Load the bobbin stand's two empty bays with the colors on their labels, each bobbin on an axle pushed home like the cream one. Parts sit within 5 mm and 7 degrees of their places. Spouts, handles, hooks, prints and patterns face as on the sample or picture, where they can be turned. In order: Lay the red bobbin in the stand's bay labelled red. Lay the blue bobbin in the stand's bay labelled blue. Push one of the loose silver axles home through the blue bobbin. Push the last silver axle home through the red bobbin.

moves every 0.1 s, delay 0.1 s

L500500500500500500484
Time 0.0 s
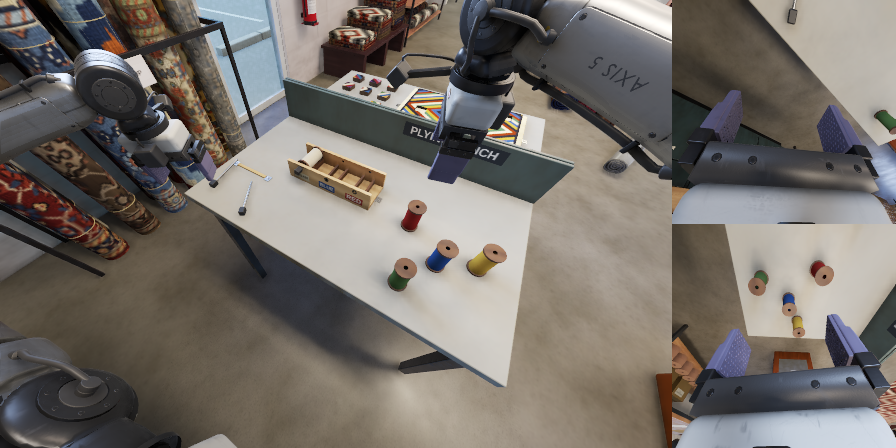C555 R540564325499600501530499595094e570531250 L417588340505600505600495503094e353554285

L500501504502498500500
L500504512506495499500
L501507524512490497500
L501510538518485495500
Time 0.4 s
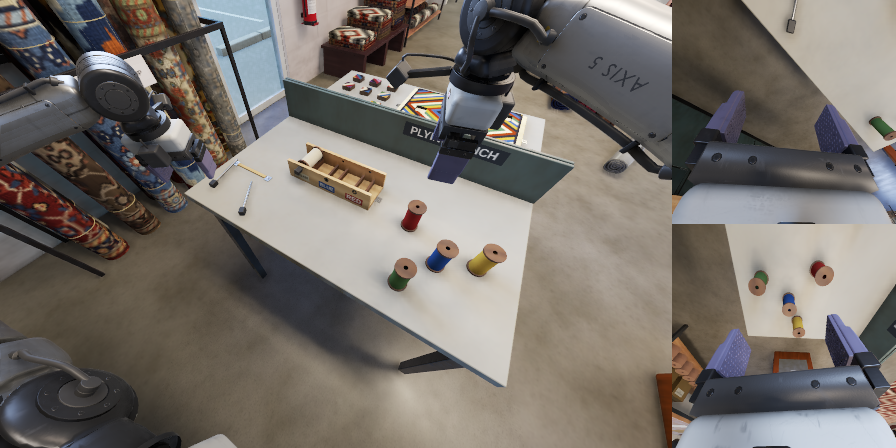C555 R540564325499600501530499595094e570531250 L417589343506599512599494508083e353555285

L503510549524482492500
L505508556528480489500
L509503557531481486500
L514497556532484484500
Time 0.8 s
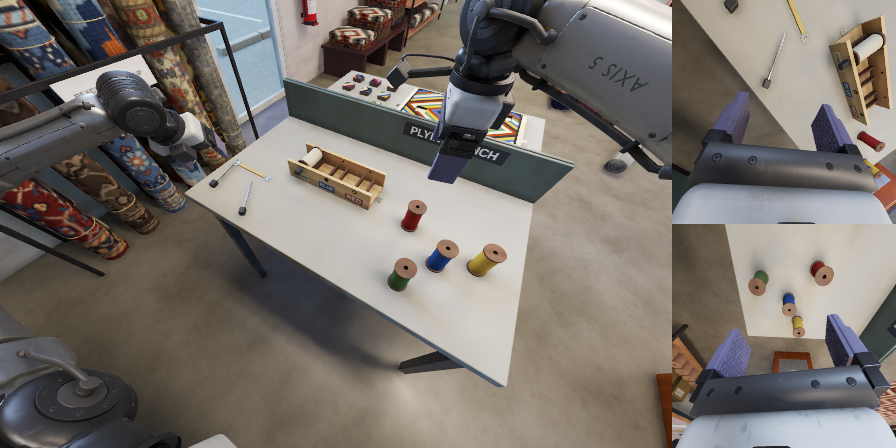C555 R540564325499600501530499595094e570531250 L418592364510588547592474529078e353561288

L520490552533488483500
L526485548533492481500
L534479540533497480500
L540477531532502480500
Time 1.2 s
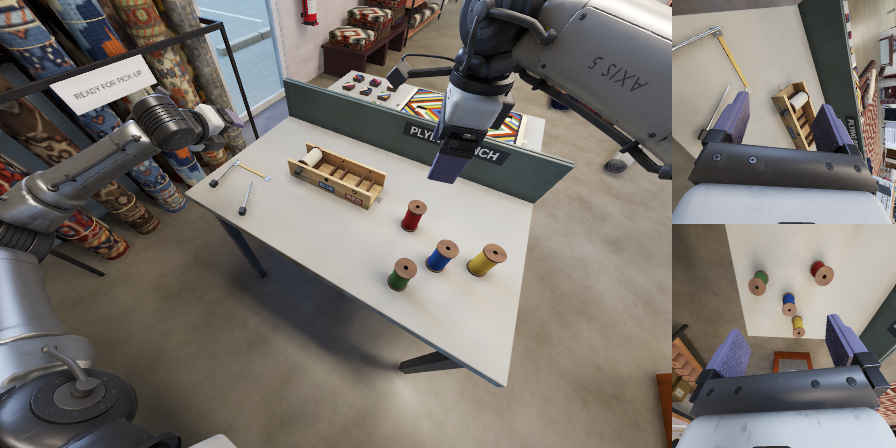C555 R540564325499600501530499595094e570531250 L427588385518553583577440522078e358582294

L546475520530508481500e532557515
L552474511527512482500
L556476501524516485500
L558479493522518487500
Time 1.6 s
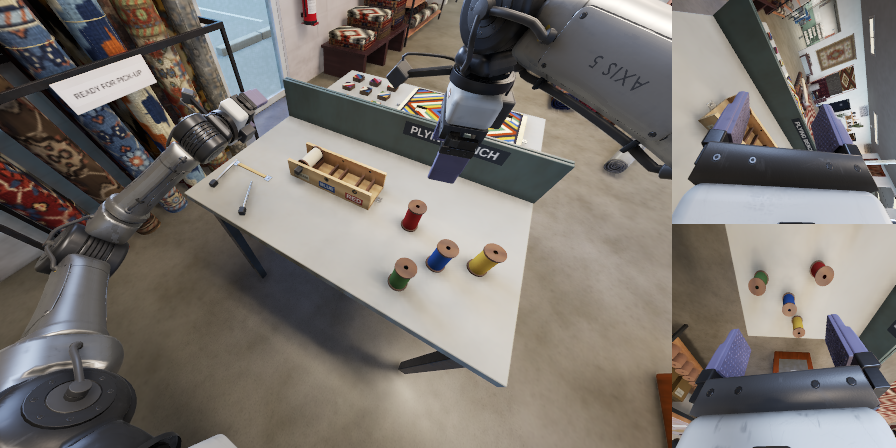C555 R540564325499600501530499595094e569531250 L447577393538509592558420484078e371605301

L557484486519520490500
L557488480516521493500
L556491476514522497500
L555496473512522499500
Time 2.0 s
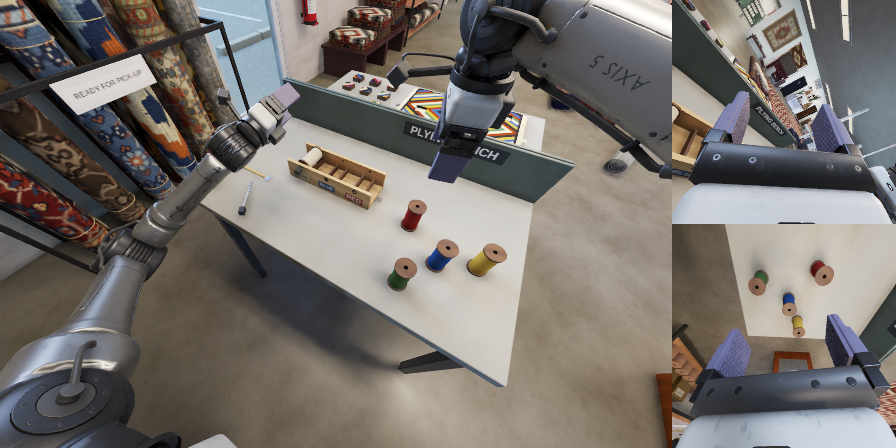C555 R540563325500600501530499595094e569531250 L471571387562481576538422449078e383615306

L553500471510521501500
L552505468508521504500
L550509466508521507500
L547513466507521509500
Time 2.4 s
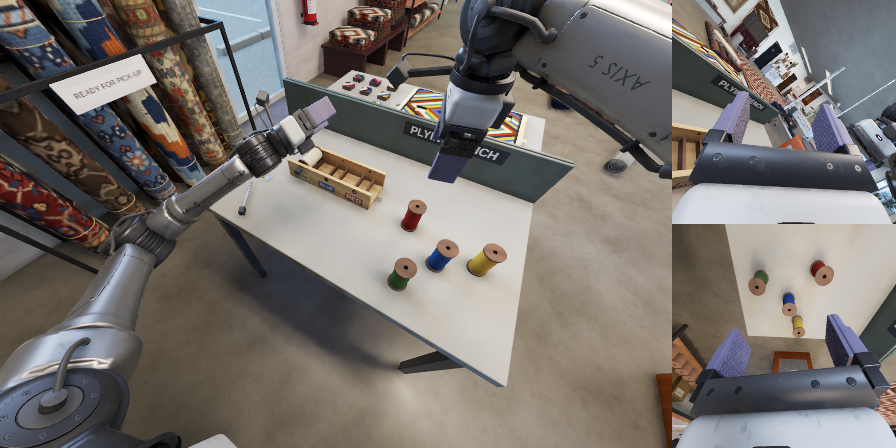C555 R540564325500600501530499595094e569531250 L494572374583474550521432430078e388611311

L546518466506520511500
L544522466505518513500
L543527466505516515500
L541530467505515518500
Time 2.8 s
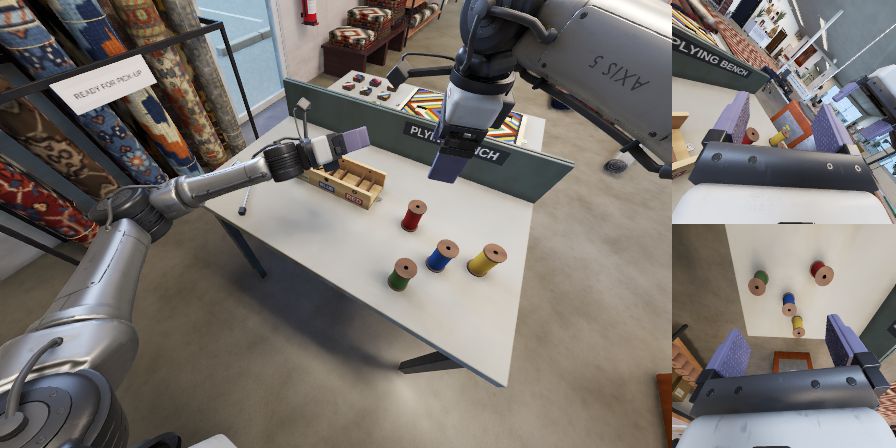C555 R540564325499600501530499595094e569531250 L513579360596485523511441420078e392596319

L539535470505513521500
L536538473506510523500
L534542477507507525500
L532544481509504527500
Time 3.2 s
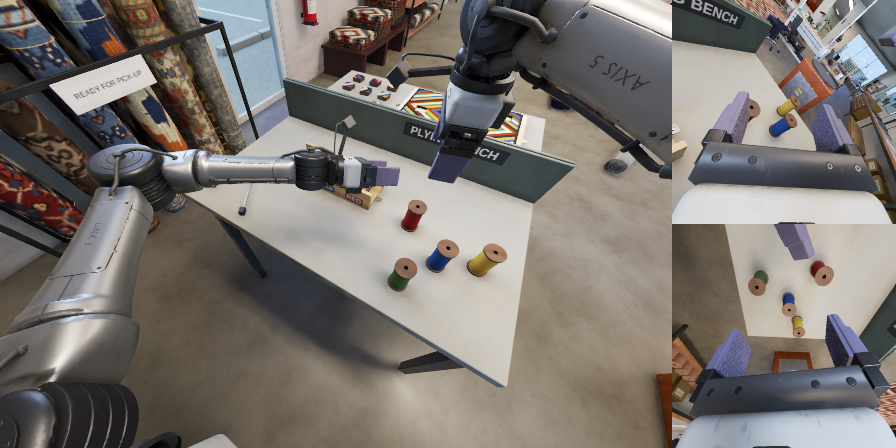C555 R540563325499600501530499595094e569531250 L530594347599514506512452413078e404577326

L528543488511499527500
L524540496513494526500e557453499
L520534503515490523500e556465496
L518526507516487520500e553473493
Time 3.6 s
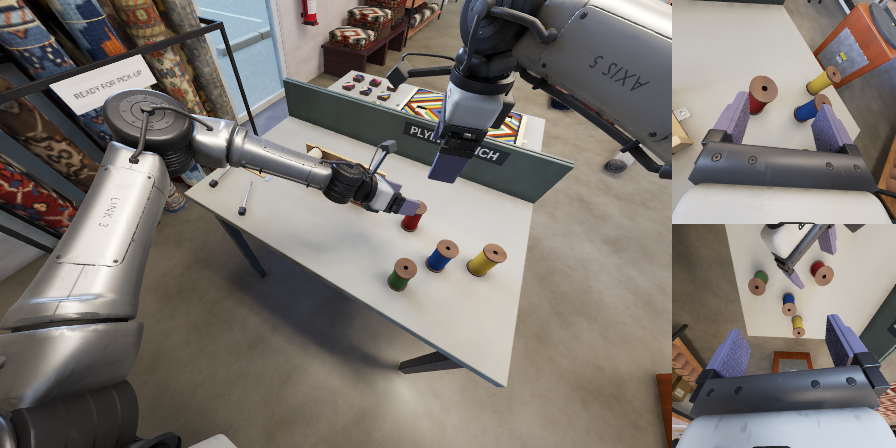C555 R540564325499600501530499595094e569531250 L542612344587548515530474408078e425556328

L513516509515487514500
L509508508511490509500
L504503505507494505500
hold
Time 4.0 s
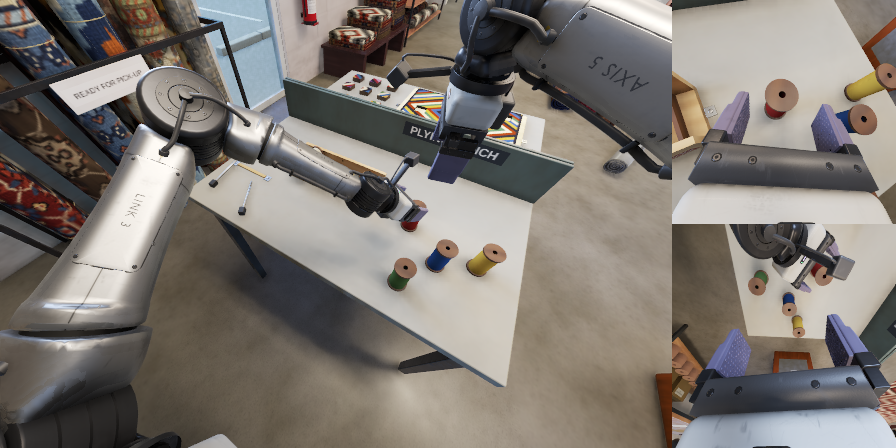C555 R540564325499600501530499595094e569531250 L547618347573557538547499412078e443548326

hold
hold
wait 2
L501500499500500499500
L503499497499501498500
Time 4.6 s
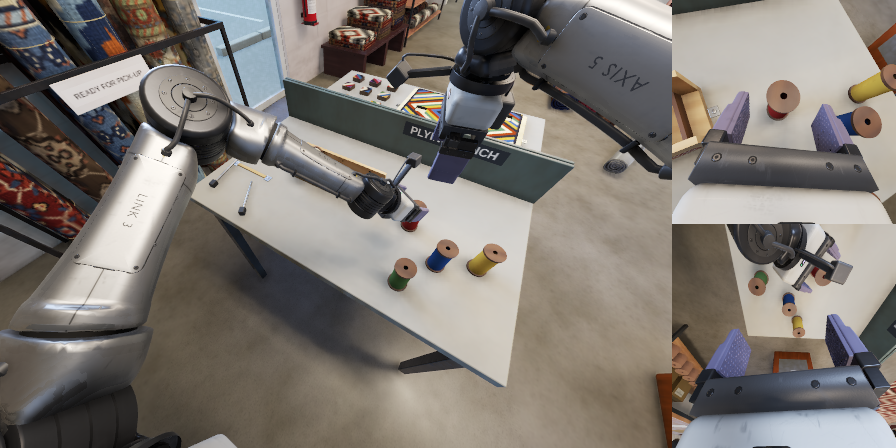C555 R540564325499600501530499595094e570531250 L547618347572557539548500412078e444548325

L506498494498503497500
L509495491498504495500e500503501
L512493488498506494500e501504501
L514492484497507493500e500507502
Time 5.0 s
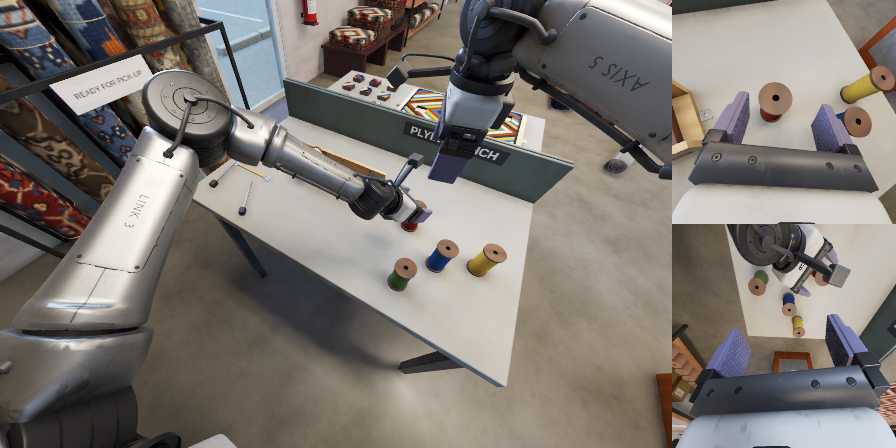C555 R540564325499600501530499595094e570531250 L549617345576555536545497411078e444549326

L515491482496508492500e499508502
L515489479496510491500e499508502
L515488476495512491500e498511503
L515487473495513491500e498511503
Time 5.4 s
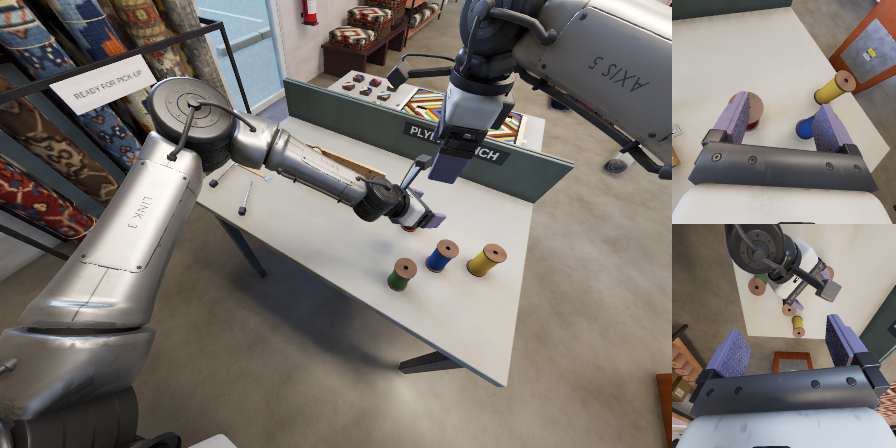C555 R540564325499600501530499595094e570531250 L555613337585547524533488406078e444552327

L514487472495514492500e498513503
L511487470494514493500e498514503
L508488470494515494500e496514503
L506489470495515495500e497516503
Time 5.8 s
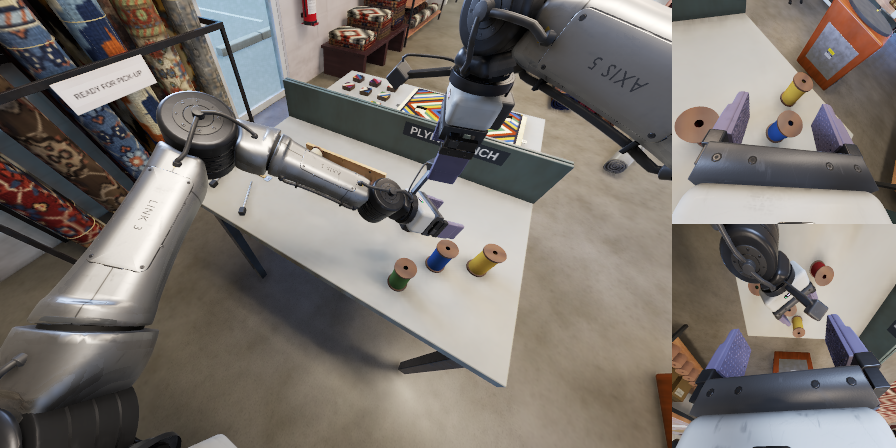C555 R540564325499600501530499595094e570531250 L561607325593538503512477403078e444557328

L503491472496515497500
L500492474497515499500e498515502
L498496477498514501500e497516502
L496499481500511503500e497517502
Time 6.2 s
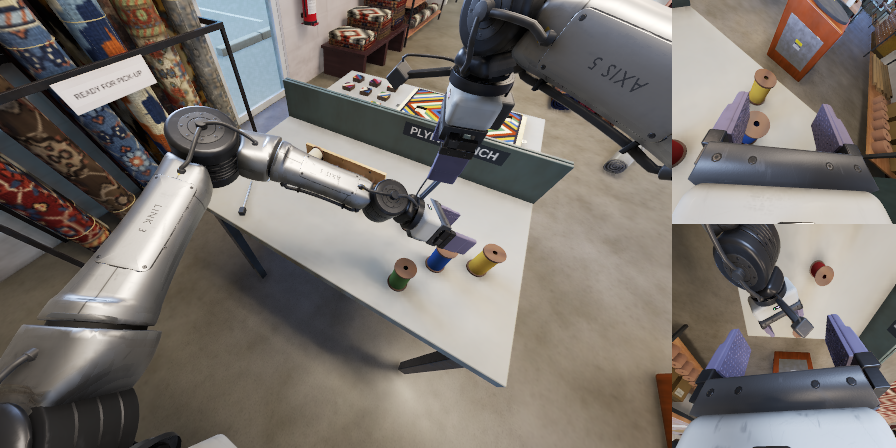C555 R540564325499600501530499595094e570531250 L563603313592533480489471405078e442563329

L495500486502509504500e497519502
L494504493503507506500e494520502
Re500499500 L493506499504504507500e495517501
L493507505505500508500e496515501
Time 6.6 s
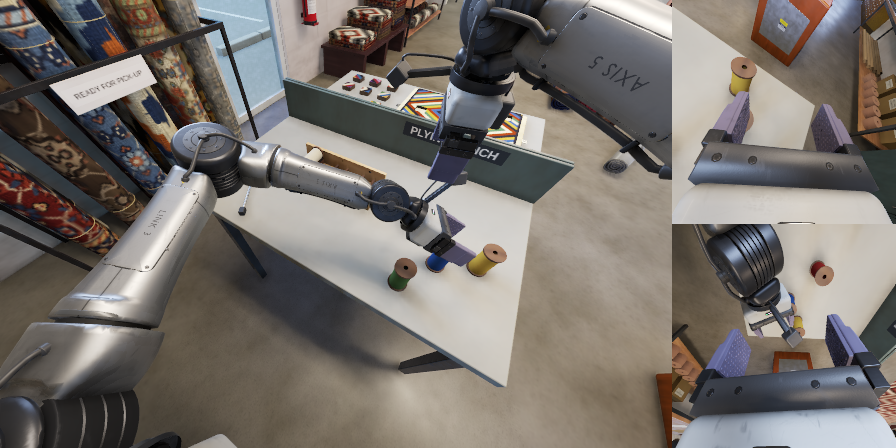C555 R540564325499600501530499595094e570531250 L561603307586539468478472407078e441570330

Re500502500 L493507510506497508500e495516500
L493506516507495508500e495516500
L494505521507492508500e494514500
L494505526508489507500e494513500
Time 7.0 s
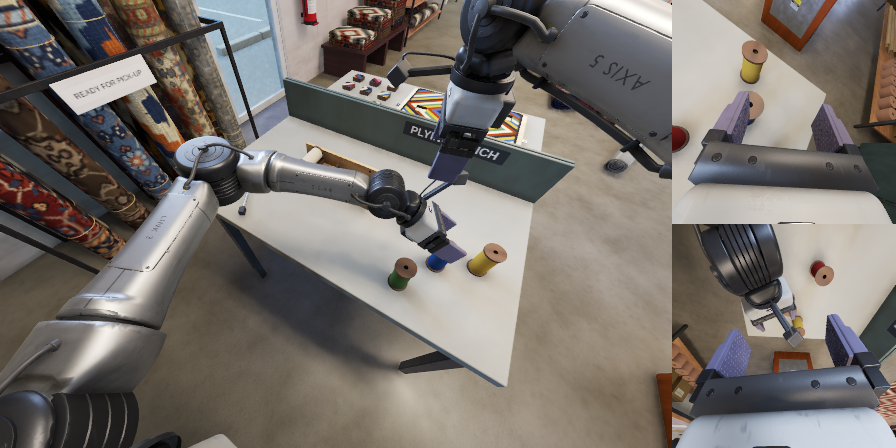C555 R540564325499600501530499595094e570531250 L558606311582552474484477404078e439577330

L494503528508487505500e494512500
L493501530507485504500e496514499
L493498531506484503500e496511499
L493498532506483502500e496510499
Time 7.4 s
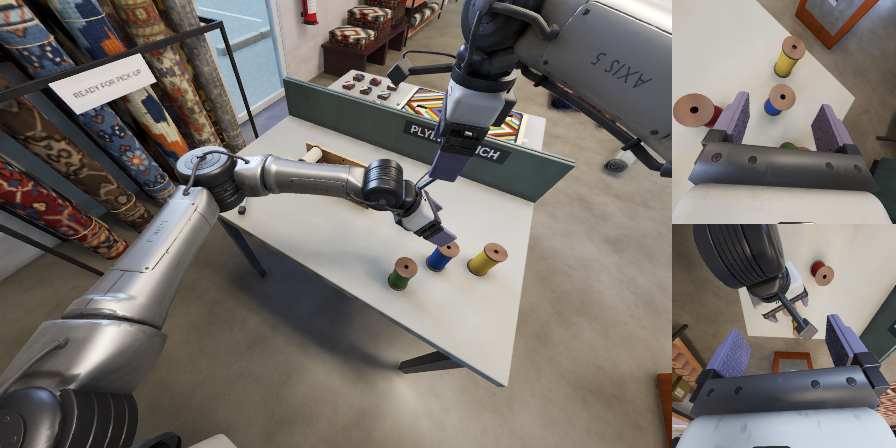C555 R540563325499600501530500596094e569531250 L555607323580560495503487401078e437582330

L492497531506483501500e496511499
L491494529505484500500e496510499
L491494527505486499500e496508499
L492494524504487499500e497506499
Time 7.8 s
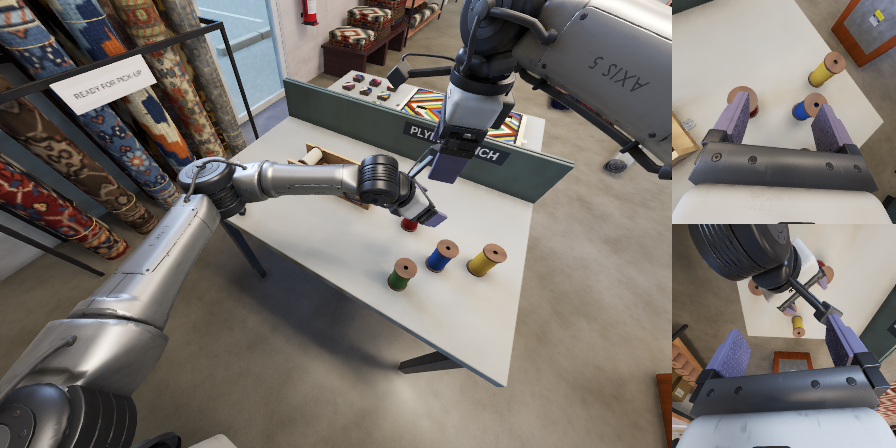C555 R540564325499600501530499595094e570532250 L551606336577561519528495404078e435587329

L492495521503488499500e498506499
L493495517503490499500
L494497512502492499500
L496497508501495499500
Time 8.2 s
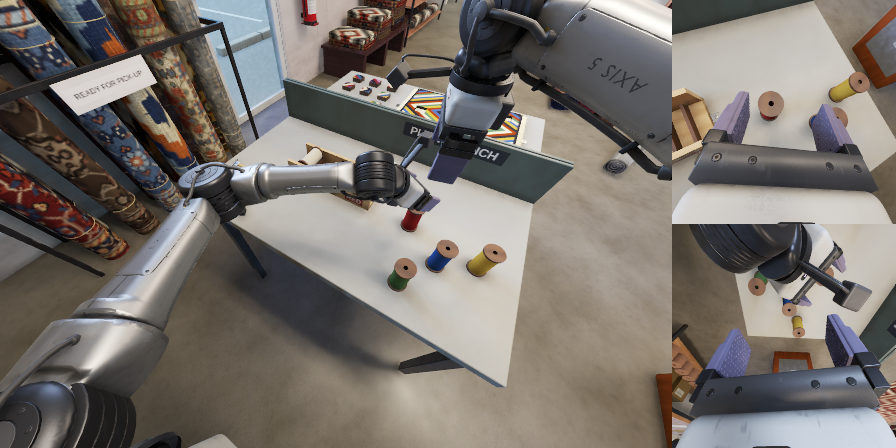C555 R540564325499600501530499595094e570532250 L548604345573559535544499410078e433589329

L499498504501498499500
L500499502
hold
hold
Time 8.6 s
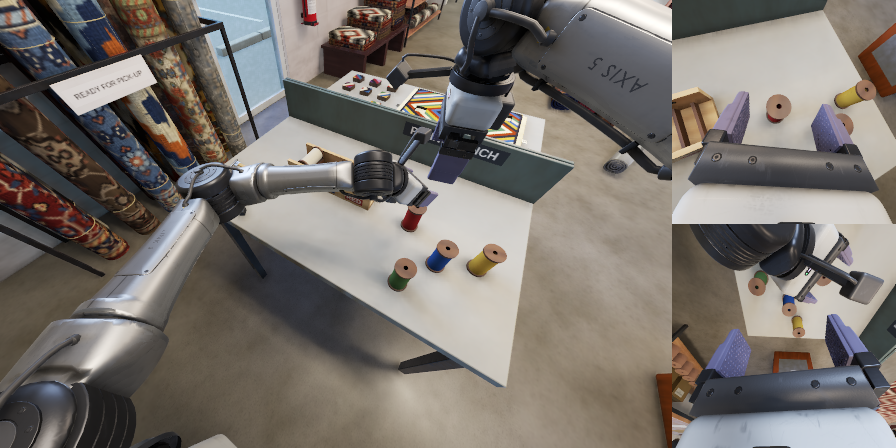C555 R540564325499600501530499595094e570532250 L547603347572557539548500412078e433589329

L500507499
L500515499
L500526499500499500500
L500533500
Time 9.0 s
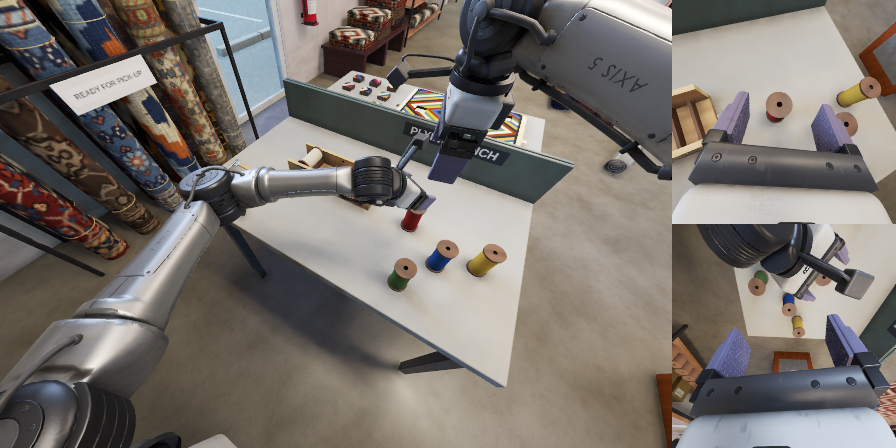C555 R540564325499600501530499595094e570532250 L547607347572557539548500412078e433591329

L500530500
L500520500
L500509500
L500503500
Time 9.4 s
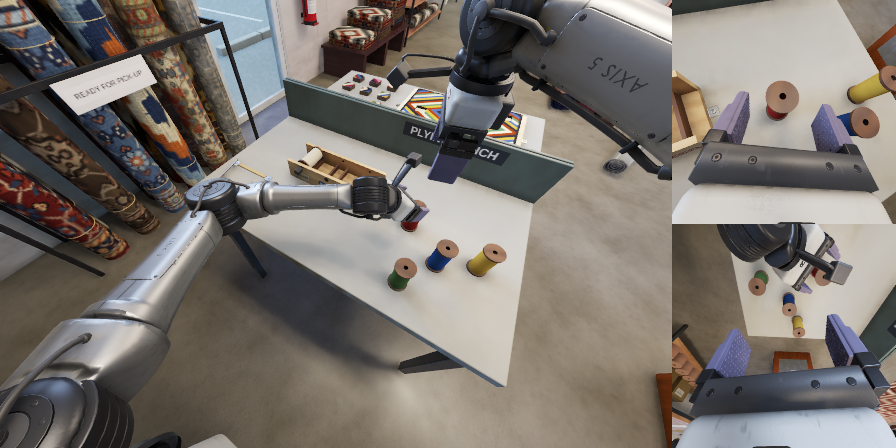C555 R540564325499600501530499595094e570532250 L547618347572557540549500413078e432598327

hold
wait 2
L502505501499500500490
L505512503
L511524506
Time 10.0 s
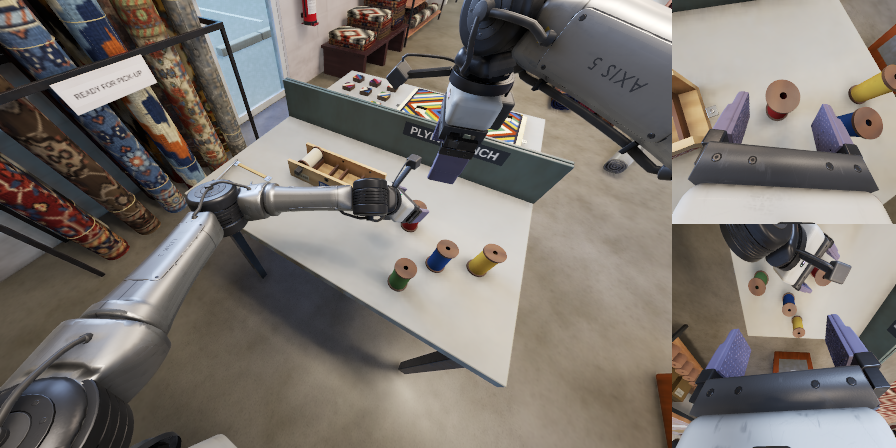C555 R540564325499600501530499595094e570532250 L548619347572557539549500413078e433599327

L515532508
L515533507
L511529506e512512495
L507521504e508506497
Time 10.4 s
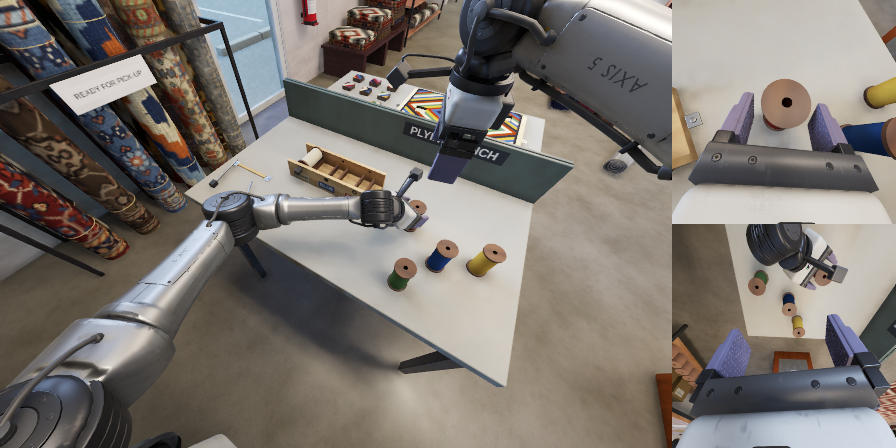C555 R540564325500600501530499595094e570532250 L553632350572558539548499413068e438605325

L503514502
L501507501
hold
hold
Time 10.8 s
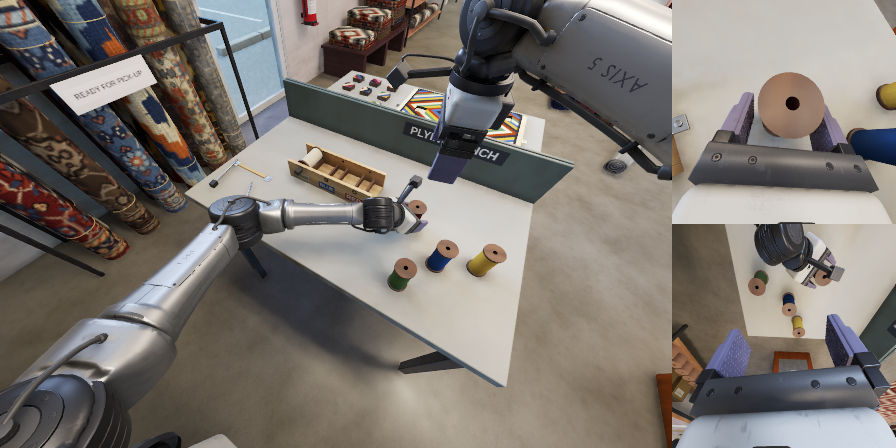C555 R540564325499600501530499595094e570532250 L555637351572558539548499413068e440607324

L500499500500500500460
L500499500500500500460
L500500500500500500460
hold
L500500500500500500460
L500500500500500500460
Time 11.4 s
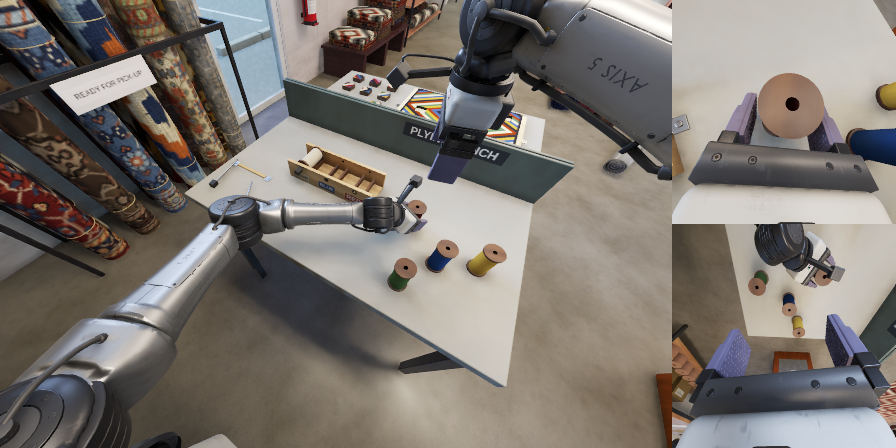C555 R540564325499600501530499595094e570532250 L555637351572557539548499413058e440607324

L500500500500500500460
L500500500500500500490
L500500500500500500490
L500500500500500500490
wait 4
L500494500
L499487500502501501500
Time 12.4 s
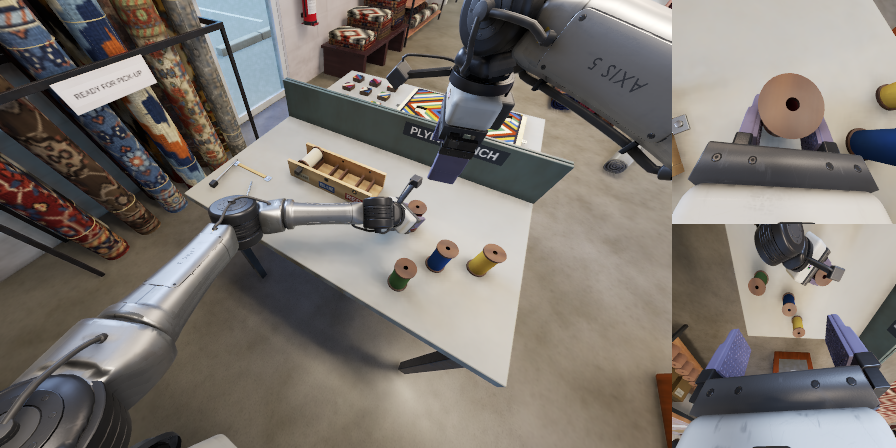C555 R540564325499600501530499595094e570532250 L555637351572557539548499413044e440607324

L498475501507505506500
L495468502514511512500
L490468505521517518500
L485475507526521522500
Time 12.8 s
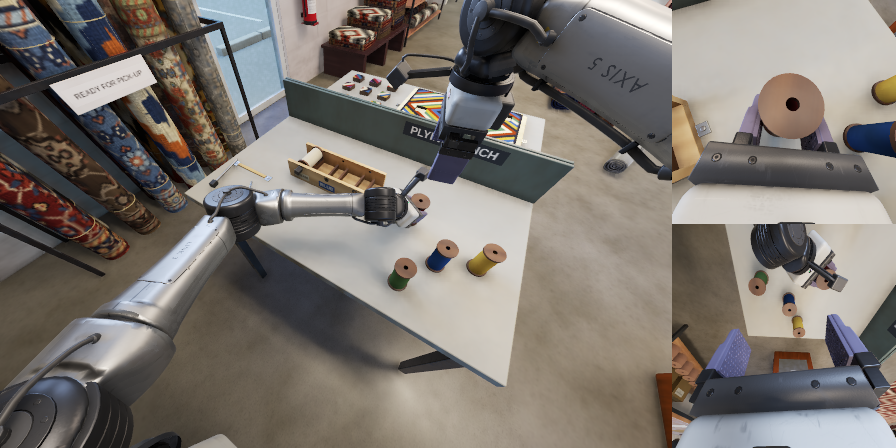C555 R540564325499600501530499595094e570532250 L554628351570559540541513410044e440599326

L479481508527523524500e488459508
L476486509527524525500e486461506
L474490511526525525500e486464504
L473494512525526526500e486467503
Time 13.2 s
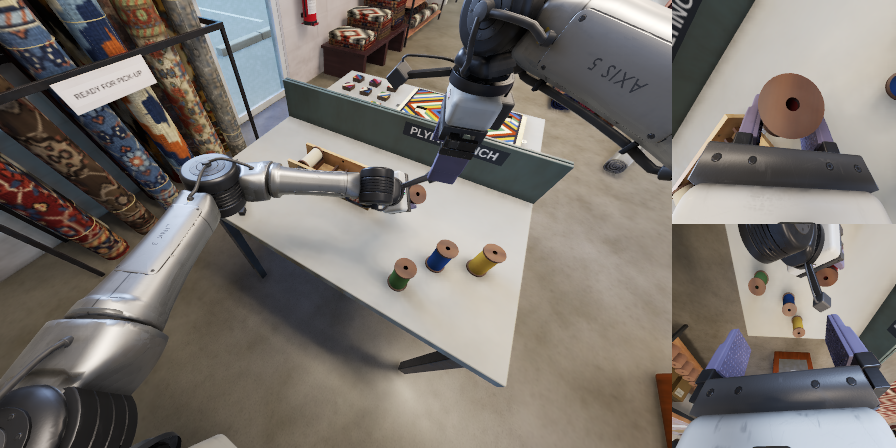C555 R540564325499600501530499595094e570532250 L545619355562566543500555416044e435583330

L472495512524526526500
L472497512523527526500
L472498513522528527500
L473500513521528527500
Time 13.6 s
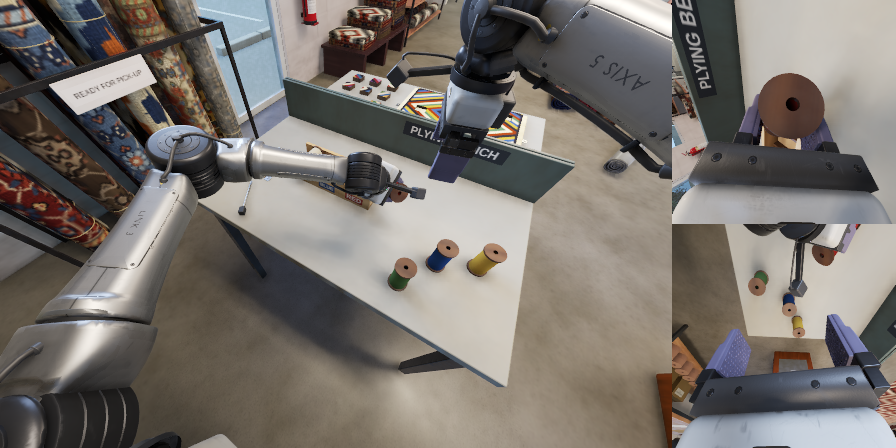C555 R540563325499600501530499595094e570531250 L534617360553572546449570450044e429570330

L473501513520528527500
L473502514519529528500e491479497
L473502515517530528500e493480497
L475503516516530527500e494483497
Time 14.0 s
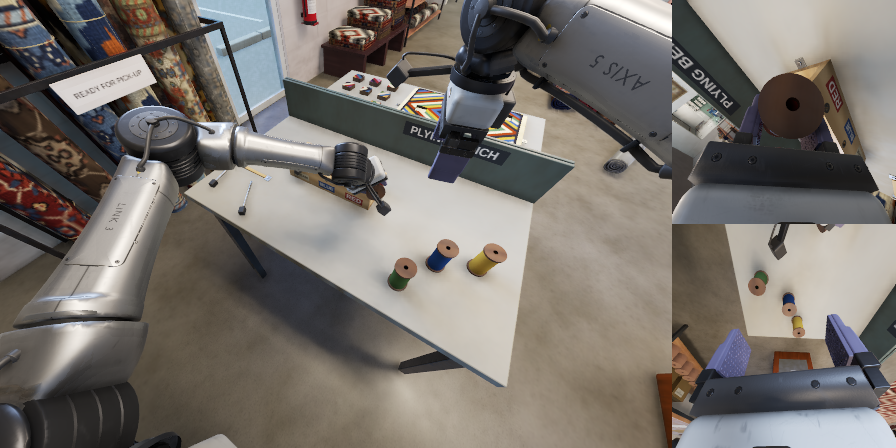C555 R540563325499600501530499595094e570531250 L522617365542577548413549498044e425561329

L479505517514529525500
L483505516512525523500
L491504512508518517500
L497503508505511510500
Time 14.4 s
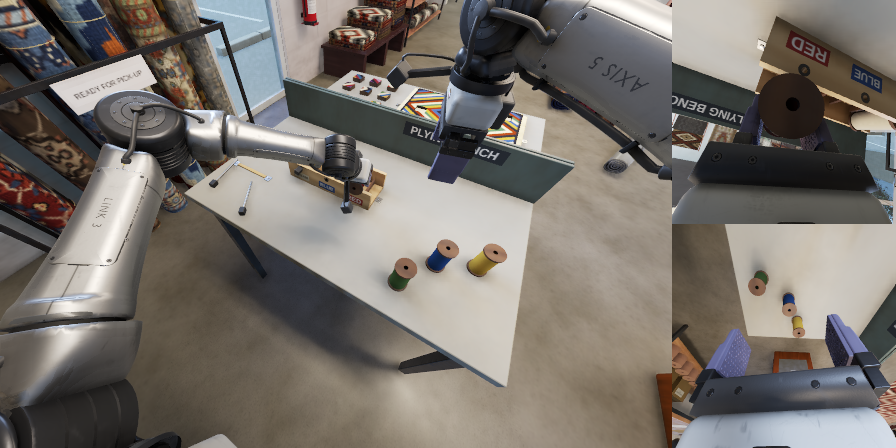C555 R540564325499600501530499595094e570532250 L513619372532581549410511542044e423556328

L500502504503506505500
hold
L500500500500500500500
hold
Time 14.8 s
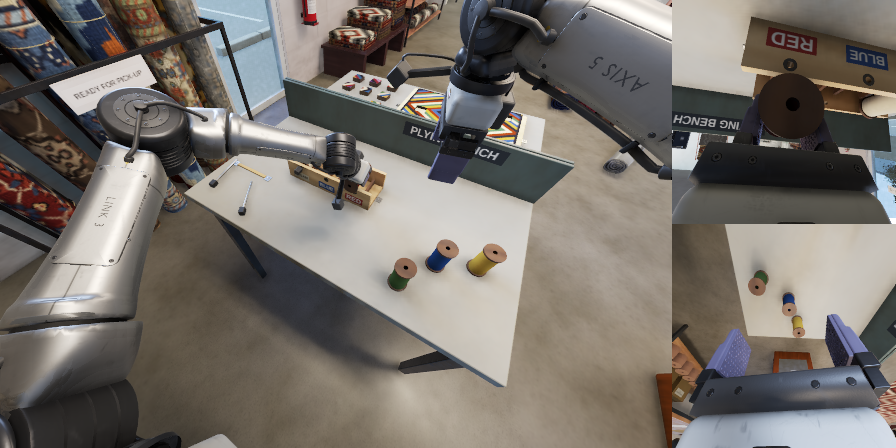C555 R540564325499600501530499595094e570532250 L512620374530582549415500552044e424555328

hold
L504500506
L507501512
L511502517
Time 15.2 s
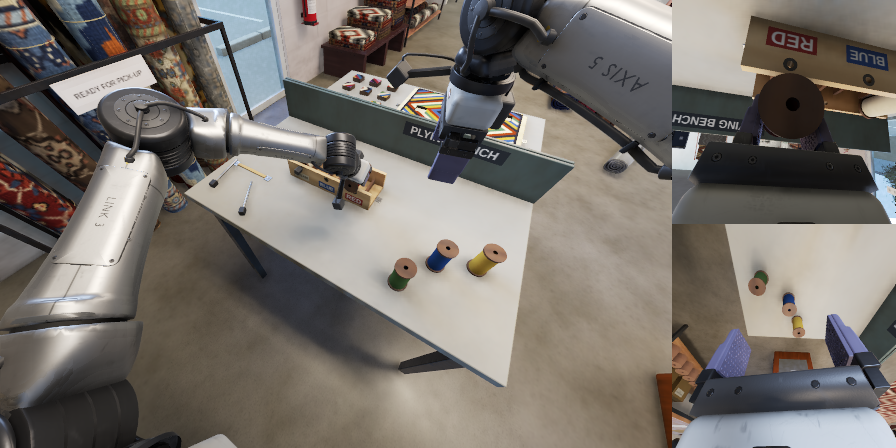C555 R540564325499600501530499595094e570532250 L512620375530582549414500552044e425556328

L513503520
L512505518
L509507514
L505508509
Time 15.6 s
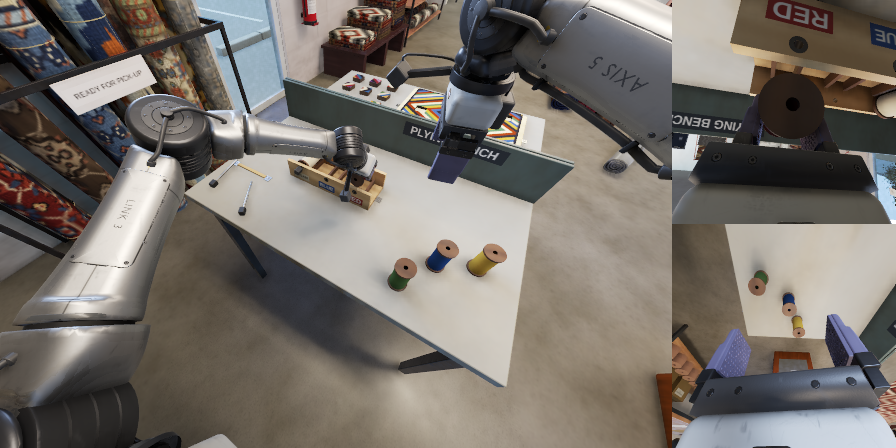C555 R540564325500600501530499595094e570532250 L517622383530582549414500552044e432559329

L502511505
L501516502
L501520501
L500522500
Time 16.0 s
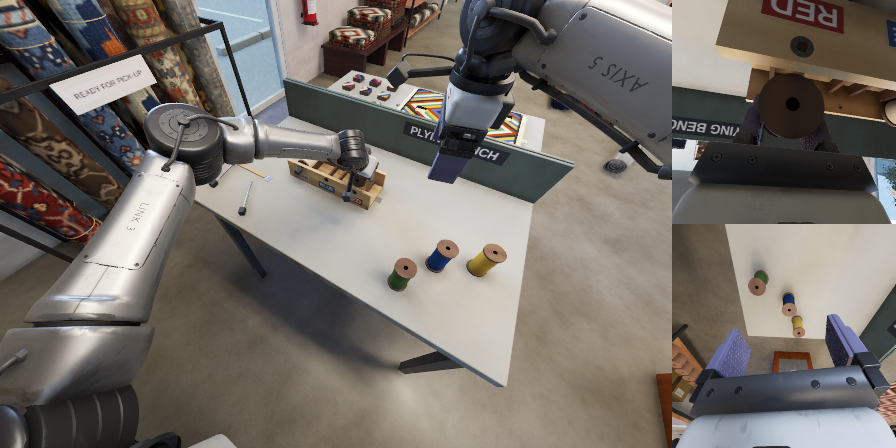C555 R540564325499600501530499595094e570532250 L519627386530582549414500552044e435562329

L500520499
L500516500
L500509500
L500505500
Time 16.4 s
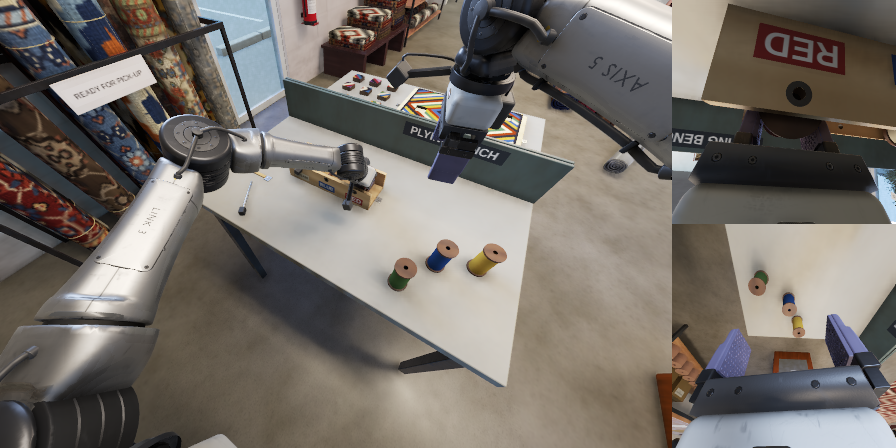C555 R540564325499600501530499595094e570532250 L519635385530582549414500552044e437567330

hold
hold
L500500500500500500515
Le503496500
hold
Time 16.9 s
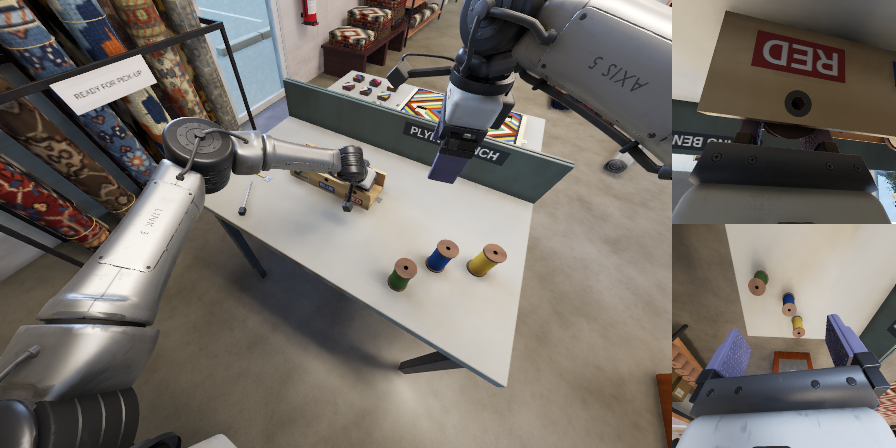C555 R540564325499600501530499595094e570532250 L519636385530582549414500552044e437567330

L500500500
hold
hold
hold
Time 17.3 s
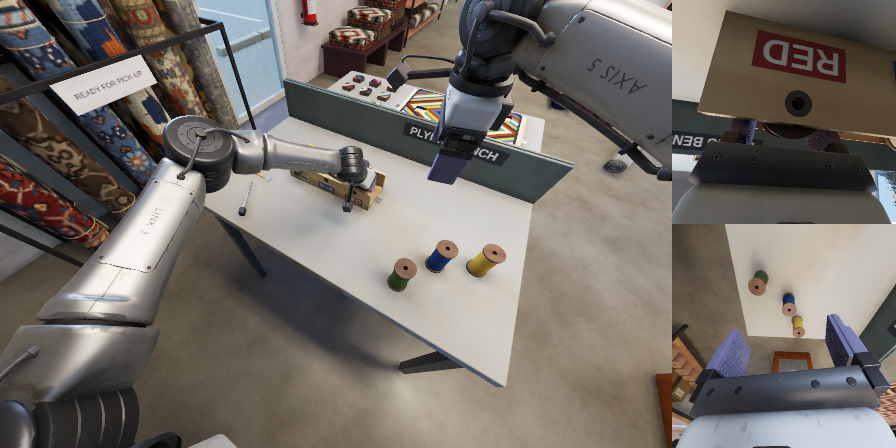C555 R540564325499600501530499595094e570532250 L519637385530582549414500552059e437567330

hold
hold
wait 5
L499495499
L499487498500500500519
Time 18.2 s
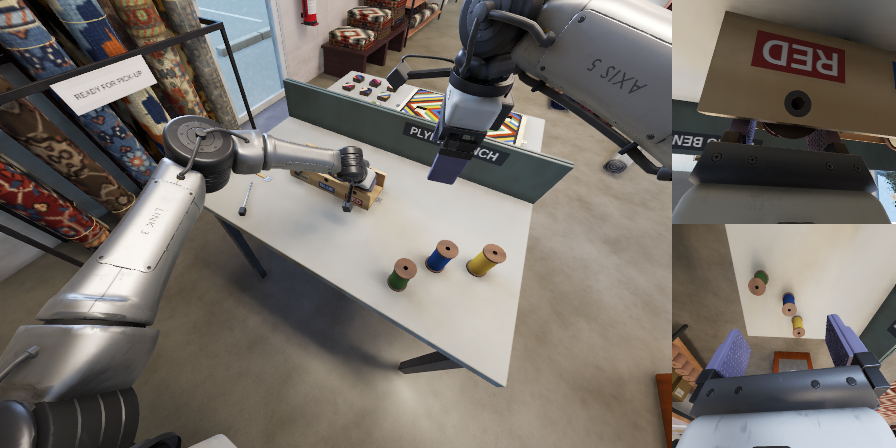C555 R540564325499600501530499595094e570532250 L519637385530582549414500552059e437567330

L500476495500499499500
L503467489497498497500
L510465478490493491500
L518469468482488484500
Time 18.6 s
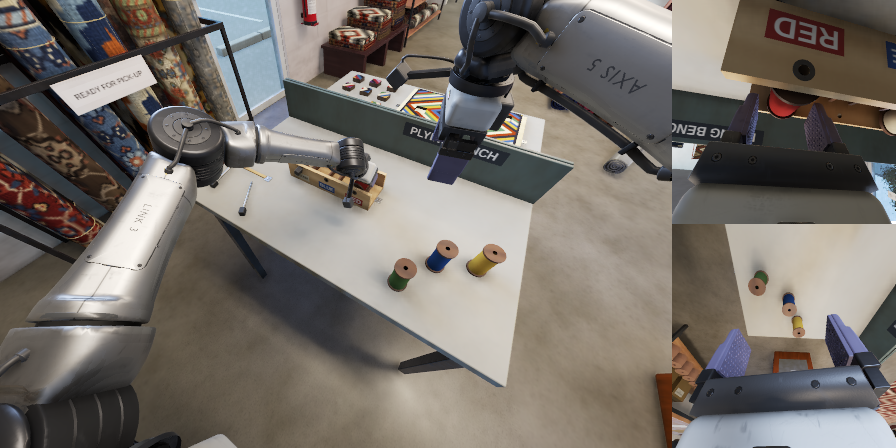C555 R540564325499600501530499595094e570532250 L519628383531582548414503550062e434562329

L523478461475483480500
L526485458470480479500
L528490457467480480500
L529492457466480482500e505508501
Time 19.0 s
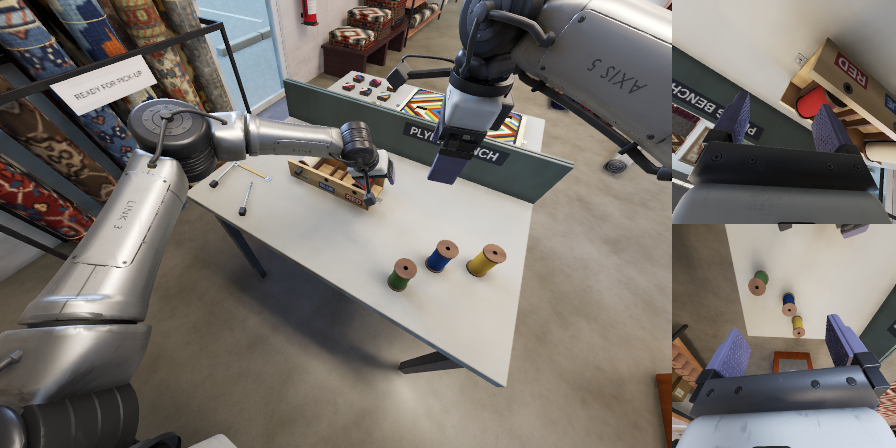C555 R540564325499600501530499595094e570532250 L528617368544585529411539522078e432560329

L529495457465480485500
L529496457464481488500
L529498457463482491500
L529499457462482493500
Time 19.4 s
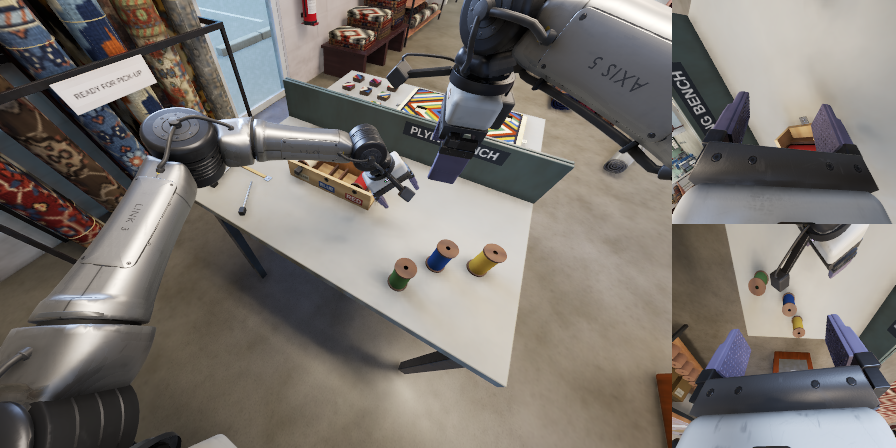C555 R540564325499600501530499595094e570532250 L540614349559581502423557471078e434564330

L529501457461483495500
L528503457460485497500
L525505462463488500500e517521498
L522507468468490502500
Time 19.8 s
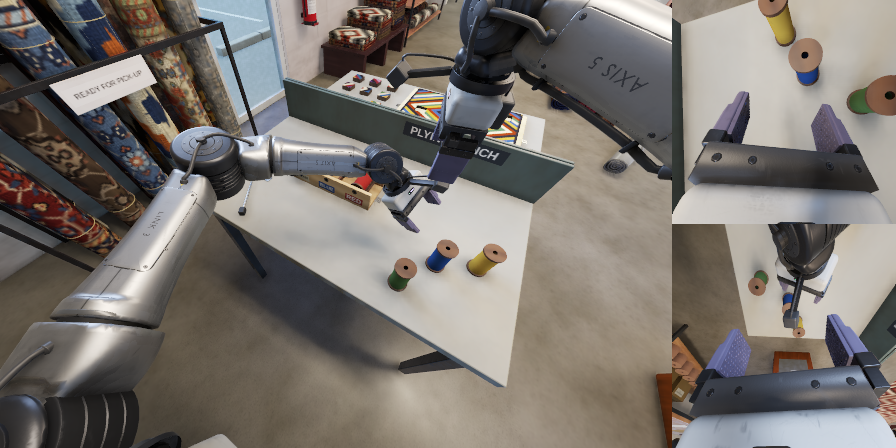C555 R540564325499600501530499595094e570532250 L552614331568569474440532427078e441573330

L515508479477493502500
L508508488485496501500
L502504496
hold
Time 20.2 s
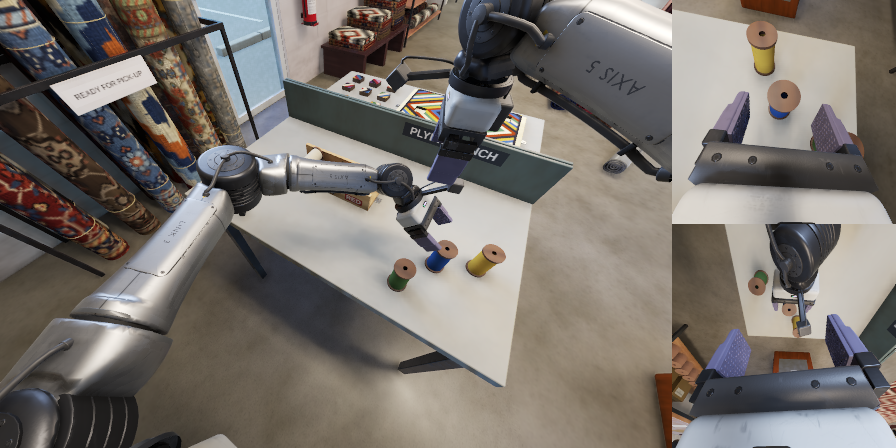C555 R540564325500600501530499595094e570532250 L559618321570558458448501414078e446580329

L500500501500500500500
hold
hold
hold
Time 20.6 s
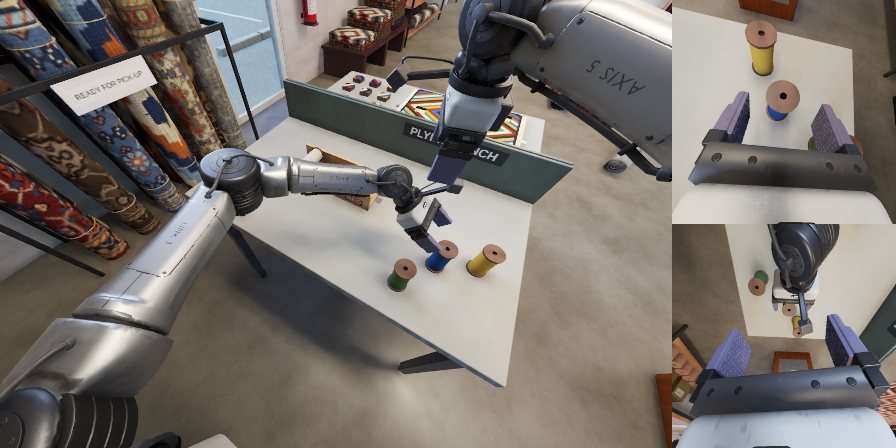C555 R540564325499600501530499595094e570532250 L559619321570557458449500414078e447581329

L502505498500500500491
L505512497
L510524493
L514533491501500500500
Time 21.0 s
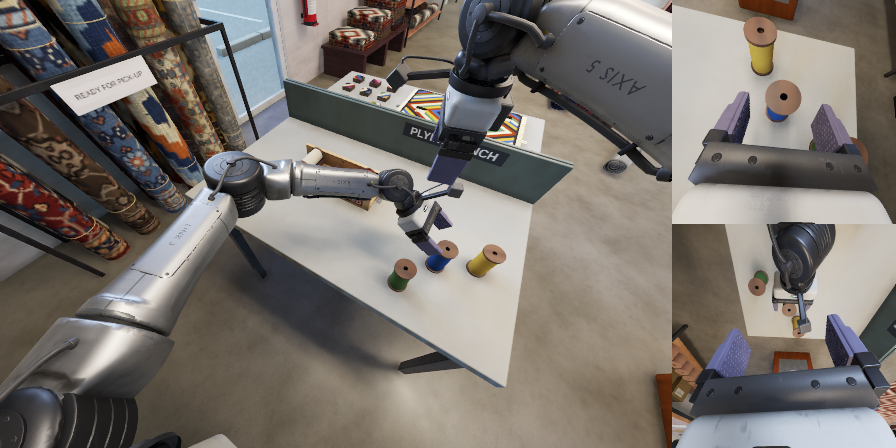C555 R540564325499600501530499595094e570532250 L561622320570557458449500414073e448583328

L515534491
L512529493
L507521496
L503514498500500500500
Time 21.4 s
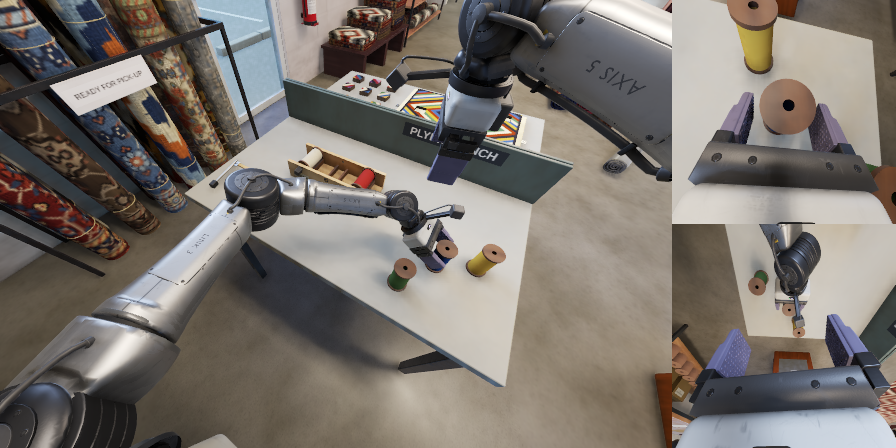C555 R540564325499600501530499595094e570532250 L566635317570558458448500414069e454591326

L500507500
L500502500
hold
L500500500500500500460
L500500500500500500460
L500500500500500500460
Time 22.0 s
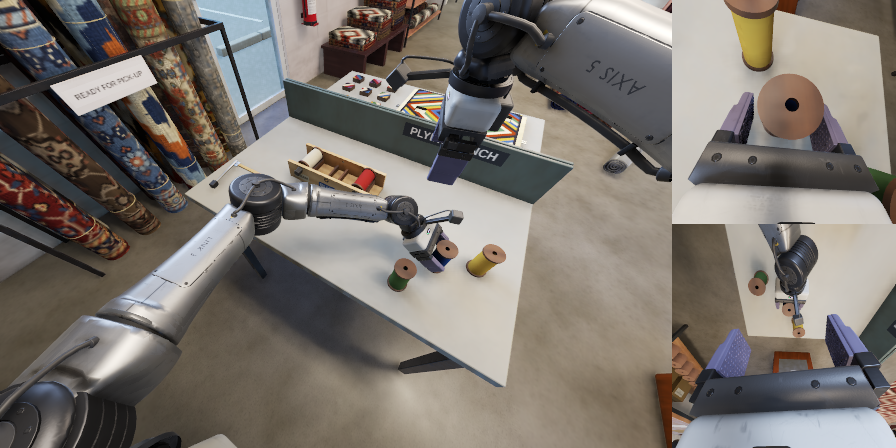C555 R540564325499600501530499595094e570532250 L567638317570557458448500414069e455593325

L500500500500500500460
L500500500500500500460
L500500500500500500460
L500500500500500500490
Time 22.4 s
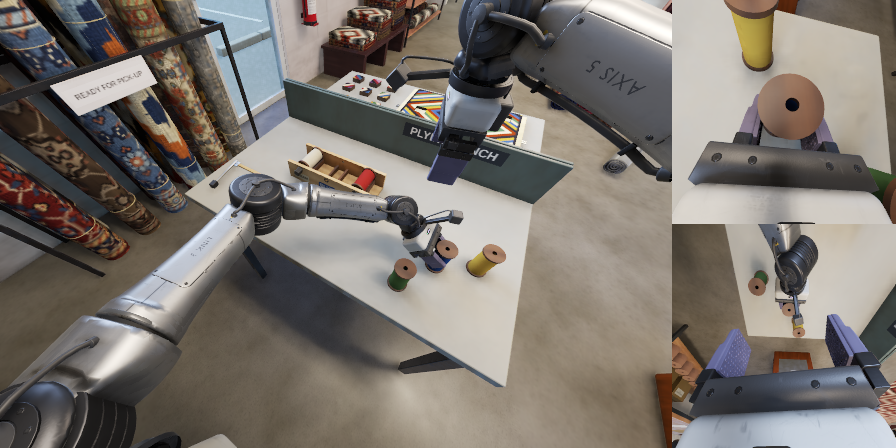C555 R540564325499600501530499595094e570532250 L567638317570557458448500414044e455593325

L500500500500500500490
L500500500500500500490
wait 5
L500493500
L499485501502501500500
L494472506507502499500e493473507
L487464512513504499500
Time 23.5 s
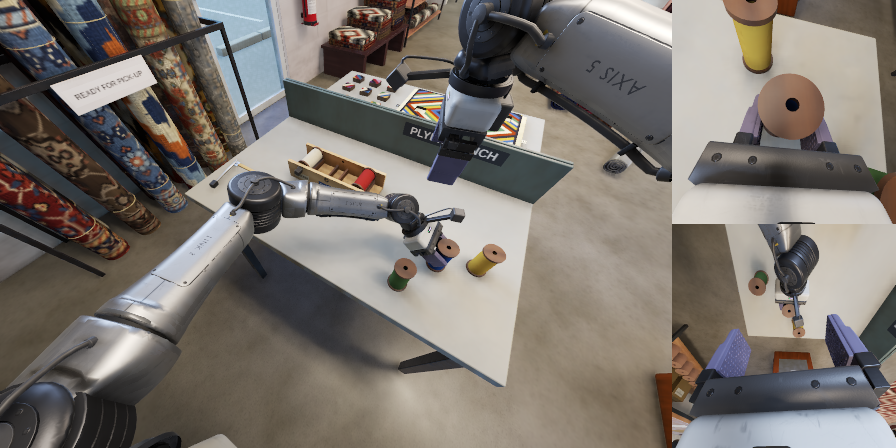C555 R540564325499600501530499595094e570532250 L567635317570558458448501415043e455591325

L474466522521506498500
L464475530528509498500
L457484535531511499500
L455489538532512501500
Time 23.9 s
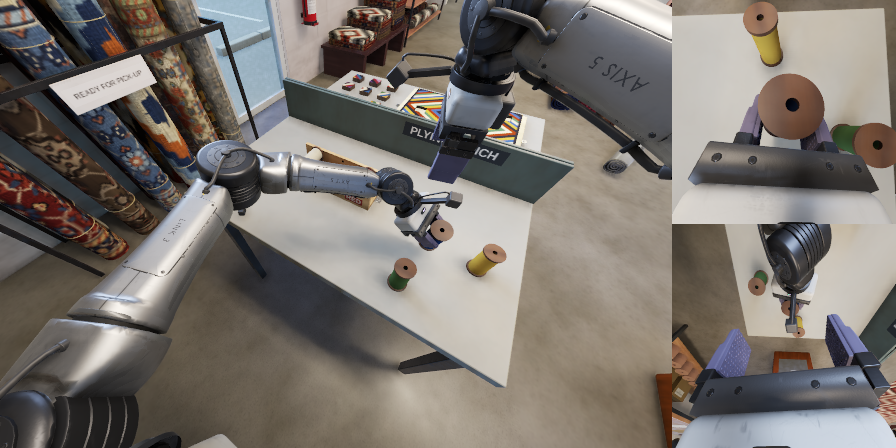C555 R540564325499600501530499595094e570532250 L557621325569567471441527423043e445576329

L455494539532513503500
L456496538531514504500e468481500
L456498538530514506500e469482498
L455498540530515508500e470486497
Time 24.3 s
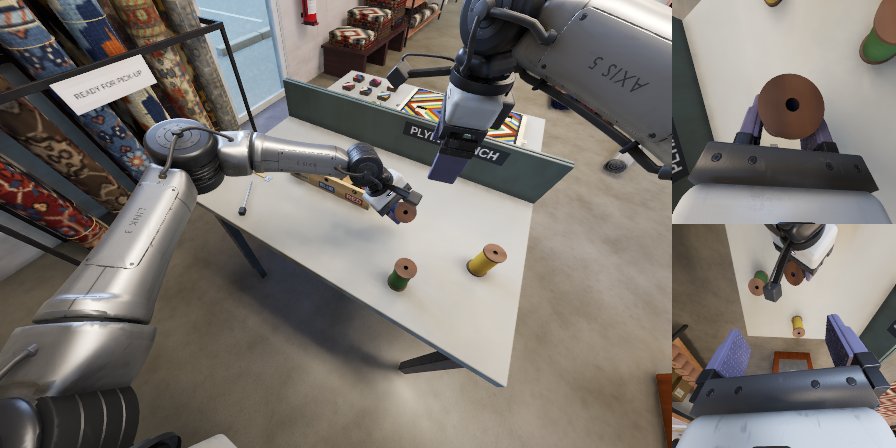C555 R540564325499600501530499595094e570532250 L538618341563577492428554456043e430567330

L454500540529515509500e470489496
L455499540529515510500
L455501540528516512500
L456501540527516514500
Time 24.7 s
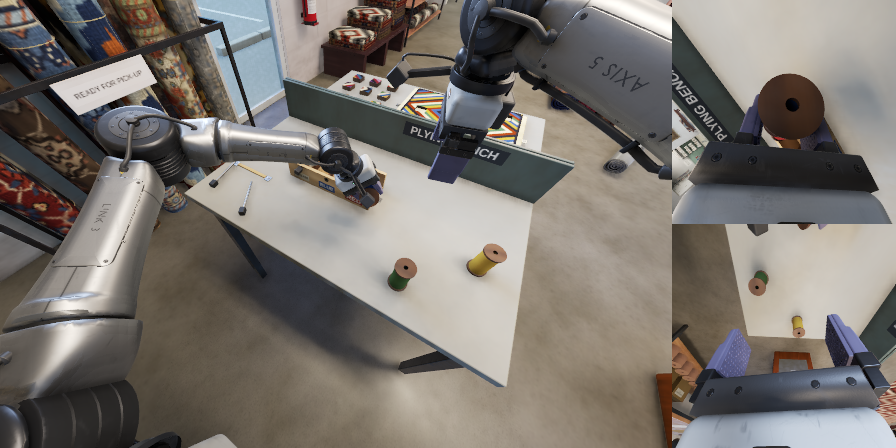C555 R540564325499600501530499595094e570532250 L518618358553583515416554497043e417562328

L456502541526516516500
L457502541525516517500e485494496
L461503540522515517500
L468503537519513517500
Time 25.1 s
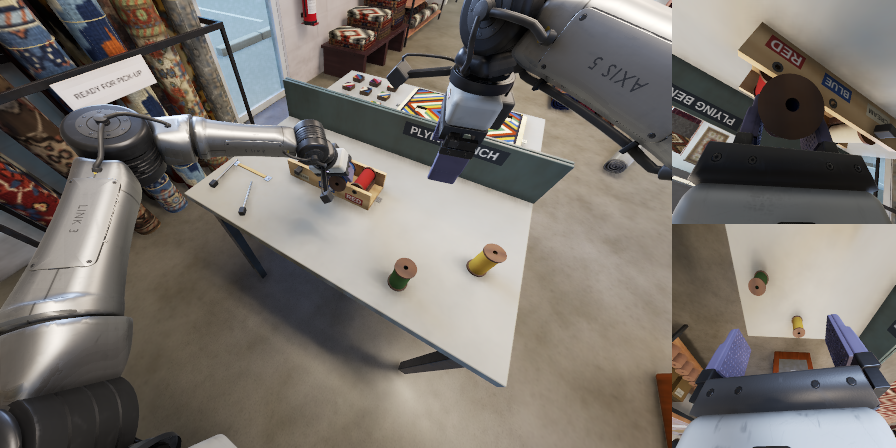C555 R540564325499600501530499595094e570532250 L499619375540584536411527535043e408560326

L479505529514509513500
L490503519509505508500
L497503509504502504500
L500501502501501501500
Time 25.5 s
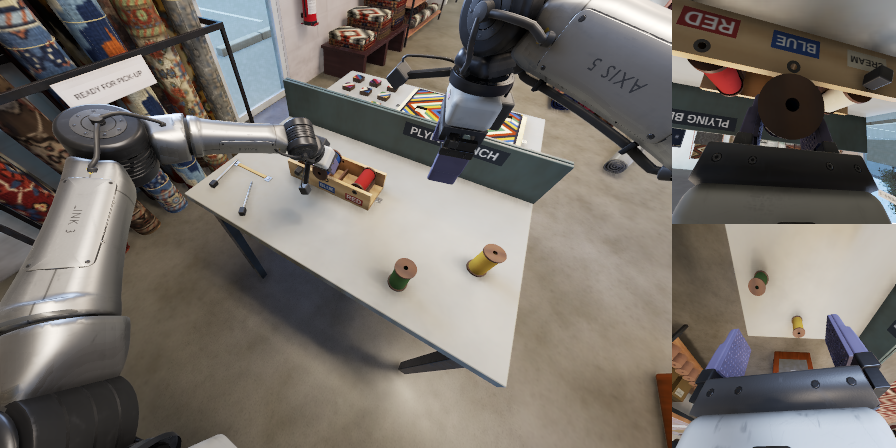C555 R540564325499600501530499595094e570532250 L489620388530582549414501551043e407560326

L500500500
hold
hold
hold
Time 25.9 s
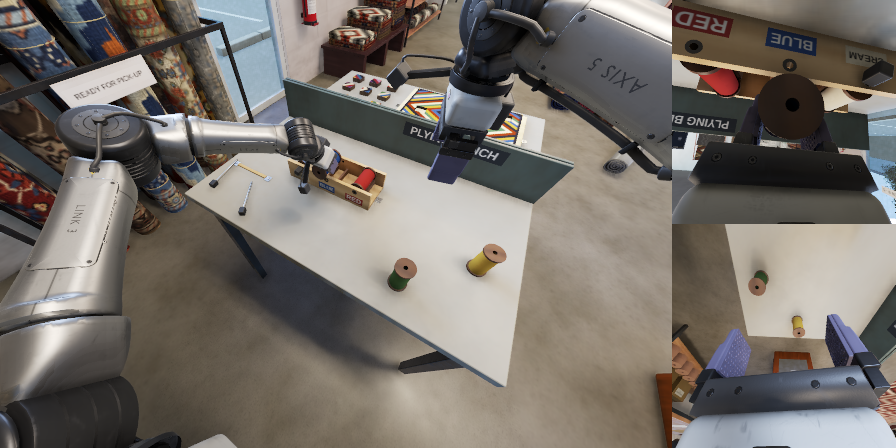C555 R540564325499600501530499595094e570532250 L489621388530582549415500552043e407560326

L504500506
L507501512
L511502517
L513503519
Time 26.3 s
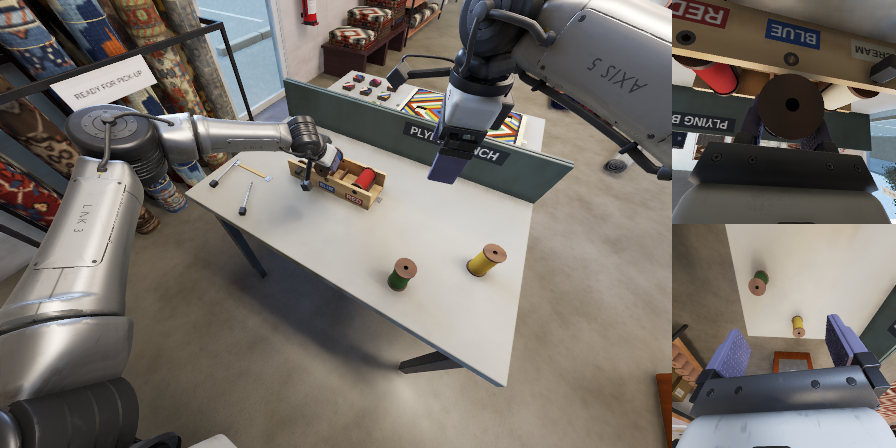C555 R540564325499600501530499595094e570532250 L491621392530582549415500552043e410561327

L512505518
L509507515
L505508509
L503511505
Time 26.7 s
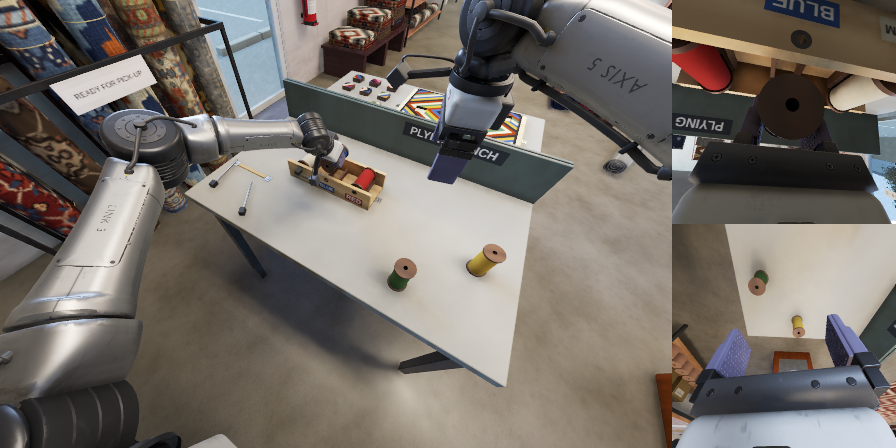C555 R540564325500600501530499595094e570532250 L495623399530582549414500552043e418563329

L501516502
L500520500
L500522499e504508501
L500520500e505507501
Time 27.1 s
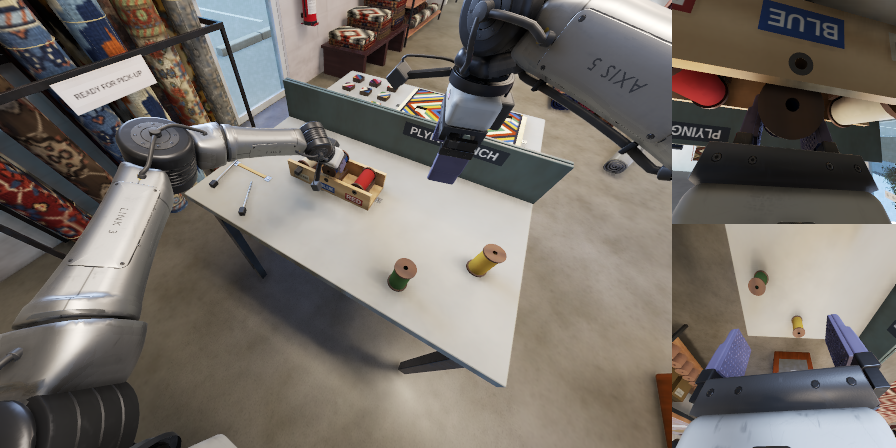C555 R540564325499600501530499595094e570532250 L496631399530582549414500552043e420567329

L500516500e503505500
L500510500
L500504500
hold
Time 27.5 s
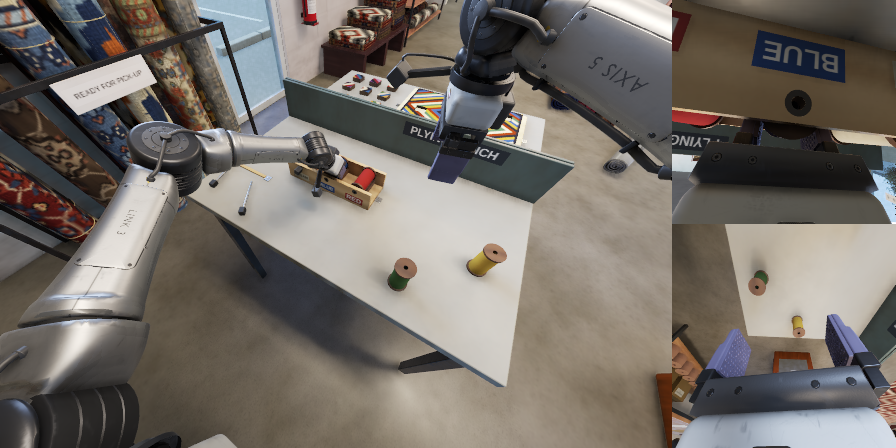C555 R540564325499600501530499595094e570532250 L496636399530582549415500552043e422569330

hold
L500500500500500500515
hold
hold
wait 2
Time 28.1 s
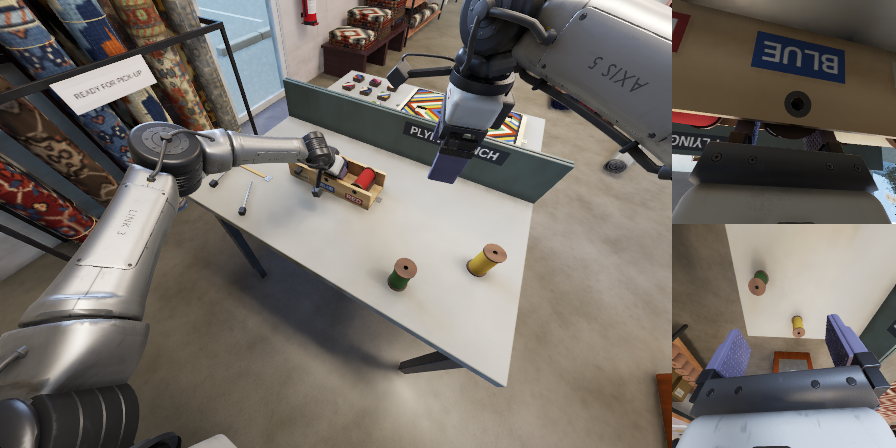C555 R540564325499600501530499595094e570532250 L496636399530582549415500552055e422569330

hold
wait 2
L499494499
L497486498500500500486
L491475497500498498500
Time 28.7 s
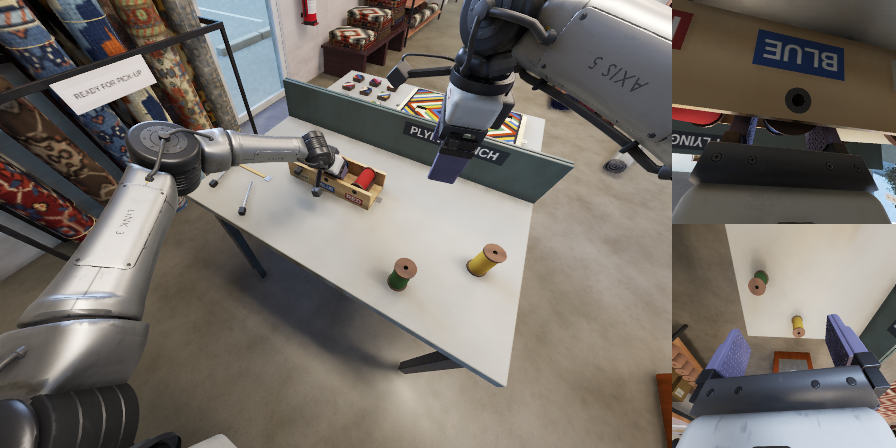C555 R540564325499600501530499595094e570532250 L496635399530582549415500552058e422569330

L483468495499494496500
L468470495496484491500
L456479494493475485500
L450488495491468480500
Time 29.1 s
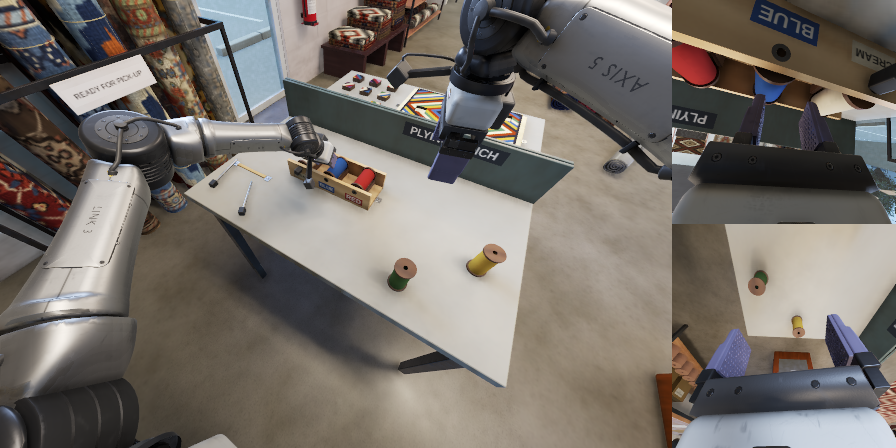C555 R540564325499600501530499595094e570532250 L486623397530581551408510537044e411563327

L450493496491465478500
L450497497491464476500
L450500497491464475500e458507481
L450502497490464475500
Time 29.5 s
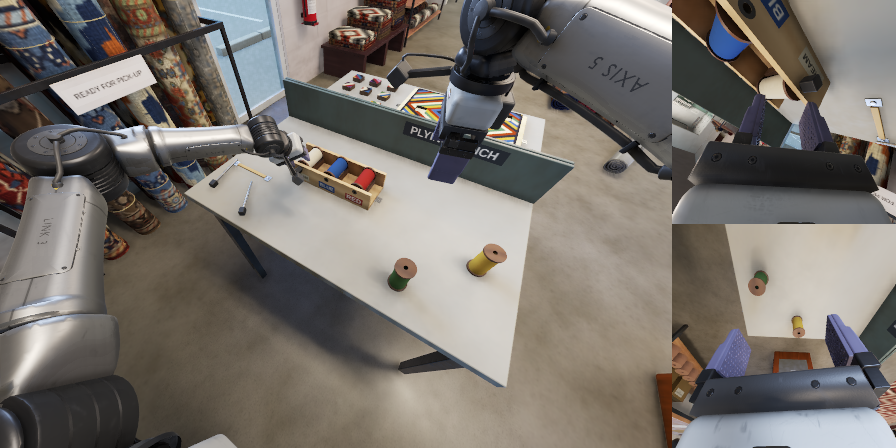C555 R540564325499600501530499595094e570532250 L464620395529578556411543486044e391565321

L450502497490464474500
L450504497491464474500
L450504497491465473500
L450505497491465472500
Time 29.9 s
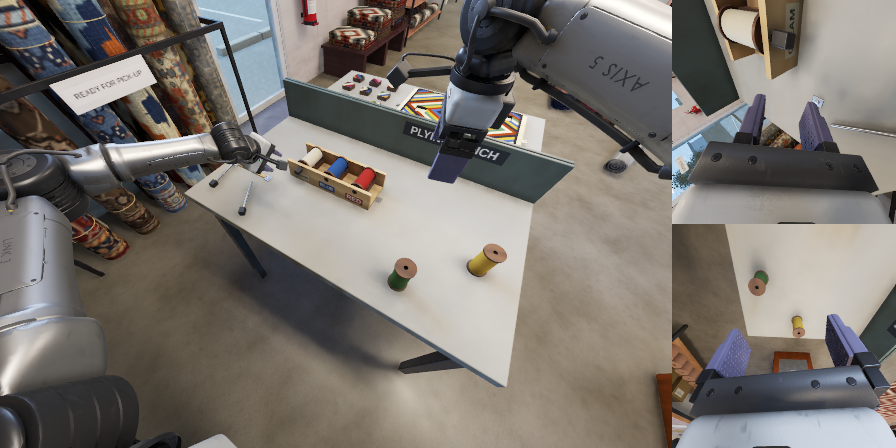C555 R540564325499600501530499595094e570532250 L443621394527575560453565441044e375569311

L450505498492466472500
L450506498492466472500
L451507498492467471500
L451508498492467471500
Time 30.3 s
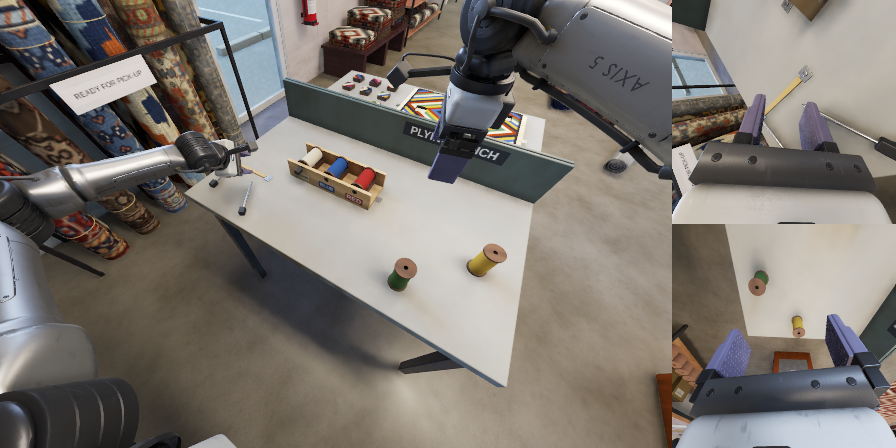C555 R540564325499600501530499595094e570532250 L422623393526571565516564424044e362574300

L450508498492467470500
L451509498492468469500
L452511498492469469500
L456512499493471471500
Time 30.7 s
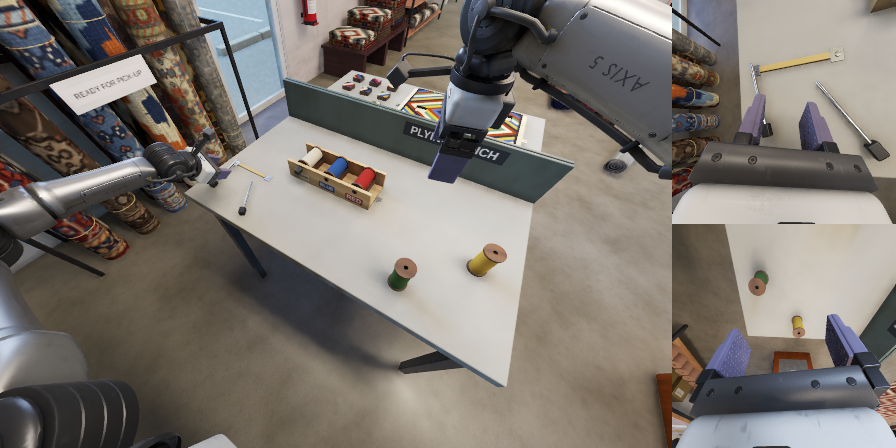C555 R540564325499600501530499595094e570532250 L401627392525567570572535440044e354576290

L461512500494475475500
L474511500496482482500
L486510501497489488500
L495506501499495495500
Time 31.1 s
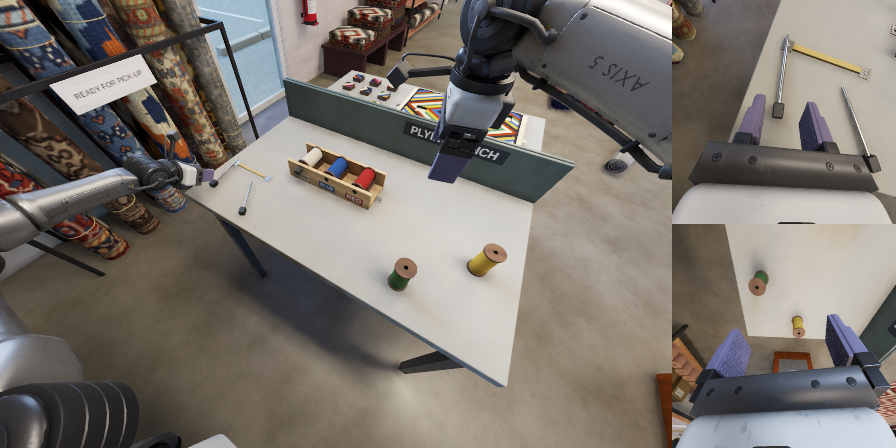C555 R540564325499600501530499595094e570532250 L387632391524564573594503466044e351576284

hold
L500500500500500500500
hold
hold
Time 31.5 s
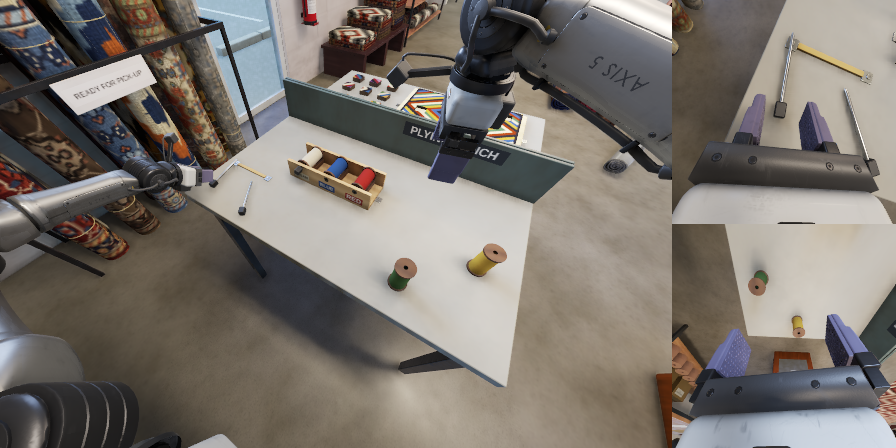C555 R540564325499600501530499595094e570532250 L386633392524564573595500469044e350577285

hold
L501505502500501500491
L501512504500502500500
L502520505500503501500
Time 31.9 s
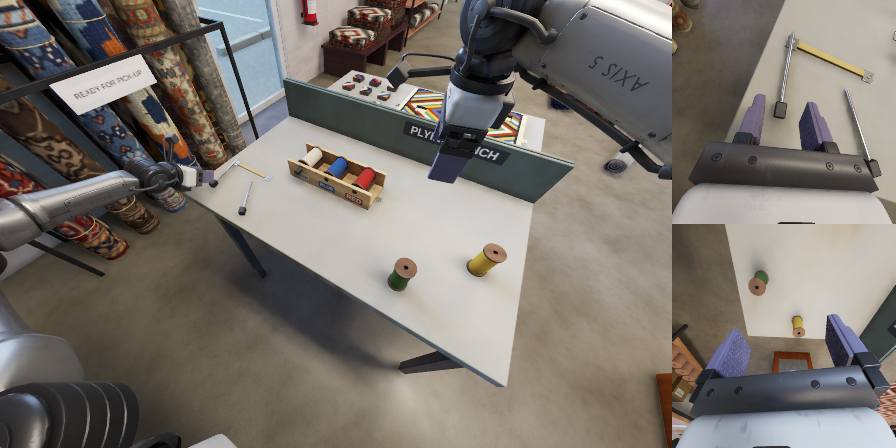C555 R540564325499600501530499595094e570532250 L386634392525564573595500468044e351577285

L503524506500503501500
L502521504500502500500
L500514502
L499507501
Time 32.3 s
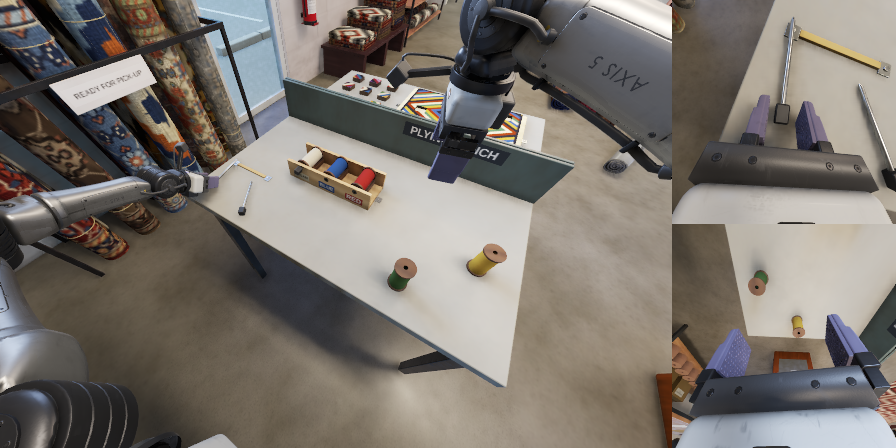C555 R540564325500600501530499595094e569532250 L387643394527564572594500465035e354577290

hold
hold
L500500500500500500465
hold
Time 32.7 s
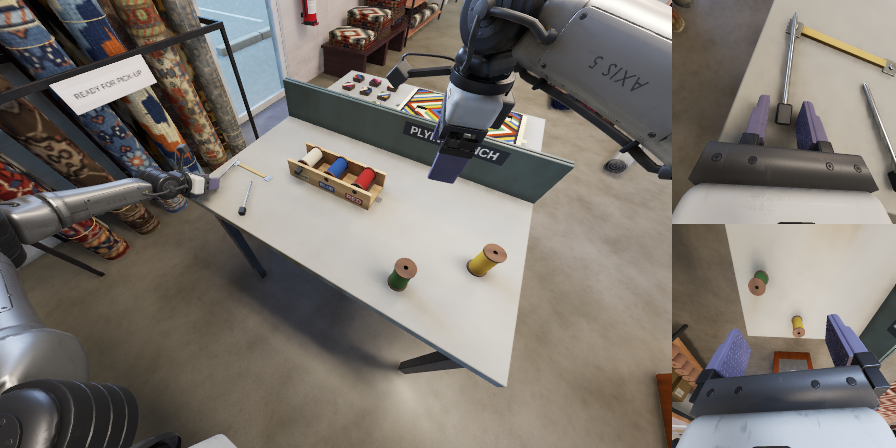C555 R540564325499600501530499595094e570532250 L387644394527564572594500465035e355577291

hold
hold
hold
hold
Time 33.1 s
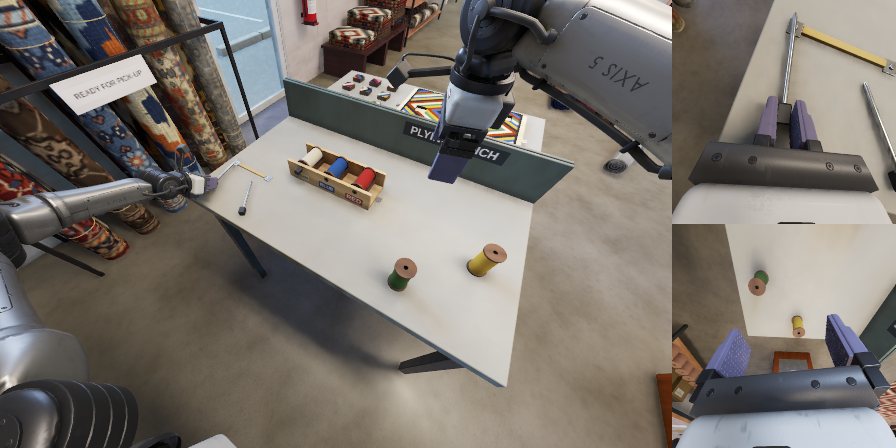C555 R540564325499600501530499595094e570532250 L387644394527564572594500465018e355577291

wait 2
L501493499
L504485497
L513477491
L523473483500501500500
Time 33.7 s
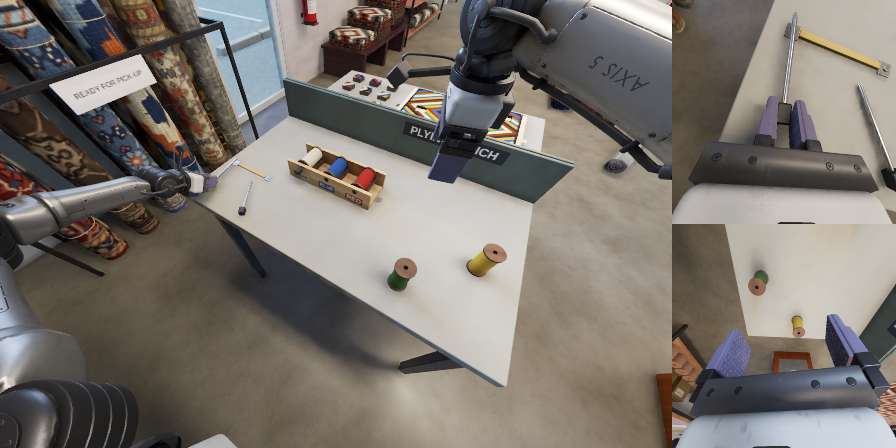C555 R540564325499600501530499595094e570532250 L388641394527564572594500465018e354577290

L535476476500502500500
L543484471500503499500
L549490469501504499500
L550494468501504499500
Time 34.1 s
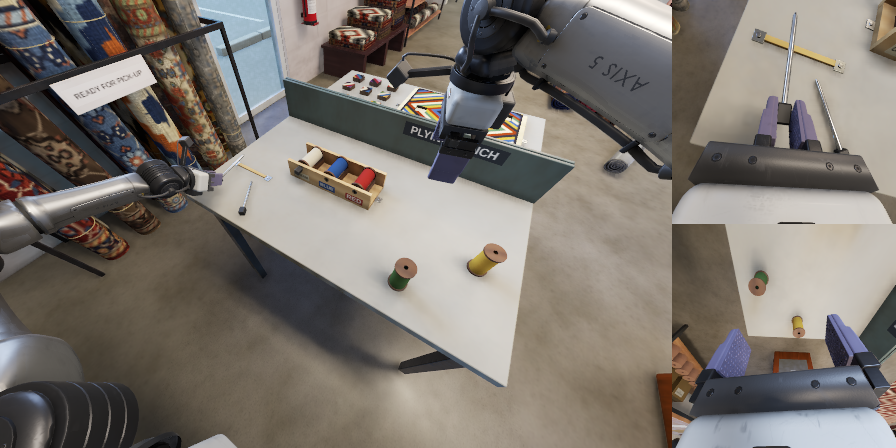C555 R540564325499600501530499595094e570532250 L401632384529564571593500462018e350576284

L549496469501505500500
L549497470500505500500
L550499470500505499500
L550500470500504499500
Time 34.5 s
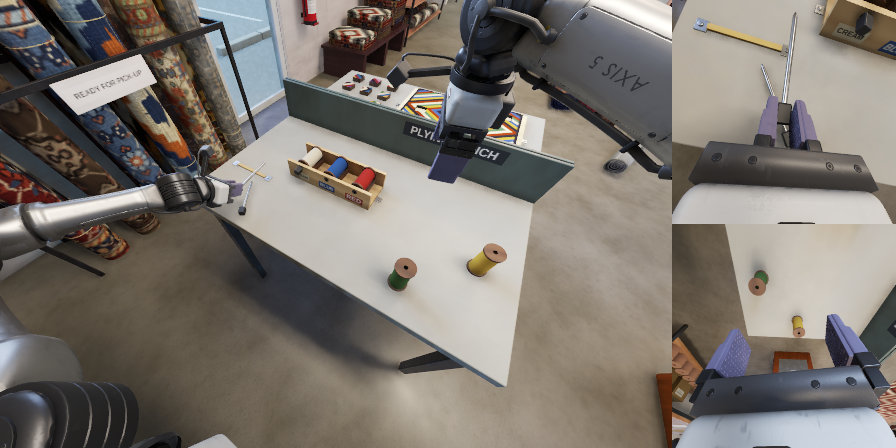C555 R540564325499600501530500595094e570532250 L422630371533563570590501457018e351576285

L549502470501504499500
L550502470501504500500
L550502472500504500500
L551503475500504499500e527500533
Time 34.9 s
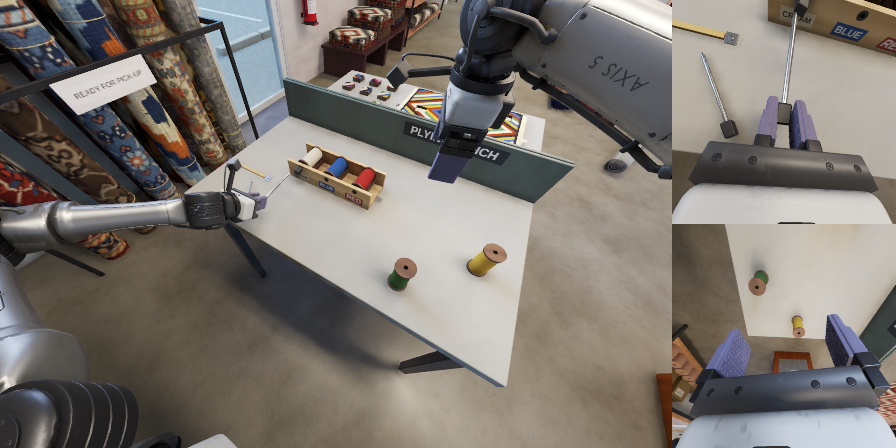C555 R540564325499600501530499595094e570532250 L443630359538562569587500452018e356577292

L548504482e532499534
L543503491e534499533
L529503501
L515501507500501500500
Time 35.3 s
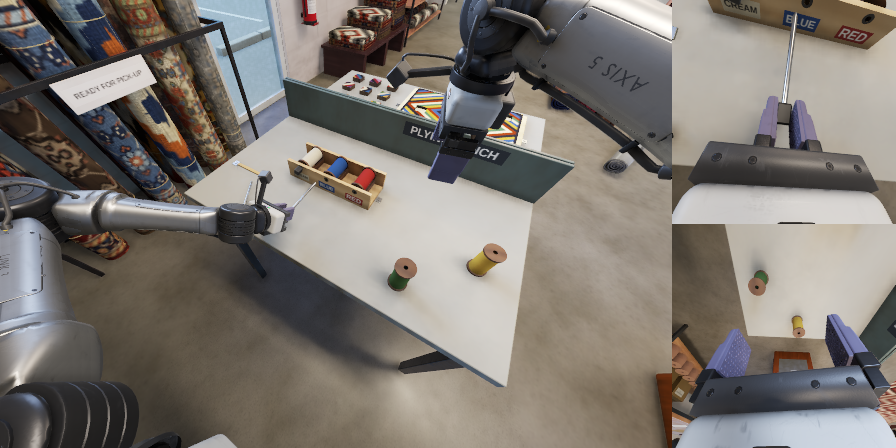C555 R540564325500600501530499595094e569532250 L463631351541562567586500449018e368577306

L505501506
hold
hold
hold
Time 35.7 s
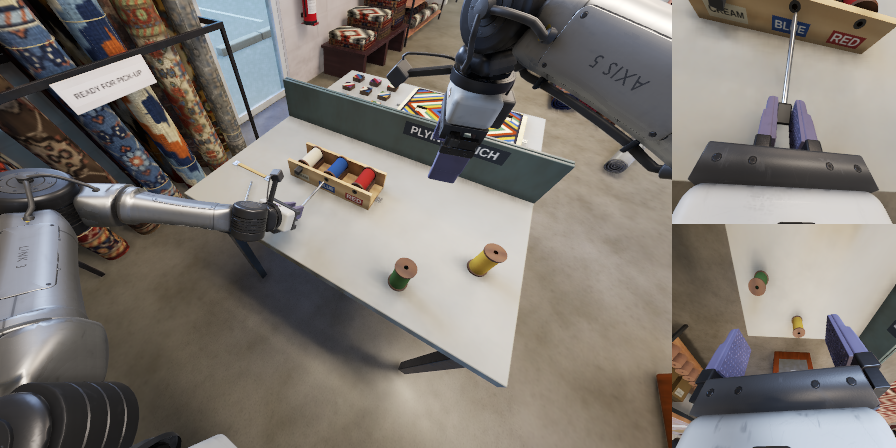C555 R540563325499600501530499595094e570531250 L468632353541562567585500448018e372577310

hold
hold
L501500504
L504500508501499500500
L506500510
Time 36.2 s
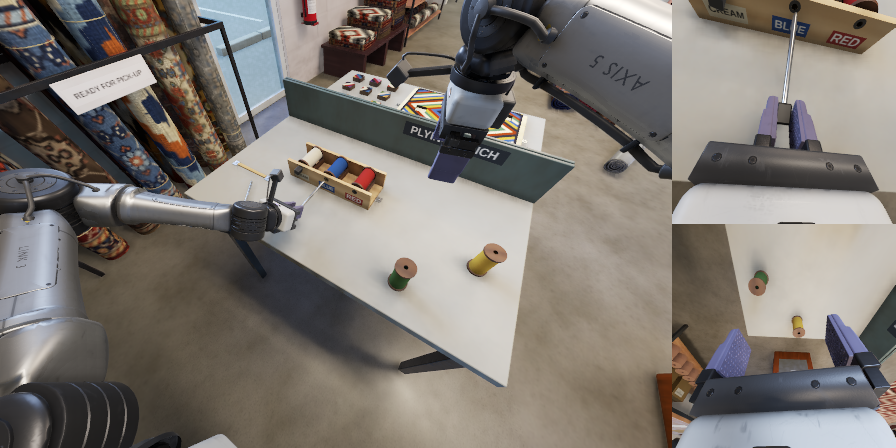C555 R540563325499600501530499595094e570531250 L468632353541562567585500448018e373576310

L506500510
L505500510
L506499510
L506499511
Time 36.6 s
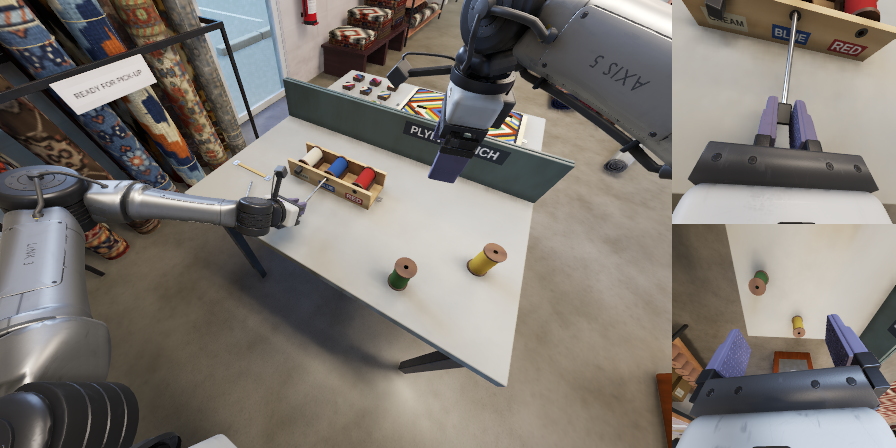C555 R540564325499600501530500595094e570531250 L470632357541562568586500448018e375577312

L506498511
hold
hold
L504498508
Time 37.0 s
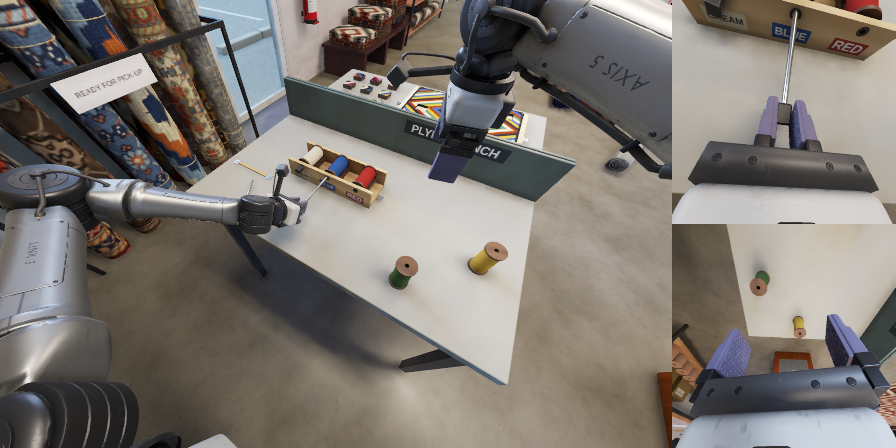C555 R540564325499600500530500595094e570531251 L470632357540562567586500448018e376576313

L502498504501500500500
L499498499500500500500
L497498495499500500500
L496500493498500501500
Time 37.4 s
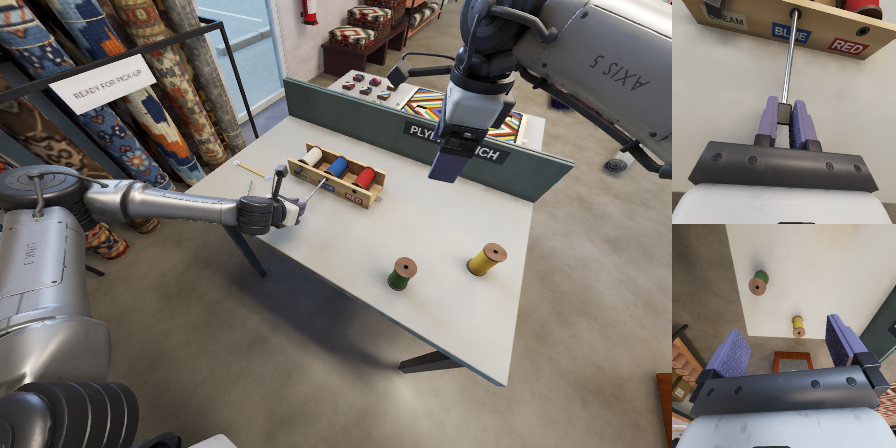C555 R540563325499600501530499595094e569531250 L469632356540563567586500449018e375577311

L497501494
L499500498499500501500
hold
hold
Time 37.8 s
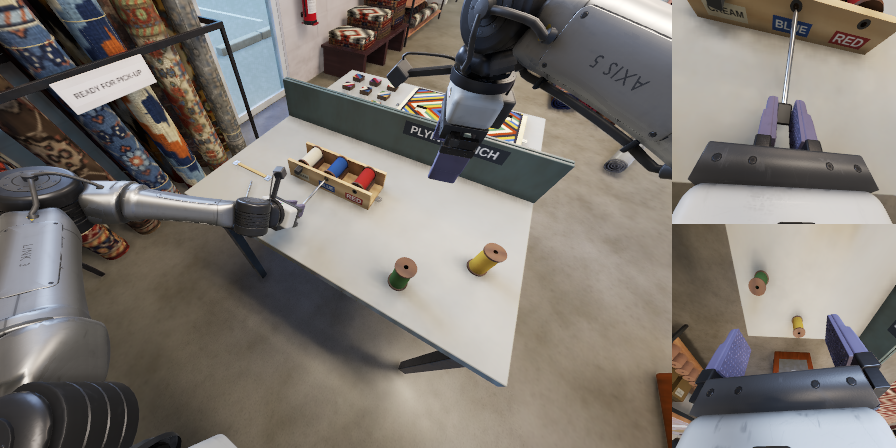C555 R540563325499600501530499595094e570531250 L468632354539565565586500448018e374576311

hold
hold
L503500505499500500500
L506499510e508496506
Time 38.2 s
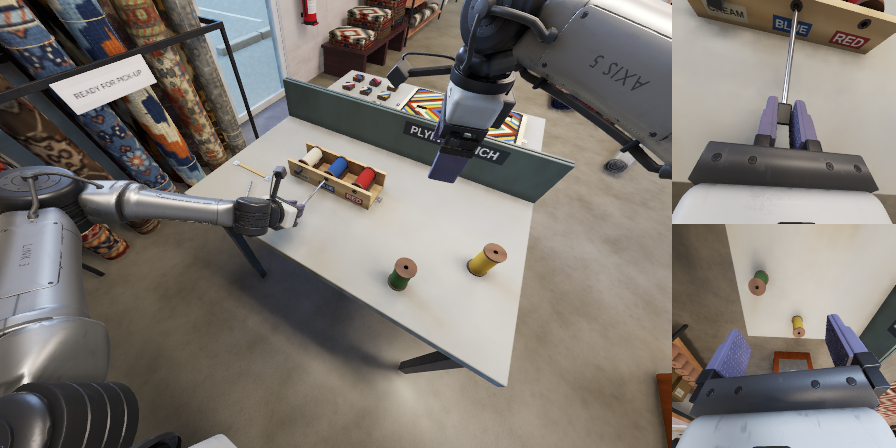C555 R540563325499600501530499595094e570531250 L468632354539565565586500448018e374576311

L507499512e509494507
L506499510e507497505
L504500506
L502499504
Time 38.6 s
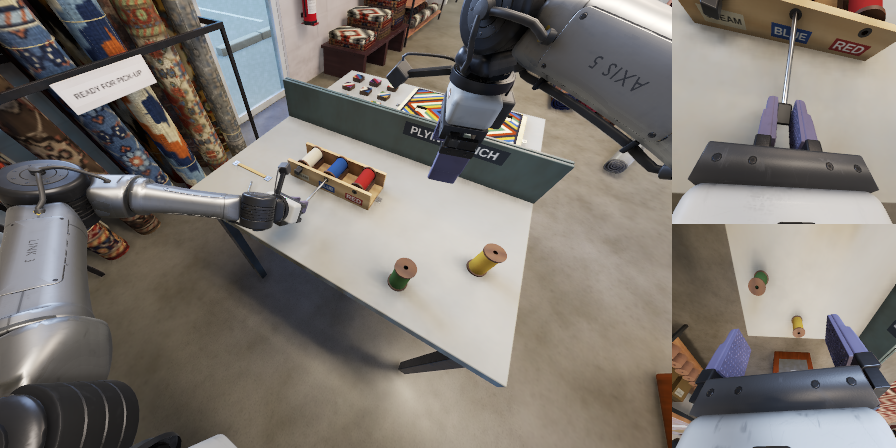C555 R540564325499600501530499595094e570531250 L471632358539566564586500448018e377575313

hold
hold
hold
L504499506
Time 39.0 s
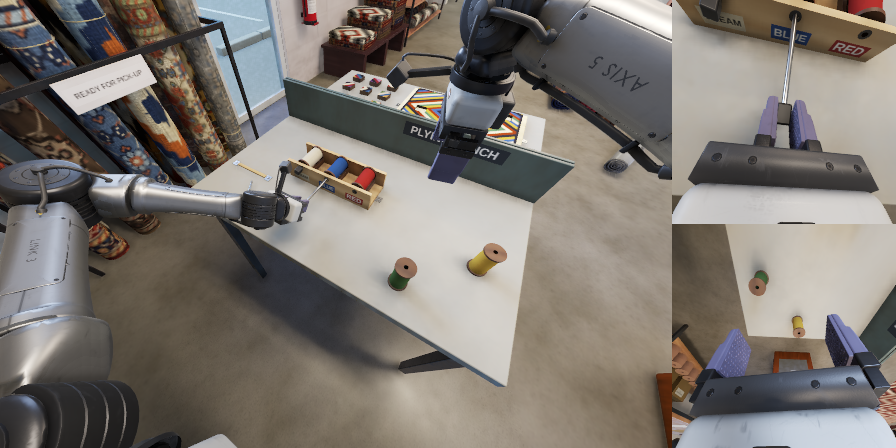C555 R540564325499600501530500595094e570531250 L471632358539566564586500448018e377575313

L506500510
L509500515
L512500520
L517500528
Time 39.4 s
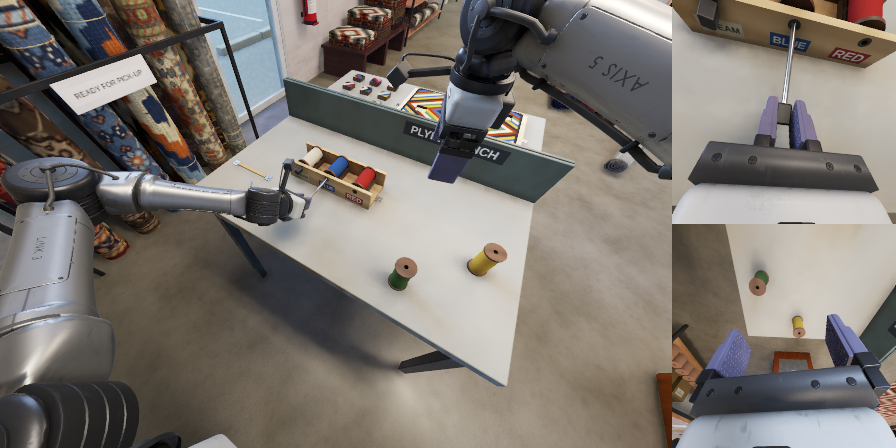C555 R540564325499600501530500595094e570531250 L473632362539566564586500448018e379575315

L521500535e527496516
L522499536
L520499533
L517500528
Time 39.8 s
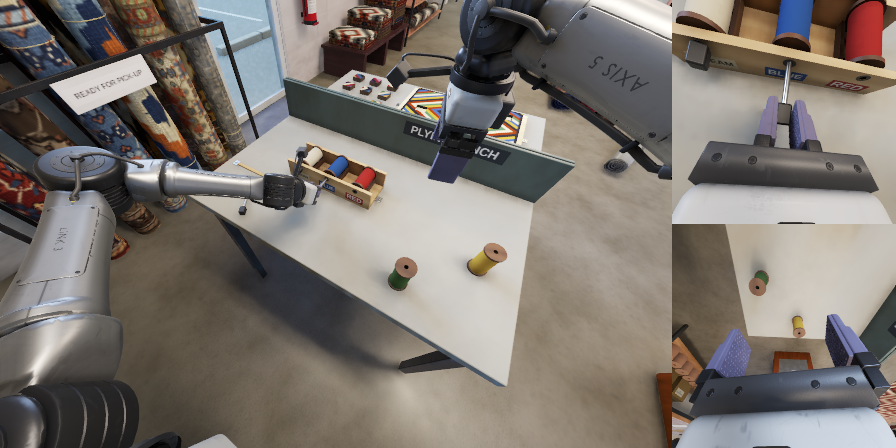C555 R540564325499600501530500595094e570531250 L481632375539566564586500448018e389574320

L514500523
L512500520
L511500518
L509500516
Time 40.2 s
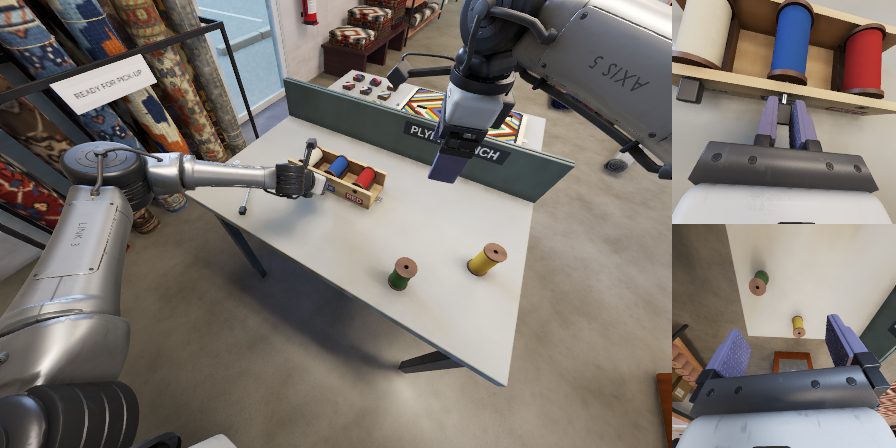C555 R540564325499600501530500595094e570531250 L486632383539566564586500448018e396574324

L507500513e511498505
L506500510
L505500509
L503500505
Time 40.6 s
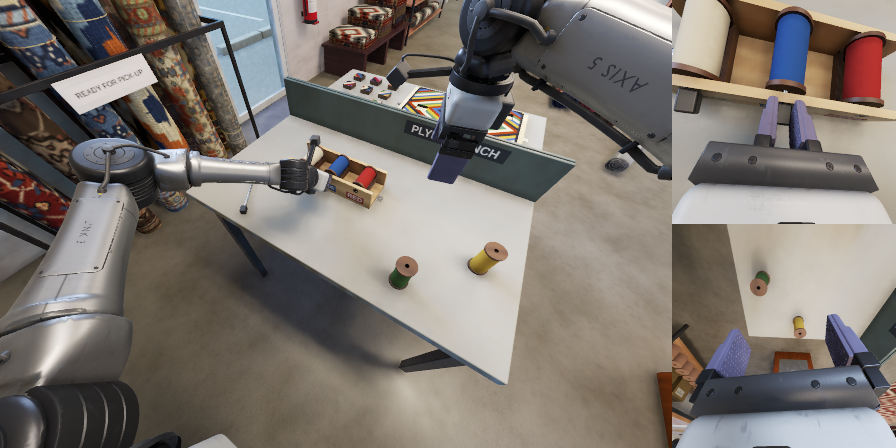C555 R540564325499600501530500595094e570531251 L487632385539566564586500448018e400573325

L500500501
L499500499
L499500498
L499500498
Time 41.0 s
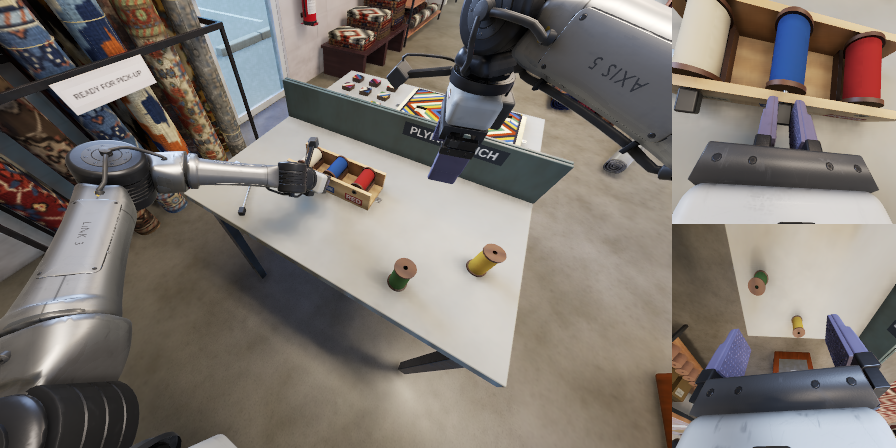C555 R540564325499600501530499595094e570532250 L486633384539566565586500449018e398574324

hold
hold
L499500498500500500510
hold
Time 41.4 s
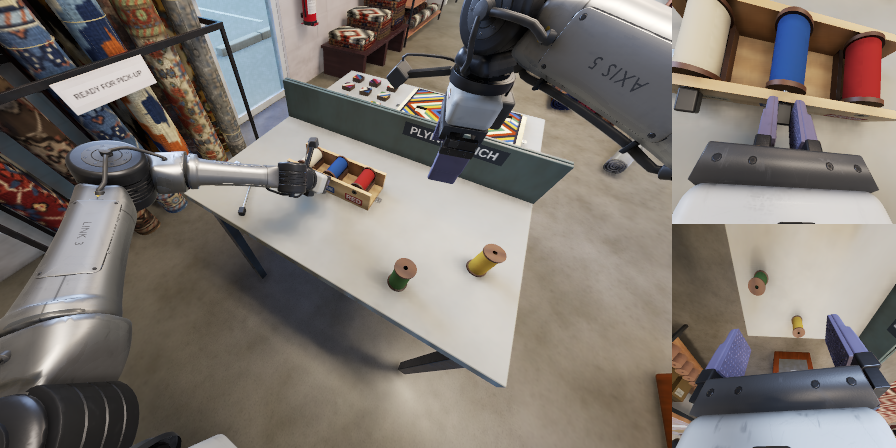C555 R540564325499600501530499595094e570532250 L486633384539566565586500449018e398574324

hold
hold
hold
hold
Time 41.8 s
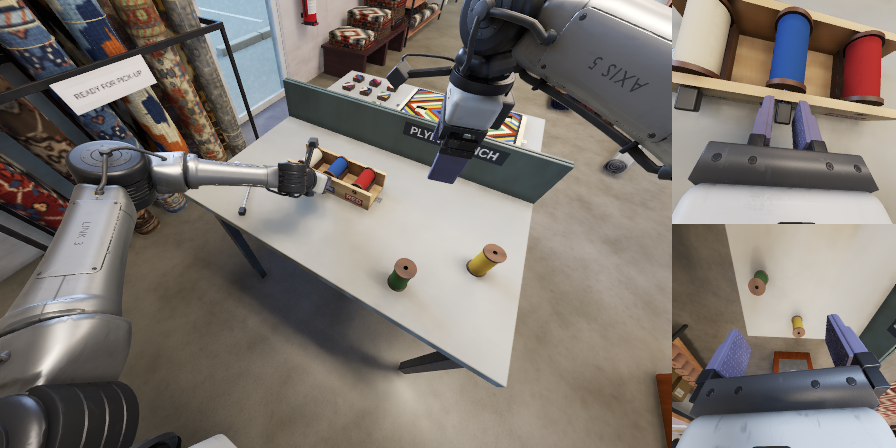C555 R540564325499600501530499595094e570532250 L486633384539566565586500449028e398574324

hold
hold
L498495497
L494489492500499500516
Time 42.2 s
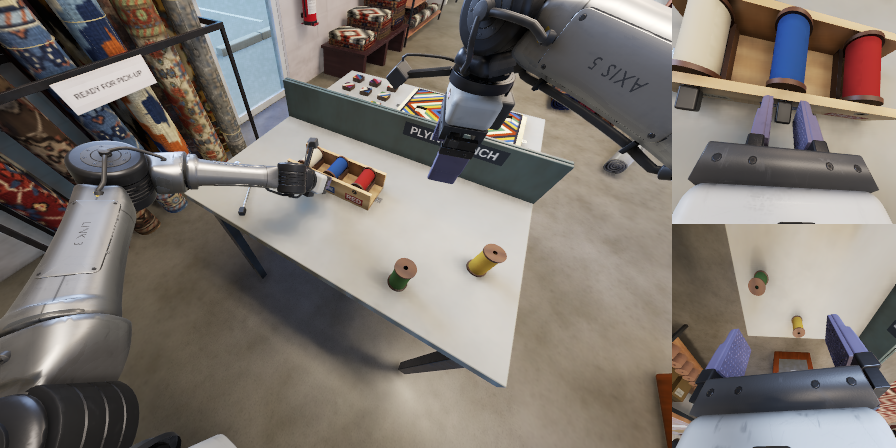C555 R540564325499600501530499595094e570532250 L486632384539566565586500449028e398574324

L484480486500497500500
L474476480499494501500
L460480478499491501500e465492482
L451488478499488500500e461497478
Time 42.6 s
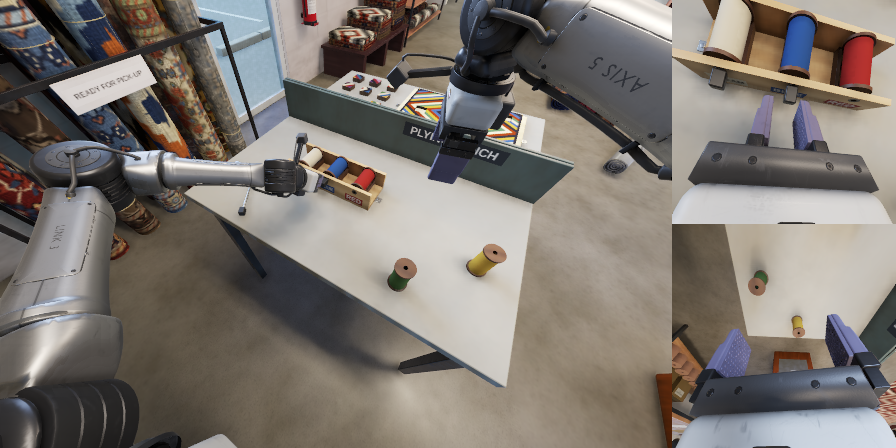C555 R540564325499600501530499595094e570532250 L478624377534566567589500454030e390572321

L445496480499486500500e459501474
L444501482500485500500
L443505483500485500500
L443507484500486500500
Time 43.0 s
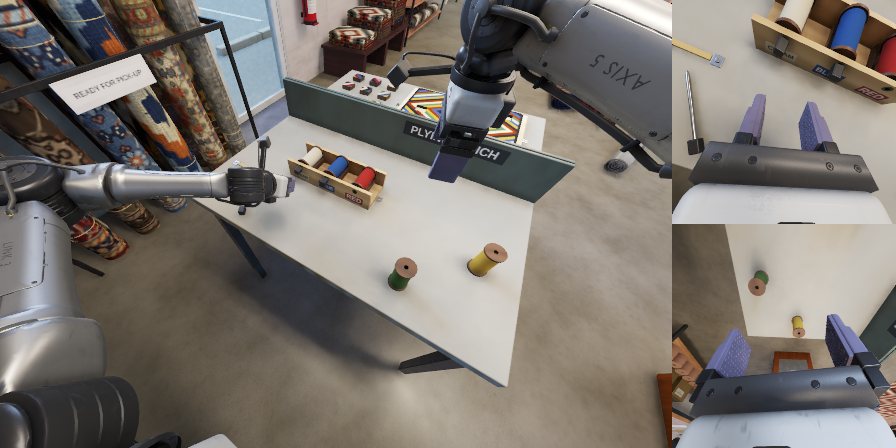C555 R540563325499600501530499595094e569531250 L455622369521566572596500473044e373571310

L443510486501486501500
L445513487501486501500
L449515489501487500500
L455517491501488500500
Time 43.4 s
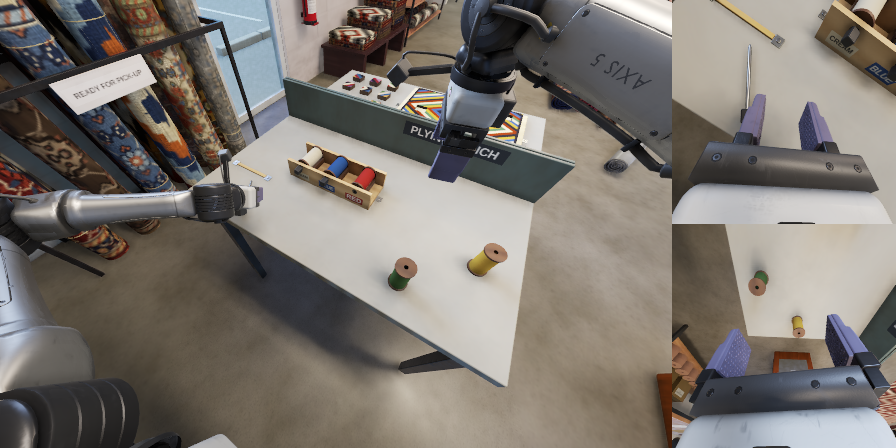C555 R540563325499600501530499595094e569531250 L432626362505566575600500493044e359575296

L470516494501492500500
L484513498501495500500
L494507500
hold
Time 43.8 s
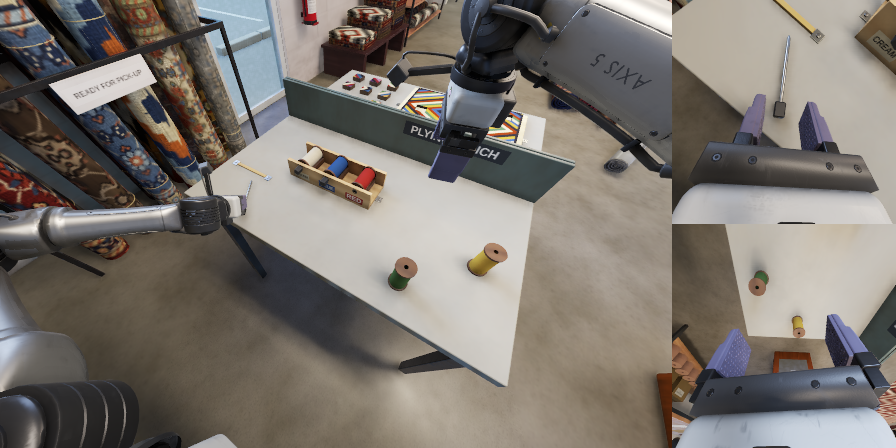C555 R540563325499600501530499595094e569531250 L420632360497564577600500503044e353577288

L500500500
hold
hold
L501505502500500500492
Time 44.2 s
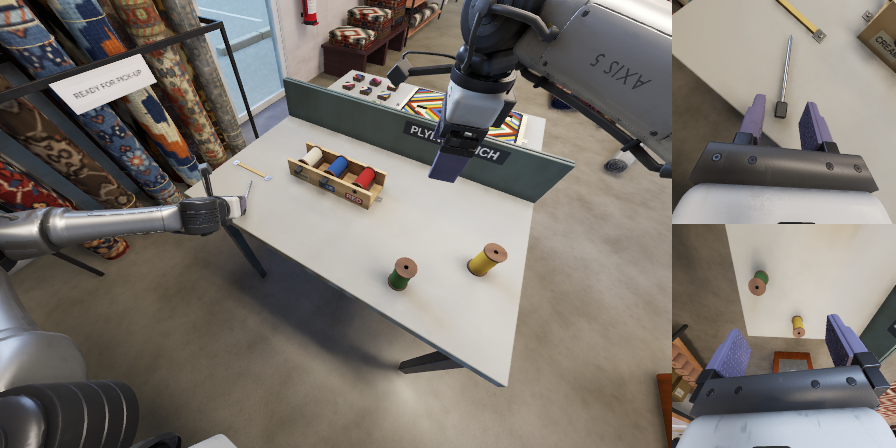C555 R540563325499600501530499595094e569531250 L420632360497564577600500504044e353577288

L500512504
L500520506
L499525507500501500500
L500521505
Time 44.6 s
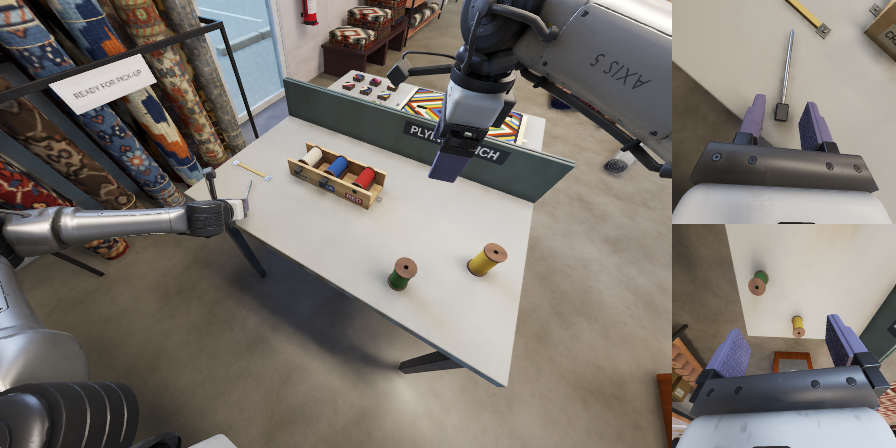C555 R540563325499600501530499595094e569531250 L420638362497564577600500503041e354577291

L500514502
L500507500
hold
hold
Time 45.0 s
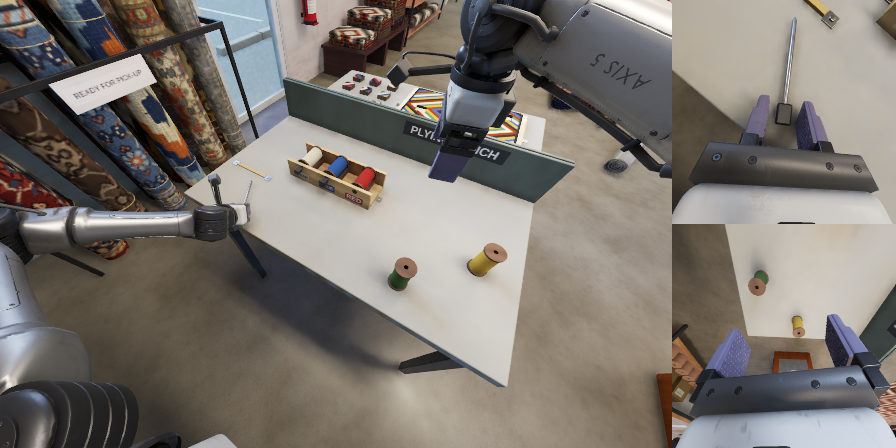C555 R540563325499600501530499595094e569531250 L420644363498564577600500503036e356578293

L500499501500500500464
hold
L500500500
hold
hold
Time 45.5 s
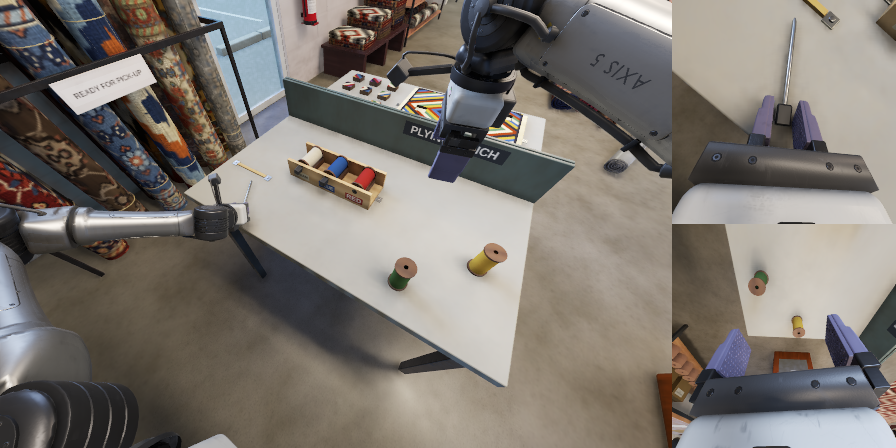C555 R540563325499600501530499595094e569531250 L420644363498564577600500503022e356578293

hold
hold
hold
L501494500
L503487499
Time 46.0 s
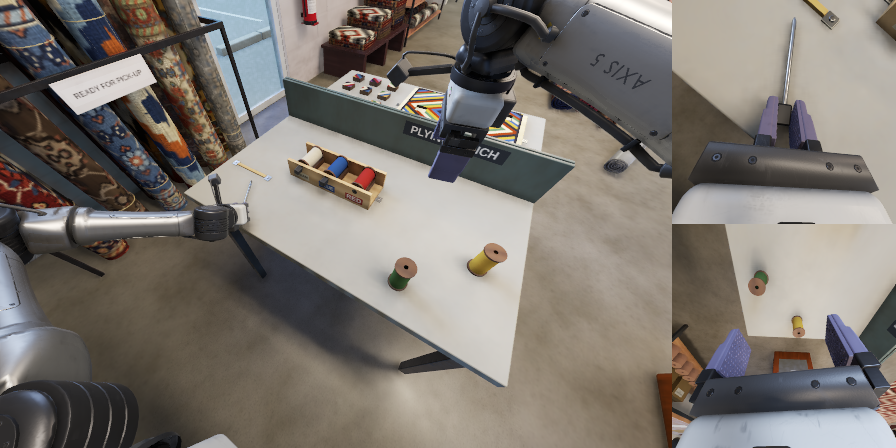C555 R540563325499600501530499595094e569531250 L420644363498564577600500503018e356578293

L511477494
L521472489500502500500
L534475483500507499500
L544482479500512499500e510496514
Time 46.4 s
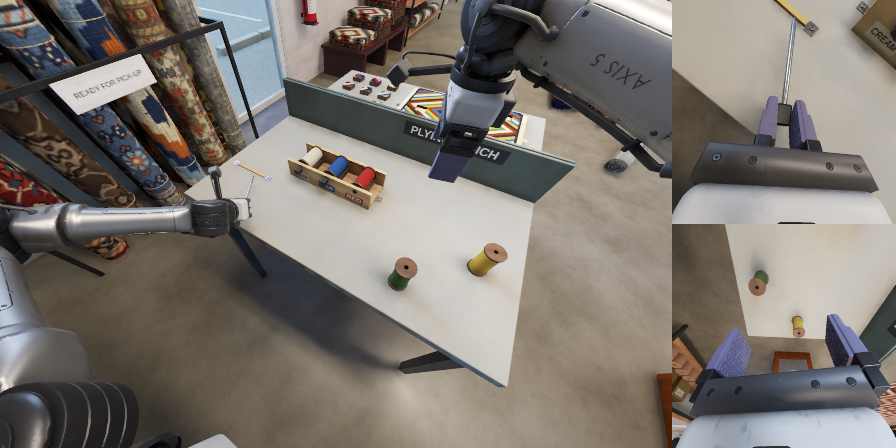C555 R540563325499600501530499595094e569531250 L426634360500564577600500500018e356577293

L550490476500514500500e515496519
L551493476500515500500e519496523
L552497476501516500500e523497525
L552498477501516499500e526496526
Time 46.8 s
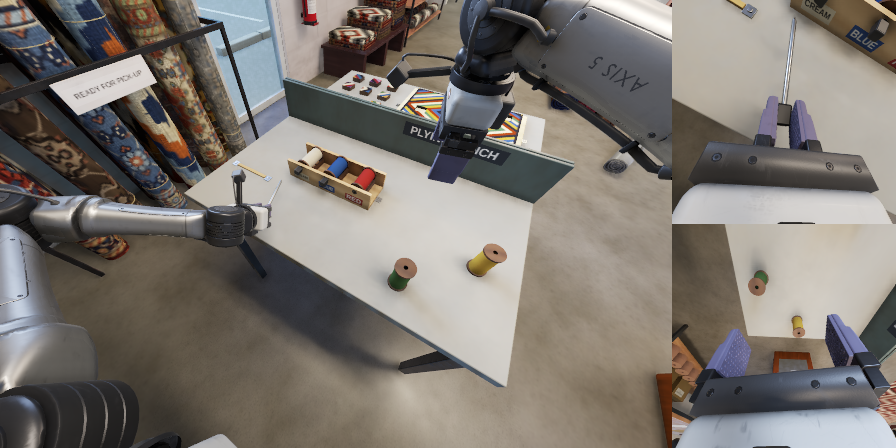C555 R540564325499600501530499595094e570532250 L447630350516564575598500480018e362576300

L552500477501516499500
L552500477502516499500
L553502478502515499500
L551503481502513499500e544500527
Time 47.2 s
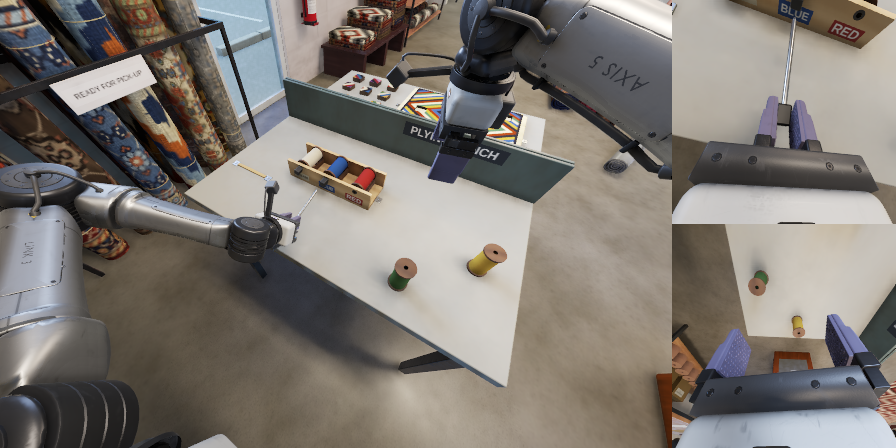C555 R540564325499600501530499595094e570531250 L470630340534562571590500457018e375575311

L547504489501508500500
L539503499501504500500
L526503505
L513501508
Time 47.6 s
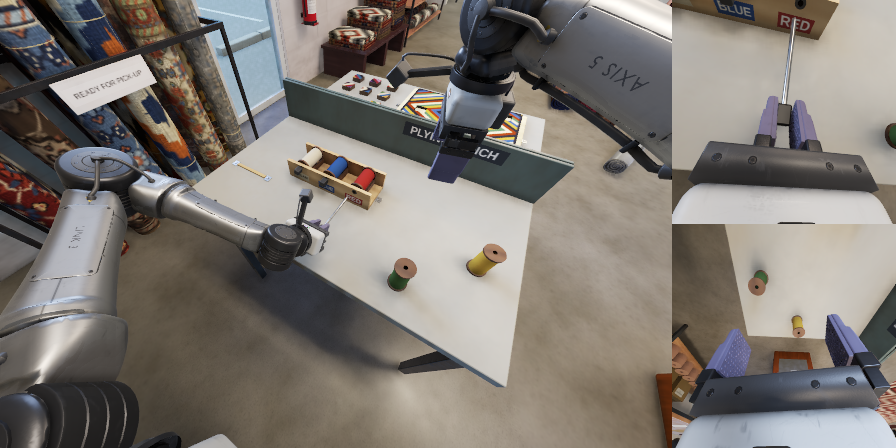C555 R540564325500600501530499595094e569532250 L488632337541561568586500448018e393576322

L504500506
L501500503
hold
hold
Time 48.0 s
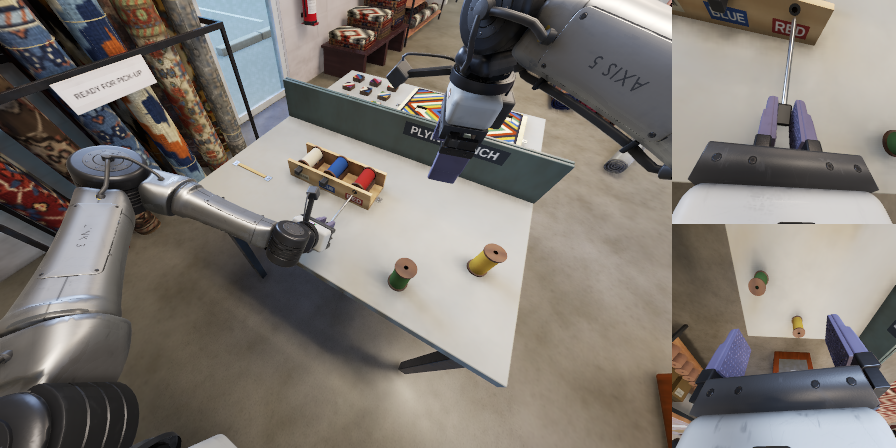C555 R540564325499600501530499595094e570532250 L490632339541561568585500448018e396576323

hold
hold
L501500504
L503500508
L505500510
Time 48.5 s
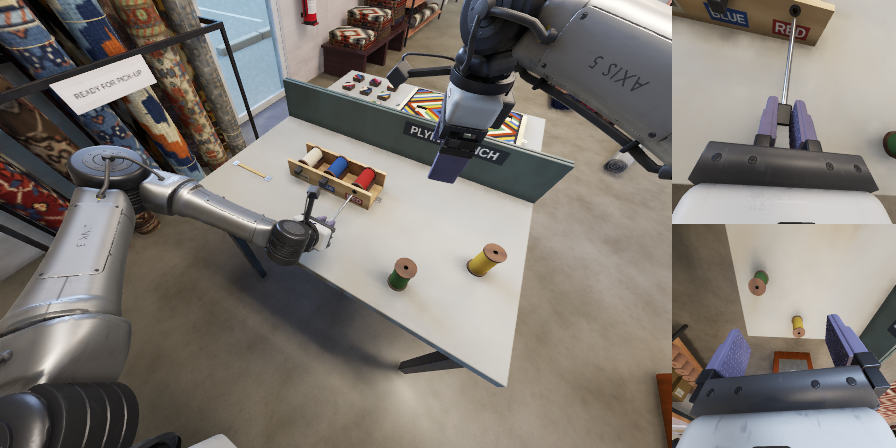C555 R540564325499600501530499595094e570532250 L491632340541561568586500448018e396576323

L506500509
L506500510
L506500509e506498502
L504499507e504495502
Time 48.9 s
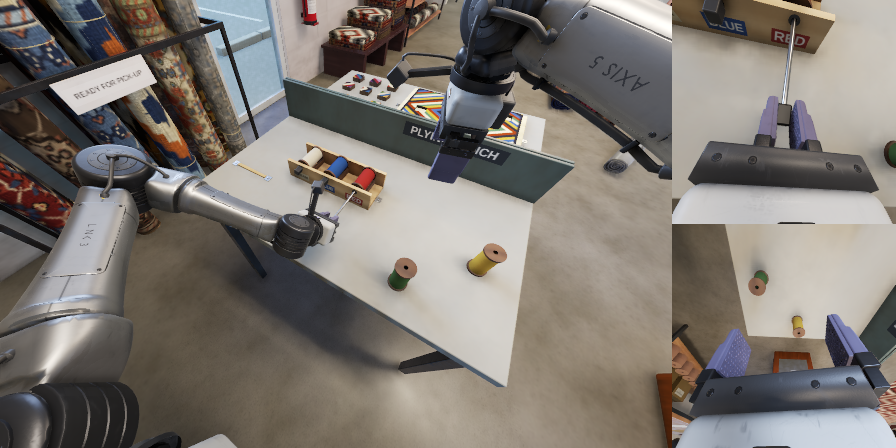C555 R540564325499600501530499595094e570532250 L493632344541561568585500448018e398576324

hold
hold
hold
hold
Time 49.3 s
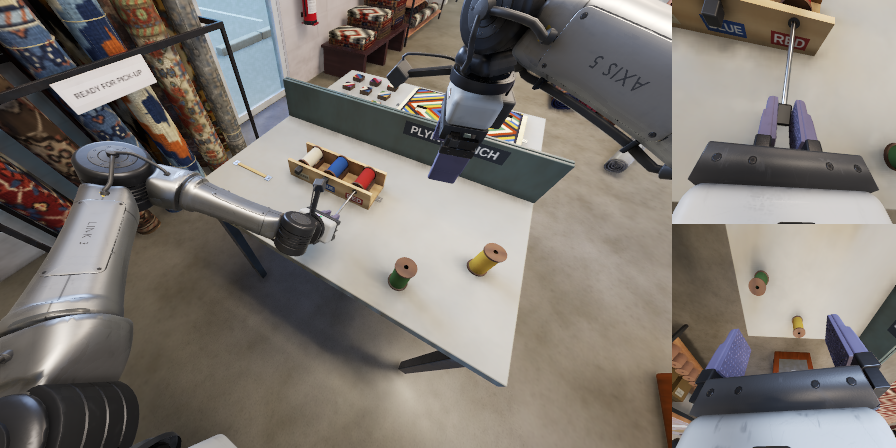C555 R540564325499600501530500595094e570531250 L494632345541561567585500448018e399575325

L504500506
L506500511
L509500516
L512501520
L517500529
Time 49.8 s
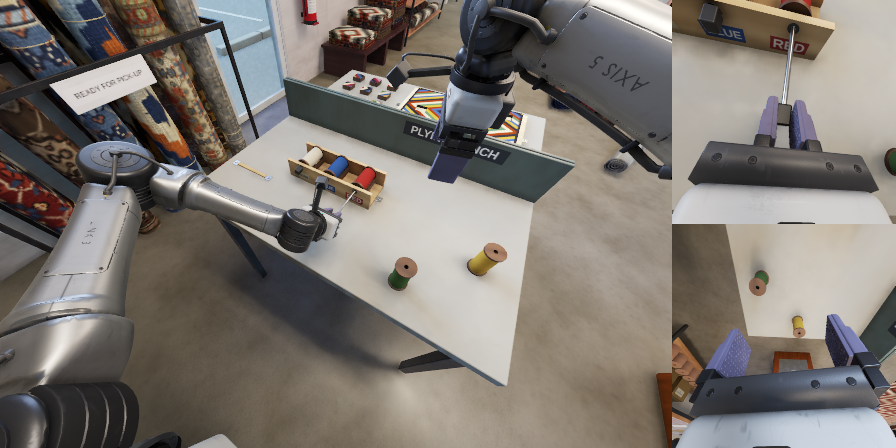C555 R540564325499600501530500595094e570531250 L495632348541561568585500448018e400575325

L522500536e521496507
L522500537e522495507
L520500534e521497506
L517500528
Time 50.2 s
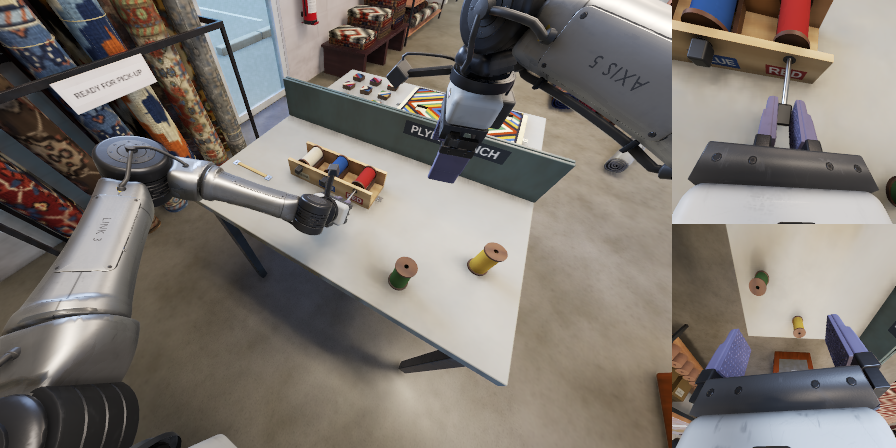C555 R540564325499600501530500595094e570531250 L502632359541561567585500448018e408574327

L514500525501499499500
L512500522
L511500520
L509500517
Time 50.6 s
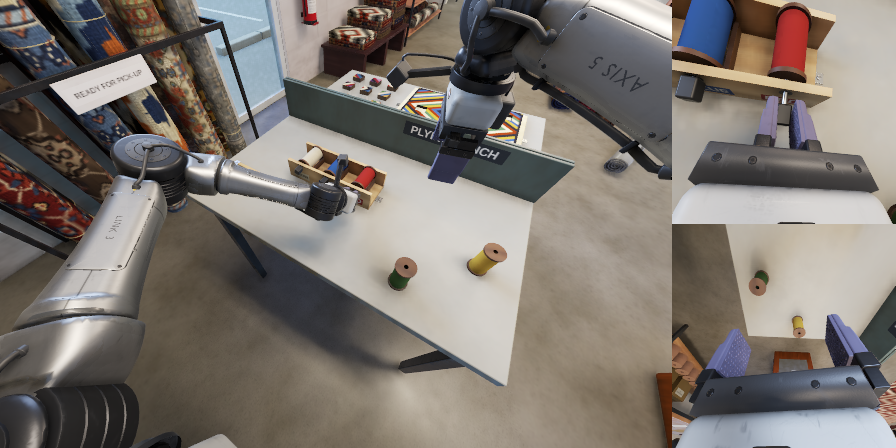C555 R540564325499600501530500595094e570531250 L508632368541561568586500448018e414574329

L507500513
L505499511
L505499510
L502499506
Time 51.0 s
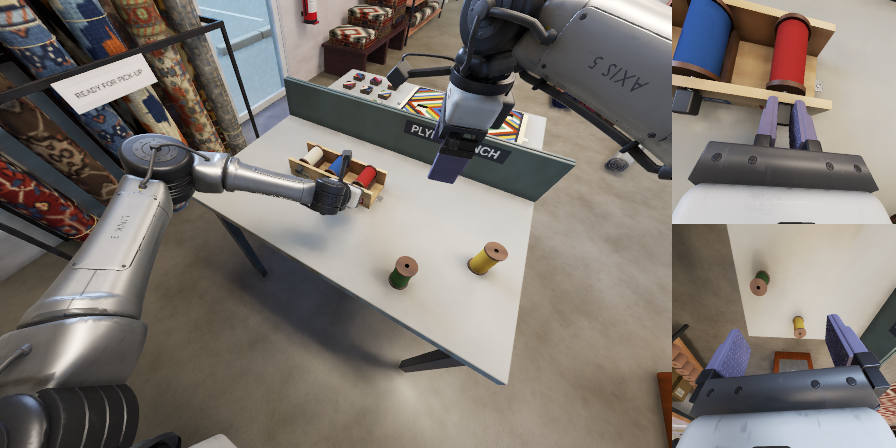C555 R540564325499600500530500595094e570531251 L510632371541561567586500448018e416574330

L500499502e498499500
L499499500e498498500
L498499499
hold
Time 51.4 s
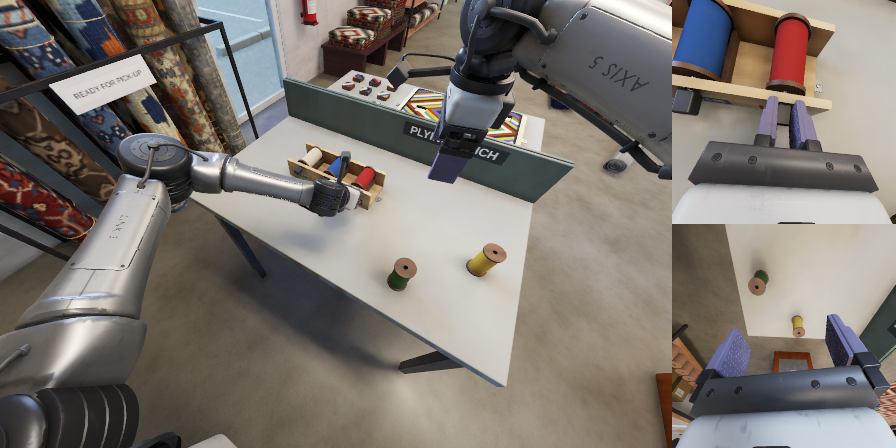C555 R540564325499600501530499595094e570532250 L509632371541561568586500448018e415574329

hold
hold
L498500499501500500510
hold
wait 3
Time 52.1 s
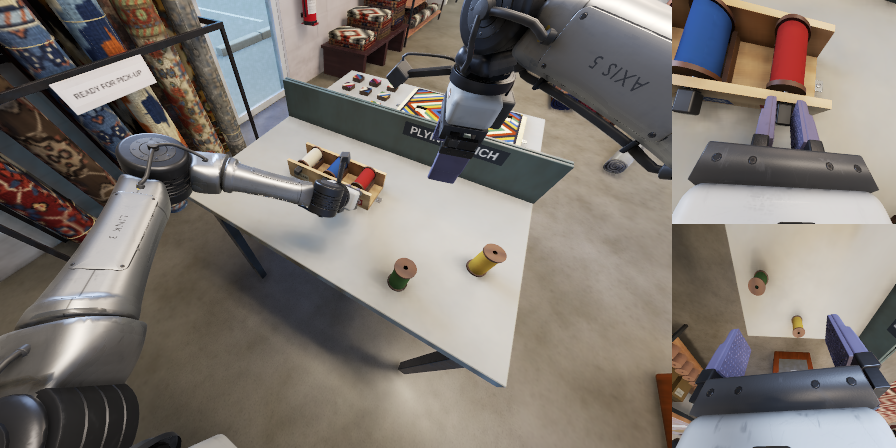C555 R540564325499600501530499595094e570532250 L509632370541561568586500448026e415574329

hold
hold
hold
hold
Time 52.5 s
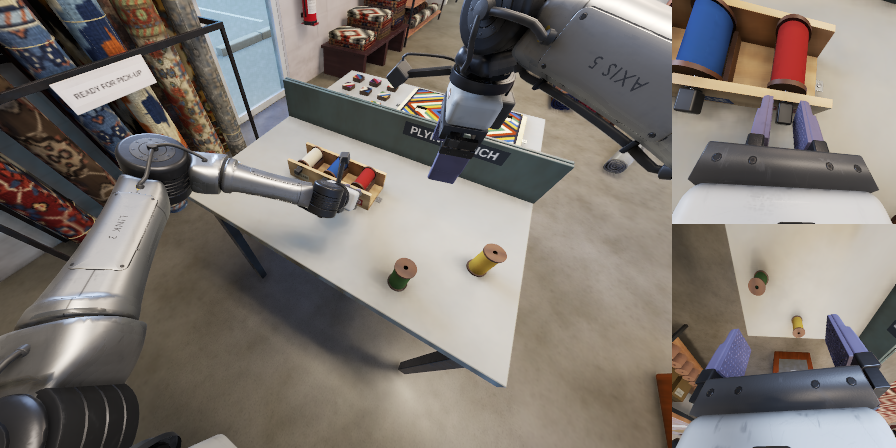C555 R540564325499600501530499595094e570532250 L509632370541560568586500448028e414574329

L498498497
L496493493500500500540
L493486487500500500540
L489479483500500500540
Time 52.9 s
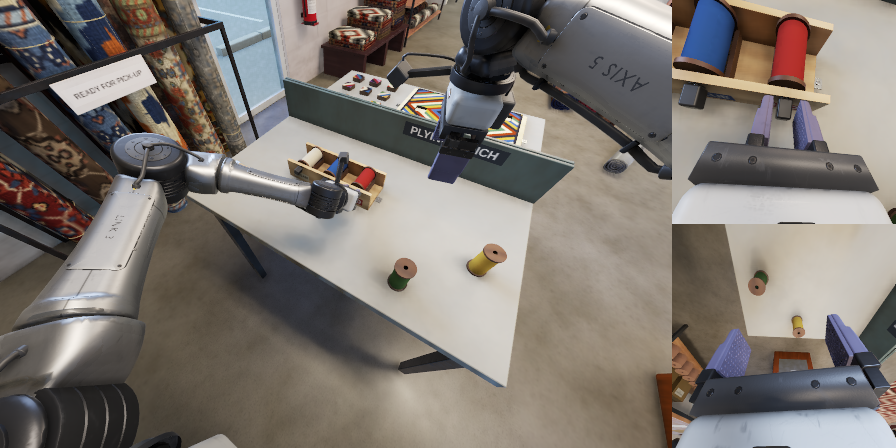C555 R540564325499600501530499595094e570532250 L508630368541560568586500448028e413573328

L487471479500500500540e481483495
L486466478499500500540e481480494
L488467480500500500540e483482494
L490471483500500500540
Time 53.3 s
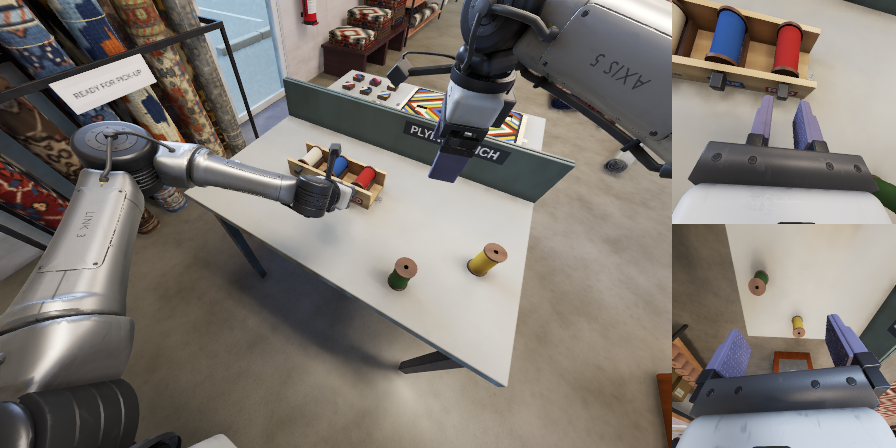C555 R540563325499600501530499596094e569532250 L502617359541561568586500448028e406567326

L493480488500500500540
L496487493500500500540
L499494498500500500540
L500498500500500500540
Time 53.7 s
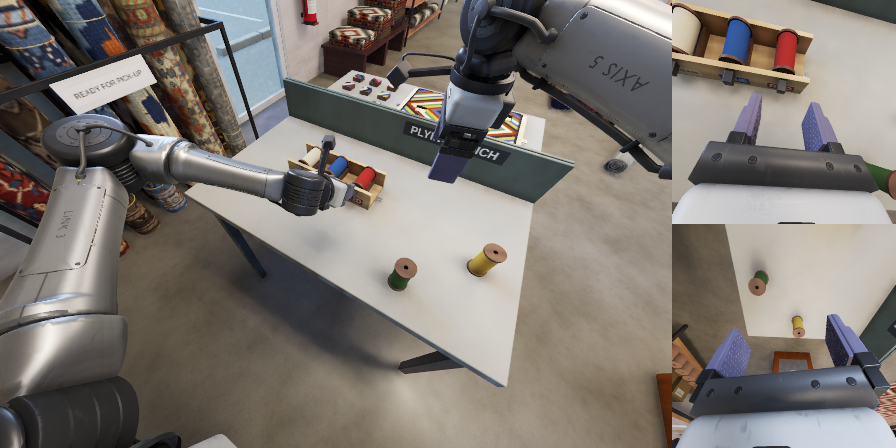C555 R540564325499600501530499595094e570531250 L500610355541560568586500448056e401563325

L500500500500500500534
hold
hold
hold
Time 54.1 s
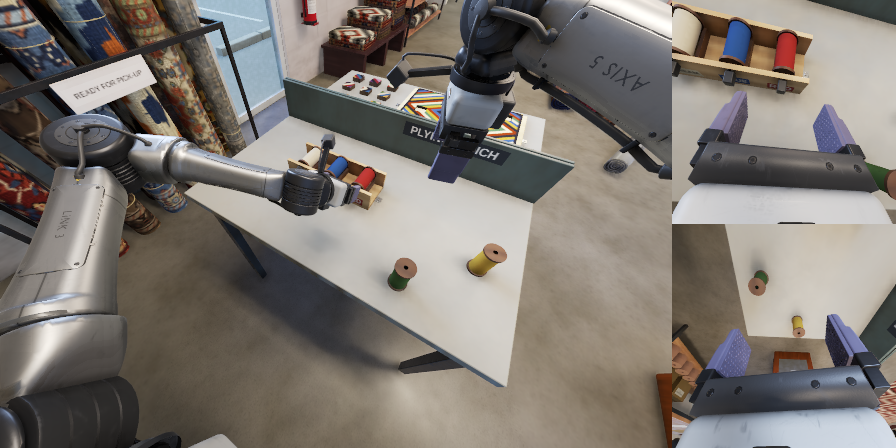C555 R540564325499600501530499595094e570531250 L499610355541560568586500448087e401563325

hold
hold
hold
hold
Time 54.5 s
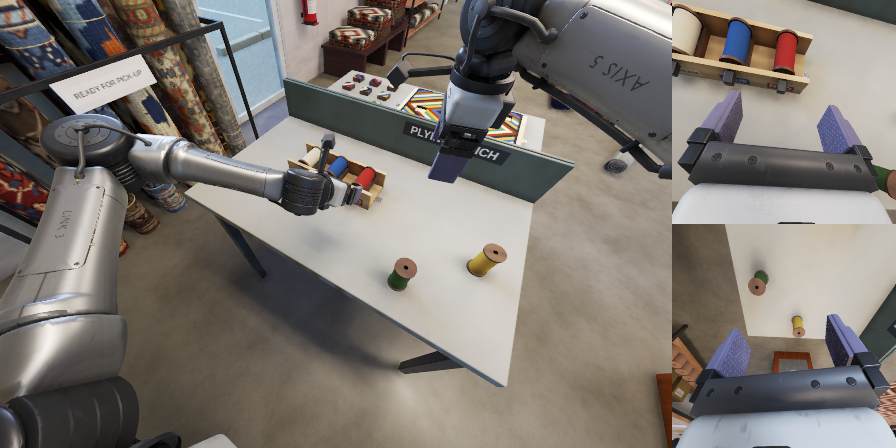C555 R540564325499600501530499595094e570531250 L499610355541560568586500448094e401563325

hold
hold
hold
hold
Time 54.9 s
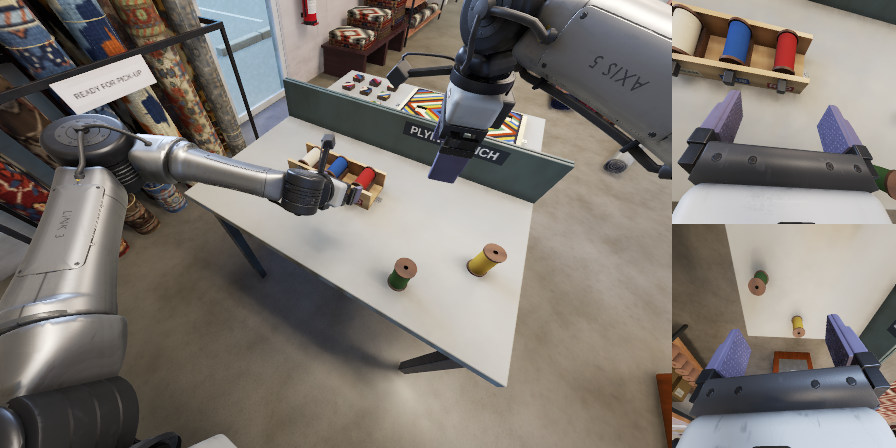C555 R540564325499600501530499595094e570531250 L499610355541560568586500448094e401563325

done
